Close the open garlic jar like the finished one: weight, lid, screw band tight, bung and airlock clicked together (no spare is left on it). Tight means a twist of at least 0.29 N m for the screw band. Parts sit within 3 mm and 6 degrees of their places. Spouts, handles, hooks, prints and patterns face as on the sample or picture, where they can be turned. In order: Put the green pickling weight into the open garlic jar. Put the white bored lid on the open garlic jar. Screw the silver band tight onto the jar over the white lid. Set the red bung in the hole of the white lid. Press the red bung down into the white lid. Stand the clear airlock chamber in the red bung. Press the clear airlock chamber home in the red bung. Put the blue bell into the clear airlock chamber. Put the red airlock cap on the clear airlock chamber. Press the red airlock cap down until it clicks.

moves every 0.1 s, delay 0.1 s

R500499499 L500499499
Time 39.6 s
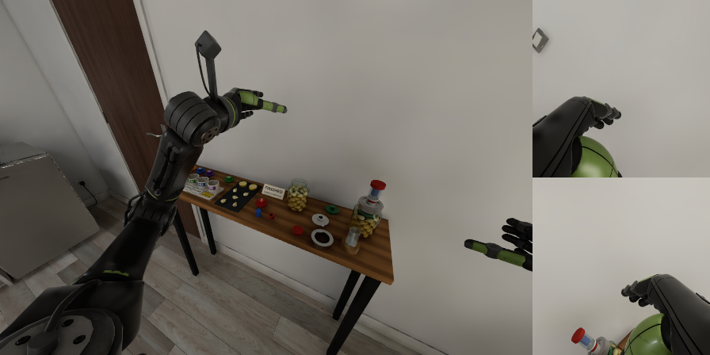C531 R601560303468519593594498533096t515488623i521606624m504606625r487607622l472604602e599621216 L503518368586515548547511413096t515512623i521394624m504394625r487393622l472396602e431577331 E528531

hold
R498499500500499501500
R495498501501497502500
R493498503502496503500e503498499
R490497505502494505500e505497498
R487496506502492506500e505496499
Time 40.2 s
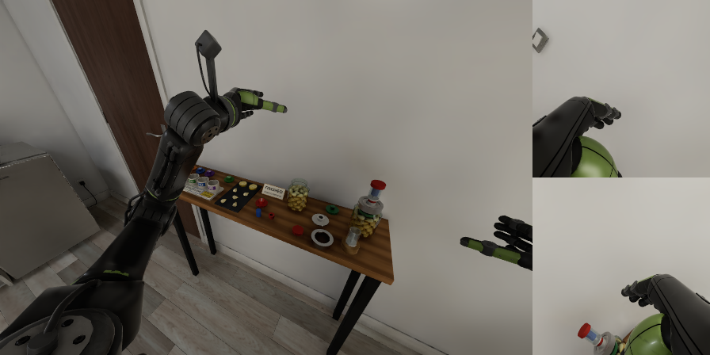C531 R599560304463517592593501537096t515488623i521606624m504606625r487607622l472604602e599621216 L503518368586515548547511413096t515512623i521394624m504394625r487393622l472396602e431576331 E528531

R485496506502490508500e505495499
R483496507502489510500e506495499
R480495507502488512500e507494499
R478494506502486513500e508494499
R477493505502485515500e509493498
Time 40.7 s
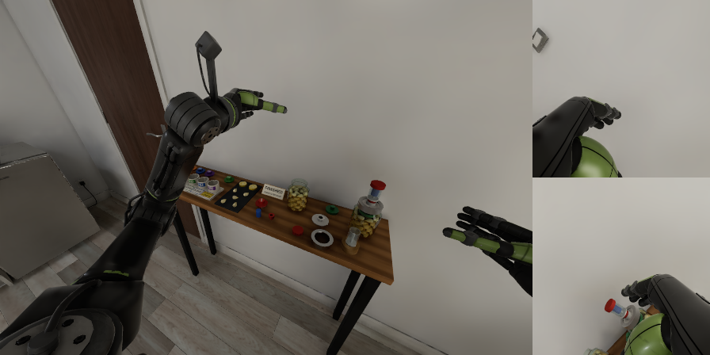C531 R588557308443505582582515555096t515488623i521606624m504606625r487607622l472604602e602618216 L503518368586515548547511412096t515512623i521394624m504394625r487393622l472396602e431577331 E528531

R476493503501484518500e509493498
R475492501500484520500e509492498
R474491499498483522500e509491498
R475489497497482523500e509491498
R476488494496482525500e509491497
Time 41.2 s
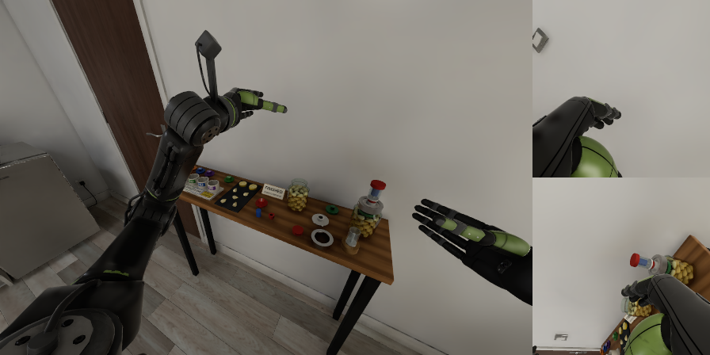C531 R574552309424479561551540576096t515488623i521606624m504606625r487607622l472604602e607614215 L503518368586515548547511412096t515512623i521394624m504394625r487393622l472396602e431577331 E528531

R477488492495481526500e509492496
R478486490493481527500e508492497
R479485488491481528500e508492497
R482484487490481529500e508492496
R485484486488481530500e507492496
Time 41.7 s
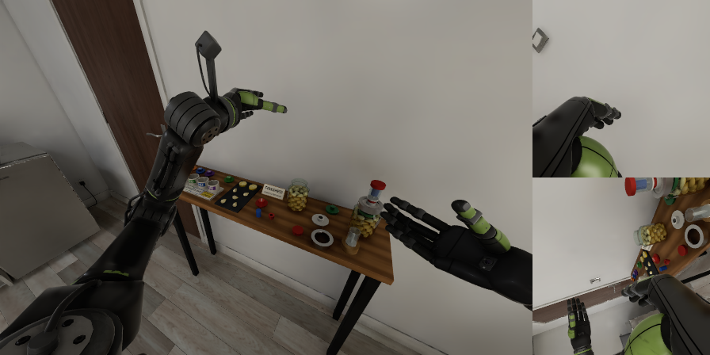C531 R562544304426445539495562578096t515488623i521606624m504606625r487607622l472604602e611609213 L503518368586515548547511412096t515512623i521394624m504394625r487393622l472396602e431576331 E528531

R488483486486480531500e506493496
R491484488485480531500e506493497
R496484491483481532500e506493497
R500485494481482532500e506493497
R503486497479483532500e506492497
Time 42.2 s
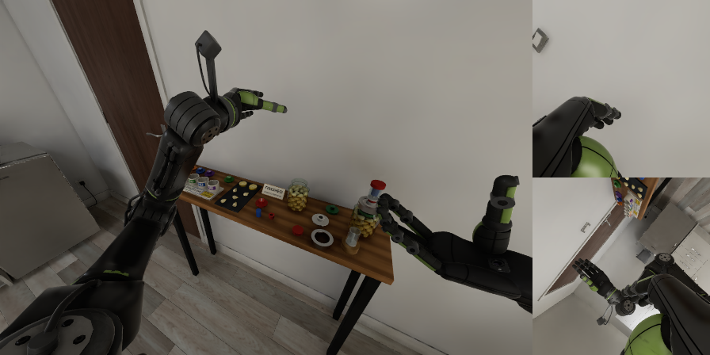C531 R559534298455419537433558546096t515488623i521606624m504606625r487607622l472604602e615605211 L503518368586515548547511413096t515512623i521394624m504394625r487393622l472396602e431576331 E528531

R507487501478484532500e506492497
R510489505478486532500e506491498
R513490510477488532500e507489499
R515491514477490531500e509486500
R516493517477493529500e509484501
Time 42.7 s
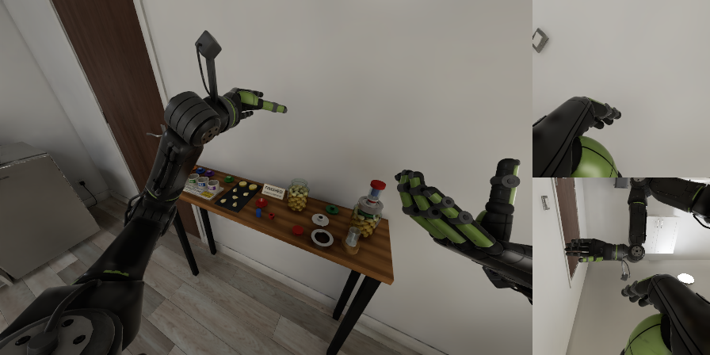C531 R565528303492424564401516506096t515488623i521606624m504606625r487607622l472604602e619600210 L503518368586515548547511412096t515512623i521394624m504394625r487393622l472396602e431577331 E528531

R517496520476496526500e510482503
R518498521475499524500
R518501521475502522500
R517505520475504519500e510475503
R517510517475506515500e509474502
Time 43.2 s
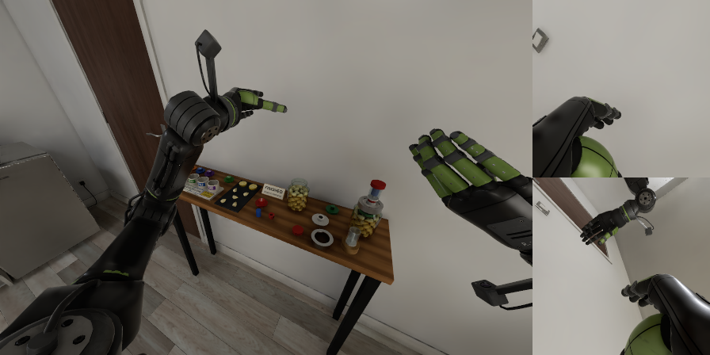C531 R576529316518463591405471507096t515488623i521606624m504606625r487607622l472604602e625588211 L503518368586515548547511413096t515512623i521394624m504394625r487393622l472396602e431576331 E528531

R516514513474507512500e509473500
R515517508473508511500e508473500
R513521502473508510500e507474497
R512523497474507508500e505476496
R511523492475507506500e504478496
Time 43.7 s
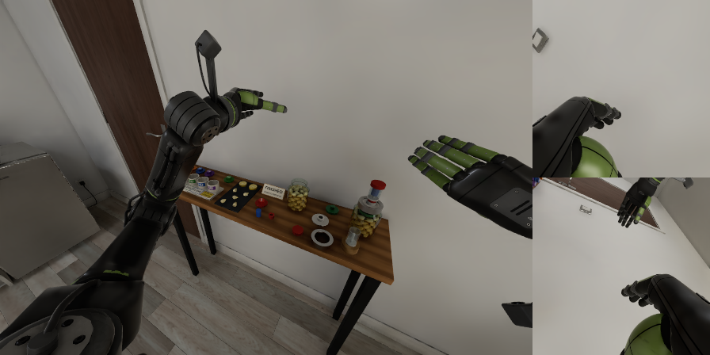C531 R585539321533510594414461534096t515488623i521606624m504606625r487607622l472604602e629574211 L503518368586515548547511413096t515512623i521394624m504394625r487393622l472396602e431576331 E528531

R510524488475507506500e503478496
R508523484476506505500e503481494
R507520481478505504500e502482493
R506519478479505503500e501483494
R505516477481505503500e501487494
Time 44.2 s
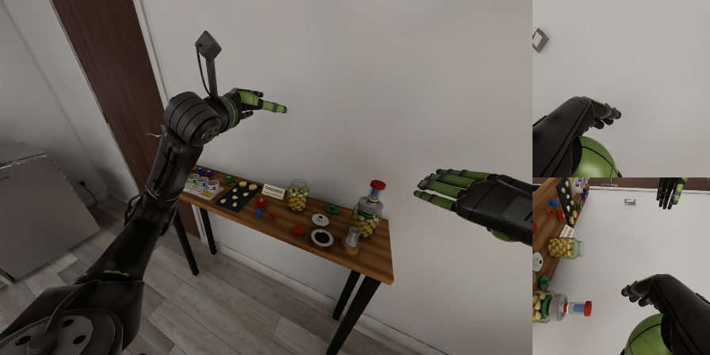C531 R591555313540556573424476561096t515488623i521606624m504606625r487607622l472604602e631563208 L503518368586515548547511412096t515512623i521394624m504394625r487393622l472396602e431577331 E528531

R503514477483504503500e500489496
R502511478484503502500e501490496
R502510480486502501500e500490496 Le499500500
R502508482488502501500e500493496
R501506483490502501500e499494498
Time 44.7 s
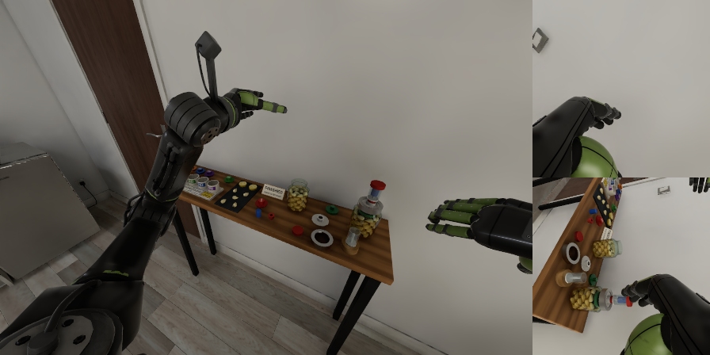C531 R592563301541576550429493570096t515488623i521606624m504606625r487607622l472604602e631556205 L503518368586515548547511412096t515512623i521394624m504394625r487393622l472396602e431576331 E528531

R500503486492502501500e500495498
R500502490494501501500e500497499
R500501494e500499498
R500500497499500500500e500498498
Re500499500
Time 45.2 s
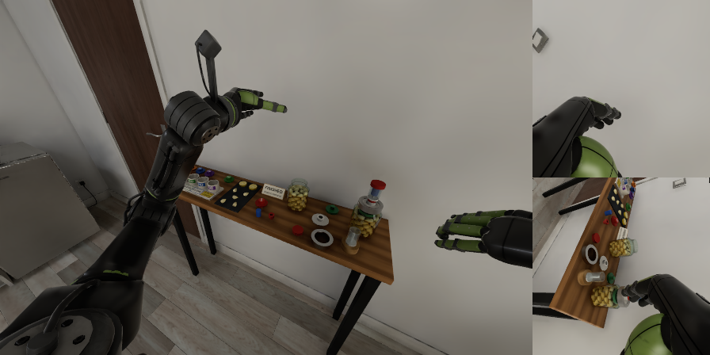C531 R593565295541582540430500572096t515488623i521606624m504606625r487607622l472604602e631554203 L503518368586515548547511412096t515512623i521394624m504394625r487393622l472396602e431576331 E528531

hold
R499499499
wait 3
R499498498
hold
hold
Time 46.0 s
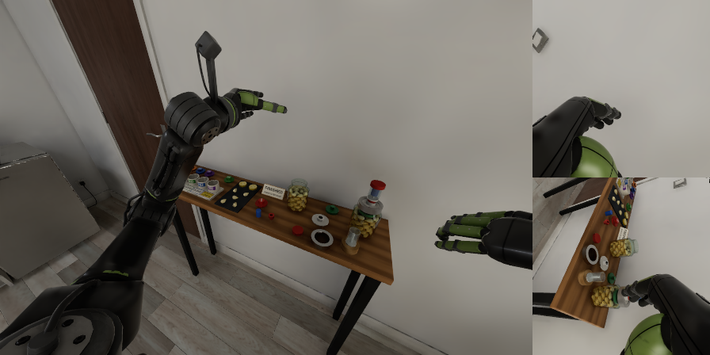C531 R593565295541582540430500572096t515488623i521606624m504606625r487607622l472604602e631554203 L503518368586515548547511413096t515512623i521394624m504394625r487393622l472396602e431576331 E528531

hold
B502502500
B508508500
B517516500
R497499504499500500500 B526524500
R497500506 B533531501
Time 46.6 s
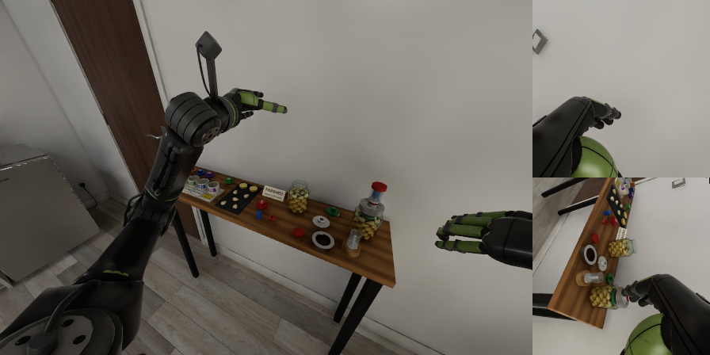C530 R593565295541582541430499572096t515488623i521606624m504606625r487607622l472604602e630555205 L503517368586515548547512413096t515512623i521394624m504394625r487393622l472396602e430577333 E528531

L498502506 B539537501
B543542500
B545544500
B546544501
B545543501
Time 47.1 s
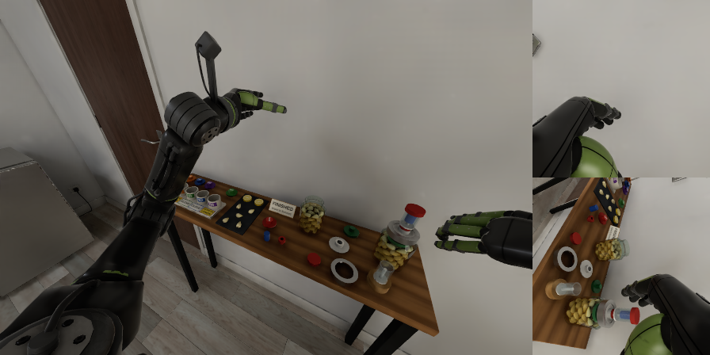C531 R593565295541582540430500572096t515488623i521606624m504606625r487607622l472604602e631554203 L503518368586515548547511413096t515512623i521394624m504394625r487393622l472396602e430576331 E528531

B543541500
B538536500
B532531500
B525524500
B517516500
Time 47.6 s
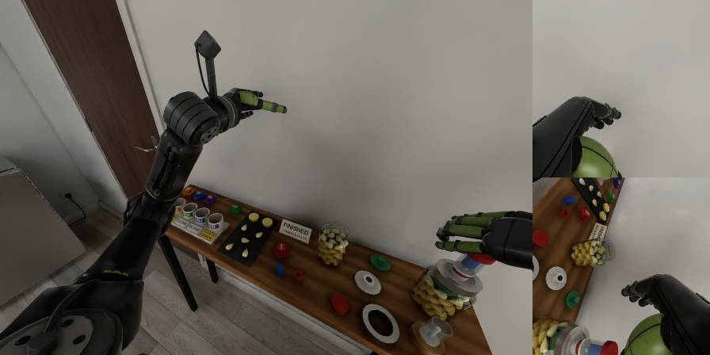C531 R593565294541582539430500572096t515488623i521606624m504606625r487607622l472604602e630554204 L503518368586515548547511412096t515512623i521394624m504394625r487393622l472396602e430576331 E528531

B508507501
hold
hold
hold
hold
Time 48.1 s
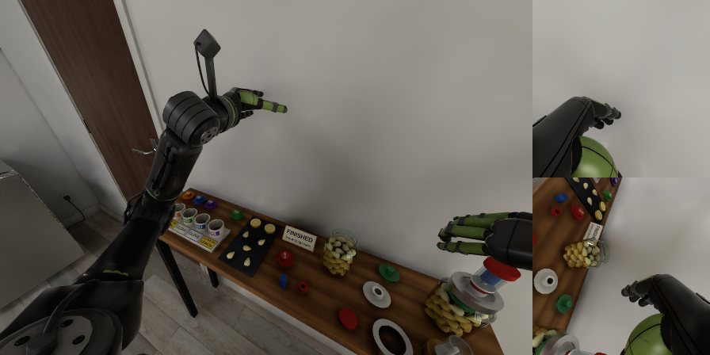C531 R593565294541582540430500572096t515488623i521606624m504606625r487607622l472604602e631554202 L503517367586515548547511412096t515512623i521394624m504394625r487393622l472396602e431576331 E528531

hold
hold
hold
hold
hold
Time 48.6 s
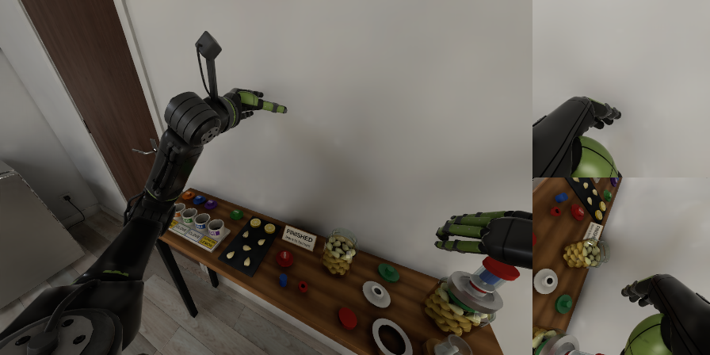C531 R593565295541582540430500572096t515488623i521606624m504606625r487607622l472604602e631554203 L503518368586515548547511412096t515512623i521394624m504394625r487393622l472396602e431576330 E528531

hold
E487507
E461520
E430537
E409548
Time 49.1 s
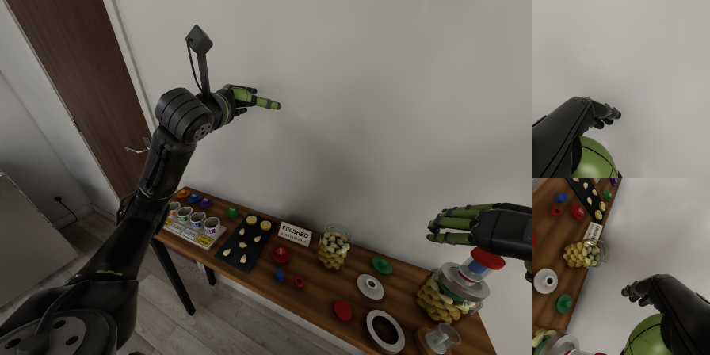C533 R589564300539582542427500568096t515488623i521606624m504606625r487607622l472604602e632554210 L495517368584515553552511415096t515512623i521394624m504394625r487393622l472396602e425576327 E525533

E408548
E429537
hold
hold
hold
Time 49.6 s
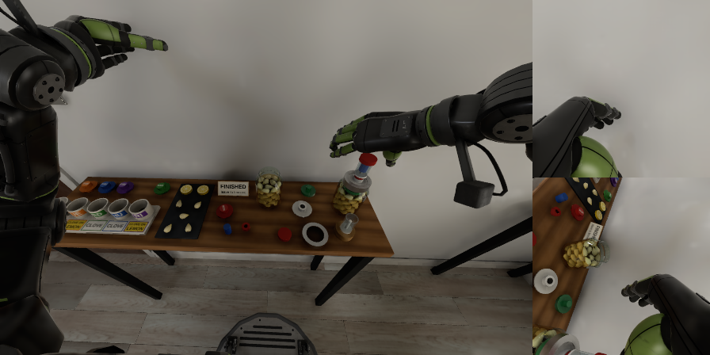C545 R553560331519582554406500533096t515488623i521606624m504606625r487607622l472604602e628549266 L439513356555515582581511443096t515512623i521394624m504394625r487393622l472396602e392571291 E501545

hold
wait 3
Rm500499500
Ri498500500m500485500r500492501l500499501
Ri496500500m500453485r500462496l502480507
Ri495500500m501446465r502438471l505448498
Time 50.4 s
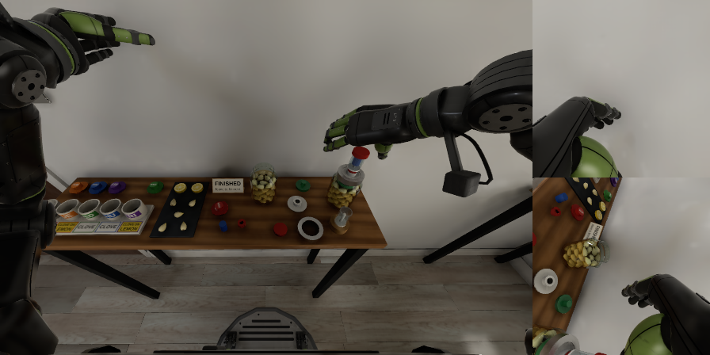C546 R551560332518582554405500531096t515488623i520606624m504595625r487600622l472603603e627549269 L437513355554515583583511445096t515512623i521394624m504394625r487393622l472396602e391571288 E500546

Rm502461454r502448450l507439471
Ri498500500m502484466r503476452l505461452
Rm501495484l502488465
Rl500501484
hold
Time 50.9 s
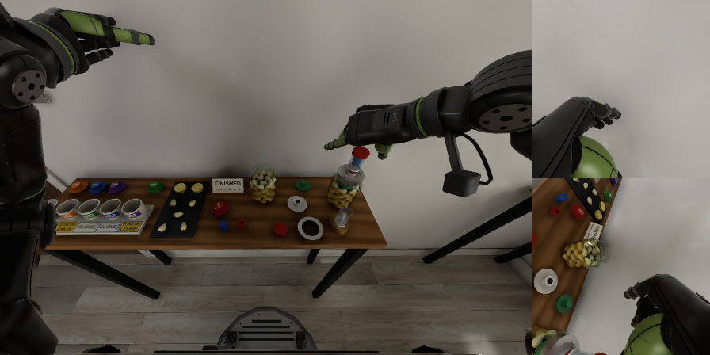C546 R551560332518582554405500531072t515488623i515605624m506544575r490540567l479538564e627549269 L437513355554515583583511445096t515512623i521394624m504394625r487393622l472396602e391571288 E500546

R499502501t500511501i500489501m500500499l500501497 L501502497500500501500
R497506504500501500500i500489502 L502508494500501502500
R494513508498504502500t500514501i500486501 L503514491501504507500
R491520514496509505500t500512500i500488500 L503518489502508515500
R490525518494515507500t500513500i500489500 L504518489502512521500
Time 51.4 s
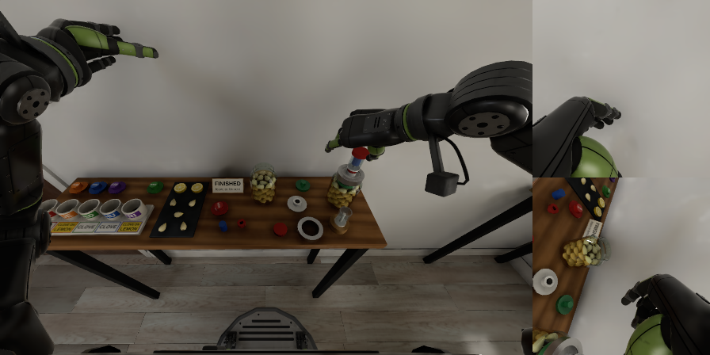C546 R549564335518584552406499535050t515502625i515590626m506543574r490540566l478539560e626550271 L438517353556519581579518441096t515512623i521394624m504394625r487393622l472396602e388573285 E500546

R490526518493519508500t500512500i500489500 L503515490502513524500
R490525518492521510500t500511500i500488500 L503513491503513525500
R491525518492522510500t500510500i500490500 L504512491503513525500e480491469
R491525518492523510500t500507500 L504511492503513524500e482487471
R492525518492523510500t500503499i500493499r500501499 L504511492503514524500e485483473
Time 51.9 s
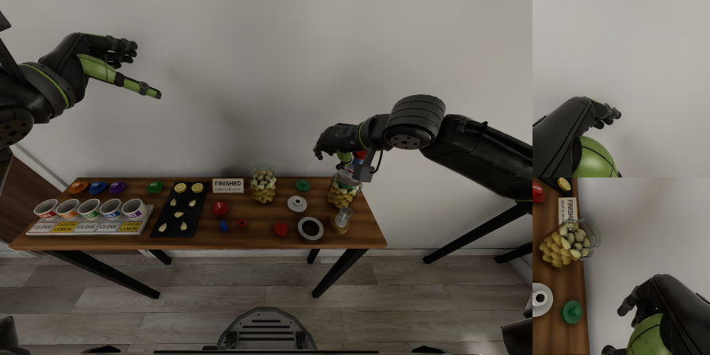C546 R544578344519592533424492564026t515518625i515574626m506543574r490540566l478539560e620556281 L440526348560540569551548428096t515512623i521394624m504394625r487393622l472396602e377573268 E500546

R492525519492522510500t501517496i502479495m500500497r500500498l501500498 L504512492502514525500e488484478
R492525519492522510500t500505499i500494499m500500499r500500499l501500499 L505511492503513525500
R492525518492522510500t500497501i499507501m500500501r500500501l500499500 L505512492503513525500
R492526518492522510500l500500501 L505511492503513525500
R492527518493520509500 L506511491503513525500
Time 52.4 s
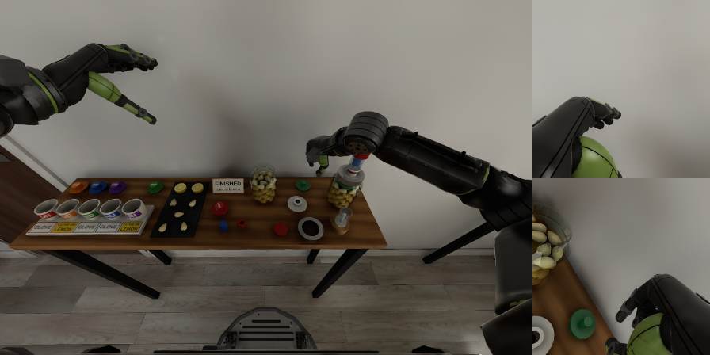C546 R539593354509599511459494591012t515527623i516564624m506543573r490540565l479539559e612563290 L442534344552564557504565424096t515512623i521394624m504394625r487393622l472396602e371565258 E500546

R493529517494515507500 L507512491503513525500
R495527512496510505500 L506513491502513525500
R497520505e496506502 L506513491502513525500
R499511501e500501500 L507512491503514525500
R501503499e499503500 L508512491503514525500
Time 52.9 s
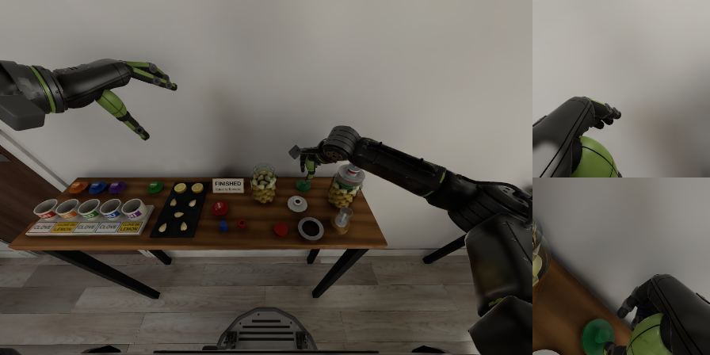C546 R535608362499600500483500598020t515522624i515571625m506543574r490540566l479539560e605570295 L445543339528582549452557433096t515512623i521394624m504394625r487393622l472396602e372562260 E500546

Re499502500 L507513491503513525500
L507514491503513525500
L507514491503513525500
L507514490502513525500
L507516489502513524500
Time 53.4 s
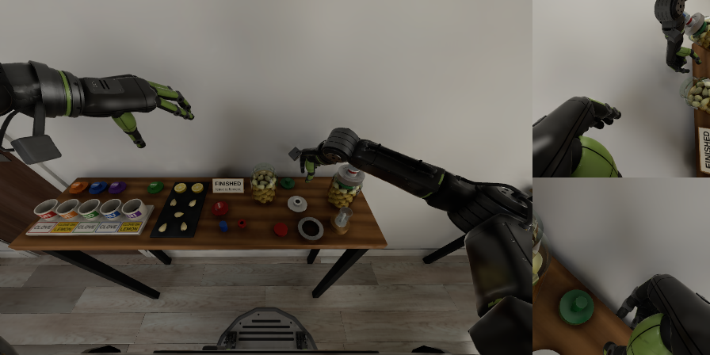C546 R535609362499600501482499598020t515522624i515571625m506543574r490540566l479539560e605570295 L447550335503587550419532451096t515512623i521394624m504394625r487393622l472396602e375561268 E500546

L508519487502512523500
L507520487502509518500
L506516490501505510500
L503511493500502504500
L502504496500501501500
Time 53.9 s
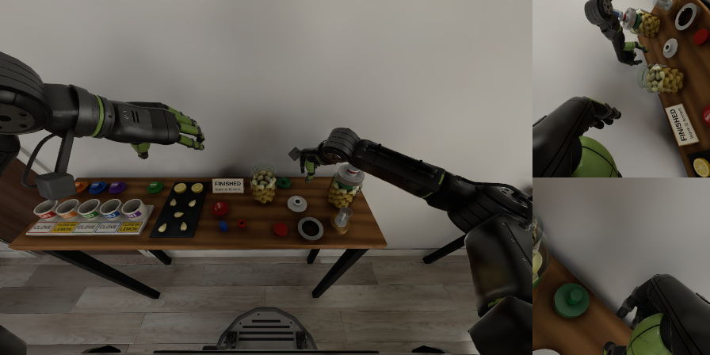C546 R535609362499600501482499598020t515522624i515571625m506543574r490540566l479539560e605570295 L449561329482582554405500469096t515512623i521394624m504394625r487393622l472396602e378561274 E500546

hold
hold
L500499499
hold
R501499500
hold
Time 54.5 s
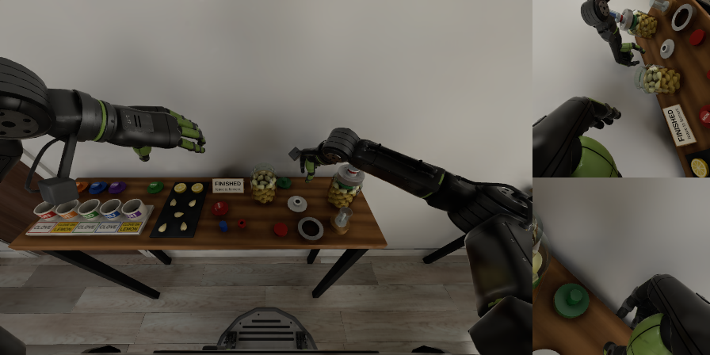C546 R535609362499600501482499598020t515522624i515571625m506543574r490540566l479539560e605570295 L450561329482582554405500469096t515512623i521394624m504394625r487393622l472396602e377561273 E500546

hold
hold
R495498500
R488496501
R478493503
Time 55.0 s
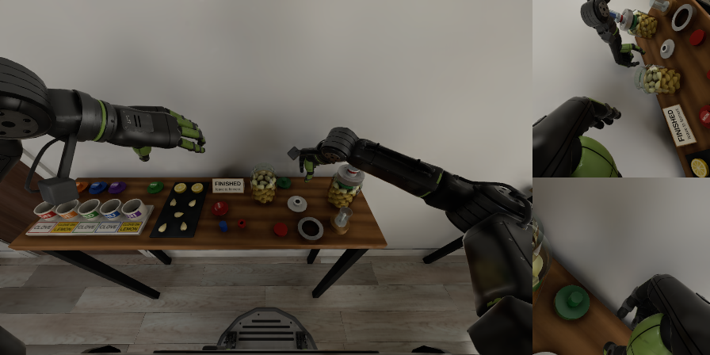C546 R534608362499600501482499598020t515522624i515571625m506543574r490540566l479539560e604570295 L449561329482582554405500469096t515512623i521394624m504394625r487393622l472396602e377561273 E500546

R470491504501501500500
R468493504
R472498503
R483505502
R494508500
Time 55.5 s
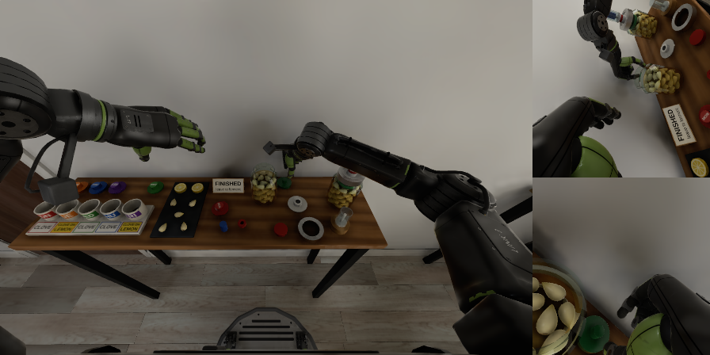C546 R519606364499600501483499599020t515522624i515571625m506543574r490540566l479539560e593570303 L450561329482582554405500469096t515512623i521394624m504394625r487393622l472396602e378561273 E500546

R500506499
hold
R501499499
hold
R500500499
R501504499
R501508499
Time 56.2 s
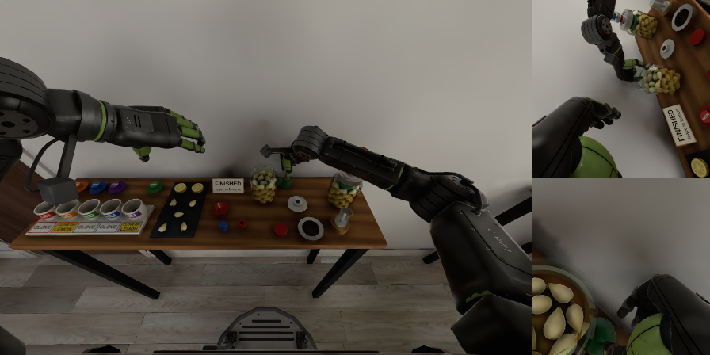C546 R518609365499600501483499599020t515522624i515571625m506543574r490540566l479539560e591572303 L450561329482582554405500469096t515512623i521394624m504394625r487393622l472396602e377561273 E500546

R501513500e500503499
R501516499t500506500i500495500
R501513499t500512500i501489500
R501509499t500512500i501489500
R501504499t500503499i500497499r500500499
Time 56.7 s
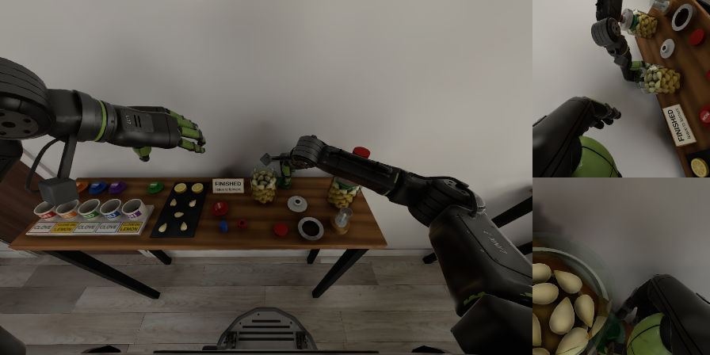C546 R518616365499600501483499599012t515528624i515566625m506543574r490540566l479539560e591574302 L450562329482582554405500469096t515512623i521394624m504394625r487393622l472396602e377561273 E500546

Rt501507498i501494498m500500498r500500498l500500498
Rt501513495i502488495m500500497r500500497
Rt501515495i502485495m500500497r500500497l501500497
Rm500500497r500500497
Rm500500497r500500497l501501498
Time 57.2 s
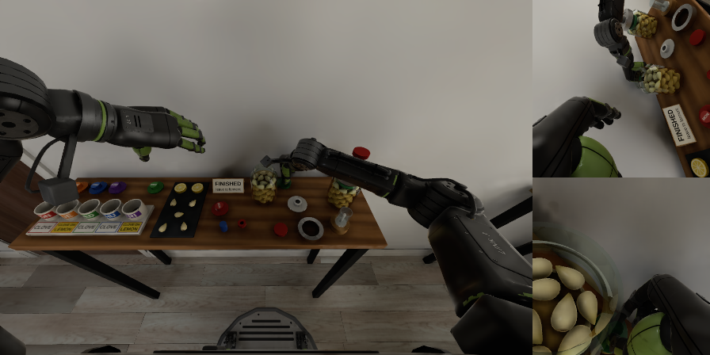C546 R518617365499600501483499599004t515533624i516561624m506544572r490540564l479539558e591575302 L450562329482582554405500469096t515512623i521394624m504394625r487393622l472396602e377561273 E500546

Rm500500497r500500497l500500498
Rm500500497r500500497l500500498
hold
Rm500500497r500501497l500501498
hold
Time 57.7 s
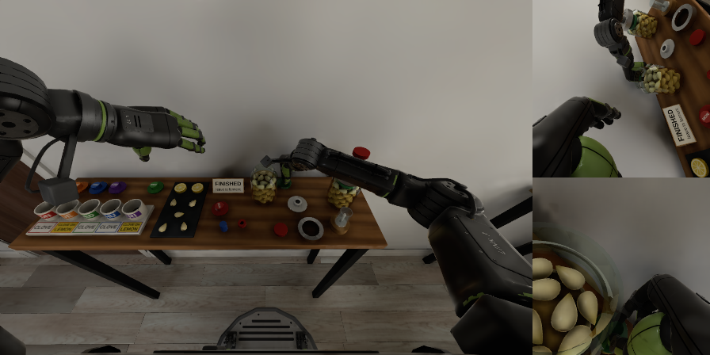C546 R518617365499600501483499599004t515534623i516561625m506544567r491540559l479540554e591575302 L450561329482582554405500469096t515512623i521394624m504394625r487393622l472396602e377561273 E500546

Rm500500497l500501498
Rm500501498r499501499
hold
hold
Rm500500499r500501499l500501499
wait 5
R501493499
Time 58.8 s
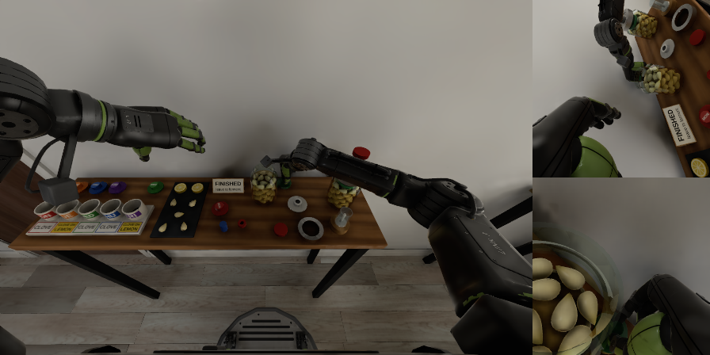C546 R518617365499600501483499599004t515534624i516561625m507545562r490542556l478542551e591575302 L450561329482582554405500469096t515512623i521394624m504394625r487393622l472396602e377561273 E500546

R501484499500499499500
R500469499
R499458497500497500500
R499451494500494500500
R499448491500492500500e503474504
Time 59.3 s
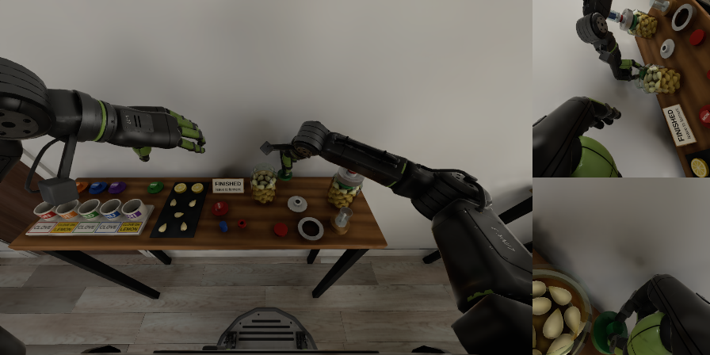C546 R518606364500600501481499598004t515534623i516561625m507545562r490542556l478542551e591570303 L450562329482582554405500469096t515512623i521394624m504394625r487393622l472396602e377561273 E500546

R496448485500490500500e503474503
R494452478500490500500e502477502
R490461468500490500500e504483500
R487469461500490500500e500486501
R483474462500490500500e495486503
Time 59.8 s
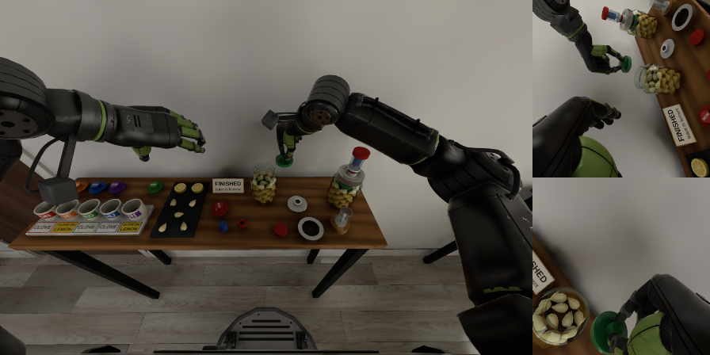C546 R514579352500600502462498592004t515534623i516561625m507545562r490542556l478542551e593557305 L450561329482582554405500469096t515512623i521394624m504394625r487393622l472396602e377561273 E500546

R479475471500491501500
R476475491499492501500
R477478510499492500500
R482493518500493500500
R488510516500495500500
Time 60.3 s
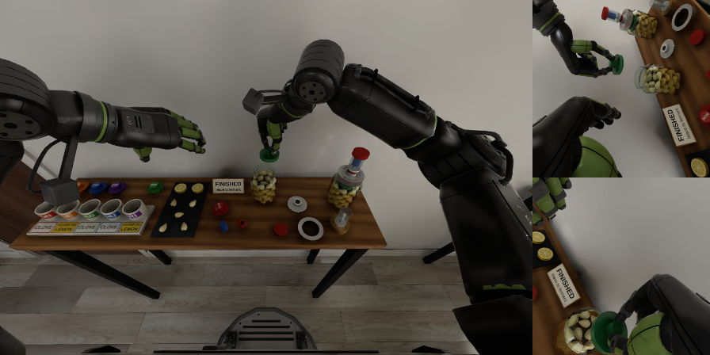C546 R502567346500600501447499585004t515534623i516561625m507545562r490542556l478542551e586551308 L450562329482582554405500469096t515512623i521394624m504394625r487393622l472396602e378561273 E500546

R494525510500496501500
R498533505500497501500
R501529501
R500518499
R500508499
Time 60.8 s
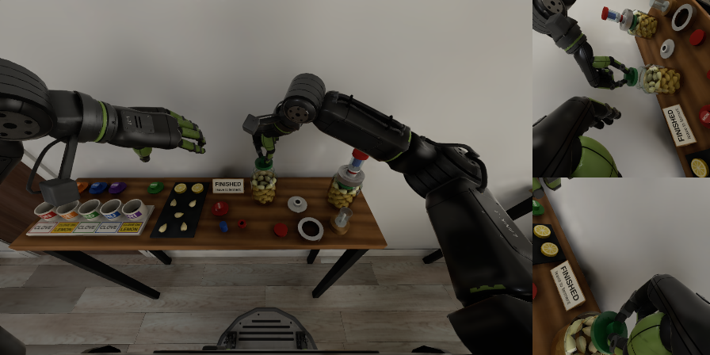C546 R499580350499600501443499582004t515534623i516561625m507545562r490542556l478542551e583558309 L450562329482582554405500469096t515512623i521394624m504394625r487393622l472396602e377561273 E500546

hold
R501499499501500500500
hold
hold
hold
hold
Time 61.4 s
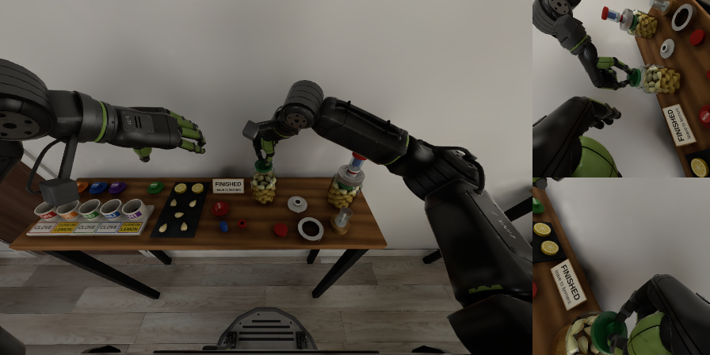C546 R499582351499600502443498582004t515534623i516561625m507545562r490542556l478542551e584560309 L450562329482582554405500469096t515512623i521394624m504394625r487393622l472396602e377561273 E500546

R502503497501500501500
R503509496501500502500
R503514497501500502500
R502516499
R501517499
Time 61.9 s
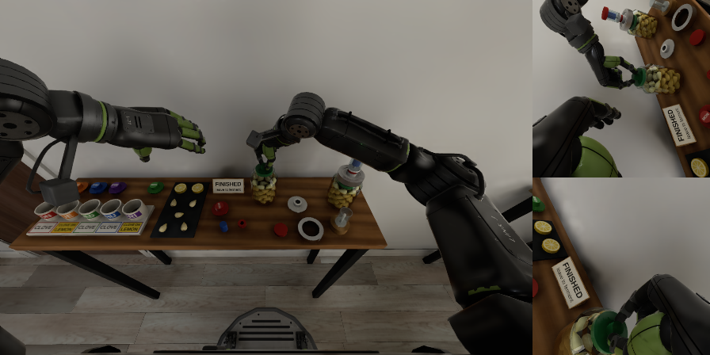C546 R499587350497600503443496582004t515534623i516561625m507545562r490542556l478542551e586563308 L450562329482582554405500469096t515512623i521394624m504394625r487393622l472396602e377561273 E500546

R501515499
R501511499
R501507499
hold
hold
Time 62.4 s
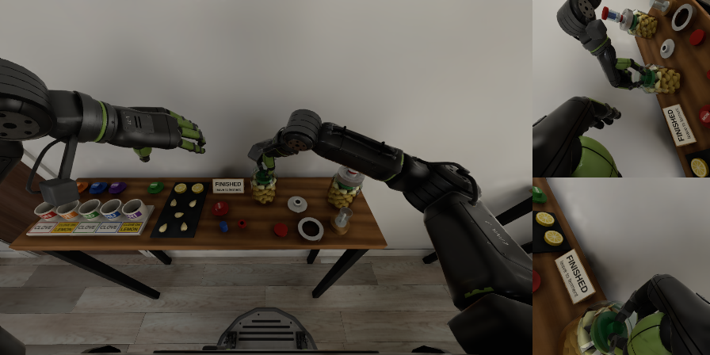C546 R499594350497600503443496582004t515534623i516561625m507545562r490542556l478542551e586567306 L450562329482582554405500469096t515512623i521394624m504394625r487393622l472396602e377561273 E500546

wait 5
Rt501507498i501492498
R502498498t501500500i500499500
R502497498t500498500i500502500
R501496499t500496500i500503500
R501491499e500492502
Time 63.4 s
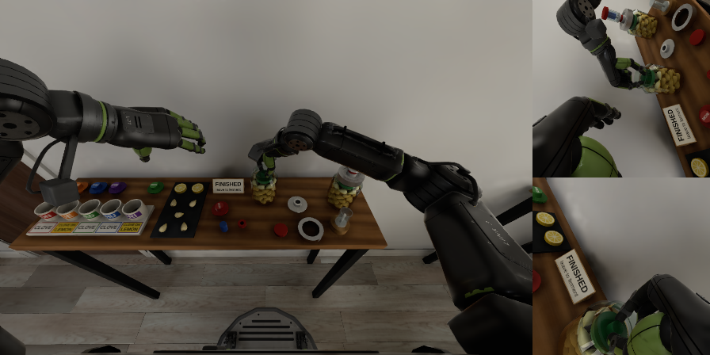C546 R500594350497600503443496582005t515534623i515563625m507545562r490542556l478542551e587567306 L450562329482582554405500469096t515512623i521394624m504394625r487393622l472396602e378561273 E500546

R502485499t500499500i500499500
R504479498501499500500t500489501i500509500m500499504r500498502l500499501
R506477496502497499500t500489501i500510500m500499506r500498506l501498505
R513485492504493497500t500490500m500500506r500499505l500498504
R520496489506488496500t500495500m500500506r500500503l501498504
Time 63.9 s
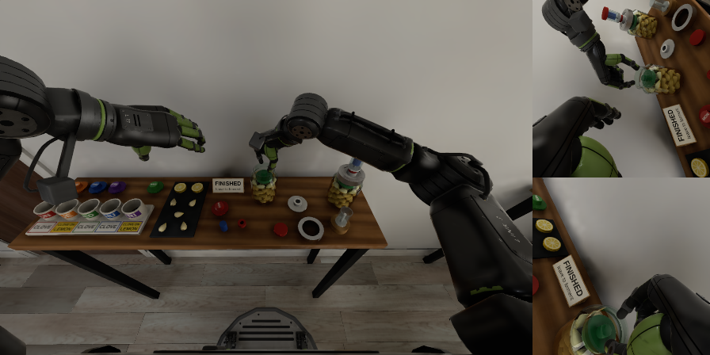C546 R501585349498600504441495581019t515523624i515571625m507544566r490540558l478541553e587561307 L450561329482582554405500469096t515512623i521394624m504394625r487393622l472396602e378561273 E500546

R522502488508486496500i500501500m500500506r500500502l501498503
R521505488509485495500i500501500r500500502
R519506488509485495500r500500502l500500502
R518506489509485495500r500500502
R518507489509484495500r500500502
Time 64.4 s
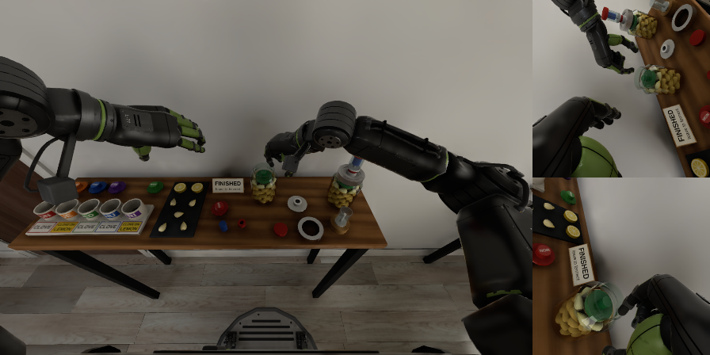C546 R511586344504598519422491562026t515518624i515575625m507544574r490540563l479538558e599562300 L450561329482582554405500469096t515512623i521394624m504394625r487393622l472396602e377561273 E500546

R518509489508484495500r500500502l500501501
R518511490508485495500
R517512490509485495500
R515514491509485495500
R513516492509485495500
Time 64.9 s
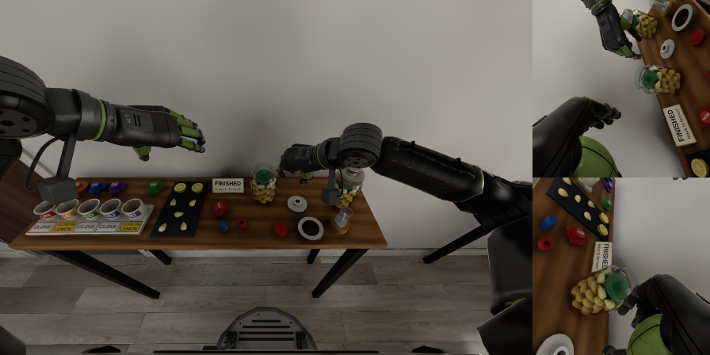C546 R520591341505593535408491538026t515518624i515575625m507544574r490540566l479539559e611565290 L449561329482582554405500469096t515512623i521394624m504394625r487393622l472396602e377561273 E500546

R512517493509485495500
R510519494509485495500
R508524495508485495500
R507527496507487496500
R505524498504493498500e506504491
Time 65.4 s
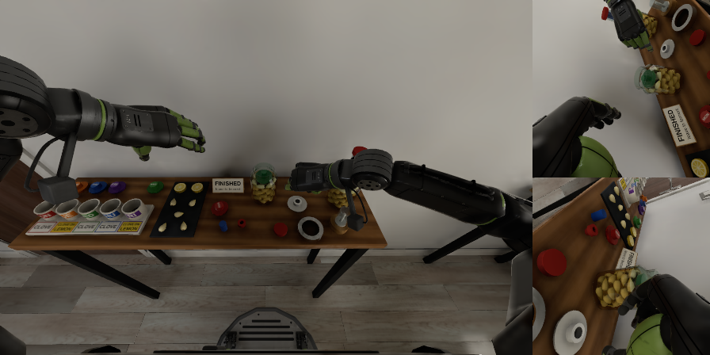C546 R526600338502585552401496510026t515518624i515575625m507544574r490540566l479539559e618568281 L449561329482582554405500469096t515512623i521394624m504394625r487393622l472396602e377561273 E500546

R502517499
R501508500
R500503499500500500500 L500499499
hold
hold
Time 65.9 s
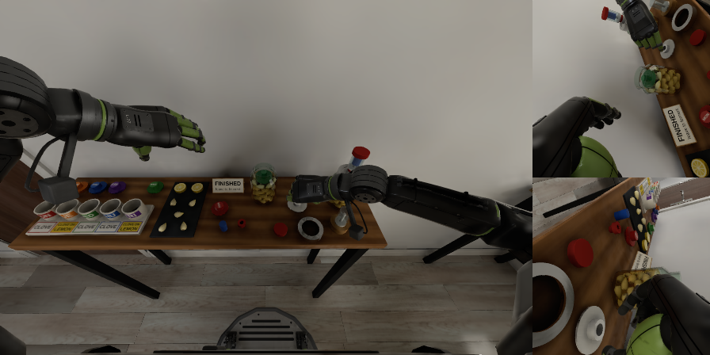C546 R528610338500582557400499500026t515518624i515575625m507544574r490540566l479539559e620570279 L449561329482582554405500469096t515512623i521394624m504394625r487393622l472396602e377561273 E500546

hold
hold
R500498499
R499498500
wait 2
R501499499
hold
R500502499
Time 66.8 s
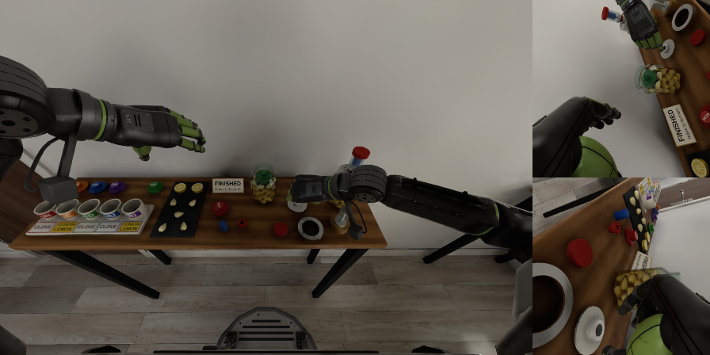C546 R528610338500582557400499500026t515518624i515575625m507544574r490540566l479539559e619570279 L450561329482582554405500469096t515512623i521394624m504394625r487393622l472396602e377561273 E500546

R500506501
R500511503
R500515504
R500515503t500512500i500489500
R501512502501500499500
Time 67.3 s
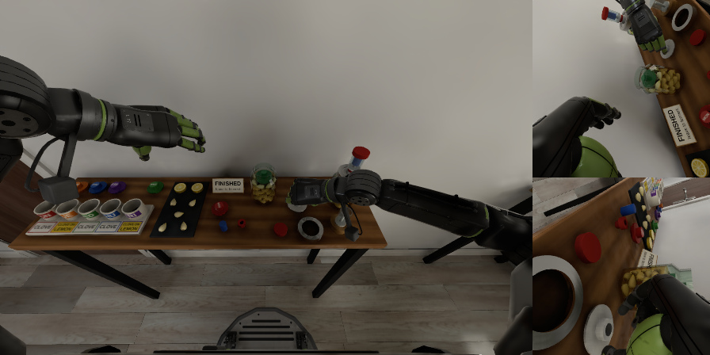C546 R528616340500583556400499500026t515519624i515575625m507544574r490540566l479539559e619572279 L450561329482582554405500469096t515512623i521394624m504394625r487393622l472396602e377561273 E500546

R500507501t500511500i500488500
R500502500t500502500i500497500
Rt501505498i501494498m500500499r500500499l500500499
Rt502512496i502488496m500500497r500500497l500500497
Rt502516495i502484495l501500497
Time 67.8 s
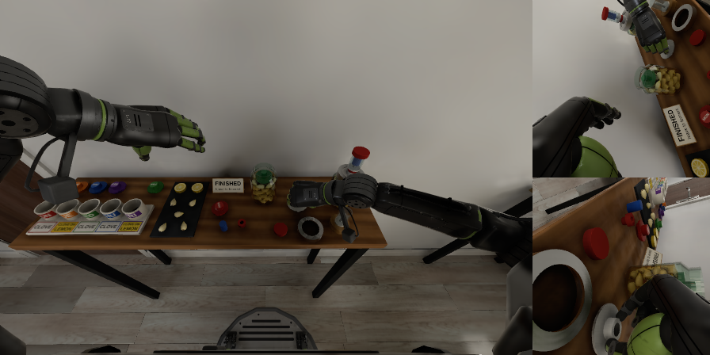C545 R528619341500582557400500500012t514527624i515565625m507544573r490540565l478539559e618574279 L450561329482582554405500469096t515512623i521394624m504394625r487393622l472396602e377561274 E500546

Ri502486495m500500497r500500497
Rt502516495i502484495m500500497r500500497l501501498
Ri503484495m500500497l500501498
Rt502516496m500500497r500500497l500500498
Rm500500497l500500498
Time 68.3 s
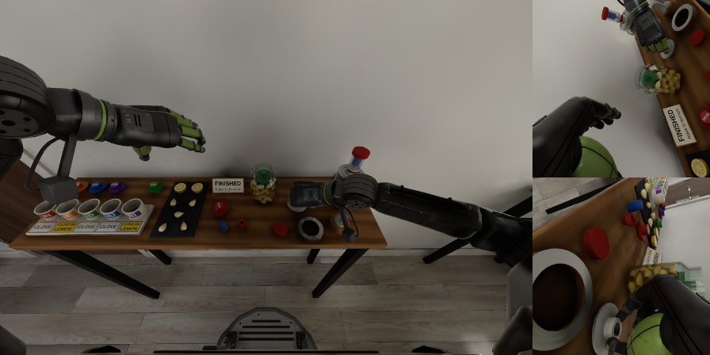C545 R528619341500582557400500500011t515528624i515565625m507544568r490540561l479540555e618574279 L450561329482582554405500469096t515512623i521394624m504394625r487393622l472396602e377561273 E500546

R500499499m500500497r500501497l500501498
R500494499
R500486500m500500497l500501498
R499473500m500501498r499501499
R498461500
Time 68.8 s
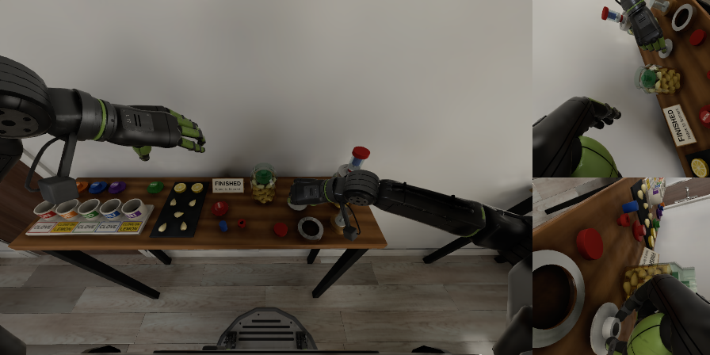C546 R528615341501582557400500501011t515528624i516565625m507544564r490541557l478541552e618573279 L449561329482582554405500469096t515512623i521394624m504394625r487393622l472396602e377561273 E500546

R494454501
R490451503m500500499r500501499
R484452505
R478455507e480479526
R471460509
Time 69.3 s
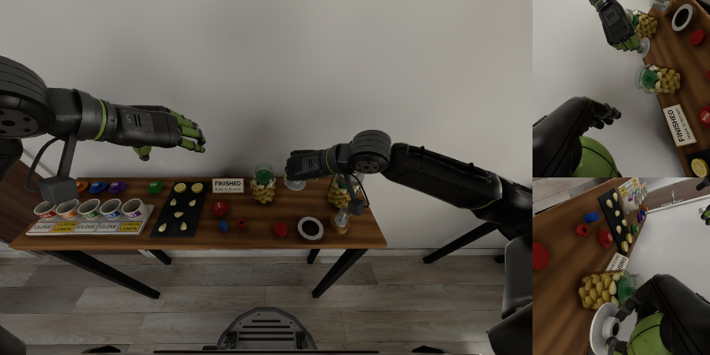C545 R522590342500582557400500500011t515528624i516565625m507545562r490542556l478541551e615564286 L449561329482582554405500469096t515512623i521394624m504394625r487393622l472396602e377561273 E500546

R466465511
R463473512
R463483511
R471500508
R481514505
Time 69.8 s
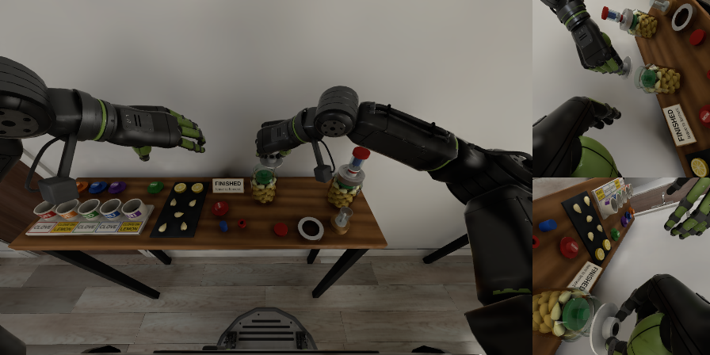C546 R505576348500582557400500500011t515528624i516565625m507545562r490542556l478541551e598556302 L450561329482582554405500469096t515512623i521394624m504394625r487393622l472396602e378561273 E500546

R491517502
R498514500
R501508499
hold
hold
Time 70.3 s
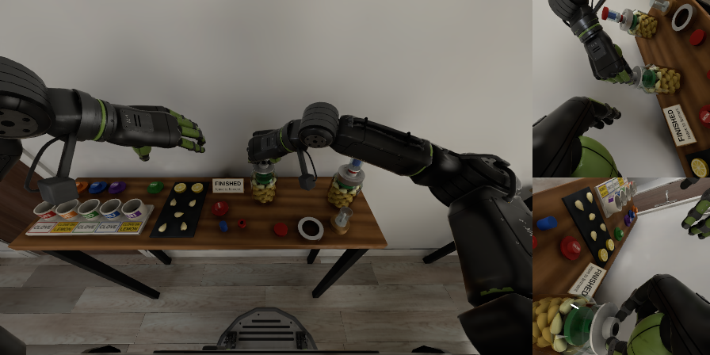C546 R499583350500582557400500500011t515528624i516565625m507545562r490542556l478541551e594559304 L450561329482582554405500469096t515512623i521394624m504394625r487393622l472396602e377561273 E500546

hold
R501502499501500498500
R501506499501500496500
R500507499501500495500
R500506499500500496500
R500502499500500498500
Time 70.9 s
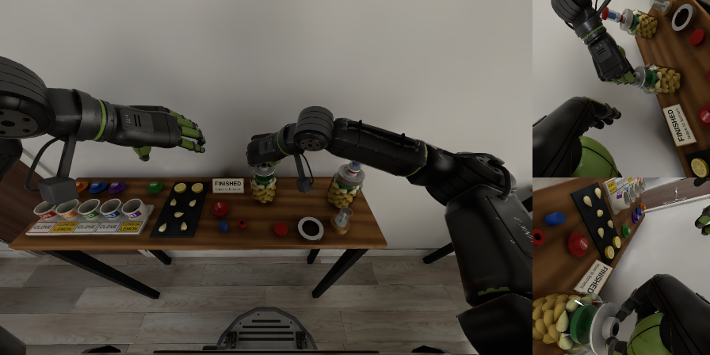C546 R499586350505581558400506500011t515528624i516565625m507545562r490542556l478541551e592559305 L450561329482582554405500469096t515512623i521394624m504394625r487393622l472396602e378561273 E500546

R501500498
hold
hold
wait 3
Rt503516495r500501500
R502500499
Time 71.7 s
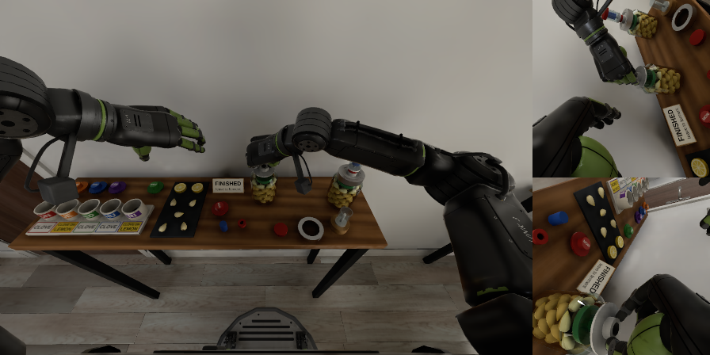C546 R499587350506581558400507500011t515528624i516565625m507545562r490542556l478541551e592559305 L450561329482582554405500469096t515512623i521394624m504394625r487393622l472396602e378561273 E500546

hold
R501500499
hold
Rt501508498i501492498
Rt500501500i500500501
Rt500498500i500502500
Rt500496500i500504500
hold
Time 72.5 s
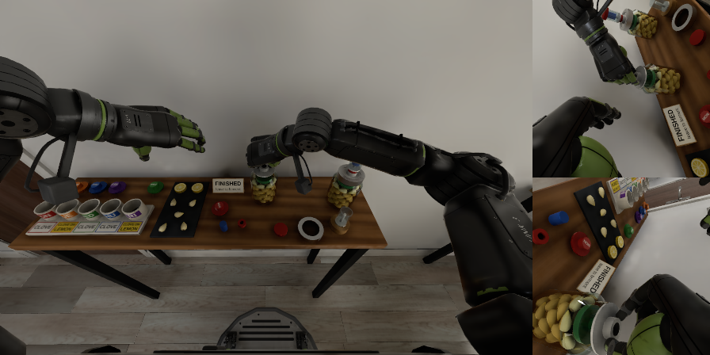C546 R499587350506581558400507501014t516527624i516566626m507545562r490543556l478541551e592559305 L450561329482582554405500469096t515512623i521394624m504394625r487393622l472396602e378561273 E500546

hold
Rt500498500i500502500m500499505r500498503l500500503
Rm500499506r500499503l500499503
R501496499m500500506r500498506l501498506
R501493499m499500506r500500504l500499503
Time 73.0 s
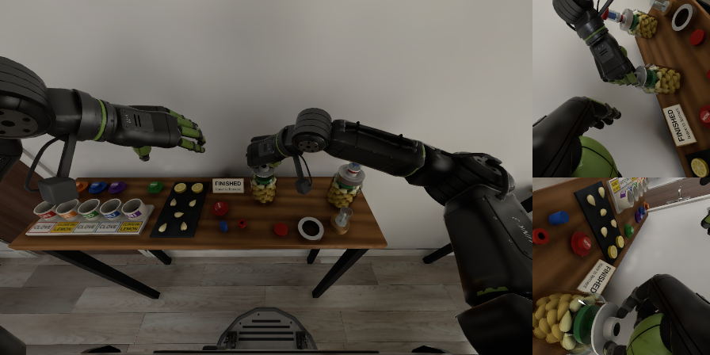C546 R499587350506581558400507501019t516523624i516570625m507544565r490542558l478541553e592560305 L450561329482582554405500469096t515512623i521394624m504394625r487393622l472396602e378561273 E500546

R501491499t499499500m499500506r500500504l500500503
R501490499i499501500r500500502l500500502
R501491499m500500502r500500502
hold
Rr500499501l501500501
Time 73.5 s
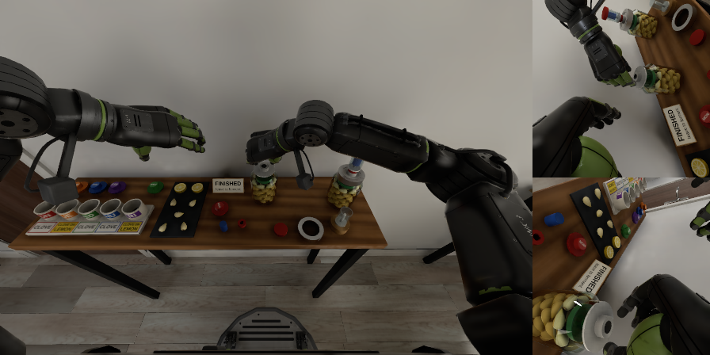C546 R499583350506581558400507501021t515522624i515572625m506543574r490541564l478540558e592558305 L450561329482582554405500469096t515512623i521394624m504394625r487393622l472396602e378561273 E500546

Rr500499501
Rr500499501
Rt500499500i500501500m500500501
Rt500492502i501510502m499501512
Rt500480502i503521502m498513534
Rt500472499i506526499m498544546
Rt501475497i505521497m499557536l500499501
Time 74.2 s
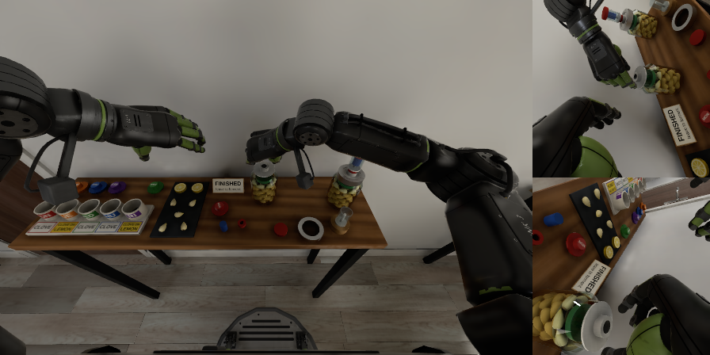C546 R499583350506581558400507500030t515517626i515579627m506543582r490540566l479540559e592557305 L450561329482582554405500469096t515512623i521394624m504394625r487393622l472396602e378561273 E500546

Ri506513497m502546515
Rm503524501
hold
hold
R504500494t499504501i500495501m500495500
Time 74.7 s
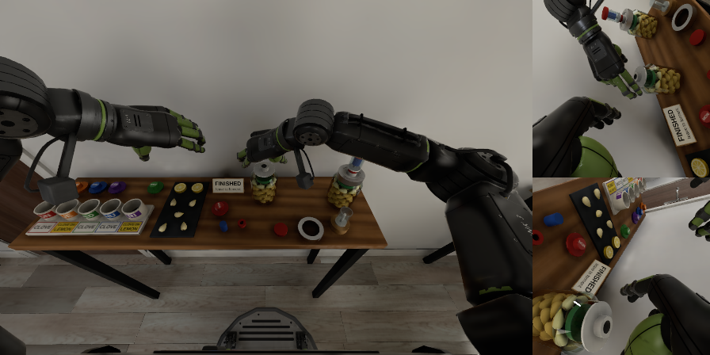C546 R499583350506581558400507500096t516488623i524606624m507605625r490540566l479539560e592557305 L450561329482582554405500469096t515512623i521394624m504394625r487393622l472396602e378561273 E500546

R509501487499500500500
R516502477496501500500t500505501i500497500m500499500e517498491
R523503469493502501500t500509502i500497501m500498501r500500499l500501499
R528505464488504503500t500501500i500499500m500499500r500500501
R532506463485505503500
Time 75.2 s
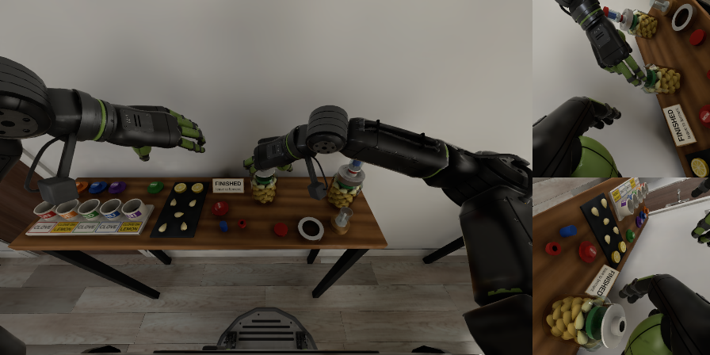C546 R505584341506584553400506501092t515495625i524601625m507602625r490540566l479539560e599557301 L450561329482582554405500469096t515512623i521394624m504394625r487393622l472396602e378561273 E500546

R534506464483505503500r500500501l500500501
R535508466483505503500i500501500
R537509472484505503500
R538511478484505503500
R532520486484505503500
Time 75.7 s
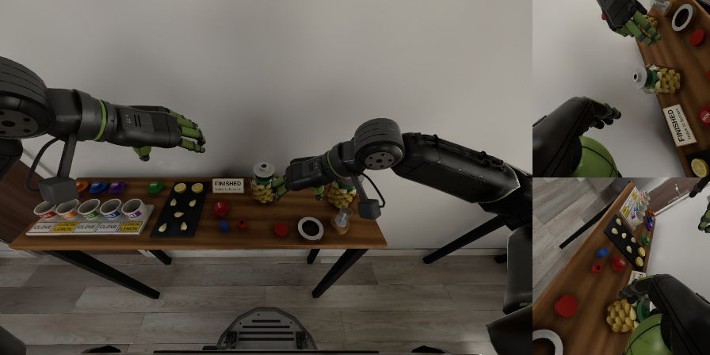C546 R523590322504596526400501510092t515493624i524601625m507601625r490540567l478539560e616560286 L449561329482582554405500469096t515512623i521394624m504394625r487393622l472396602e377561273 E500546

R524530493486505503500
R514537497489504502500
R507539498492502501500
R502530498496501501500e501507496
R500518499
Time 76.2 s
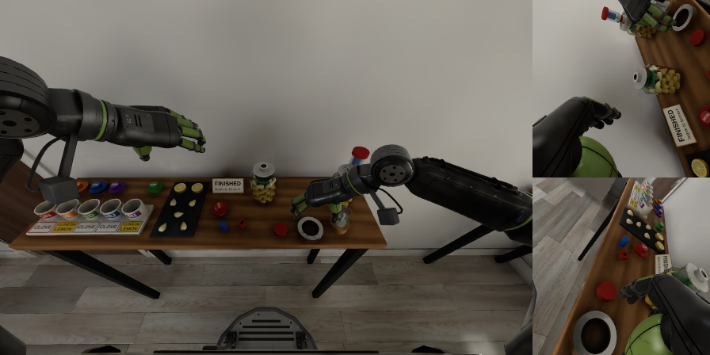C545 R534605317500600504401499517092t515493624i524600625m507601625r490540567l478539560e623566275 L449561329482582554405500469096t515512623i521394624m504394625r487393622l472396602e377561273 E500546

R500507499
hold
hold
R500499499
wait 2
R499499499
hold
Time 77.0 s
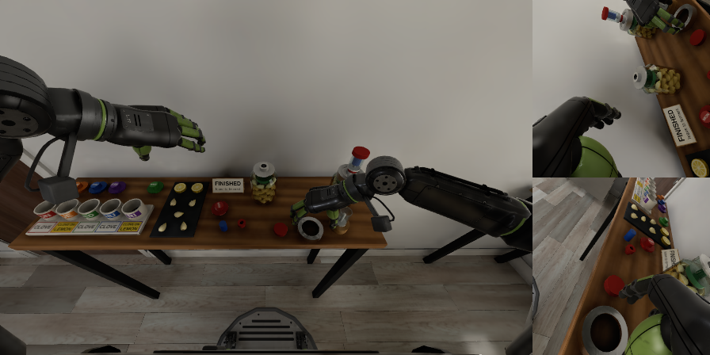C546 R535612317500600502402499517092t515493624i524600625m507601625r490540567l478539560e623567274 L449561329482582554405500469096t515512623i521394624m504394625r487393622l472396602e377561273 E500546

hold
hold
R500503500
R500509500
R500514499
R500516499t500507500i500494500m500494500
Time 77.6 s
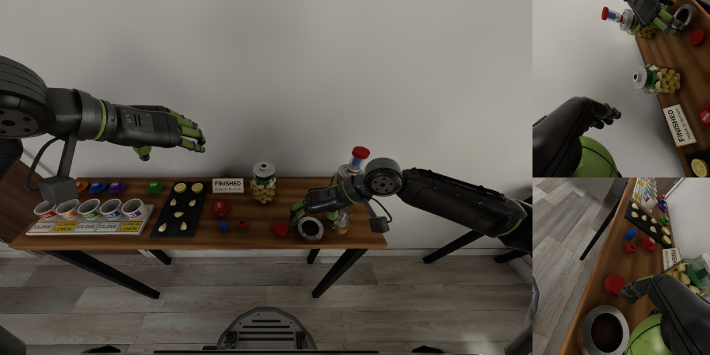C545 R534613317500600502402499517092t515493624i524600625m507601625r490540567l478539560e623568275 L449561329482582554405500469096t515512623i521394624m504394625r487393622l472396602e377561273 E500546

R500514500500501500500t500513500i500488500m500488500
R500509500t500512500i500489500m500488500
R500504499t500512500i500489500m500488500
Rt500502500i499500500m500499500
Rt500515500i499495500m500495499r500500498l501500498
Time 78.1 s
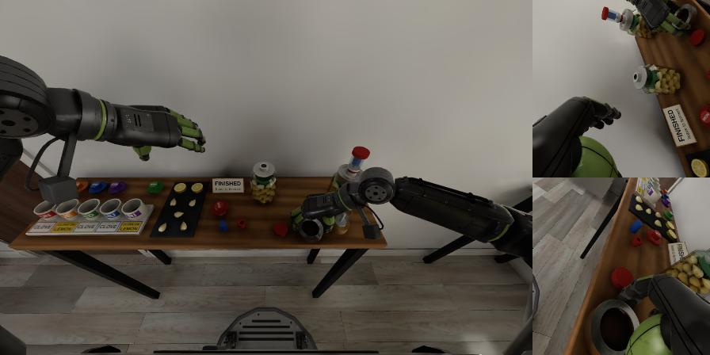C545 R534620318500600502402499518070t515504624i524589625m506589625r490540567l478539560e622570274 L450561329482582554405500469096t515512623i521394624m504394625r487393622l472396602e377561274 E500546

Rt502530497i499488500m500488498r500500497
Rt503540493i499482499m499483497r500500497l501500497
Rt502538494r500500497
Rt502538493i499480499m500480497r500500497l500500498
Rr500500497l500500498
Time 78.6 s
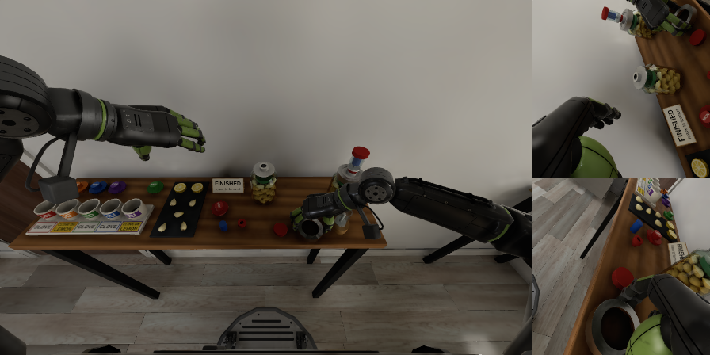C545 R534620318500600502402499518068t515507624i524589625m506589625r490540563l479539557e622570274 L449561329482582554405500469096t515512623i521394624m504394625r487393622l472396602e377561274 E500546

Rr500500497l500500498
hold
R501499499r500501497l500501498
R501494499 L500501496
R500486499500499500500 L500502494
R498473501500498500500i498480499r499501498l500501498 L500502495
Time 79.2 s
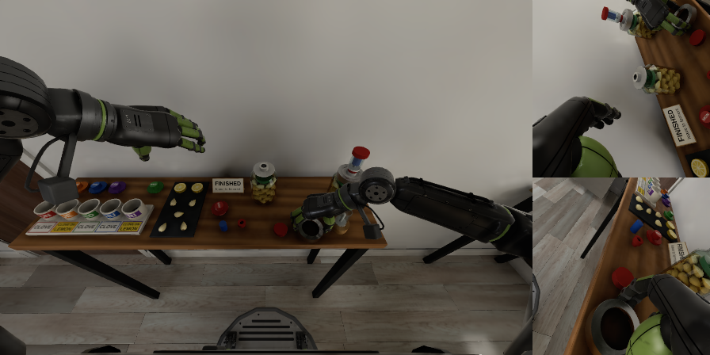C546 R534619317500600502402499518068t515507624i524589625m507589625r491540558l479540553e623570274 L449561328482582554405500469096t515512623i521394624m504394625r487393622l472396602e377561273 E500546

R496462503500497500500
R491456509500494500500
R486455514500491500500r500502499
R480458519500490500500
R475462524500489500500e470485537
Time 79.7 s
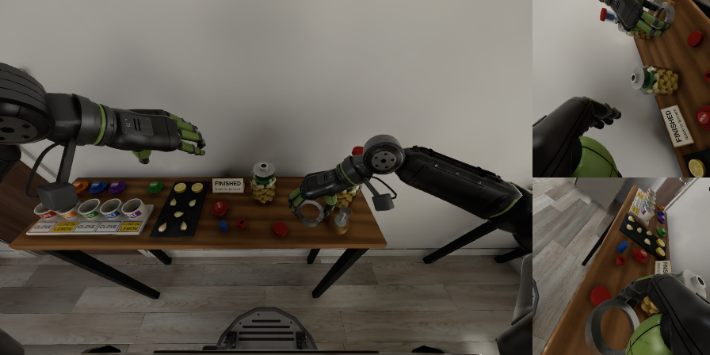C545 R531600321499600502400499509068t515507624i524589625m507589625r490542556l478541551e618565282 L449562328482582554405500469096t515512623i521394624m504394625r487393622l472396602e377561272 E500546

R470468527500489500500
R468473529500489500500
R467476531500489500500
R467477531501489500500
R468478530501490500500
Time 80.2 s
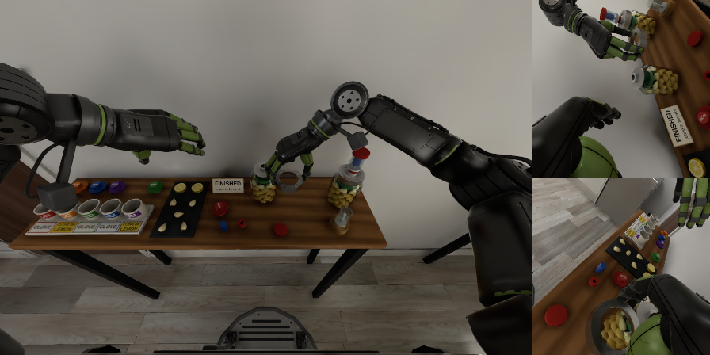C546 R516584334499600501400499490068t515507624i524589625m507589625r490543556l478541551e598558302 L449562327482582554405500469096t515512623i521394624m504394625r487393622l472396602e377561272 E500546

R470482528501492501500
R477496522501495501500
R484510516501497500500
R493515509
R498513502
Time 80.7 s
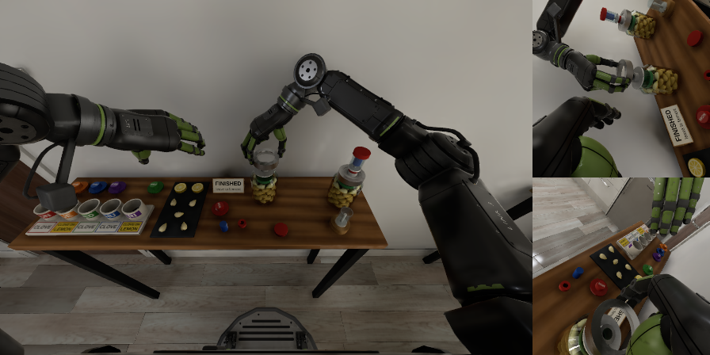C546 R500579350499600501403500474068t515507624i524589625m507589625r490543556l478541551e577554311 L450562327482582554405500469096t515512623i521394624m504394625r487393622l472396602e377561272 E500546

R501508499
hold
hold
hold
hold
L501498499
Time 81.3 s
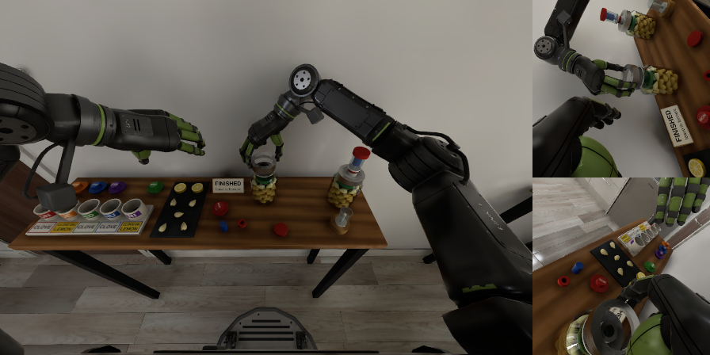C546 R499583351499600502403500474068t515507624i524589625m507589625r490543556l478541551e576556311 L450562327482582554405500469096t515512623i521394624m504394625r487393622l472396602e377561272 E500546

R502498499 L502498498
L502498498
hold
hold
R501503498
R501507498t503538493
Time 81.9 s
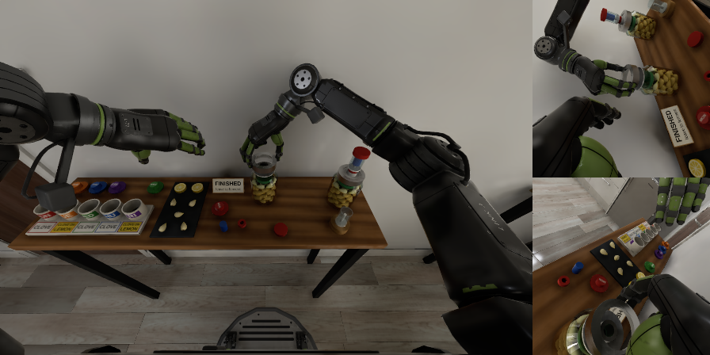C546 R499583351499600502403500475068t515507624i524589625m507589625r490543556l478541551e576556311 L450562327482582554405500469096t515512623i521394624m504394625r487393622l472396602e377561272 E500546

R502510498e503503499
R501510499
R501509499
R501507499
R501506499
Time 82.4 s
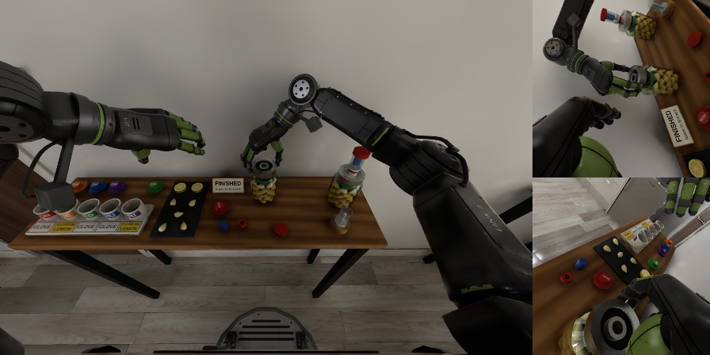C546 R499588350499600502403500475068t515507625i524589625m507589625r490543556l478541551e577558311 L450562327482582554405500469096t515512623i521394624m504394625r487393622l472396602e377561272 E500546

R501504499
hold
hold
hold
R502504499499509500500t505548487i497474497m499475495
R502504499499519500500t505551486i497473497m499474495
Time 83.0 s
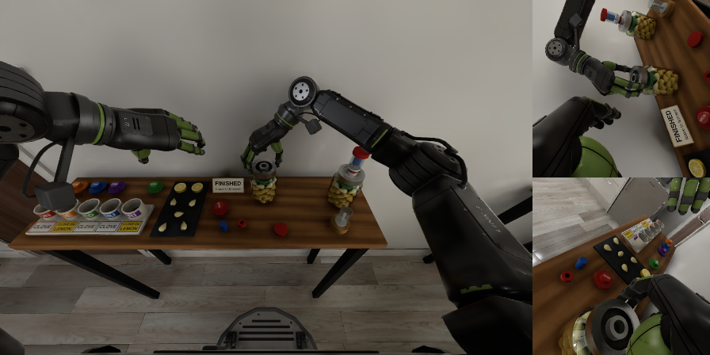C546 R499589351499600502403500475068t515506624i524589625m507589625r490543556l478541551e577558311 L450562327482582554405500469096t515512623i521394624m504394625r487393622l472396602e377561272 E500546

R502504499500528500500t505551485
R501504499500534499500t504551485
R501504499499537500500e521491492
R501504499499538500500e516488494
R501504499499538500500
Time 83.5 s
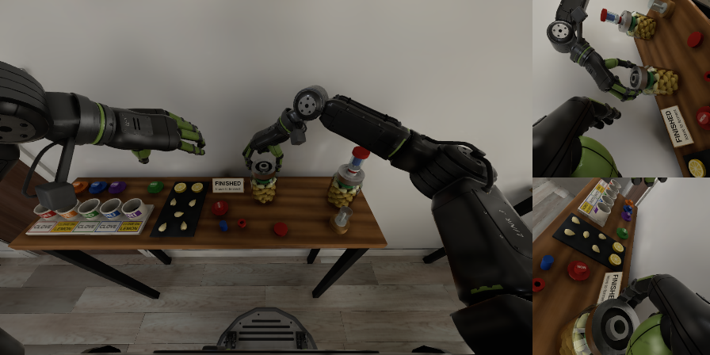C545 R499589351500600502404499526067t516507624i523589625m506589625r490543556l478541551e587557308 L450562327482582554405500469096t515512623i521394624m504394625r487393622l472396602e377561272 E500546

R501504499499538500500
R501504499500538499500
R501504498500538499500
R501504498499539500500
R501504499499539500500
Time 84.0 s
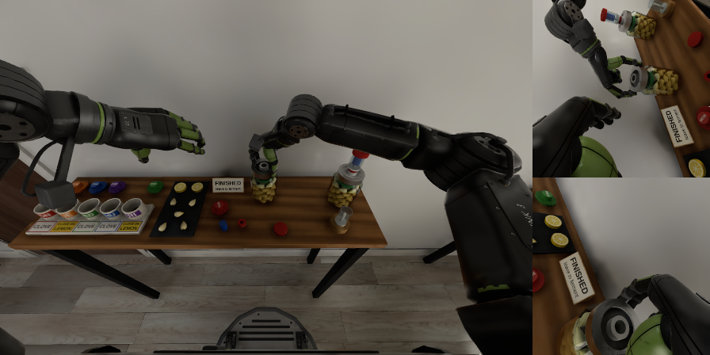C545 R499589351500600502443498582067t516507624i523589625m506589625r490543556l478541551e587551308 L450561328482582554405500469096t515512623i521394624m504394625r487393622l472396602e377561273 E500546

R501504499499538499500t503551486
R501504499499538499500
R501504499499539499500e468495508
R501504498499539499500e465493507 Le499497498
R501505498499538499500e464484505
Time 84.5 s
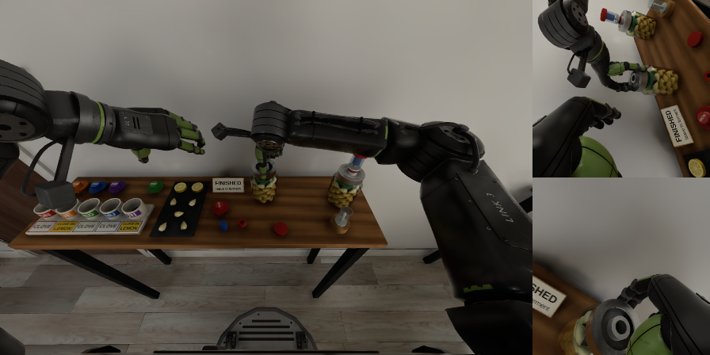C545 R499588350499600501511499599067t515507624i523589625m506589625r490543556l478541551e574547312 L450561328482582554405500469096t515512623i521394624m504394625r487393622l472396602e377561273 E500546

R501505498498538499500e465471501
R501505498498538499500e462469498
R501505498498537500500e463471495
R502505498499532500500e469481495
R502505498499524500500t502539492i499479499m500480497e478496498
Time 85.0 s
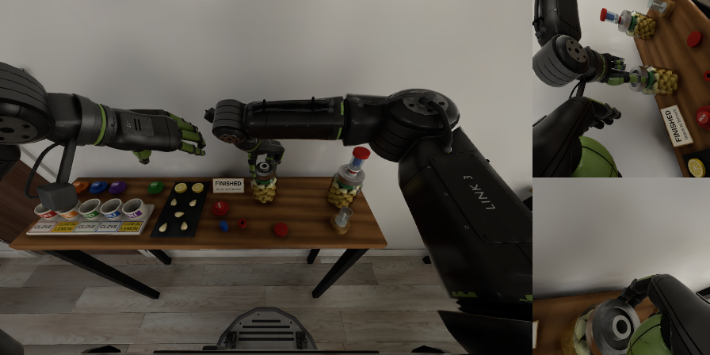C545 R499589350500600501567500574067t515507624i523589625m506589625r490543556l478541551e555534312 L450562327482582554405500469096t515512623i521394624m504394625r487393622l472396602e377561272 E500546

R501505499499513500500t500514499i500493500m500493499e488504500
R501504499t500499500i500501500m500501500e495503500
Rt501497500i499503500m500503500
R501502498500499501500t501496500i499505500m500505501
R501498498500490501500t501484499i499513500m500515500r500498504l500499501
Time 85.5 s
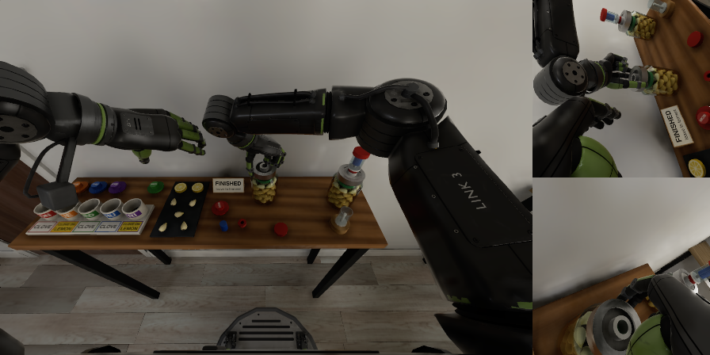C546 R499590350500600500586500552072t514503624i524591625m506591625r490543556l478541551e549532311 L450562327482582554405500469096t515512623i521394624m504394625r487393622l472396602e377561272 E500546

R501496498500478500500t501489499i500509500m500511500r500499504l500498505
R501497499500466500500t500496500i501503500m500503500r500498507l500499504
R501498499500458501500t500503500m500496500e535493498
R502498499500454501500i501502499r500500503l501500502
R502498499501453501500t500502500r500500502
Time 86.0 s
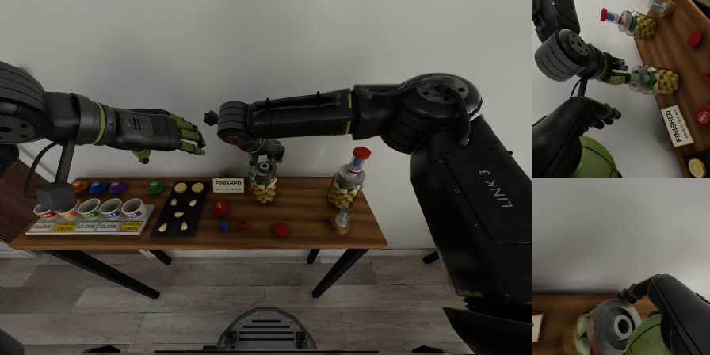C546 R499590350500600500559500581092t515493624i523598627m506601625r490541562l478540555e561530311 L450562327482582554405500469096t515512623i521394624m504394625r487393622l472396602e377560272 E500546

R501499498501454501500r500500502l500500502e542504493
R501499498500454501500i500504498r500500502l500500502
R501499499500453501500i500504498
R501499500500454501500i500504498r500500501e532513492
R502499500500457501500l500500501
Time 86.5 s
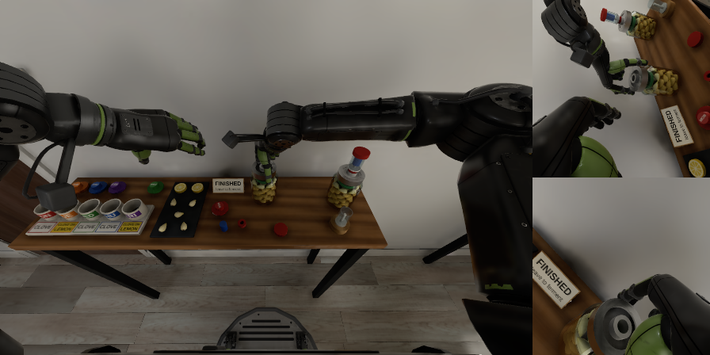C546 R499589350500600501467499594088t515495624i523597627m506599625r490540566l478540558e582533307 L450562327482582554405500469096t515512623i521394624m504394625r487393622l472396602e377561272 E500546

R502498500500460501500i501505498
R501499500501461501500i501504498
R501499500501461501500i501504498l501499501
R501499500501460500500i500504498e493530507
R501499500501458500500i500504498
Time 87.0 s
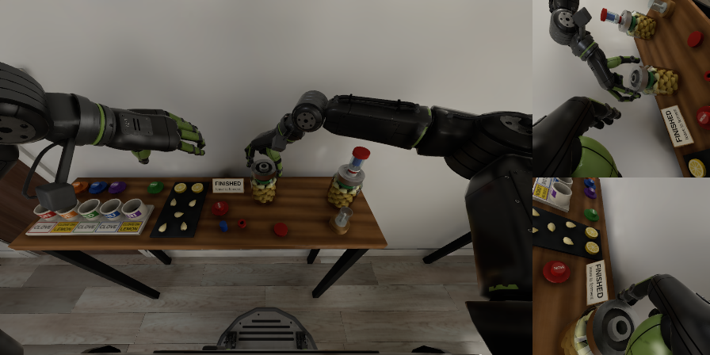C546 R499589350499600501411499545088t515495624i524596627m506599625r490540566l478539560e590542306 L450562327482582554405500469096t515512623i521394624m504394625r487393622l472396602e377561272 E500546

R501500499500458500500t500507500i500503498m500495500
R501499499500464501500i500503498
R500499498501473501500t500506500i500503498m500495500
R501499498501485500500t500506500i500504498m500495500
Rt500506500m500495500
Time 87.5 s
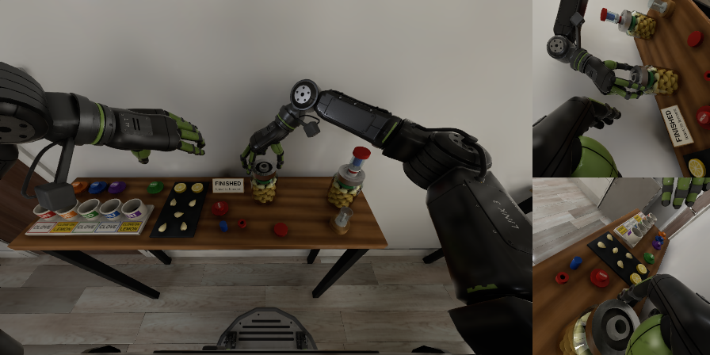C546 R499589350499600501402499479078t515502624i523595627m506594625r490540566l479539560e580553310 L450562327482582554405500469096t515512623i521394624m504394625r487393622l472396602e377560272 E500546

Rt500501500m500495500
Rt499502500i501509498m501500500
R500500500500502500500t500522499i500499500m500490499r500500498l500501498
R501501500500510500500t502541493i499487502m500481497r500500497l500500497
R501502499500519500500t504552486i499478502m499475495r500500497
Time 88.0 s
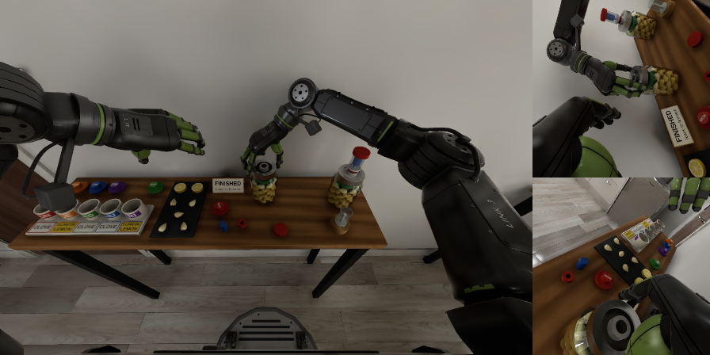C546 R499590350499600501403499476074t516505624i523597627m506590625r490540566l479539559e579553311 L450562327482582554405500469096t515512623i521394624m504394625r487393622l472396602e377560272 E500546

R501503500500528499500m499474494r500500497l501500497e521492492
R501503500500535499500t504551485i499482501m499472494r500500497
R501503500500538500500r500500497l501501498
R501503500500538500500m500473494r500500497l500500498
R501503500500538500500
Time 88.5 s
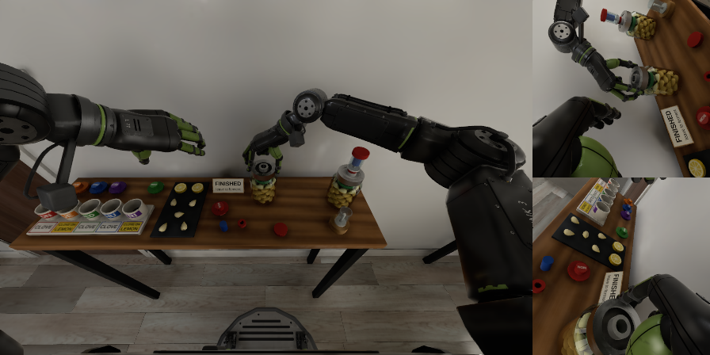C545 R499590351499600501404499528068t516507625i524592628m506589625r490540561l479540555e588548308 L450562327482582554405500469096t515512623i521394624m504394625r487393622l472396602e377561272 E500546

R501503500500538500500r500501497l500500498e498479498
R501503500500538499500
R501504500500538499500
R501504500500539500500r499501499l500501499
R502504500499539500500
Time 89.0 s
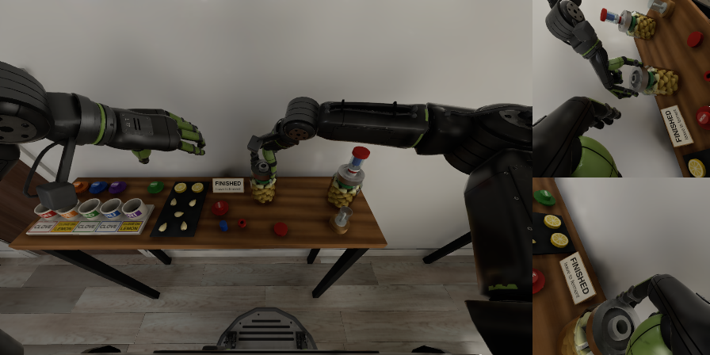C545 R499590351499600501444499583068t516507625i524591628m506588625r491541557l479540552e587538307 L450562328482582554405500469096t515512623i521394624m504394625r487393622l472396602e377561272 E500546

R502504500499538499500e471491508
R501504499499538499500r500501499l500501499e467492508
R502504499500539499500e465493507
R502505500499539499500
R502505500499538499500
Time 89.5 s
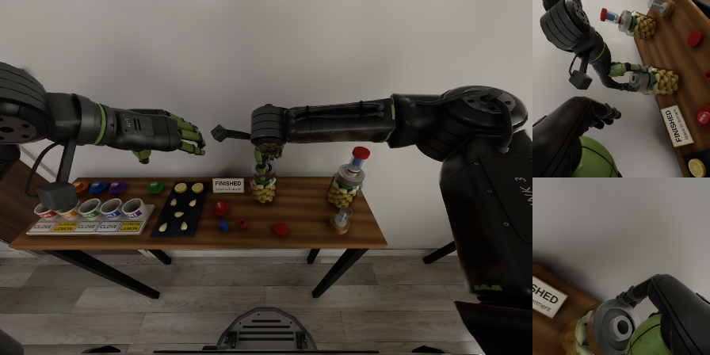C545 R499590351499600502512499599068t515507625i524591628m506588625r490542556l478541551e572533310 L450562327482582554405500469096t515512623i521394624m504394625r487393622l472396602e377561272 E500546

R502505499499538499500
R502505499499538499500
R502505499498537499500e466500500
R503505499499531500500e471494498
R503505499499523500500t503538493i499490501m500482497
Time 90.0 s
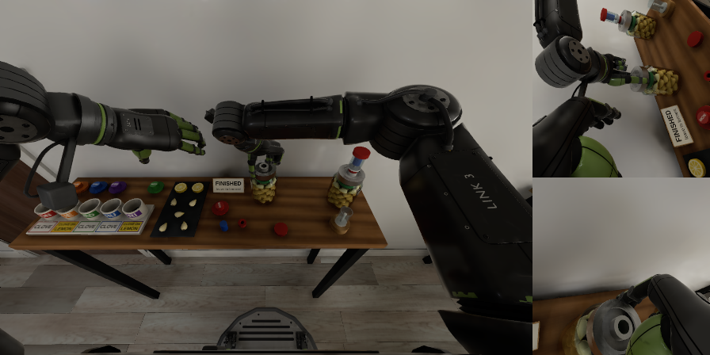C545 R499590350499600501568500573068t515507625i524591628m506588625r490542556l478542551e554533312 L450562327482582554405500469096t515512623i521394624m504394625r487393622l472396602e377561273 E500546

R502504499499512500500t501512500i500497501m500495500
R502503499t500499500i500502500m500501500
R502502498t500497500m500503500
R502501498499498500500t500495499i500503499m500505500
R501499498500489500500t500485498i500508498m500511500r500498503l501498503
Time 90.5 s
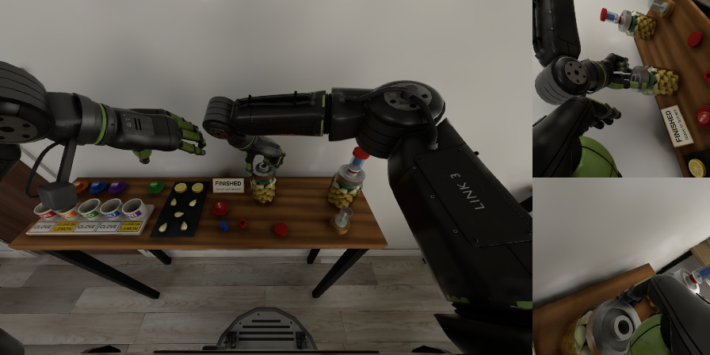C546 R499590350499600501586500552072t515503624i524592628m507590625r490542556l478542551e549533311 L450562327482582554405500469096t515512623i521394624m504394625r487393622l472396602e377561272 E500546

R501497498500477501500t500487499i500513497m500507500r500498506l501498505
R501497498500465501500t500495500i500515495r500499505l500499504e528490498
R502498499501457501500t500504501i500508497l500500502
R502499499501454501500i500502499r500500502l500500502
R502499499500454500500i500499501r500500502
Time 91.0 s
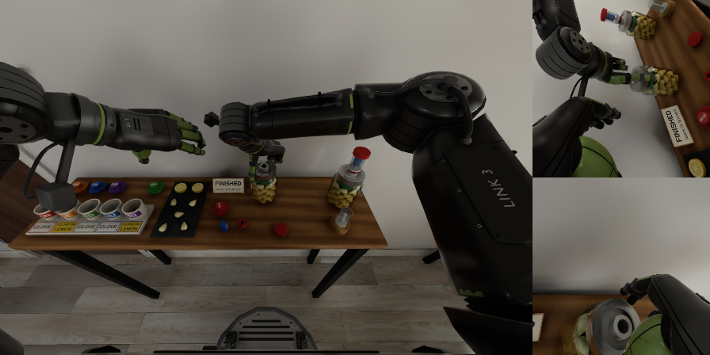C546 R499590350499600501550500586096t515492624i524607624m507599625r490541562l478540556e561530311 L450562327482582554405500469096t515512623i521394624m504394625r487393622l472396602e377560272 E500546

R501499499500454500500t500501500i500498501r500500502l500500502e541503493
R501499499500453501500i500496501r500500502
R501498499500453501500i500493501r500500502l500500502
R502499499500455501500i500494501r500500502l501500501
R502499500501458501500l501500501e522513494
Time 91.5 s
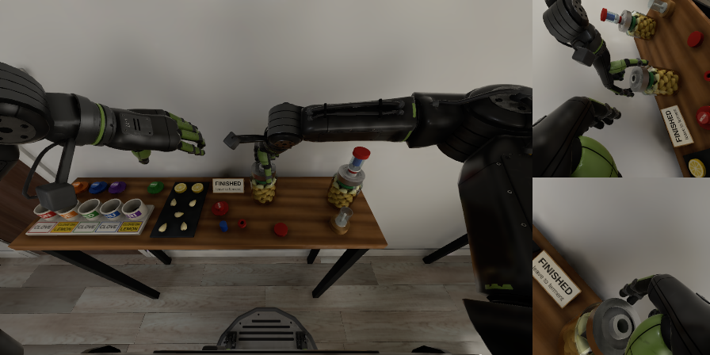C546 R499590350500600501465500594090t515495624i524601625m507599625r490540565l478539558e583533307 L450562327482582554405500469096t515512623i521394624m504394625r487393622l472396602e377561272 E500546

R501499500501460501500
R501499500500461501500
R501499500500461500500
R502499500501460500500e495532506
R501499500501458500500
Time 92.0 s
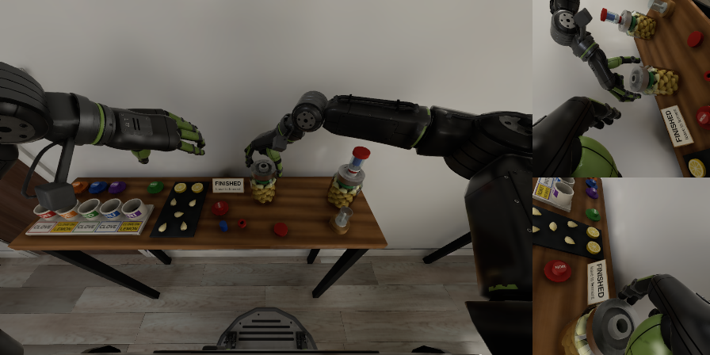C546 R499590351500600501414499550089t515495624i524598626m507599625r490540566l479539559e589542306 L450562327482582554405500469096t515512623i521394624m504394625r487393622l472396602e377560272 E500546

R502500500500458501500t500506500i500496500m500495500
R500499499500464501500
R500499498501474500500t500506500i500496500m500495500
R501499498501486500500t500506500i500496500m500495500
Rt500506500i500496500m500495500
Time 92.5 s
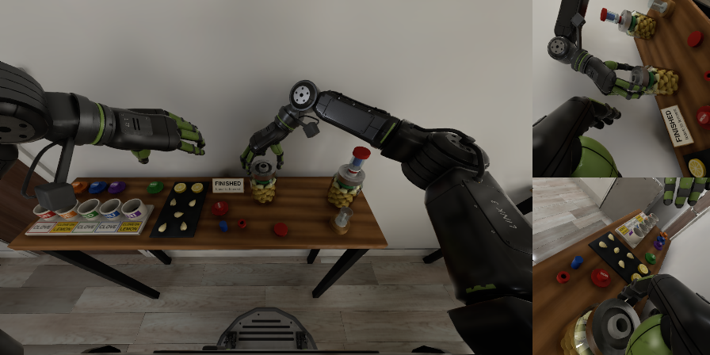C546 R499590350499600501402499478078t515501624i524594626m507594625r490540566l479539559e579553310 L450562327482582554405500469096t515512623i521394624m504394625r487393622l472396602e377560272 E500546

Rt500506500i500496500m500495500
Rt500503500i500499500m500498500
Rt501523499i499490500m500489499r500500498l500500499
Rt503541493i499480500m499480497r500500497l500500497
R501500499500507500500t504550487i498474499m499474495r500500497
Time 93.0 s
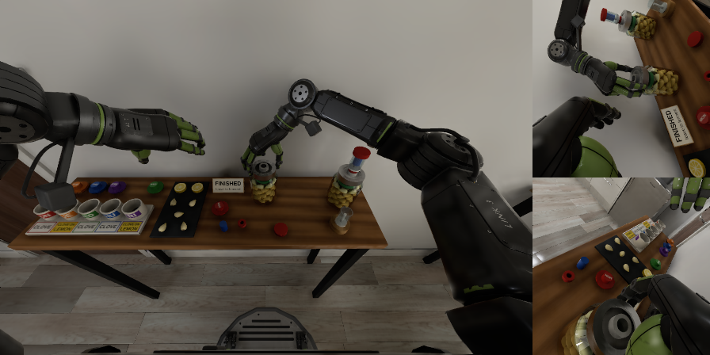C546 R499590350499600501403499474069t515507624i524590625m506591625r490541565l479539559e579553311 L450562327482582554405500469096t515512623i521394624m504394625r487393622l472396602e377560272 E500546

R501502499500517500500i498475498r500500497l501500497
R501503499500527500500t504550485i498474497m500473494r500500497e520492493
R501503499500536499500i498473497r500500497l501501498
R501503499500540499500r500500497l500500498
R501503499500540500500
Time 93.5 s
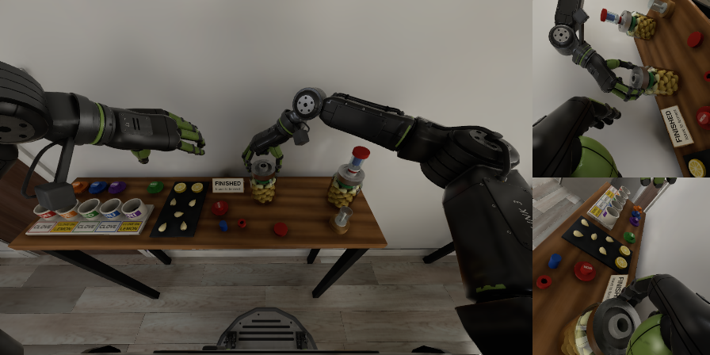C545 R499590351500600501402500519067t515508624i524590626m506590625r490540560l479540555e586549308 L450562327482582554405500469096t515512623i521394624m504394625r487393622l472396602e377560272 E500546

R501503499500540500500r500501497l500500498
R501504499499540500500
R500505499499540500500
R500506499499541499500t505551485r499501499l500501499
R501507499499542499500e477487507
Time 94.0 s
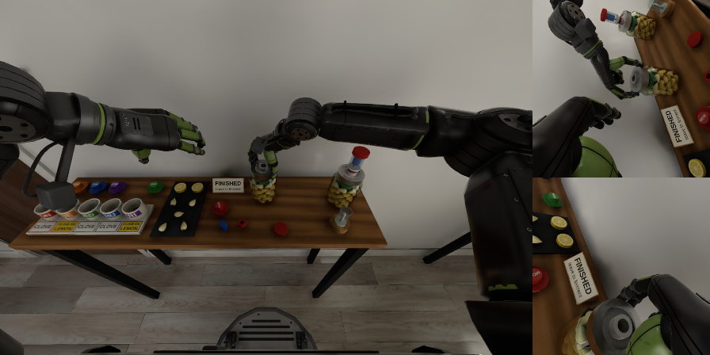C545 R499590351499600501441498580067t514507624i524589626m506589625r490541557l479540552e588540306 L450562328482582554405500469096t515512623i521394624m504394625r487393622l472396602e377561272 E500546

R501508499499542499500
R501509499499542499500i497475498m499474495r500501499l500501499
R501510499499542499500
R501510499499543498500e459499509
R502511499498543498500e458501507
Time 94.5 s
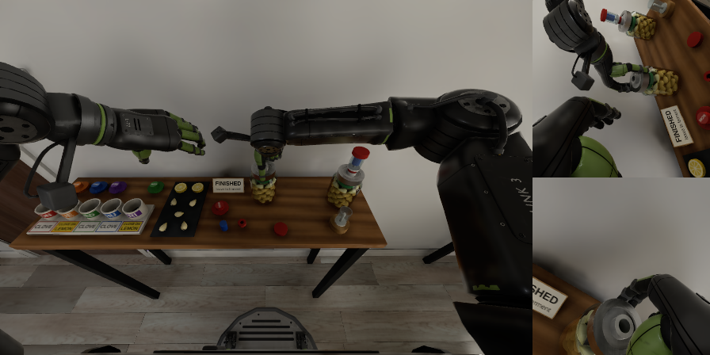C545 R498591351498600502506498600067t514507624i523589625m506589625r490542556l478542551e574535311 L450562328482582554405500469096t515512623i521394624m504394625r487393622l472396602e377561273 E500546

R502512500498539499500e463504505
R502512499498533499500
R502511499498528499500
R502512499498524500500
R503512499498521500500e480502500
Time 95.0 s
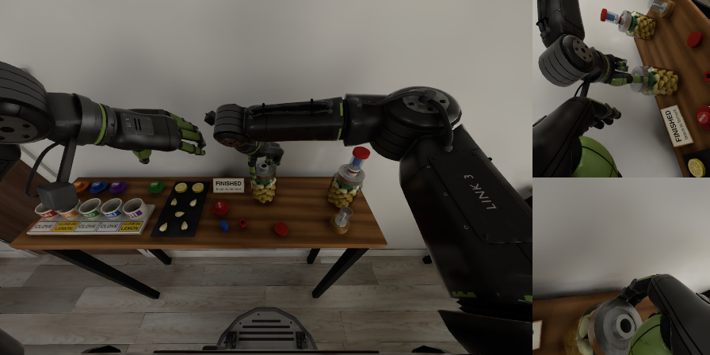C545 R498591351499600502570499572067t510508624i524589626m507590625r490543556l478542551e557535313 L450562328482582554405500469096t515512623i521394624m504394625r487393622l472396602e377561273 E500546

R504512498497518500500t510550486i497475498m499474495r500501500e482498499
R503511497497513500500
R502511497498507500500
hold
hold
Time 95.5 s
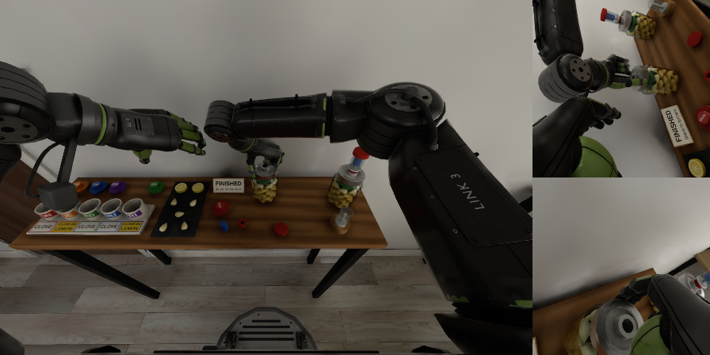C545 R499591351500600503583498556066t505509623i526588626m508591624r490543556l478542551e550533312 L450562327482582554405500469096t515512623i521394624m504394625r487393622l472396602e377561273 E500546

R502511496497496501500
R502511496497492501500
R502507498498494501500
R501504500t508539492i497481499m499480497
R500504500t501514499i500494500m500493500
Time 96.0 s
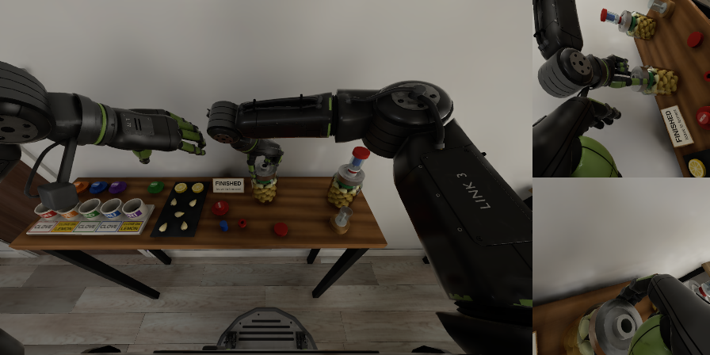C545 R499591351500600502577499563067t509508624i525589625m507590624r490543556l478542551e552533312 L450562328482582554405500469096t515512623i521394624m504394625r487393622l472396602e377561273 E500546

Rt498499500i501501500m501501500
Rt499498499i501503500m501503500
Rt499496499i500505500m501505500
Rt504481499i499513500m500516501r500498503l500498504
Rt507483500i498510500m499513501r500499503l500499503
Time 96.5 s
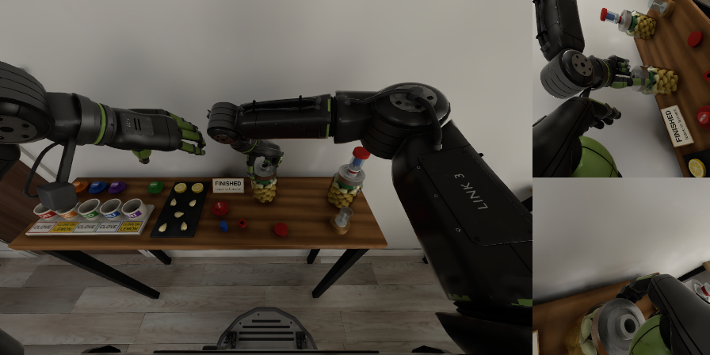C546 R498592351499600501578500563074t507505623i526592625m508594624r490543556l478542551e552533311 L450562327482582554405500469096t515512623i521394624m504394625r487393622l472396602e377561272 E500546

Rt506492500m498505500r500498506l501498506
Rt504502501i499498500m499495500r500499504l501500503
R501498499t502504501i500498500l500500503
Rr500500502l500500502
R501497499i500505498r500500502
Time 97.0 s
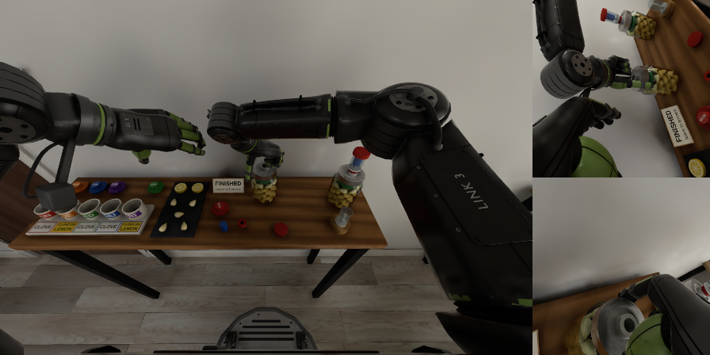C546 R498592351499600501578500563093t514492624i524598627m507601625r490541562l478540557e552533312 L450562327482582554405500469096t515512623i521394624m504394625r487393622l472396602e377561272 E500546

R501496499i500506497r500500502
R501491499i500507497r500500502l501500501
R501485499t500507500i500500498m500495499r500499502l501499501
R501477499500499500500t500513500i500493499m500489500e499483495
R501472499500498500500t500512500i500491499m500488500r500500501e498474492
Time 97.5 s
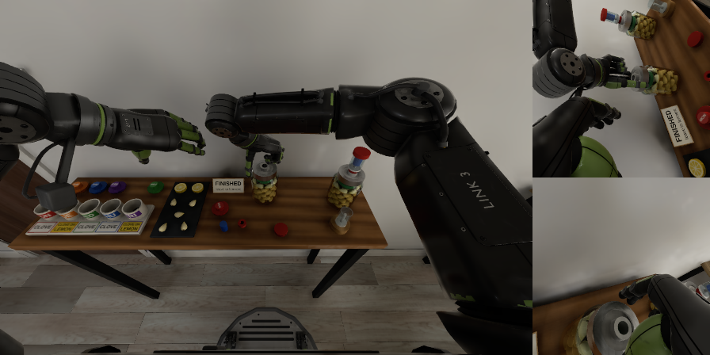C546 R498588351499600501578500563090t515495624i523600626m507599625r490540565l479539559e552532311 L450562327482582554405500469096t515512623i521394624m504394625r487393622l472396602e377561272 E500546

R501466498500493500500t500512500i501489500m500488500e502473491
R500462497500487500500t500513500i500488500m500488500
R500465496500483500500t500512500i500488500m500488500
R500472495500482500500t500503500i500489500m500495500
R500477493500481500500t500502500i500495500m500495500
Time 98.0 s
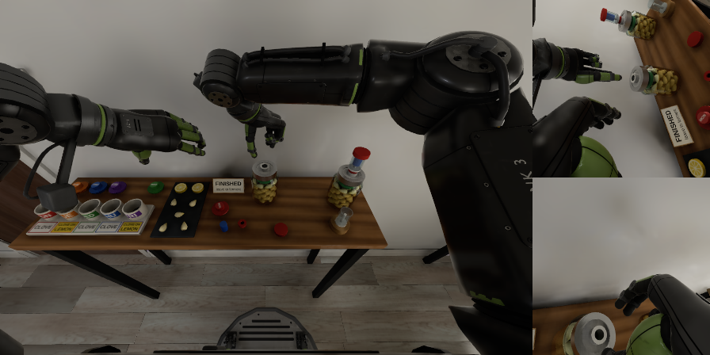C546 R498570350499600500563500578047t515517624i523580625m507578625r490540566l479539559e555519307 L450562327482582554405500469096t515512623i521394624m504394625r487393622l472396602e377561272 E500546

R499480490500481500500t500502500i500496500
R497485486500481501500t501510499i500495500m499494499r500500499
R496491482500482501500t500502500i500499500m500499500r499500500e514494495
R496500480500482500500
R496507480500481500500
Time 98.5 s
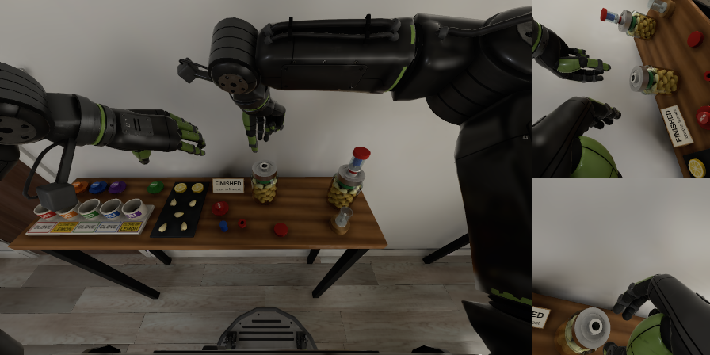C546 R496562343499600501532500595037t515521624i524573625m506573625r490540566l479539559e564515304 L450562327482582554405500469096t515512623i521394624m504394625r487393622l472396602e377560272 E500546

R496513482500481500500
R496515484500482500500r501500500
R496515485500482501500e513515505
R496515486500481501500
R496516486500481501500
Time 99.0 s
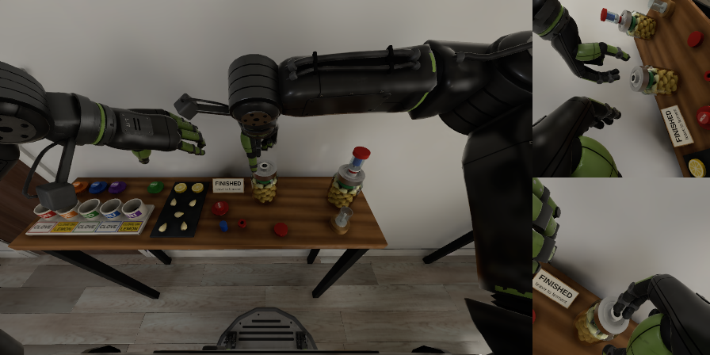C546 R493570334500600501497499600040t515519624i524575625m507574625r490540566l479539559e571519305 L450562327482582554405500469096t515512623i521394624m504394625r487393622l472396602e377561272 E500546

R496517486500482500500
R496518487500482500500
R496518489500482500500
R496518489500481501500
R495518489500481501500
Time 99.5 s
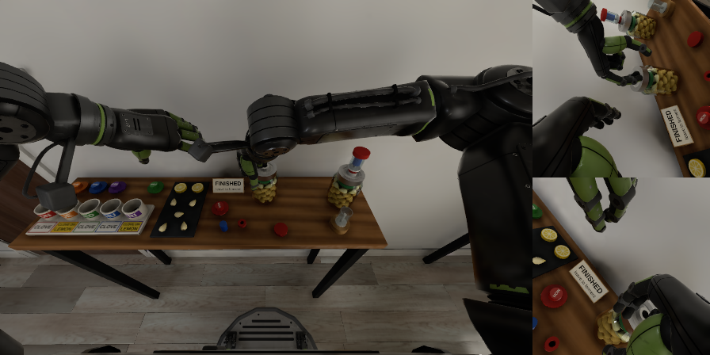C546 R490580328500600501462499593040t515519624i524575625m507574625r490540566l479539559e577527307 L450562327482582554405500469096t515512623i521394624m504394625r487393622l472396602e377561272 E500546

R495518490500482500500
R495519491500482500500e506513502
R495519492500482501500
R495519492500481501500
R495521493500481500500
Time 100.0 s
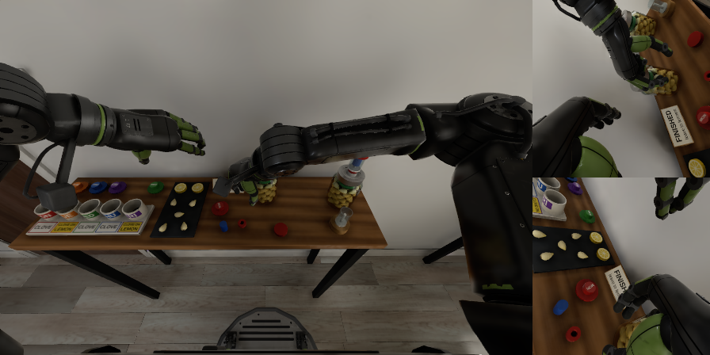C546 R487591324500600501433499574040t515519624i524575625m507574625r490540566l479539559e581536308 L450562327482582554405500469096t515512623i521394624m504394625r487393622l472396602e377561272 E500546

R494524493500482500500
R493530493500485501500
R492533494500487501500
R495528495e495516503
R498519497500498500500
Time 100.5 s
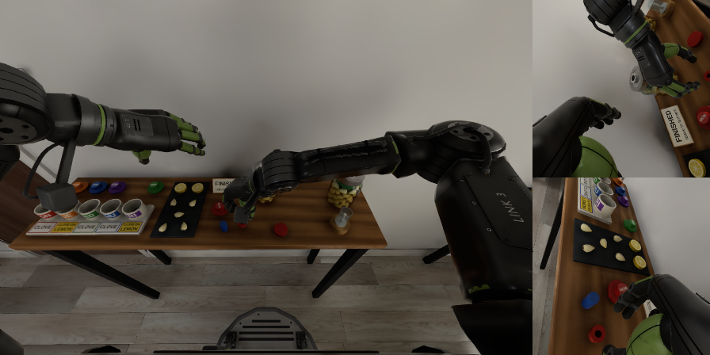C546 R483605321500600501415499552040t515519624i524575625m507574625r490540566l479539559e581547310 L450562327482582554405500469096t515512623i521394624m504394625r487393622l472396602e377561272 E500546

R500509498
hold
hold
hold
R502503501
R502508501501499501500
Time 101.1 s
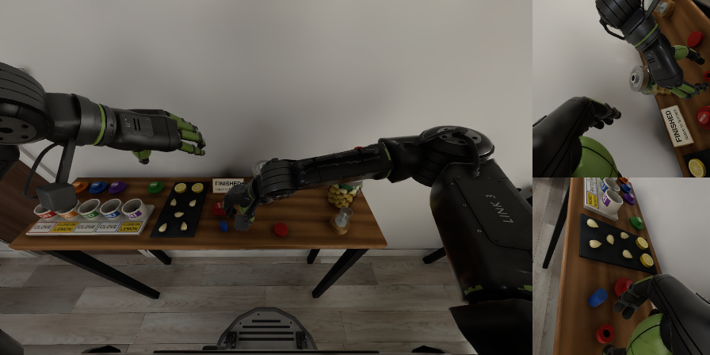C546 R482611321500600501414500551040t515519624i524575625m507574625r490540566l479539559e580549310 L450562327482582554405500469096t515512623i521394624m504394625r487393622l472396602e377561272 E500546

R502513500
R501515499t500506500i500494500m500494500
R501513499t500512500i500488500m500488500
R501509499t500512500i500488500m500488500
R501504499t500508500i500492500
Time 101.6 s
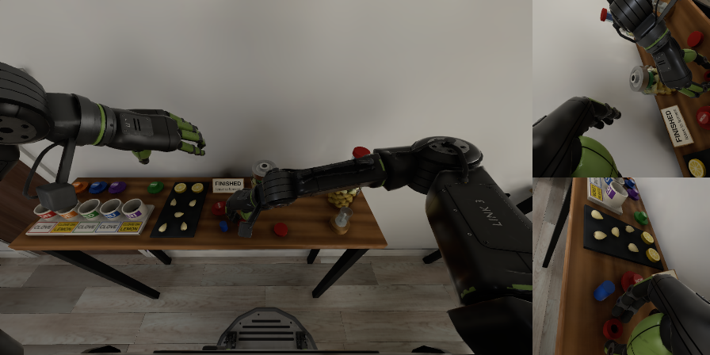C546 R483618321499600502413499550024t515527625i524566626m507566625r490540566l479539559e580554310 L450562327482582554405500469096t515512623i521394624m504394625r487393622l472396602e377561272 E500546

Rt501504499i500498499m500499499r500500499
Rt501511496i499496498m499497498r500500497l500501498
Rt502517494i499493497m499494497l501500497
R501500499t501515495r500500497l501500497
Rt501515495i498490497m500492497r500500497l501500497
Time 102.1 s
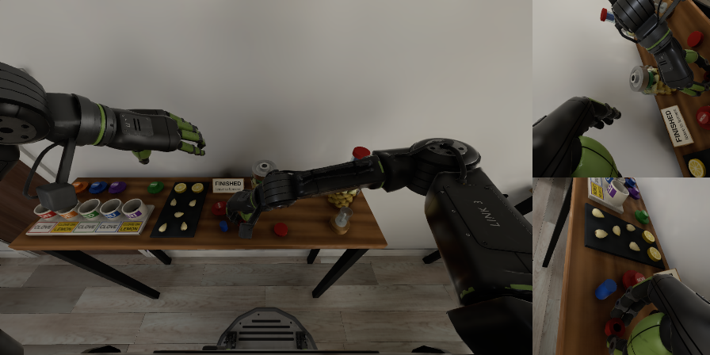C546 R483619321499600502413499550017t515531624i524564625m506563625r491540564l479539557e580555310 L450562327482582554405500469096t515512623i521394624m504394625r487393622l472396602e377561272 E500546

Rt501514496
Rr499500497l500500498
Rr499500497l500500498
hold
R501498499t502516495i499492498r500501498l500501498
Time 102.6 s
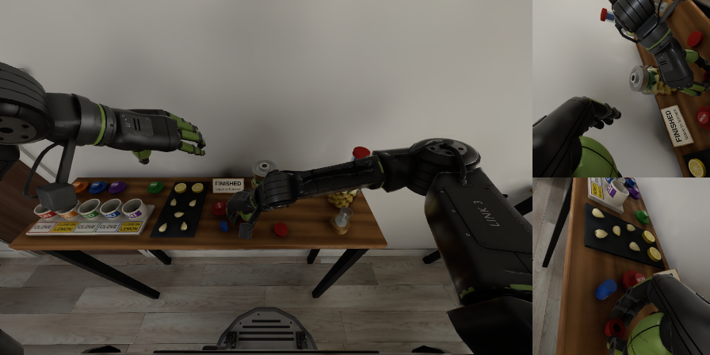C546 R483619321499600502413499550017t515531624i523563625m506562625r490540559l479539554e580555310 L450562327482582554405500469096t515512623i521394624m504394625r487393622l472396602e377561272 E500546

R501492499
R501483500
R502469502r500501499l500501499e503477499
R504456504e505468497
R507450509
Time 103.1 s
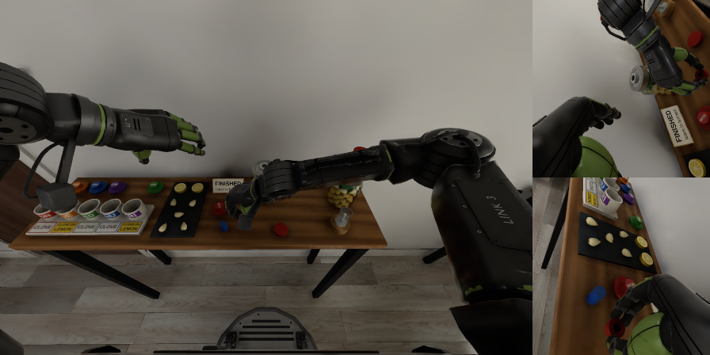C546 R483609322499600502413498550017t515531624i524563625m506562625r490541557l478541551e581550310 L450562327482582554405500469096t515512623i521394624m504394625r487393622l472396602e377561272 E500546

R510449515r500501499l500501499
R514452524
R518458531
R522465536
R524472539
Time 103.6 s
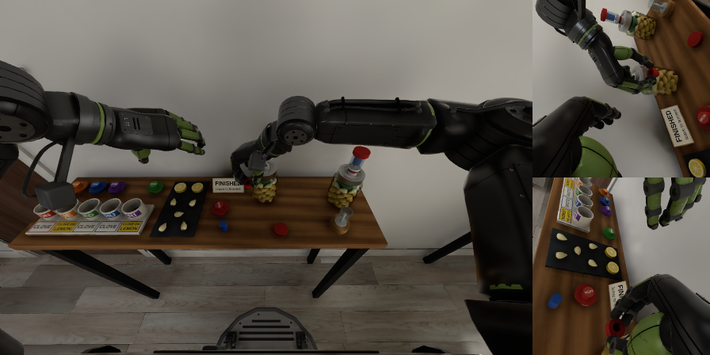C546 R490583334499600502413498550017t515531624i524563625m506562625r490542556l478542550e586537306 L450562327482582554405500469096t515512623i521394624m504394625r487393622l472396602e377560272 E500546

R523481538e507499497
R521490533e504502499
R514501521501500500500e503506500
R507509509e503508500
R503507502e501503500
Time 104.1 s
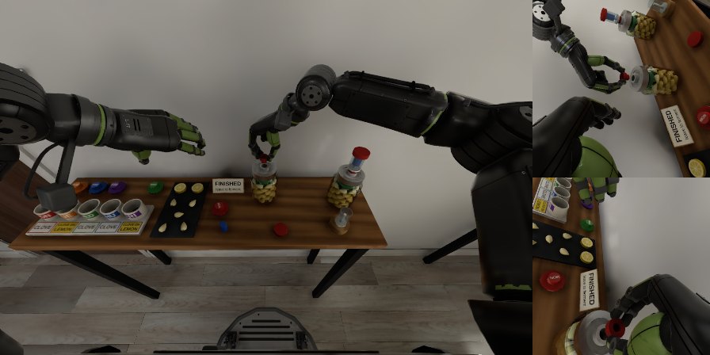C546 R499578350499600501413498550017t515531624i524563625m506562625r490542556l478542550e590537305 L450562327482582554405500469096t515512623i521394624m504394625r487393622l472396602e377561271 E500546

Re500501500
hold
hold
R500501498499500502500
R500503497498500503500
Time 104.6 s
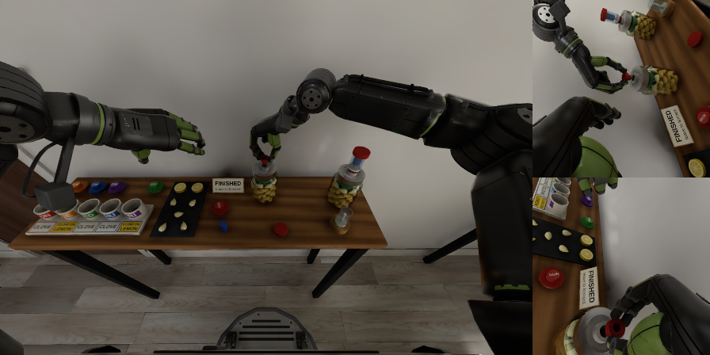C546 R500579351499600502413498550017t515531624i524563625m506562625r490542556l478542550e590538305 L450562327482582554405500469096t515512623i521394624m504394625r487393622l472396602e377560272 E500546

R500506498
R501507499
R501507499
R501506499
hold
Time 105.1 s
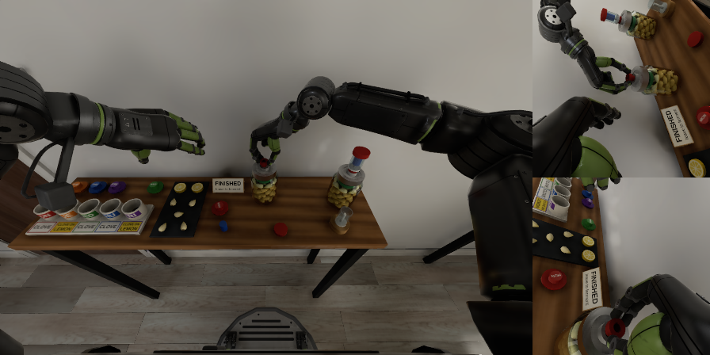C546 R500582351496600500413497550017t515531624i524563625m506562625r490542556l478542550e591540305 L450562327482582554405500469096t515512623i521394624m504394625r487393622l472396602e377560272 E500546

hold
hold
Rt501508498i499496499m500497499
Rt500501500i500500501m500500501
Rt500498500i500502500m500502500
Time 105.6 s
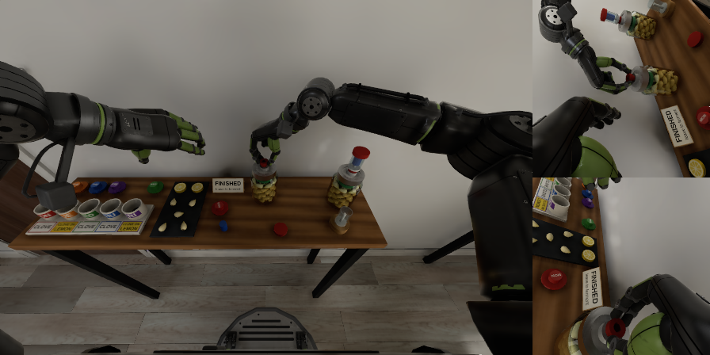C545 R499583351496600500413496550018t515530624i524563625m506562625r490542556l478542550e591541305 L450562327482582554405500469096t515512623i521394624m504394625r487393622l472396602e377561272 E500546

Rt500497500i500503500m500503500
hold
R501499499
Ri500501500m500501500r500500503l500499503 L501498498
Rm500502500r500499504
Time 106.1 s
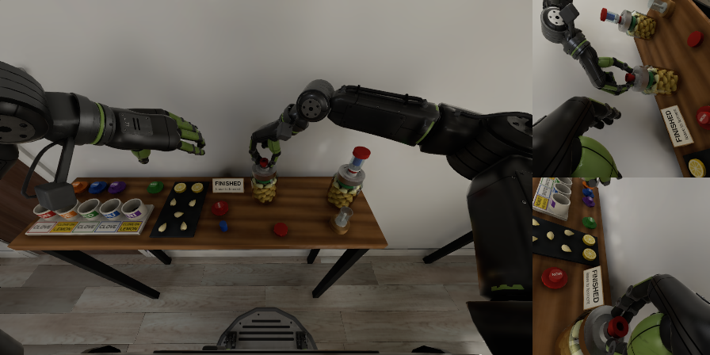C546 R500584351496600500413497550024t514527624i524566626m506565625r490542556l478542551e591541305 L450562327482582554405500469096t515512623i521394624m504394625r487393622l472396602e377560272 E500546

Rt501499500r500498507l501498506
Rl500499503
R501498499r500499504l501498503
Rl501499503
R501496499r500500502
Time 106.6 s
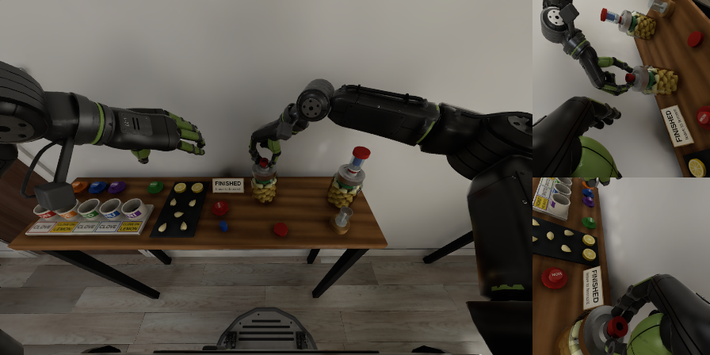C546 R500583351496600500413497550026t515526624i524567626m506567625r490540564l479539557e591541305 L450562327482582554405500469096t515512623i521394624m504394625r487393622l472396602e377560272 E500546

R501492498501500499500
R501489497501500498500l500500501
R501489497501500498500
R501491498501500498500
hold
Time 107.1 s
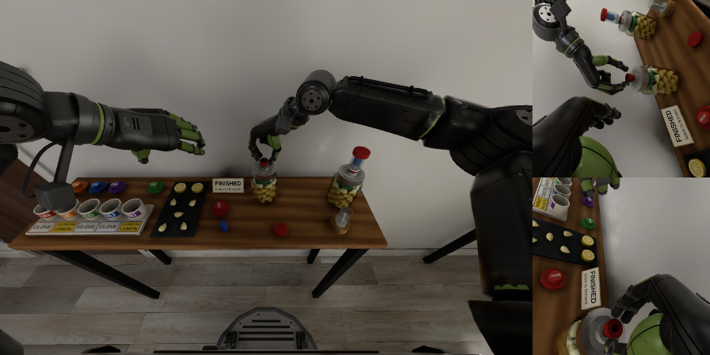C546 R500579350499600501413498550026t515526624i524567626m506567625r490540566l479539559e590539305 L450562327482582554405500469096t515512623i521394624m504394625r487393622l472396602e377560272 E500546

hold
hold
Rt500504501i500494500m500496501
hold
R501498499t500505500i500494500m500495500
Rt500506500i500494500m500494500
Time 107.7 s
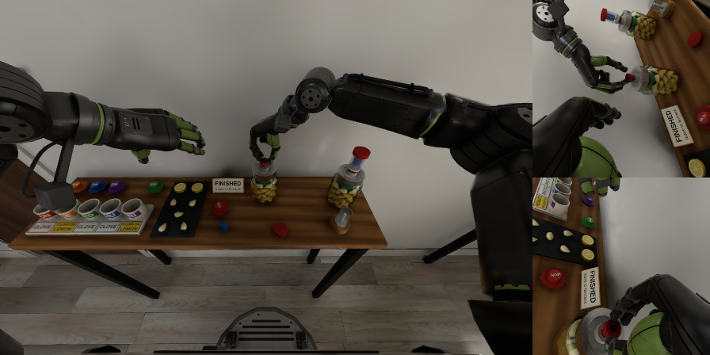C546 R500579350500600502413499550018t515530625i524562626m506564626r490540566l479539559e590538305 L450562327482582554405500469096t515512623i521394624m504394625r487393622l472396602e377560272 E500546

Rt500506500i500495500m500494500
Rt500505500m500495500
Rt500505499i499496499m500497499
Rt501513495i499493497m500493497r500501498l500501498
Rt499501500i500500499m500499500r500500501l500501500
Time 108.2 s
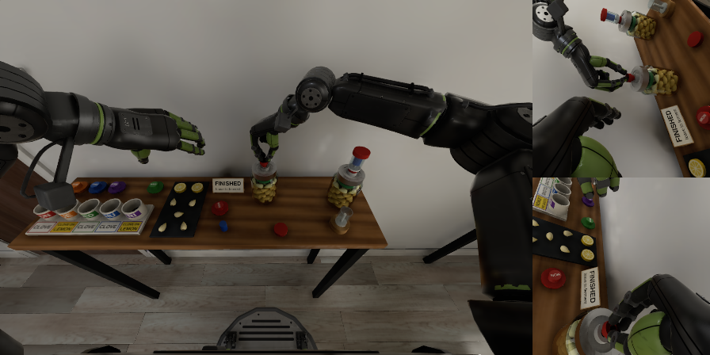C546 R500579350500600502413499550005t516537625i524556626m506557625r490540566l479539559e590538305 L450562327482582554405500469096t515512623i521394624m504394625r487393622l472396602e377560272 E500546

R501500499t499497501i501503501l500500501
hold
R501500498
R501501498
R501502499
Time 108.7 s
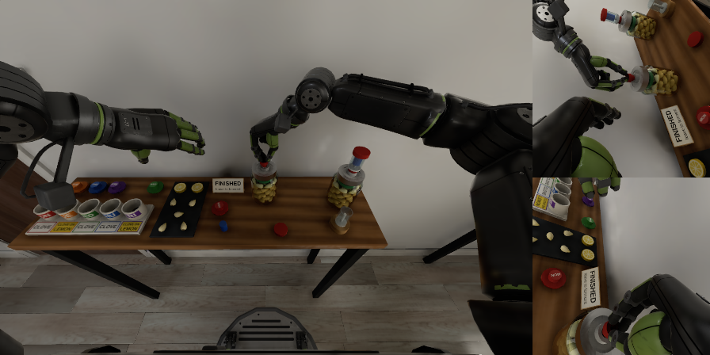C546 R500579350500600502413499550003t515538624i524556626m506556625r490540567l479539560e590538305 L450562327482582554405500469096t515512623i521394624m504394625r487393622l472396602e377560272 E500546

R501505500
R502510500
R503513499i499499500
R504516499
R504520500m500501500e502505500
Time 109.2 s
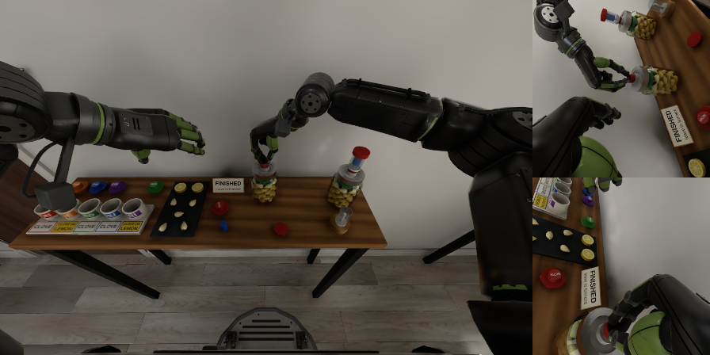C545 R500581351499600503413498550003t515538624i524556626m506555625r490540567l479539560e590539306 L450562327482582554405500469096t515512623i521394624m504394625r487393622l472396602e377561272 E500546

R505524501
R505525501
Rt501501500m501502501
R506523501t501502500i501503501
Rm500503502
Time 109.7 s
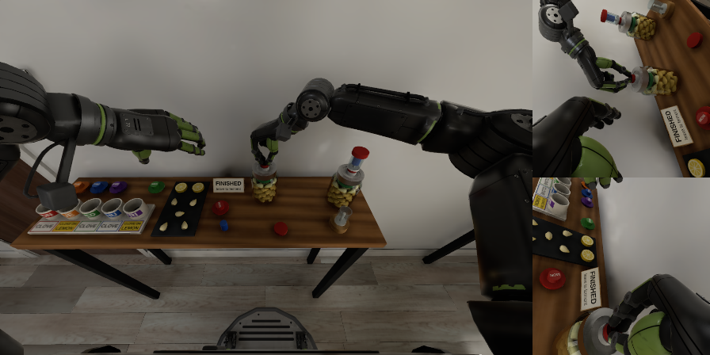C545 R499582352497600504413496550003t514536625i523553625m506555624r490540567l479539560e591540306 L450562328482582555405500469096t515512623i521394624m504394625r487393622l472396602e377561273 E500546

Ri501504501m500503502
R506521501t501503500
R505518500
R505514500i501504502
R504510499
R504505499t501497499i501509502m500508502
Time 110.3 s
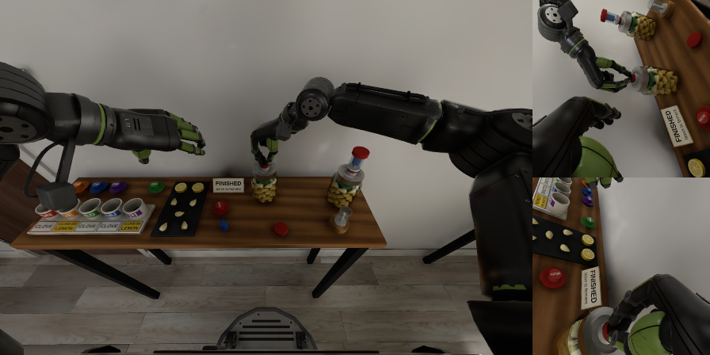C545 R500582351498600503413497550003t515538625i523555625m507556625r490540567l479539560e591540306 L450562328482582554405500469096t515512623i521394624m504394625r487393622l472396602e377561273 E500546

R503501498t501496499i501510501m500508502
R502497498t500495500i500510501m500508502
R501493499i500508501
R500490499t499488500i499511499m499515500
R501486498t499481500i500515499m500517498
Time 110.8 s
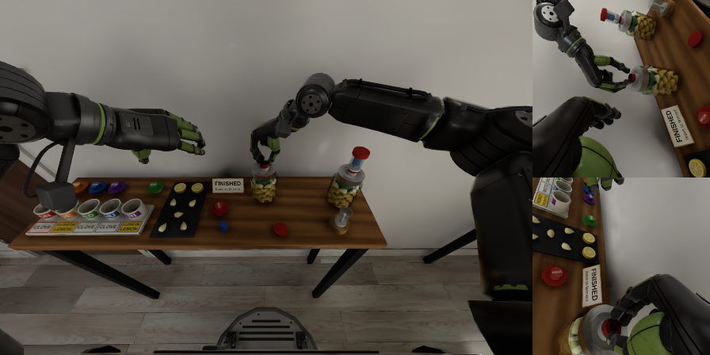C546 R500581350500600501413499550016t516534624i524565626m507564627r490540567l479539560e590539305 L450562327482582554405500469096t515512623i521394624m504394625r487393622l472396602e377561272 E500546

R505485496i500512500m500512499
R513486493i500506500
R523492488500499500500i500501500
R533503482500498500500e530504483
R539511479500497501500m500500499e537508477
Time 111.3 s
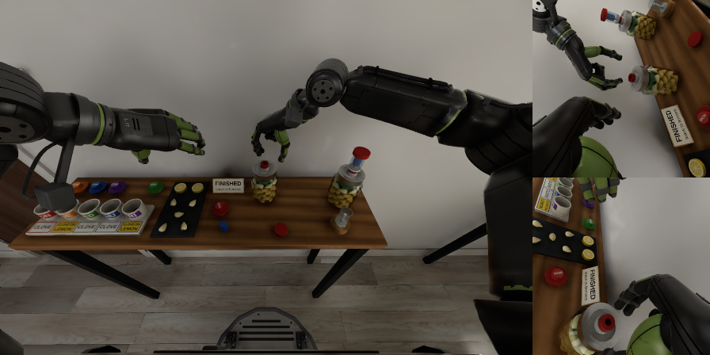C546 R505575347500600502413499550050t515515624i524579625m506580626r490540567l479539560e595537302 L450562327482582554405500469096t515512623i521394624m504394625r487393622l472396602e377560272 E500546

R542513477500496501500
R543513476500495500500
R543512477500495499500
R543512477499496500500
R542513477499496500500
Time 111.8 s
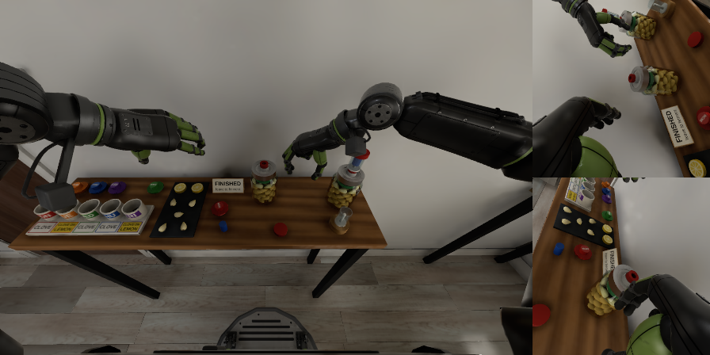C546 R525581337499600503410498544050t515515624i524579625m506580625r490540567l479539560e615543287 L450562327482582554405500469096t515512623i521394624m504394625r487393622l472396602e376561272 E500546

R542514477500495500500
R543513477500495500500
R540513478499496500500
R534515481
R523515486500499499500
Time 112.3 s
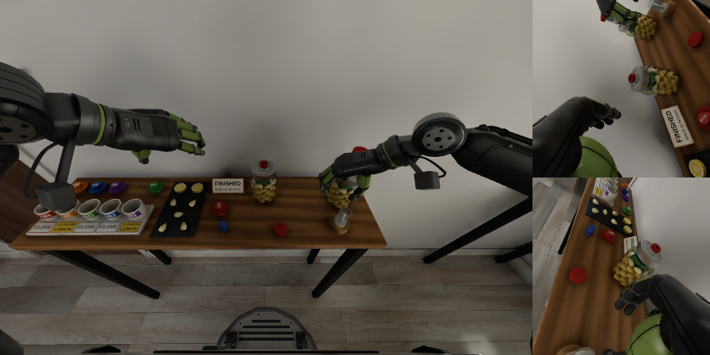C545 R551590324499600502407498536050t515515624i524579625m506580625r490540567l479539560e629550265 L450562327482582554405500469096t515512623i521394624m504394625r487393622l472396602e376561272 E500546

R511514493
R503510498
hold
R500500499
hold
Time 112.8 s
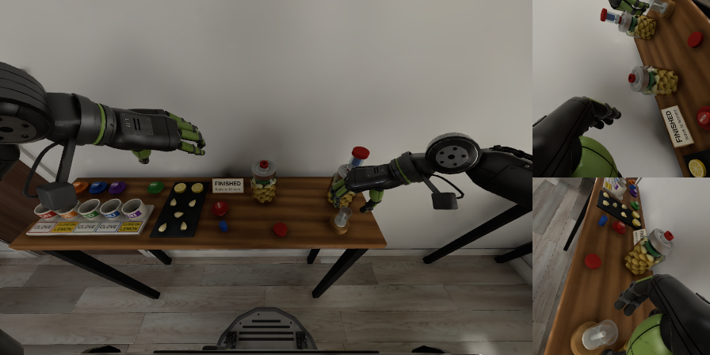C545 R557596321499600502406499535050t515515624i524579625m506580625r490540567l479539560e632552258 L450562327482582554405500469096t515512623i521394624m504394625r487393622l472396602e376561272 E500546

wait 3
R499499500
hold
R499499499
hold
hold
R500504499
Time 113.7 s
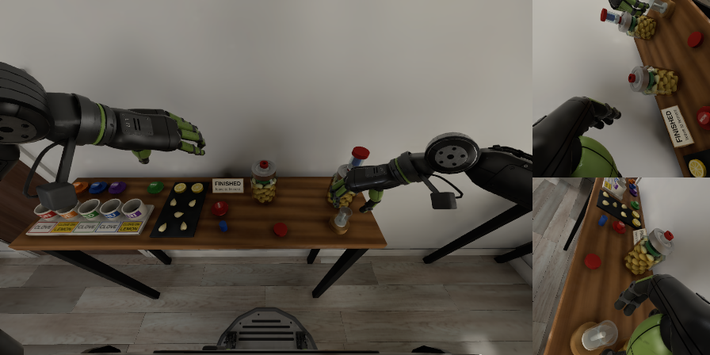C545 R557596321499600502406499535050t515515624i524579625m506580625r490540567l479539560e632552258 L450562327482582554405500469096t515512623i521394624m504394625r487393622l472396602e376561272 E500546

R500509500
R500514500
R500516499t500506500i500494500m500495500e500500502
R500514499t500512500i500488500m500489500
R500509499500500500500t500512500i500488500m500489500
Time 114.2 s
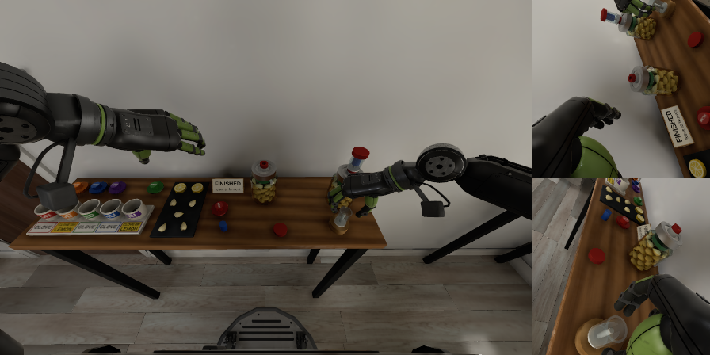C545 R557603321500600502406499535044t515518624i524576626m506577625r490540567l479539560e631553258 L450562327482582554405500469096t515512623i521394624m504394625r487393622l472396602e376561272 E500546

Rt500511500i500487500m500489500
Rt500504500i500494500m500489500
R500500499t501504499i499498499m500500499r500500499
Rt502514496i499496498m500499498r500500497l500501498
Rt503522493i499493497m500496497l501500497
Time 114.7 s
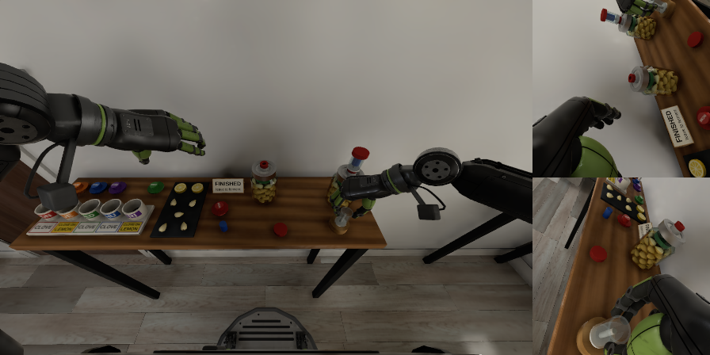C545 R557605321500600502406499535028t514523625i524566626m506566626r490540566l479539560e632553259 L450562327482582554405500469096t515512623i521394624m504394625r487393622l472396602e376561272 E500546

Rt502520494i499490497m500492497r500500497l501500497
Ri498487497m499490497r500500497l501500497
Rr500500497
Rr500500497l500500498
Rm500491497r500500497l500500498
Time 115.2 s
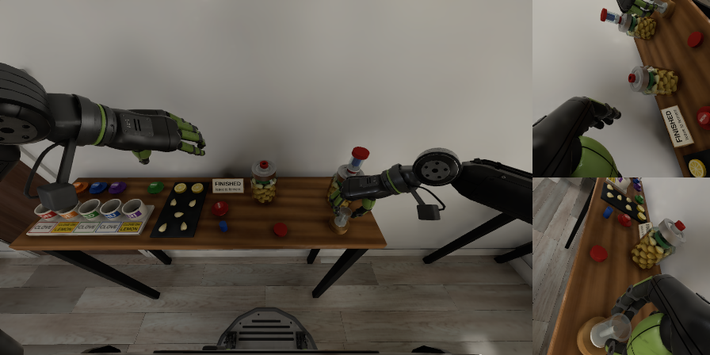C545 R557605321500600502406499535026t515527624i524567626m506567625r491540561l479539555e632553259 L450562327482582554405500469096t515512623i521394624m504394625r487393622l472396602e376561272 E500546

hold
R500499499t501519495r499501498l500501498
R500494499
R500488499
R499482499t502520494r500501499l500501499
R497478500
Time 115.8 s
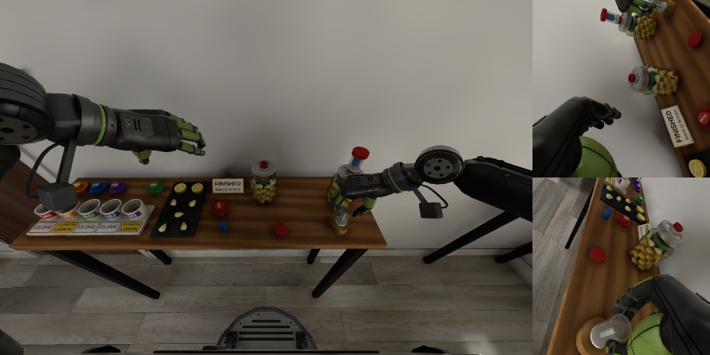C545 R557603321500600501406499535026t514526624i524567626m506567625r490540558l479540552e631553258 L450562327482582554405500469096t515512623i521394624m504394625r487393622l472396602e376561272 E500546

R489474505
R479471511r500501499l500501499
R468472516
R461475520e479485541
R458477521r500501499
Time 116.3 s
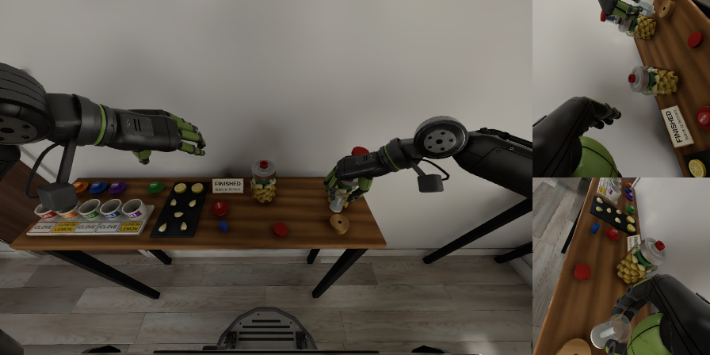C545 R549589326499600502406499535026t514526624i524567626m506567625r490542556l478542551e628550268 L450562327482582554405500469096t515512623i521394624m504394625r487393622l472396602e376561272 E500546

R459476520
R459475520
R459476520
R459476520
R459476520
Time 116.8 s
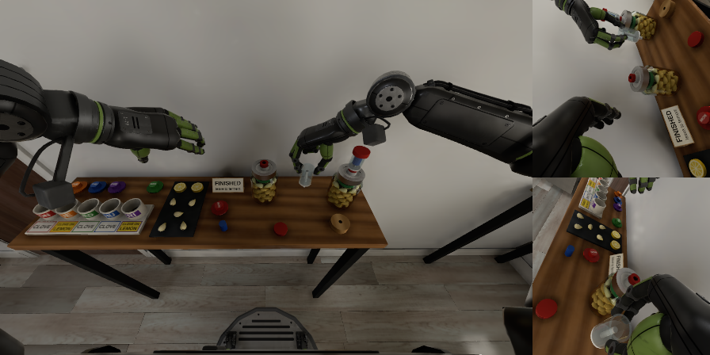C546 R526576337500600501406499535026t514526624i524567626m506567625r490543556l478542551e612541290 L450561327482582554405500469096t515512623i521394624m504394625r487393622l472396602e377560272 E500546

R459476521e461482526
R460477520
R466481517
R473488513500500500500
R484497508
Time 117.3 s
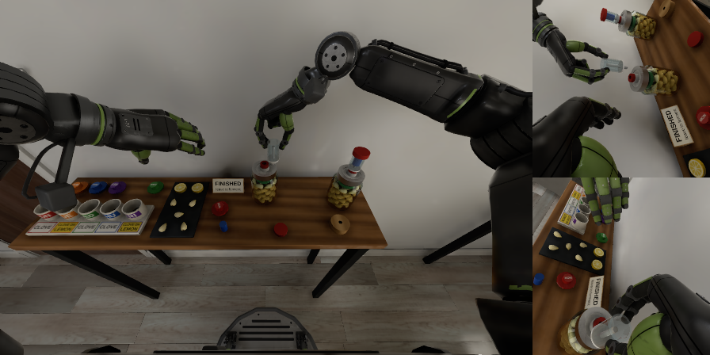C546 R506565347500600501406499535026t514526624i524567626m506567625r490543556l478542551e591533303 L450562327482582554405500469096t515512623i521394624m504394625r487393622l472396602e377561272 E500546

R494505502
R500506500
hold
hold
hold
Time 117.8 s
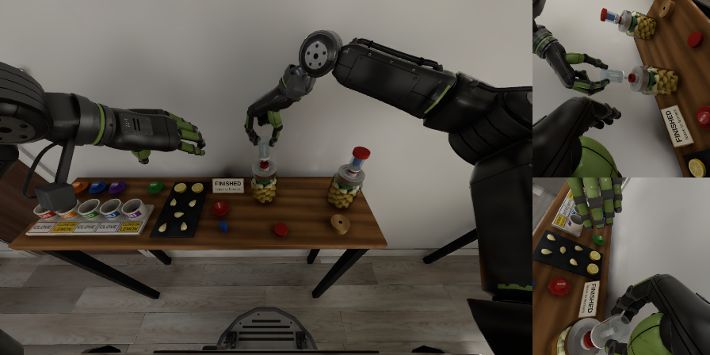C546 R499565350500600501406499535026t514526624i524567626m506567625r490543556l478542551e586533305 L450562327482582554405500469096t515512623i521394624m504394625r487393622l472396602e377561272 E500546

hold
hold
R502499499
hold
R502499498
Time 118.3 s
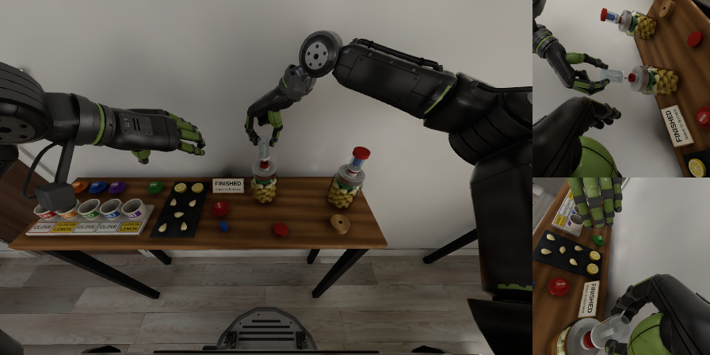C546 R499565350500600501406499535026t514526624i524567626m506567625r490543556l478542551e586533305 L450562327482582554405500469096t515512623i521394624m504394625r487393622l472396602e377561272 E500546

hold
hold
hold
R501501499499500502500
R502504500
R502507500499500501500
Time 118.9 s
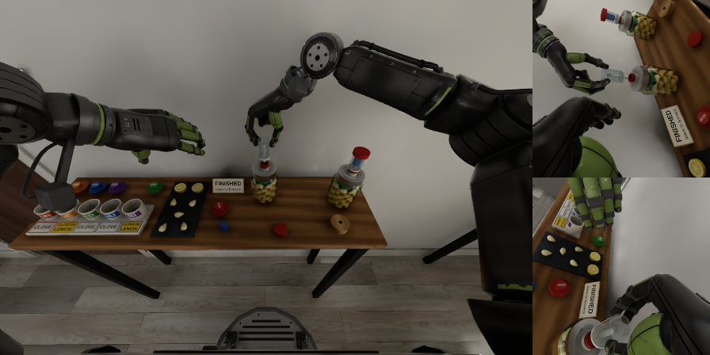C546 R499566350498600500406498535026t514526624i524567626m506567625r490543556l478542551e587534305 L450562327482582554405500469096t515512623i521394624m504394625r487393622l472396602e377561272 E500546

R501507499
R501508498
R501508498
R501507499
R501505500
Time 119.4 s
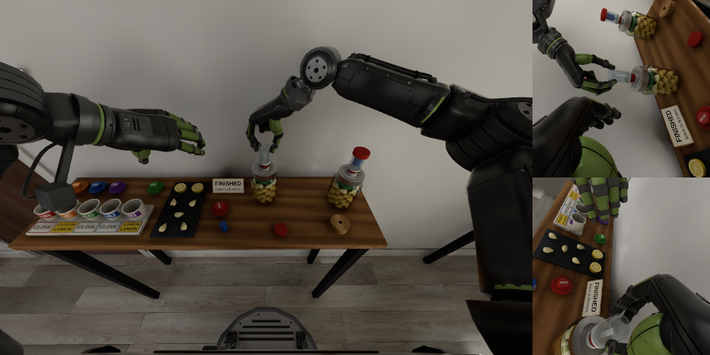C546 R500571350498600499406498535026t514526624i524567626m506567625r490543556l478542551e588537306 L450562327482582554405500469096t515512623i521394624m504394625r487393622l472396602e377561272 E500546

Re500500500
hold
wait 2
Rt501510498i499494499m500496499
Rt499500500i500499500m500499500
Rt500498500i500502500m500502500
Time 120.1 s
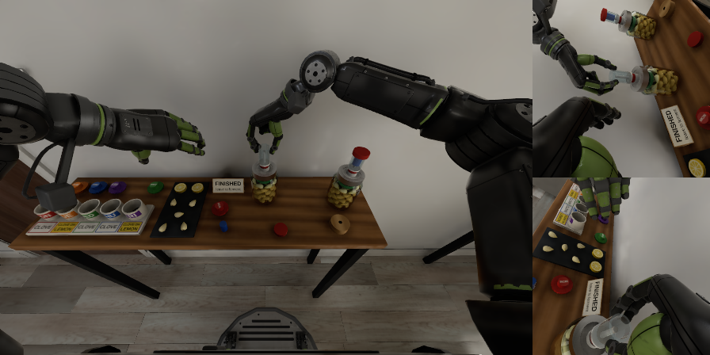C546 R500572351498600499406498535027t514526624i524567626m506567625r490543556l478542551e588537306 L450562327482582554405500469096t515512623i521394624m504394625r487393622l472396602e377561272 E500546

Rt500496500i500504500m500504500
Ri500504500m500504500
Rm500502500
Ri500502500r500500503l500498503
Rt501500500r500499503l500499503
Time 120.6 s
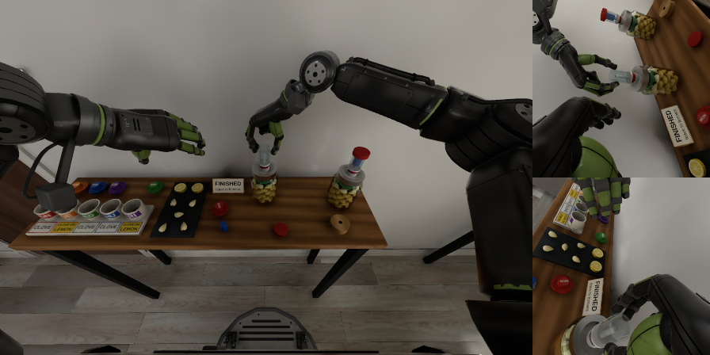C546 R500572351498600499406498535035t514522624i524572626m506572625r490543556l478542551e588537306 L450562327482582554405500469096t515512623i521394624m504394625r487393622l472396602e377561272 E500546

Ri500500499r500498507l501498505
Rr500499504l500499503
R501498499
Rm501501500r500500502l500500502
R501495498
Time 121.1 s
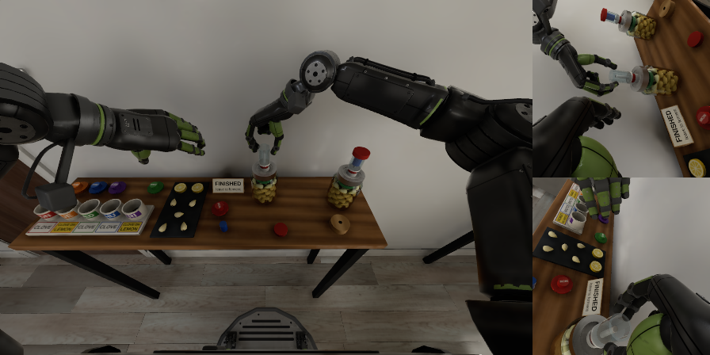C546 R500572351498600499406498535035t515522624i524572625m506572625r490541562l478540556e588537306 L450562327482582554405500469096t515512623i521394624m504394625r487393622l472396602e377561272 E500546

R501491498501500500500r500500502
R501488498502500499500r500500502l501500502
R501488498
R501490499501500499500
Rr500499501l500499501
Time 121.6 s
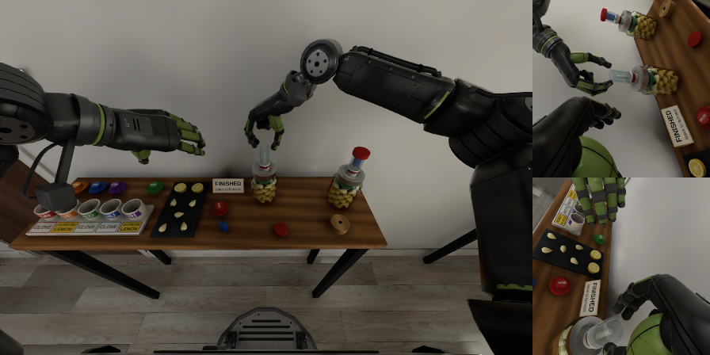C546 R500568350499600501406499535036t515522624i524572625m507572625r490541565l479540559e588535305 L450562327482582554405500469096t515512623i521394624m504394625r487393622l472396602e377561272 E500546

hold
hold
Rt500505500i500491500m500495500
R501498498
Rt500505500i499495500m500495500
Rt500504500i499497500m500495500
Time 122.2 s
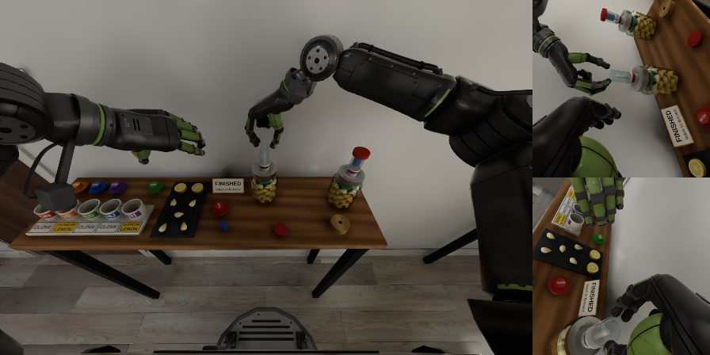C546 R500567350499600501406499535030t515524624i524567625m507570625r490540566l479539560e587534305 L450562327482582554405500469096t515512623i521394624m504394625r487393622l472396602e377561272 E500546

Rt500504500m500495500
Rt500505499i500497499m499498499l500500499
Rt501518495i499491498m499492497r500501498l500501498
Rt500506498i500498499m500497499r500500499l500500499
Rt501512496i499495498m500493498r500501498l501501498
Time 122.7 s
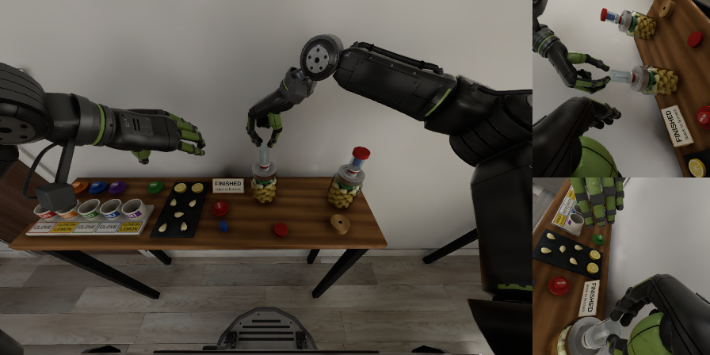C546 R500566350499600501406499535011t515535623i523560624m506562624r490540566l478539559e587534305 L450562327482582554405500469096t515512623i521394624m504394625r487393622l472396602e377561272 E500546

Rt499491503i501505502m500504502r500500501l501500501
Ri501505502
hold
Rt500496501
R501500499
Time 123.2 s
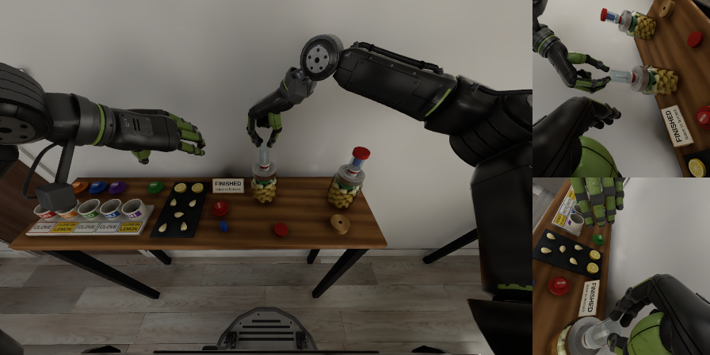C546 R500566350499600501406499535014t515533624i524562625m506562625r491540566l479539559e587534305 L450562327482582554405500469096t515512623i521394624m504394625r487393622l472396602e377561272 E500546

R501502500
R502505500
R502507500
R503510500501500500500e503503499
R504515500e504504499
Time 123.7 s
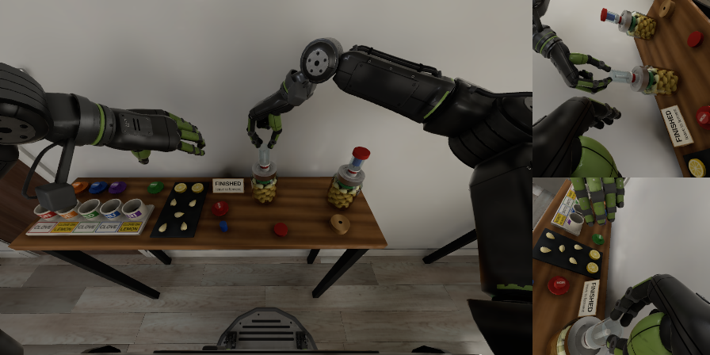C546 R500568351499600502406498535016t515531624i524562625m506563625r491540566l479539559e588535306 L450562327482582554405500469096t515512623i521394624m504394625r487393622l472396602e377561272 E500546

R505518501
R505523501
R505524501i500501501m501500501 L501500501500500501500
R506524501
Rt501498500
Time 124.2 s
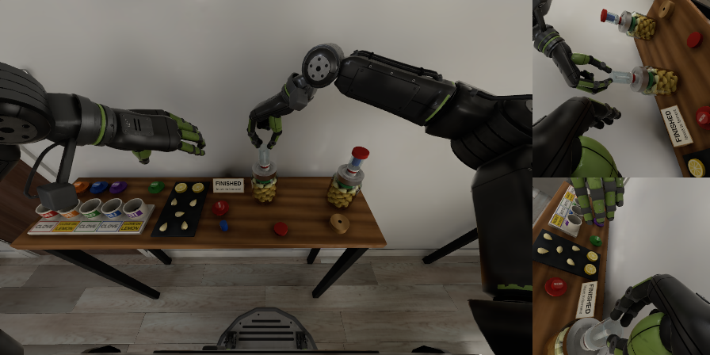C545 R500568352496600504406495535016t515532624i524562625m506563625r491540566l479539559e589536306 L450562328482582555405500469096t515512623i521394624m504394625r487393622l472396602e377561273 E500546

Rm500501501
hold
Rt500499501 Lm500501500
Li498500500m500515500r500508501l500501501
Ri499502501 Li496500500m500547485r500538496l502520507
Rt501498501 Li495500500m501554465r502562471l505552498
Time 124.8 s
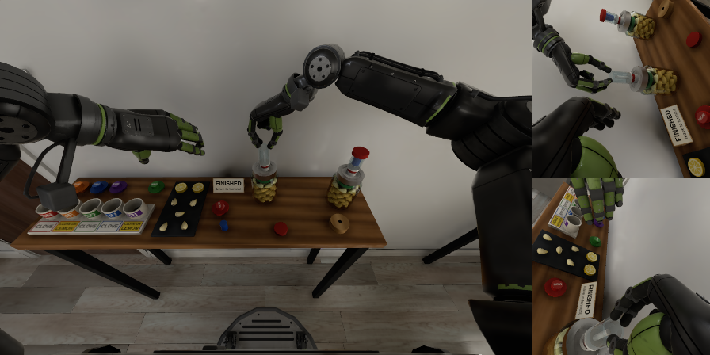C545 R500568352496600504406494535016t515532624i524562625m506563625r491540566l479539559e589536306 L450562328482582555405499469096t515512623i520394624m504405625r487400622l472397603e377561273 E500546

R505524502 Lm502539454r502552451l507561471
Rt501497501 Li498500500m502516466r503524452l505539452
Lr501504474l502512465
Ri500502501 Ll500499484
Lr500500498
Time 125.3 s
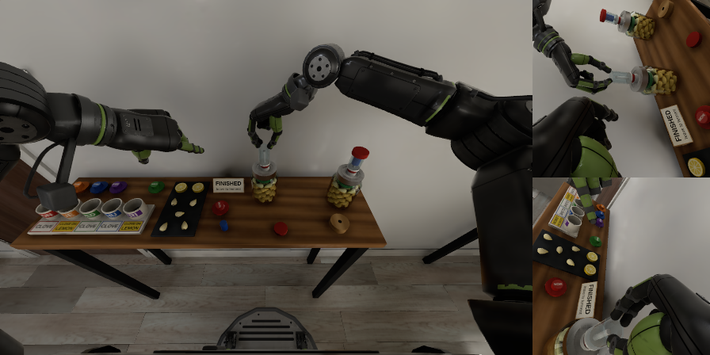C545 R500568352496600504406495534016t515532624i523563625m506563625r491540566l479539559e589536306 L450562328482582555405500469072t515512623i515395624m506456575r490460567l479462564e377561273 E500546

R505522501t501496501m501502501 L503503502500501500500t500489501i500511501m500500499l500499497
R505519501 L505508500i500511502
R505515500 L507515497499504500500t500486501i500514501
R504510500m500502501 L510523494499509500500t500488500i500512500
R504505499t501494501i500505502m500505501 L512527493499513500500t500487500i500511500
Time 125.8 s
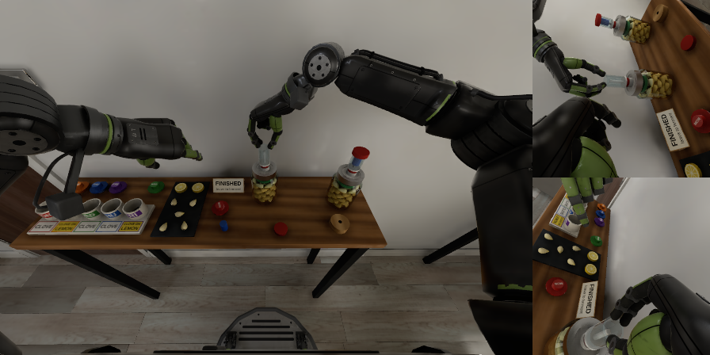C545 R500568351497600504406496534018t515530624i523563625m507563625r491540566l479539559e589536306 L452567326485582555403500474050t515498625i515410626m506456574r490460566l478461560e376562271 E500546

R503501498t501495501 L511526492499515500500t500488500i500511500
R503497498t500499500 L510525491498516500500t500489500i500512500
R502494499t499502499m500499499 L510525491498517501500t500499500i500503500
R501490499i500501499 L510524491499517501500t501489498i501511498m500500499r500500498l501500499
R500487498i500498498 L510524490499517500500t500498500i500503500m499500500r500500499l501500500
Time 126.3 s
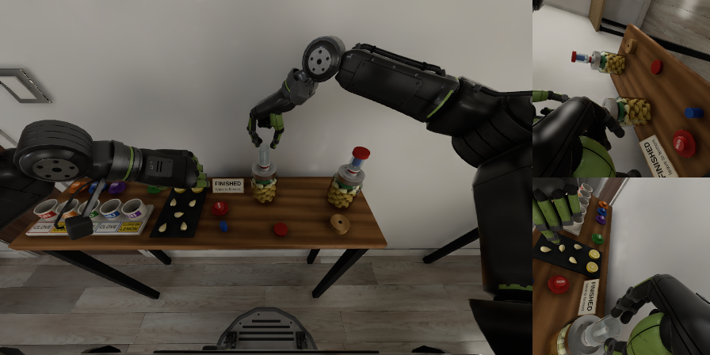C546 R500566351499600502406498535025t515527625i523568627m507567625r491540566l479539559e588535305 L458581321500584555400498503029t515484624i515424626m506456574r490460566l478461560e374567264 E500546

R505484496501500500500 L510524490498517500500t500497500m500500501
R513483493503500499500e510489492 L510525491498517500500t500491499i500510498m500500499l500500499
R524486489506500498500 L510525492499517500500t502473493i503527492m500500497r500499498l500500497
R533493484511499496500 L510524491499517500500t500501500i500497500m500500501r500500501l500501500
R539498480514499495500 L511526491499516501500t499510502m500500502l500500501
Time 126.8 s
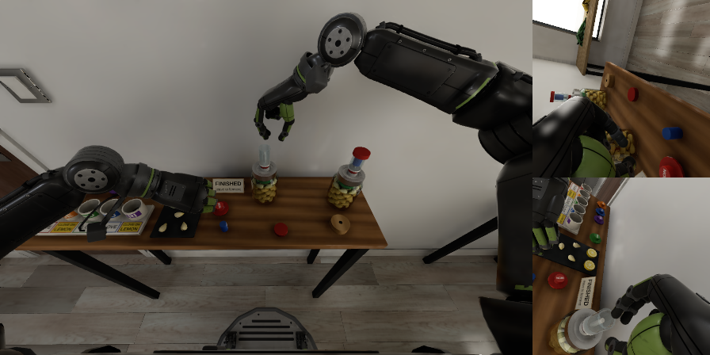C546 R508559347501600509406498534023t515528624i523565625m507566625r491540566l479539559e593530301 L463596316518585550406499535000t516464621i517446621m506456572r490460564l479461558e375573262 E500546

R540500479515499495500 L512530492499513501500l500500502
R539501480515499495500 L510528495499509500500i499495501
R539501480515499494500e535503467 L505520499
R539501480516499494500e533505464 L502511500
R538501480516499494500e532509462 L501504499
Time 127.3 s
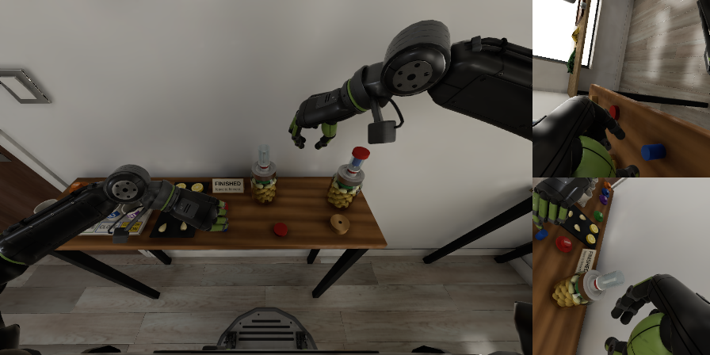C546 R529559338511592538405498532023t515528624i523565625m507566625r491540566l479539559e613531286 L467609314526586544414500551021t515479624i515428625m506456574r490460566l479461560e378580264 E500546

R538502480513499495500
R536501482510499496500
R530501486507500497500
R520500490
R510499494501500499500
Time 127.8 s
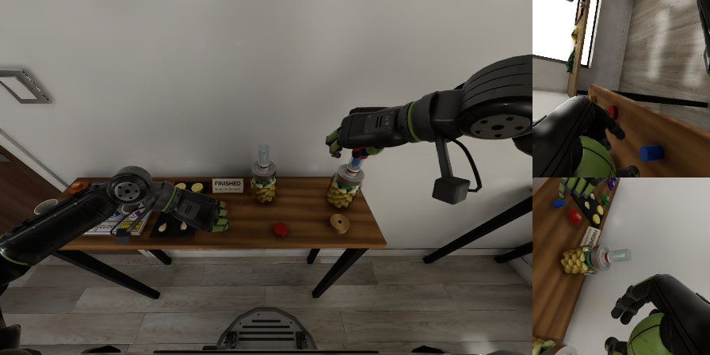C545 R547560331517581556405498531023t515528624i523565625m507566625r491540566l479539559e627538266 L468609314526586544414500550022t515479624i515428625m506456574r490460566l479461560e378581264 E500546

R503499498
hold
hold
hold
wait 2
L499499500
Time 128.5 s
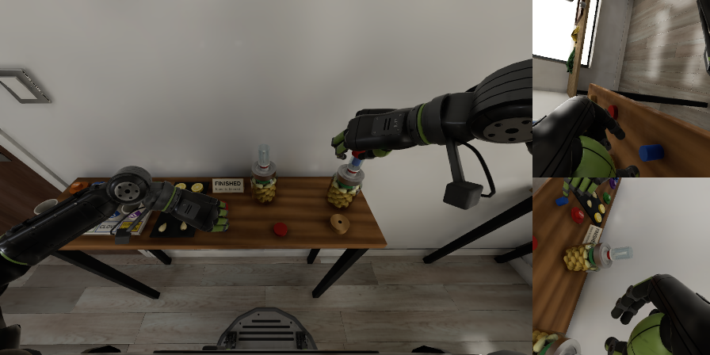C545 R550560329517581556405499531023t515528624i523565625m507566625r491540566l479539559e629540263 L468609314526586544414500550022t515479624i515428625m506456574r490460566l479461560e378581264 E500546

R499499499
hold
hold
hold
L500504500
L501509500
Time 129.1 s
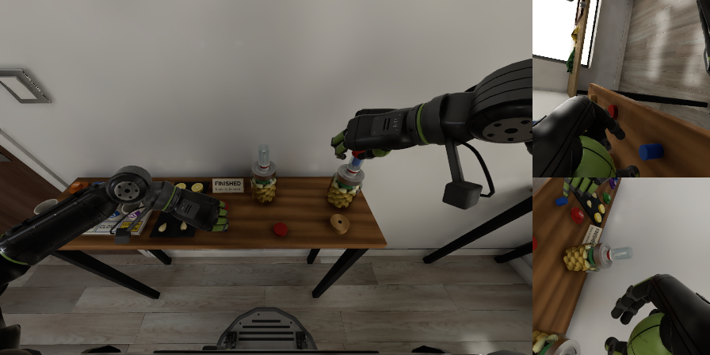C545 R549560330517581556405499531023t515528624i523565625m507566625r491540566l479539559e629539263 L467609314526586544414500550022t515479624i515428625m506456574r490460566l479461560e378581264 E500546

L502514501
L502516502t500494500i500506500
L502514503t500488500i500512500
L501509501t500488500i500512500
L500504500t500498499i500503499
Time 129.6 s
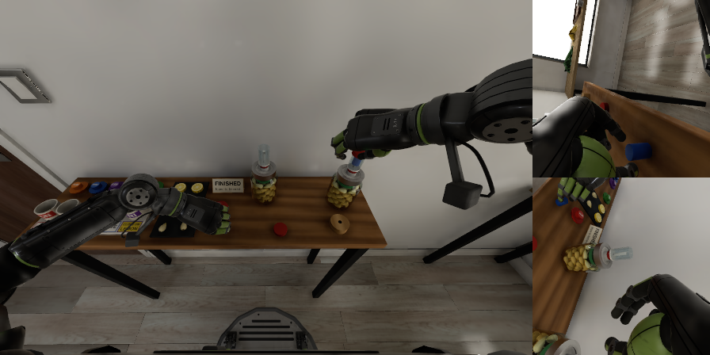C545 R549560329517581556405499531023t515528624i523565625m507566625r491540566l479539559e629539263 L468616316526586544414500550017t515475624i515431626m506456574r490460566l479461560e379584264 E500546

Lt501495498i501506498m500500498r500499498l500500498
Lt502490497i502510496m500500497r500500497l501500497
Lm500500497r500500497
Lt501490497i501509497m500500497r500500497l501499497
Lm500500497r500500497
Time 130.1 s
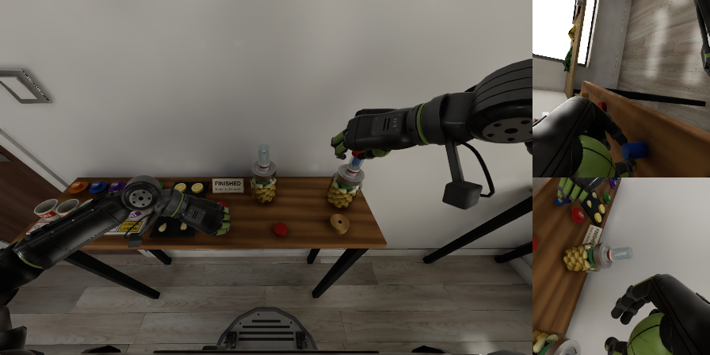C545 R549560330517581556405499531023t515528624i523565625m507566625r491540566l479539559e629539263 L468618316526586544414500550007t515469624i516438625m506456572r490460564l479461557e379584264 E500546

Lm500500497r500500497l500500498
Lm500500497r500500497l500500498
hold
Lm500500497r500499497l500499498
hold
Lm500500497l500499498
Lm500500497r499499499
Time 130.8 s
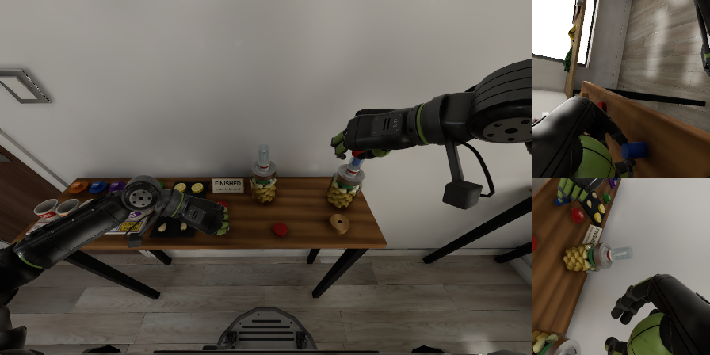C545 R549560330517581556405499531023t515528624i523565625m507566625r491540566l479539559e629539263 L468618316526586544414500550007t515469624i515438625m507456565r490459558l479459552e379584264 E500546

hold
hold
Lm500499499r500499499
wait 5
L500493499t501492498i501507498r500499499l500499500
L500484499t501493499i501506499
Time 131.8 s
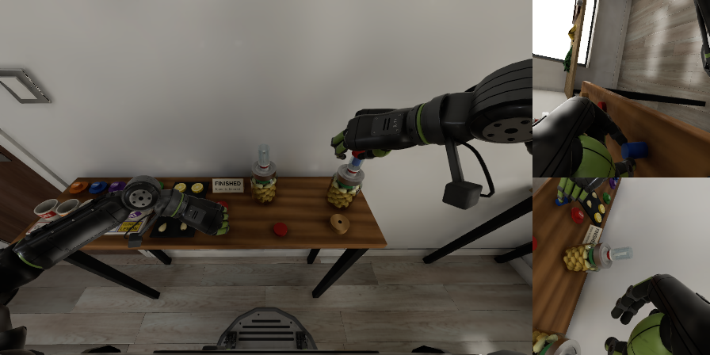C545 R549560330517581556405499531023t515528624i523565625m507566625r491540566l479539559e629539263 L468618316526586544414500550007t515469624i515438625m507455562r490458556l478459551e379584264 E500546

L501471501500499500500t501494499i501505499m500500501r500499500
L503460502500497500500
L507452504500495500500t501495499r500500501l501501501
L510449508500493500500m500500501r500501501
L514450512500492500500m500501502
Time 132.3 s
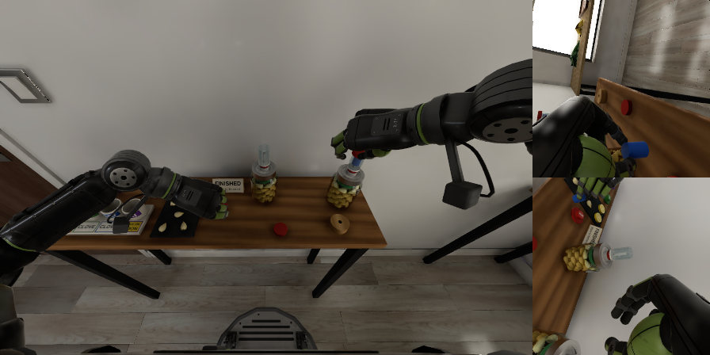C545 R549560330517581556405499531023t515528624i523565625m507566625r491540566l479539559e629539263 L470598318523586546411500545008t515469624i516437625m507455563r490457557l478458551e380580269 E500546

L518453516500492500500i500505499r500501501l500500501
L522457521500492500500
L525460524500491500500t500496499m500500501e528479540
L528464527500491500500
L529467529501491500500r500500501
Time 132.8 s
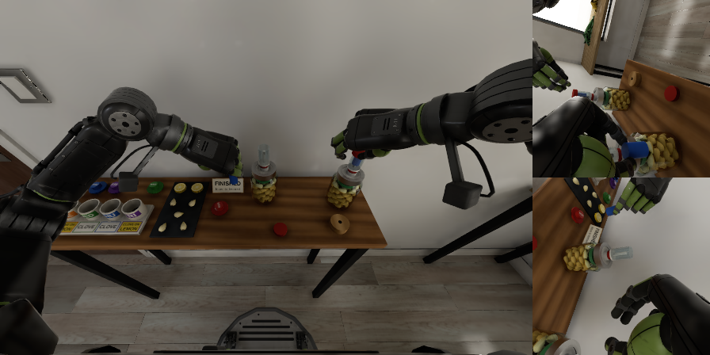C546 R549560329517581556405499531023t515528624i523565625m507566625r491540566l479539559e629539263 L481575329515586549405499530007t515469624i515437625m507456565r490458558l478459553e392571290 E500546

L531471530501492500500l501501501
L531474531501493500500
L527480527501495500500
L521486521501497499500
L512497513
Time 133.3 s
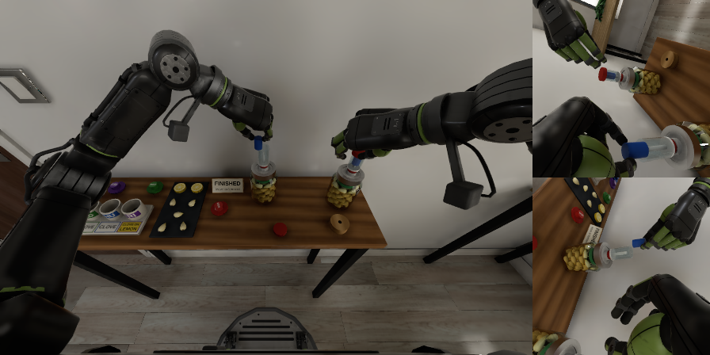C546 R549560329517581556405499531023t515528624i523565625m507566625r491540566l479539559e628539263 L497561345508586550402499518008t515469624i515437625m507456565r490458559l479460553e411560306 E500546

L504506506
L500506501
hold
hold
L499499499
hold
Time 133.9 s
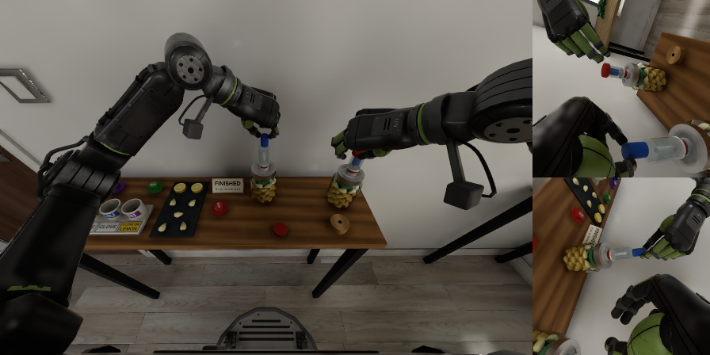C546 R549560329517581556405499531023t515528624i523565625m507566625r491540566l479539559e629539263 L500563348509586551402500518008t515469624i515437625m507456565r490458559l479460553e415560307 E500546

hold
L498499499
L497499499
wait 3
L499503499
L499508500499500501500
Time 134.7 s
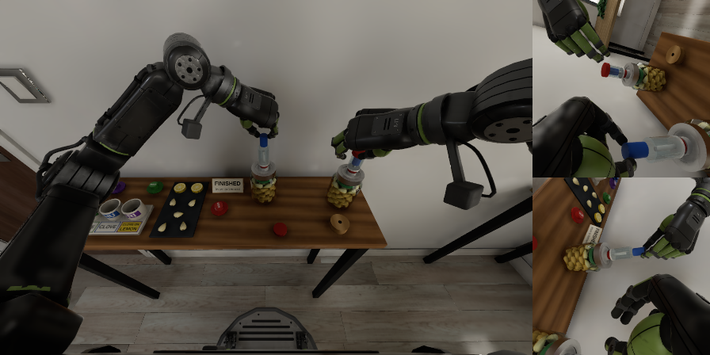C546 R549560329517581556405499531023t515528624i523565625m507566625r491540566l479539559e629539263 L499563349509586551402500518008t515469624i515437625m507456565r490458559l479460553e414560307 E500546

L498511500
L499512499
L499510498
L499507498
L499503499
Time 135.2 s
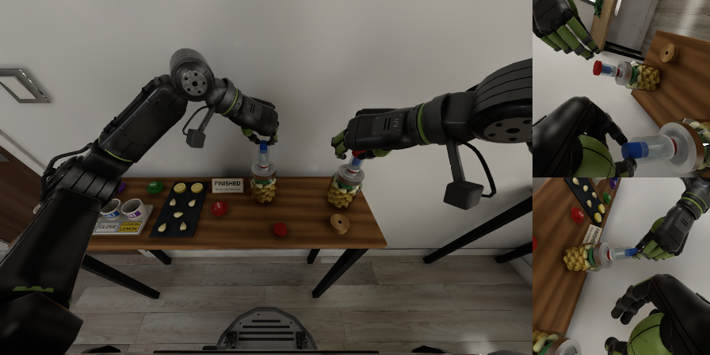C546 R549560329517581556405499531023t515528624i523565625m507566625r491540566l479539559e629539262 L499568349508586550402499518008t515469624i515437625m507456565r490458559l479460553e414564306 E500546

hold
hold
Lt500497499i501503499
Lt500499500i500501500
Lt500501500i500499500
Lt500503500i499497500
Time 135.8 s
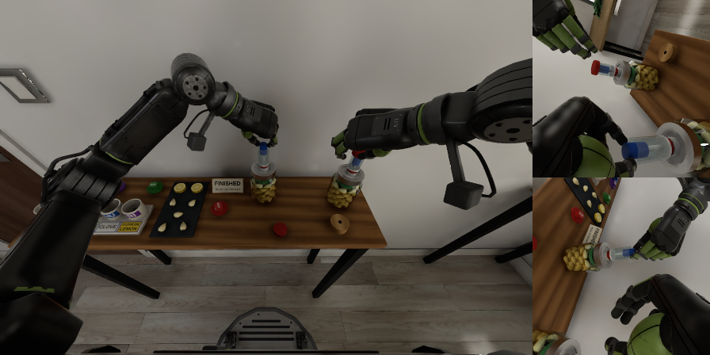C546 R549560329517581556405499531023t515528624i523565625m507566625r491540566l479539559e629539263 L499570349508586550402499518008t515470624i515437625m507456565r490458559l479460553e413564306 E500546

Lt500505500i500495500
Lt500506500i500494500m500500502r500501503l500500502
Lt500504500m500499504r500501505
Lm500500506
Lm500500506r500501503l500500502
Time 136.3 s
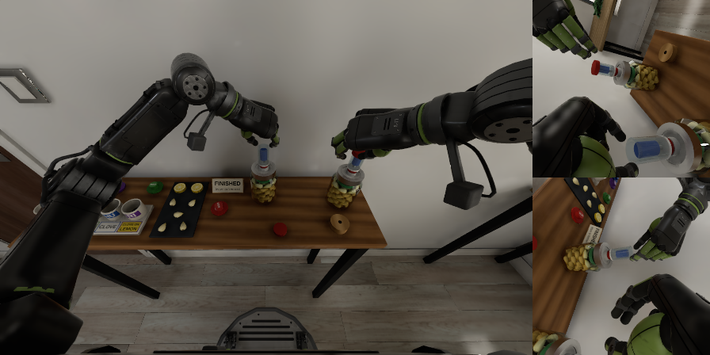C546 R549560329517581556405499531023t515528624i523565625m507566625r491540566l479539559e629539263 L499570349508586550402499518018t515476624i515430626m507456567r490459562l479460555e413564306 E500546

Lm500501504r500500502
Lr500500502l500500502
Lm499500501l500500502
L499498499
L499496499m500500501
L499493499l500501501
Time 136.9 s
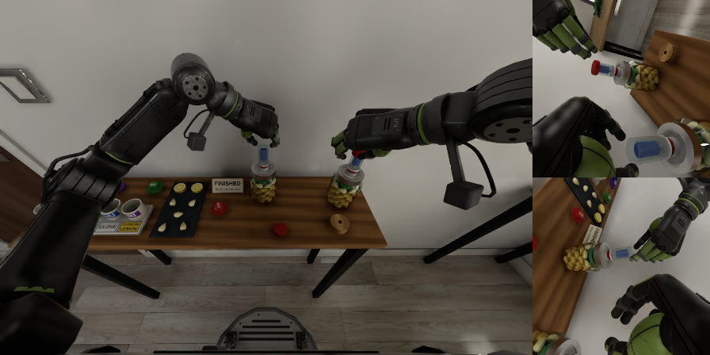C546 R549560329517581556405499531023t515528624i523565625m507566625r491540566l479539559e629539263 L499570349508586550402499518018t515476624i515429626m506456574r490460566l478460558e413564306 E500546

L499494499
hold
Ll501500500
hold
Rt500493500i500507500m500506500 L498499498t500499500i500502500
R496503498t500483500i500517500m500516500 L494499496t501495499i501506499m500500499r500500499
R491509496499500501500 L488498494500499500500t500499500i500502500m499500500r499500500
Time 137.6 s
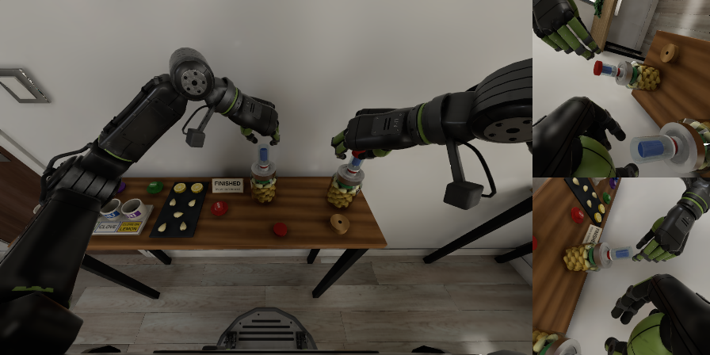C546 R549560329517581556405499531026t515526624i523567625m507567625r491540566l479539559e629539262 L499568349508586550402499518018t515476624i515430626m506457574r490460566l479461559e414563306 E500546

R483518493496500501500 L477496490500496500500i499499500
R477525492494500502500 L467495486501493499500m500500501r500500501
R473531491490501504500 L460495482502489499500
R471534491486501505500e488500524 L457495480502486500500
R471535491484501505500 L456494480502484500500
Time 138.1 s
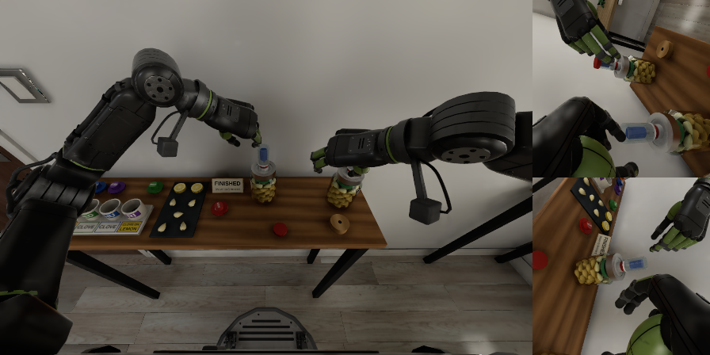C546 R540571326514587548405498532056t515511624i523582625m507582625r491540566l479539559e626540269 L485566343503585552400499507016t515475624i515431625m506457574r490460566l479461559e402564300 E500546

R471535491484501505500 L457494481502484500500
R471536491484501505500 L457495480502484500500
R471536491484501506500 L457494481502485500500
R471535491485501506500 L460494482502488500500
R472535491486501505500 L466495484501491500500
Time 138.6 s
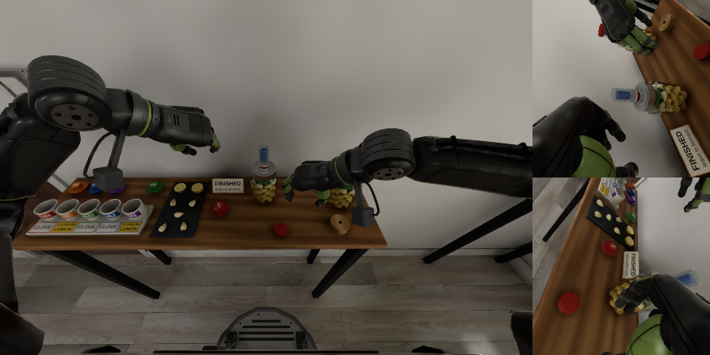C546 R524593321506598519406499534056t515511624i523582625m507582625r491540566l479539559e617545284 L461564333488583554403500478016t515475624i515431625m506457575r490460566l479461559e384562283 E500546

R476534492489500504500e483516519 L476496488500495500500
R481532493493500503500e485515515 L486497493500498501500e490496484
R489524496 L494498497e494496491
R496515498 L499498499
R500507498500500501500 L501500499500500500500
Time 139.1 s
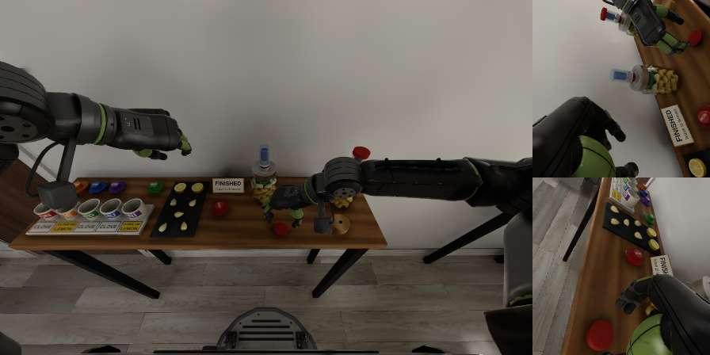C546 R512611317500600502406500534056t515511624i523582625m507582625r491540566l479539559e609553294 L449562328482582554405500469016t515475624i515431625m506457575r490460566l479461559e376559271 E500546

hold
R501499499
R501499499
L501499499
hold
L502499499
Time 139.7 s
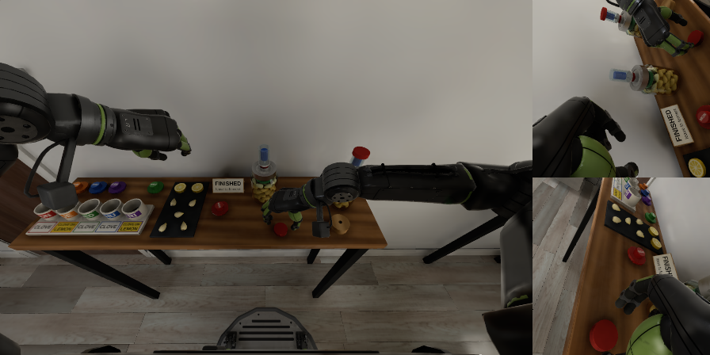C546 R512613317499600502406499534056t515511624i523582625m507582625r491540566l479539559e609554294 L449562328482582554405500469016t515475624i515431625m506457575r490460566l479461559e376559270 E500546

L503499499
hold
hold
hold
R501504500
R502509500500500499500
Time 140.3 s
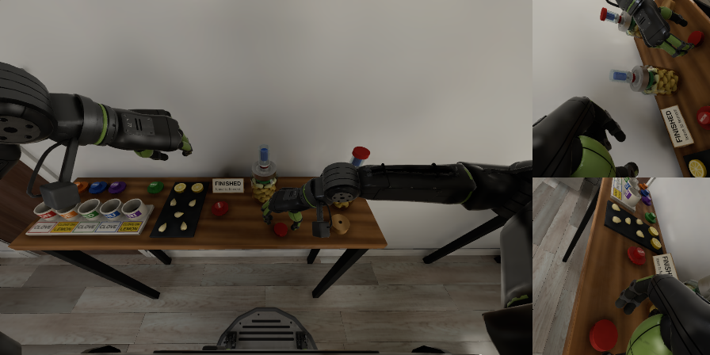C546 R512613317499600502406499534056t515511624i523582625m507582625r491540566l479539559e609554294 L450562328482582554405500469016t515475624i515431625m506457575r490460566l479461559e376559271 E500546

R501514500
R501516500t500507500i500494500m499494500
R501513499t500513500i500488500m499488500
R501509499t500512500i500488500m500488500
R500504499t500511500i500488500m500488500
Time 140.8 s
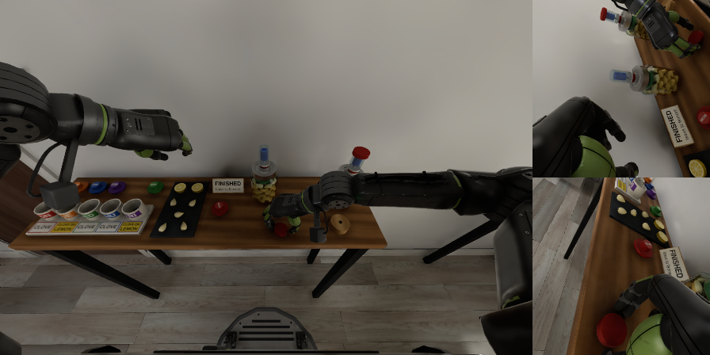C546 R512620318500600501406500534044t515517624i524576625m506576625r491540566l479539559e609558294 L450562328482582554405500469016t515475624i515431625m506457575r490460566l479461559e376559271 E500546

Rt500502500i500499500m500499500
Rt501511497i499498499m500497498r500500498l500500499
Rt502520495i499494498m500494497r500500497l500500497
Rt502521494i499491498m500491497
Rt502521495i499488498m500489497r499500497l501500497
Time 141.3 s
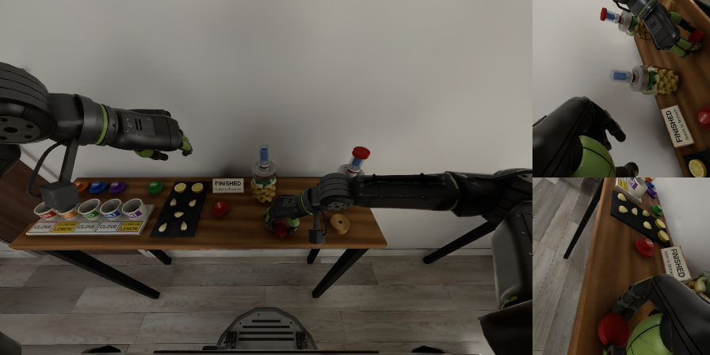C545 R512621318500600502406500534035t515522624i524572625m506571625r491540564l479539558e608559294 L450562328482582554405500469016t515475624i515431625m506457575r490460566l479461559e376559271 E500546

Rr499500497
Rt501520495r500500497l500500498
Rt501521495r500501497l500500498
hold
Rr500501497l500501498
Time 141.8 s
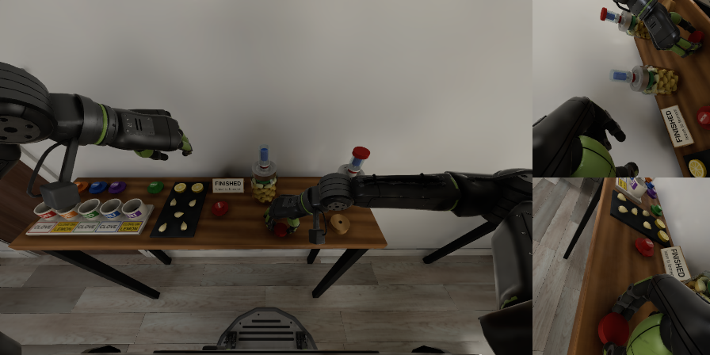C546 R512621318500600502406500534034t515522624i524571626m506571625r490540560l479539554e608559294 L450562328482582554405500469016t515475624i515431625m506457575r490460566l479461559e376559271 E500546

R501495498
R501486499
R501472500r500501499l500501499
R500461500e502477500
R500454500e501472499
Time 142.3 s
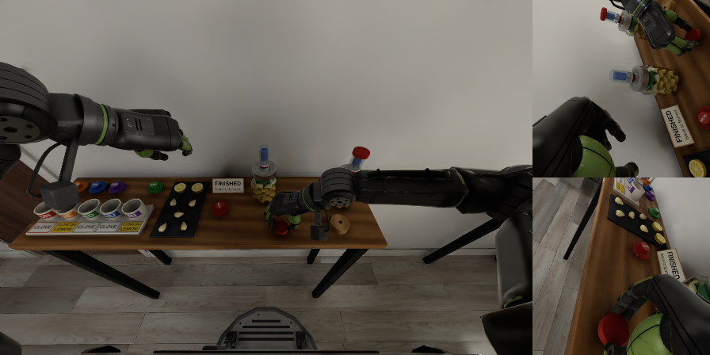C546 R512615318500600502406500534034t515522624i524571626m506571625r490541557l478541552e609556294 L450562328482582554405500469016t515475624i515431625m506457575r490460566l479461559e376559271 E500546

R500450500t502521494r499501499l500501499
R499449501
R498448502
R497449503
R495452506
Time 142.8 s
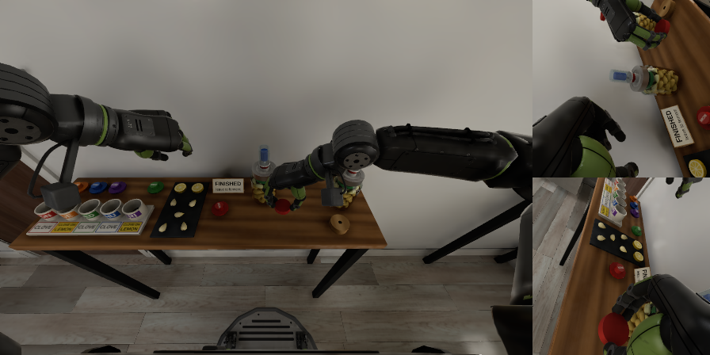C546 R511588318500600502406499534034t515522624i524571626m506571625r490543556l478542551e609542293 L450563328482582554405500469016t515475624i515431625m506457575r490460566l479461559e376559271 E500546

R490461511e485480507
R487471519
R486478531
R486481541
R487483545
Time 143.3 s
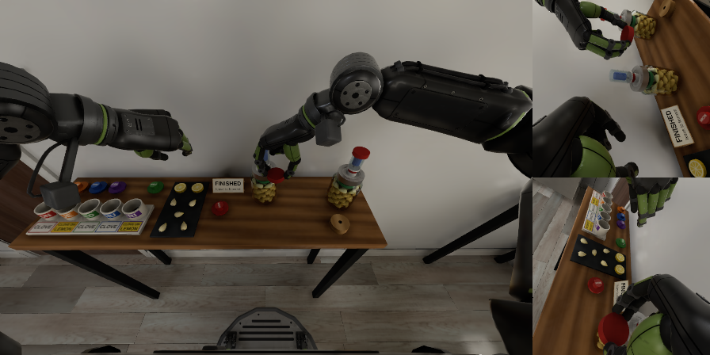C545 R506568327500600501406500534034t515522624i524571626m506571625r490543556l478542551e601533298 L450562328482582554405500469016t515475624i515431625m506457575r490460566l479461559e376559271 E500546

R489486544e472496515
R492490538e476496511
R494494529
R497502516t503521495i498489497
R500508506
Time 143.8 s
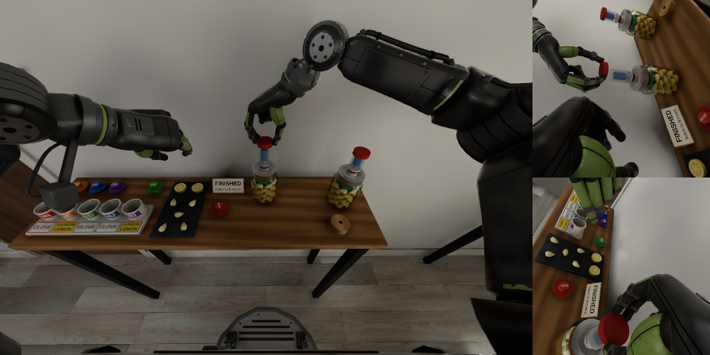C546 R500562349500600501406500534034t515522624i524571626m506571625r490543556l478542551e587532305 L450562328482582554405500469016t515475624i515431625m506457575r490460566l479461559e376559271 E500546

R501507501
hold
hold
R501499499
hold
R502501498502500500500
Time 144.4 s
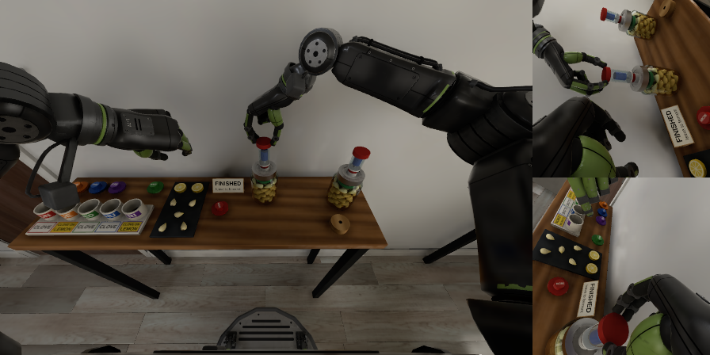C546 R499565351500600501406500534034t516522624i524571625m506570625r490543556l478542551e586533306 L450562328483582554405500469016t515475624i515431625m506457575r490460566l479461559e376559271 E500546

R502504498
R502506498502501501500
R501507499
R501506499500500500500
R501504499
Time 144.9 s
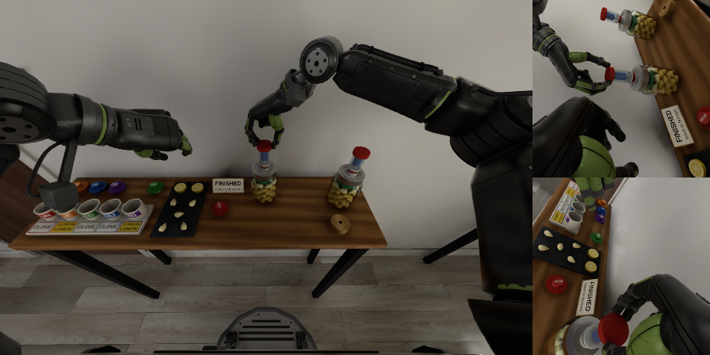C546 R500567351500600504406498535034t516522624i524571625m506570625r490543556l478542551e588535305 L450562328483582554405500469016t515475624i515431625m506457575r490460566l479461559e376559271 E500546

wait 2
Rt501516496i499492498m500493497
Rt500506499i500497499m500497499
Rt500499500i500501500m500501500
Rt500497500i500503500m500503500
Rt500495500i500505500m500505500
Rt500495500i500506500m500507500r500498504l501498503
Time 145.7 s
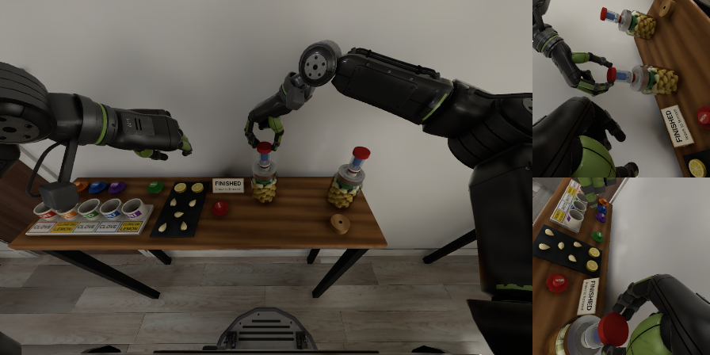C546 R500569351500600504406499535038t516519624i524573625m506572625r490543556l478542551e588535306 L450562328483582554405500469016t515475624i515431625m506457575r490460566l479461559e376559271 E500546

Rt499497500i500503500m500504500r500499504l500499503
Rr500498507l501498506
Rt499500500l500499504
Rr500500504l500500503
Rr500500502l500500502
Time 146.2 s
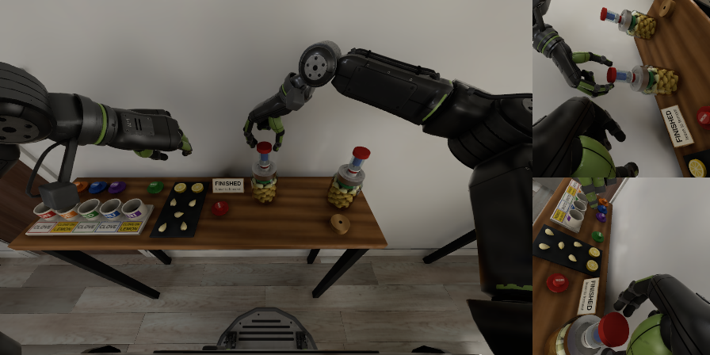C546 R500569351500600504406499535048t515515624i524578625m506578625r490540563l478540557e588535305 L450562328483582554405500469016t515475624i515431625m506457575r490460566l479461559e376559271 E500546

R501498499r500500502
R501497499
R501495499r500500501l501500501
R502494499499500500500
R502493498
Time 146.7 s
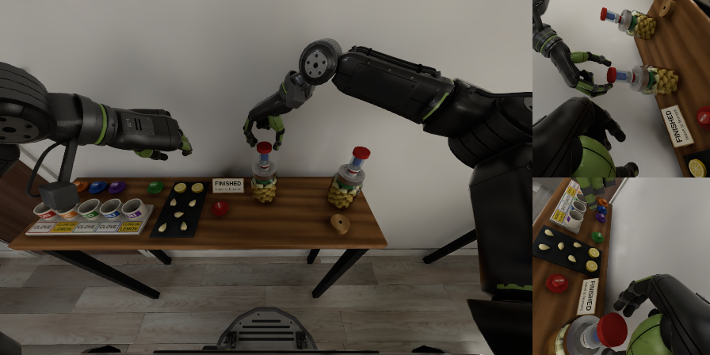C546 R500568351500600503406499535048t515515624i524578625m506578625r490540566l478540559e587535305 L450562328483582554405500469016t515475624i515431625m506457575r490460566l479461559e376559271 E500546

R502493498499501500500
R501495498
R501497499
hold
Rt500506500i500494500m500494500
Rt500512500i500488500m500488500
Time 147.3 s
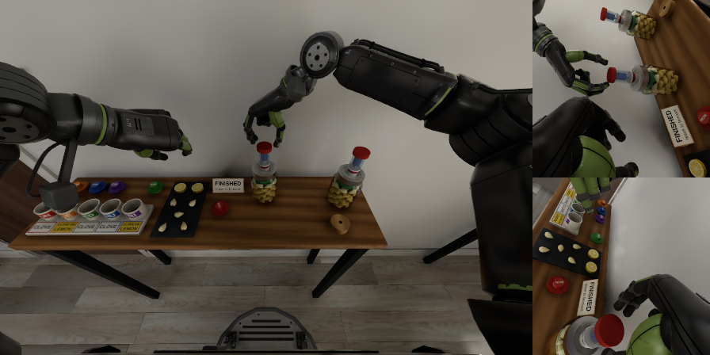C546 R500566351500600502407499536048t515515624i524578625m506578625r490540566l479540559e587534305 L450562328482582554405500469016t515475624i515431625m506457575r490460566l479461559e376559271 E500546

Rt500512500i500488500m500488500
Rt500511500i500489500m500489500
Rt500508500i500495500m500495500
R501498499t500503500i500496500m500496500
Ri499500500m500499500
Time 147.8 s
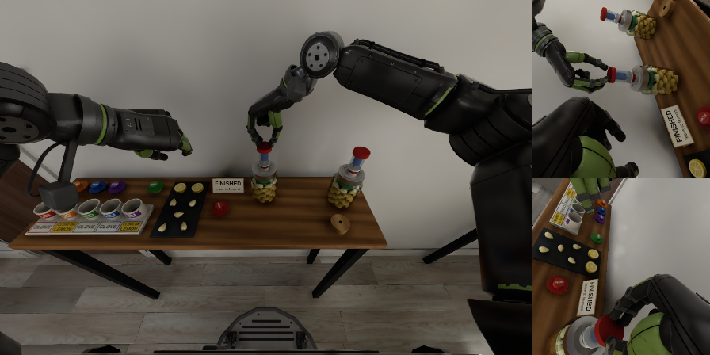C546 R500566351500600502407499536017t515531624i524562625m506562625r490540566l479540559e587534305 L450562328483582554405500469016t515475624i515431625m506457575r490460566l479461559e376559271 E500546

Rt501507498i499495499m500495499r500500499
Rt500501500i500499500m500499500r500500501
Rt501509497i499495498m500496498r500500499l500500499
R501500499t499498501i500501501m500502501r500500501l500499500
Ri500502501m500502501
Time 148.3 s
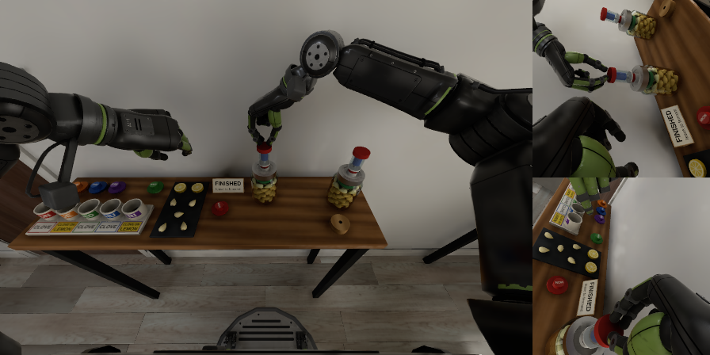C546 R500565351500600502407499536008t516536623i523558625m506558625r490540566l479540559e587534305 L450562328483582554405500469016t515475624i515431625m506457575r490460566l479461559e376559271 E500546

hold
hold
hold
R501500498
hold
hold
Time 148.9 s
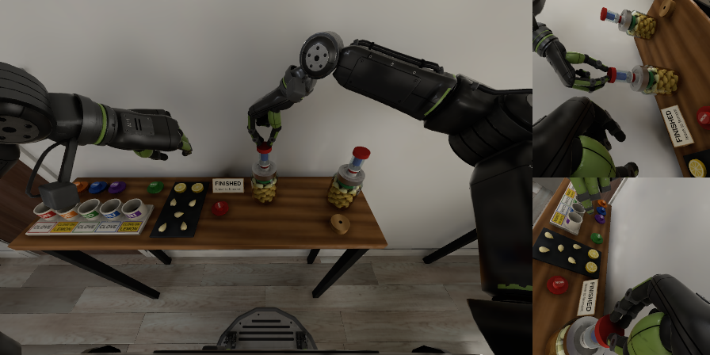C546 R500566351500600502407499536012t515533624i523560626m506560625r490540566l478539559e587534305 L450562328483582554405500469016t515475624i515431625m506457575r490460566l479461559e376559271 E500546

hold
R502500499
R502502499
R502505499
R502509500
R503513500500500500500
R503517501
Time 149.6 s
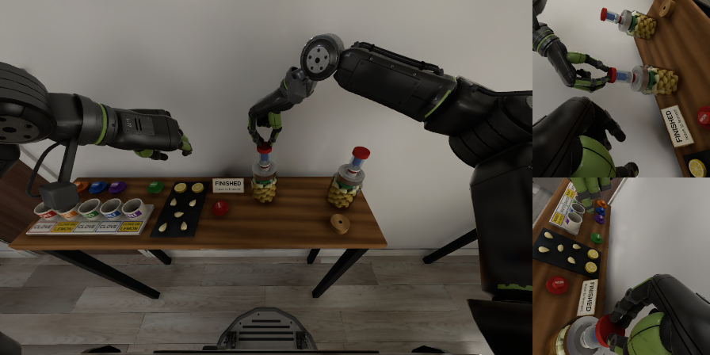C545 R500566351499600502407499536012t515533624i523560626m506560625r490540566l478539559e587535306 L450562328482582554405500469016t515475624i515431625m506457575r490460566l479461559e376559271 E500546

R504520501i501501500
R504523502
R503524502
hold
hold
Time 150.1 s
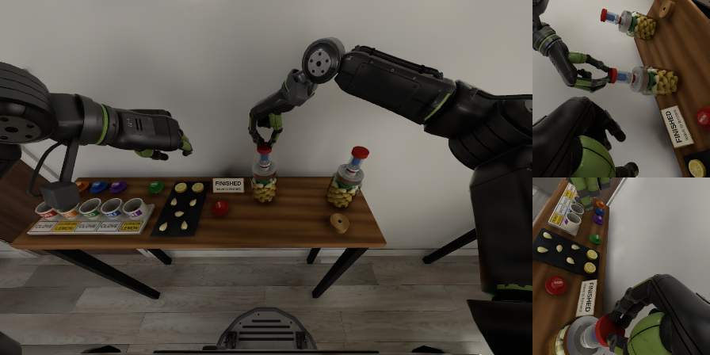C545 R500567352498600504407497536012t515533624i524560625m506560625r490540566l478539559e588536307 L450562328482582554405500469016t515475624i515431625m506457575r490460566l479461559e376559273 E500546

R502520502 Lt500512500i500488500
R502517501 Lt500516500i500485500
R502513500e501501500 Lt500513500
R502508499t500497501i500503501m500504501
R502504499t500496501m500504500
R501499498t500495501i500504501m500504500
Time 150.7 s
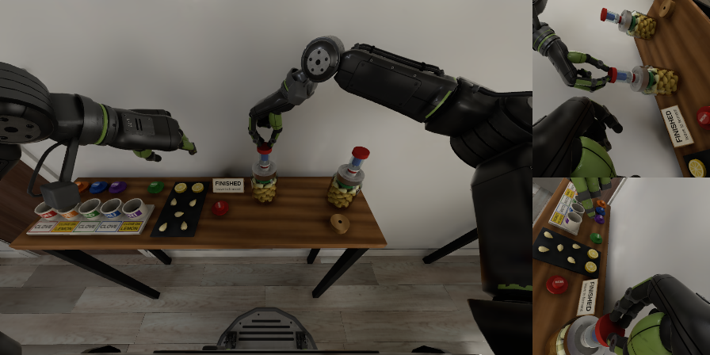C545 R500567351499600503407498536012t515534624i524561625m506561625r490540566l478539559e588535306 L450562328483582554405500469039t515490624i515416625m506457575r490460566l479461559e376559272 E500546

R501496498m500503500
R501492498t500490500i500508500m500504500
R502487498t500483499i500516499m500515500
R503485497501500500500t500481499i500519499m500519500
R509482492504499499500t500487500
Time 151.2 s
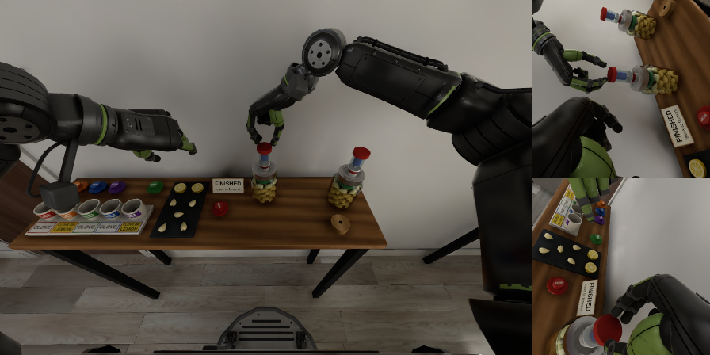C546 R500565350500600502407499536027t515526625i524568626m506567625r490540566l478539559e587533305 L450562328483582554405500469039t515491624i515416625m506457575r490460566l479461559e376559271 E500546

R517480485507499497500i500506500
R528483476511499496500e530486479
R536489468514499495500
R537493468514499495500
R533494472511499496500
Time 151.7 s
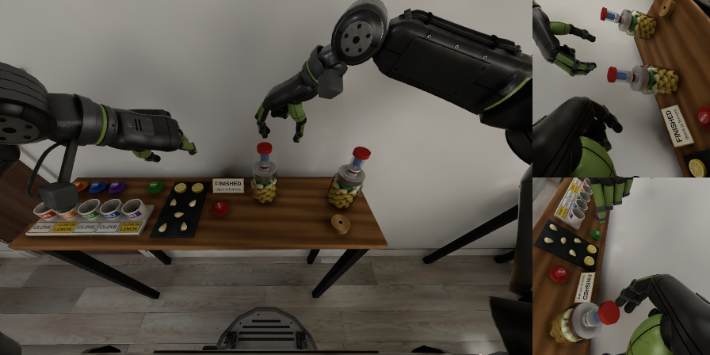C546 R512556341505598518406499534060t515509625i524584625m506584625r490540566l478539559e600528296 L450562328483582554405500469039t515491624i515416625m506457575r490460566l479461559e376559271 E500546

R523496480506499497500
R514497488502500498500
R506498495
R502499498500500500500 L500499499
hold
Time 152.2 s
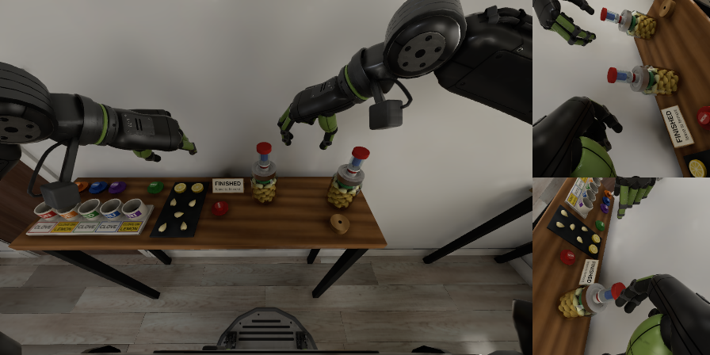C545 R523554333510595529406499533060t515509625i524584625m506584625r490540566l478539559e610528288 L450562328482582554405500469039t515491624i515416625m506457575r490460566l479461559e376559271 E500546

hold
hold
hold
hold
hold
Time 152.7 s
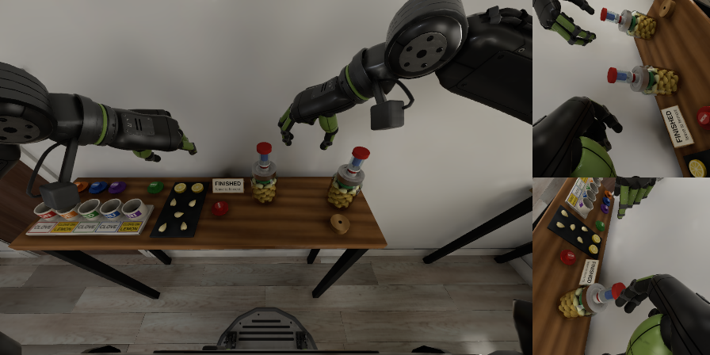C546 R523554333509595530406499533060t515509625i524584625m506584625r490540566l478539559e610528287 L450562328482582554405500469039t515491624i515416625m506457575r490460566l479461559e376559271 E500546

hold
hold
hold
hold
hold
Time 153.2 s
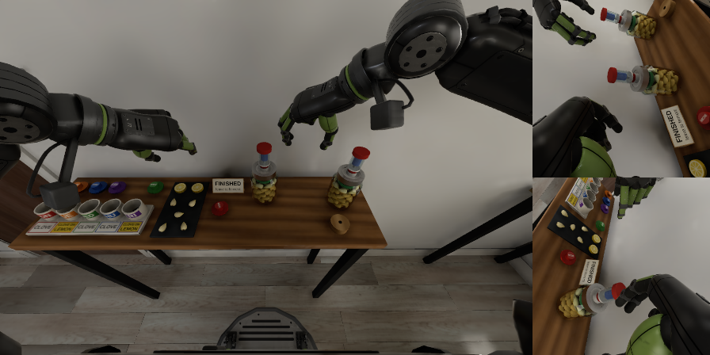C546 R523554333509595529406499533060t515509625i524584625m506584625r490540566l478539559e610528287 L450562328482582554405500469039t515491624i515416625m506457575r490460566l479461559e376559271 E500546

done
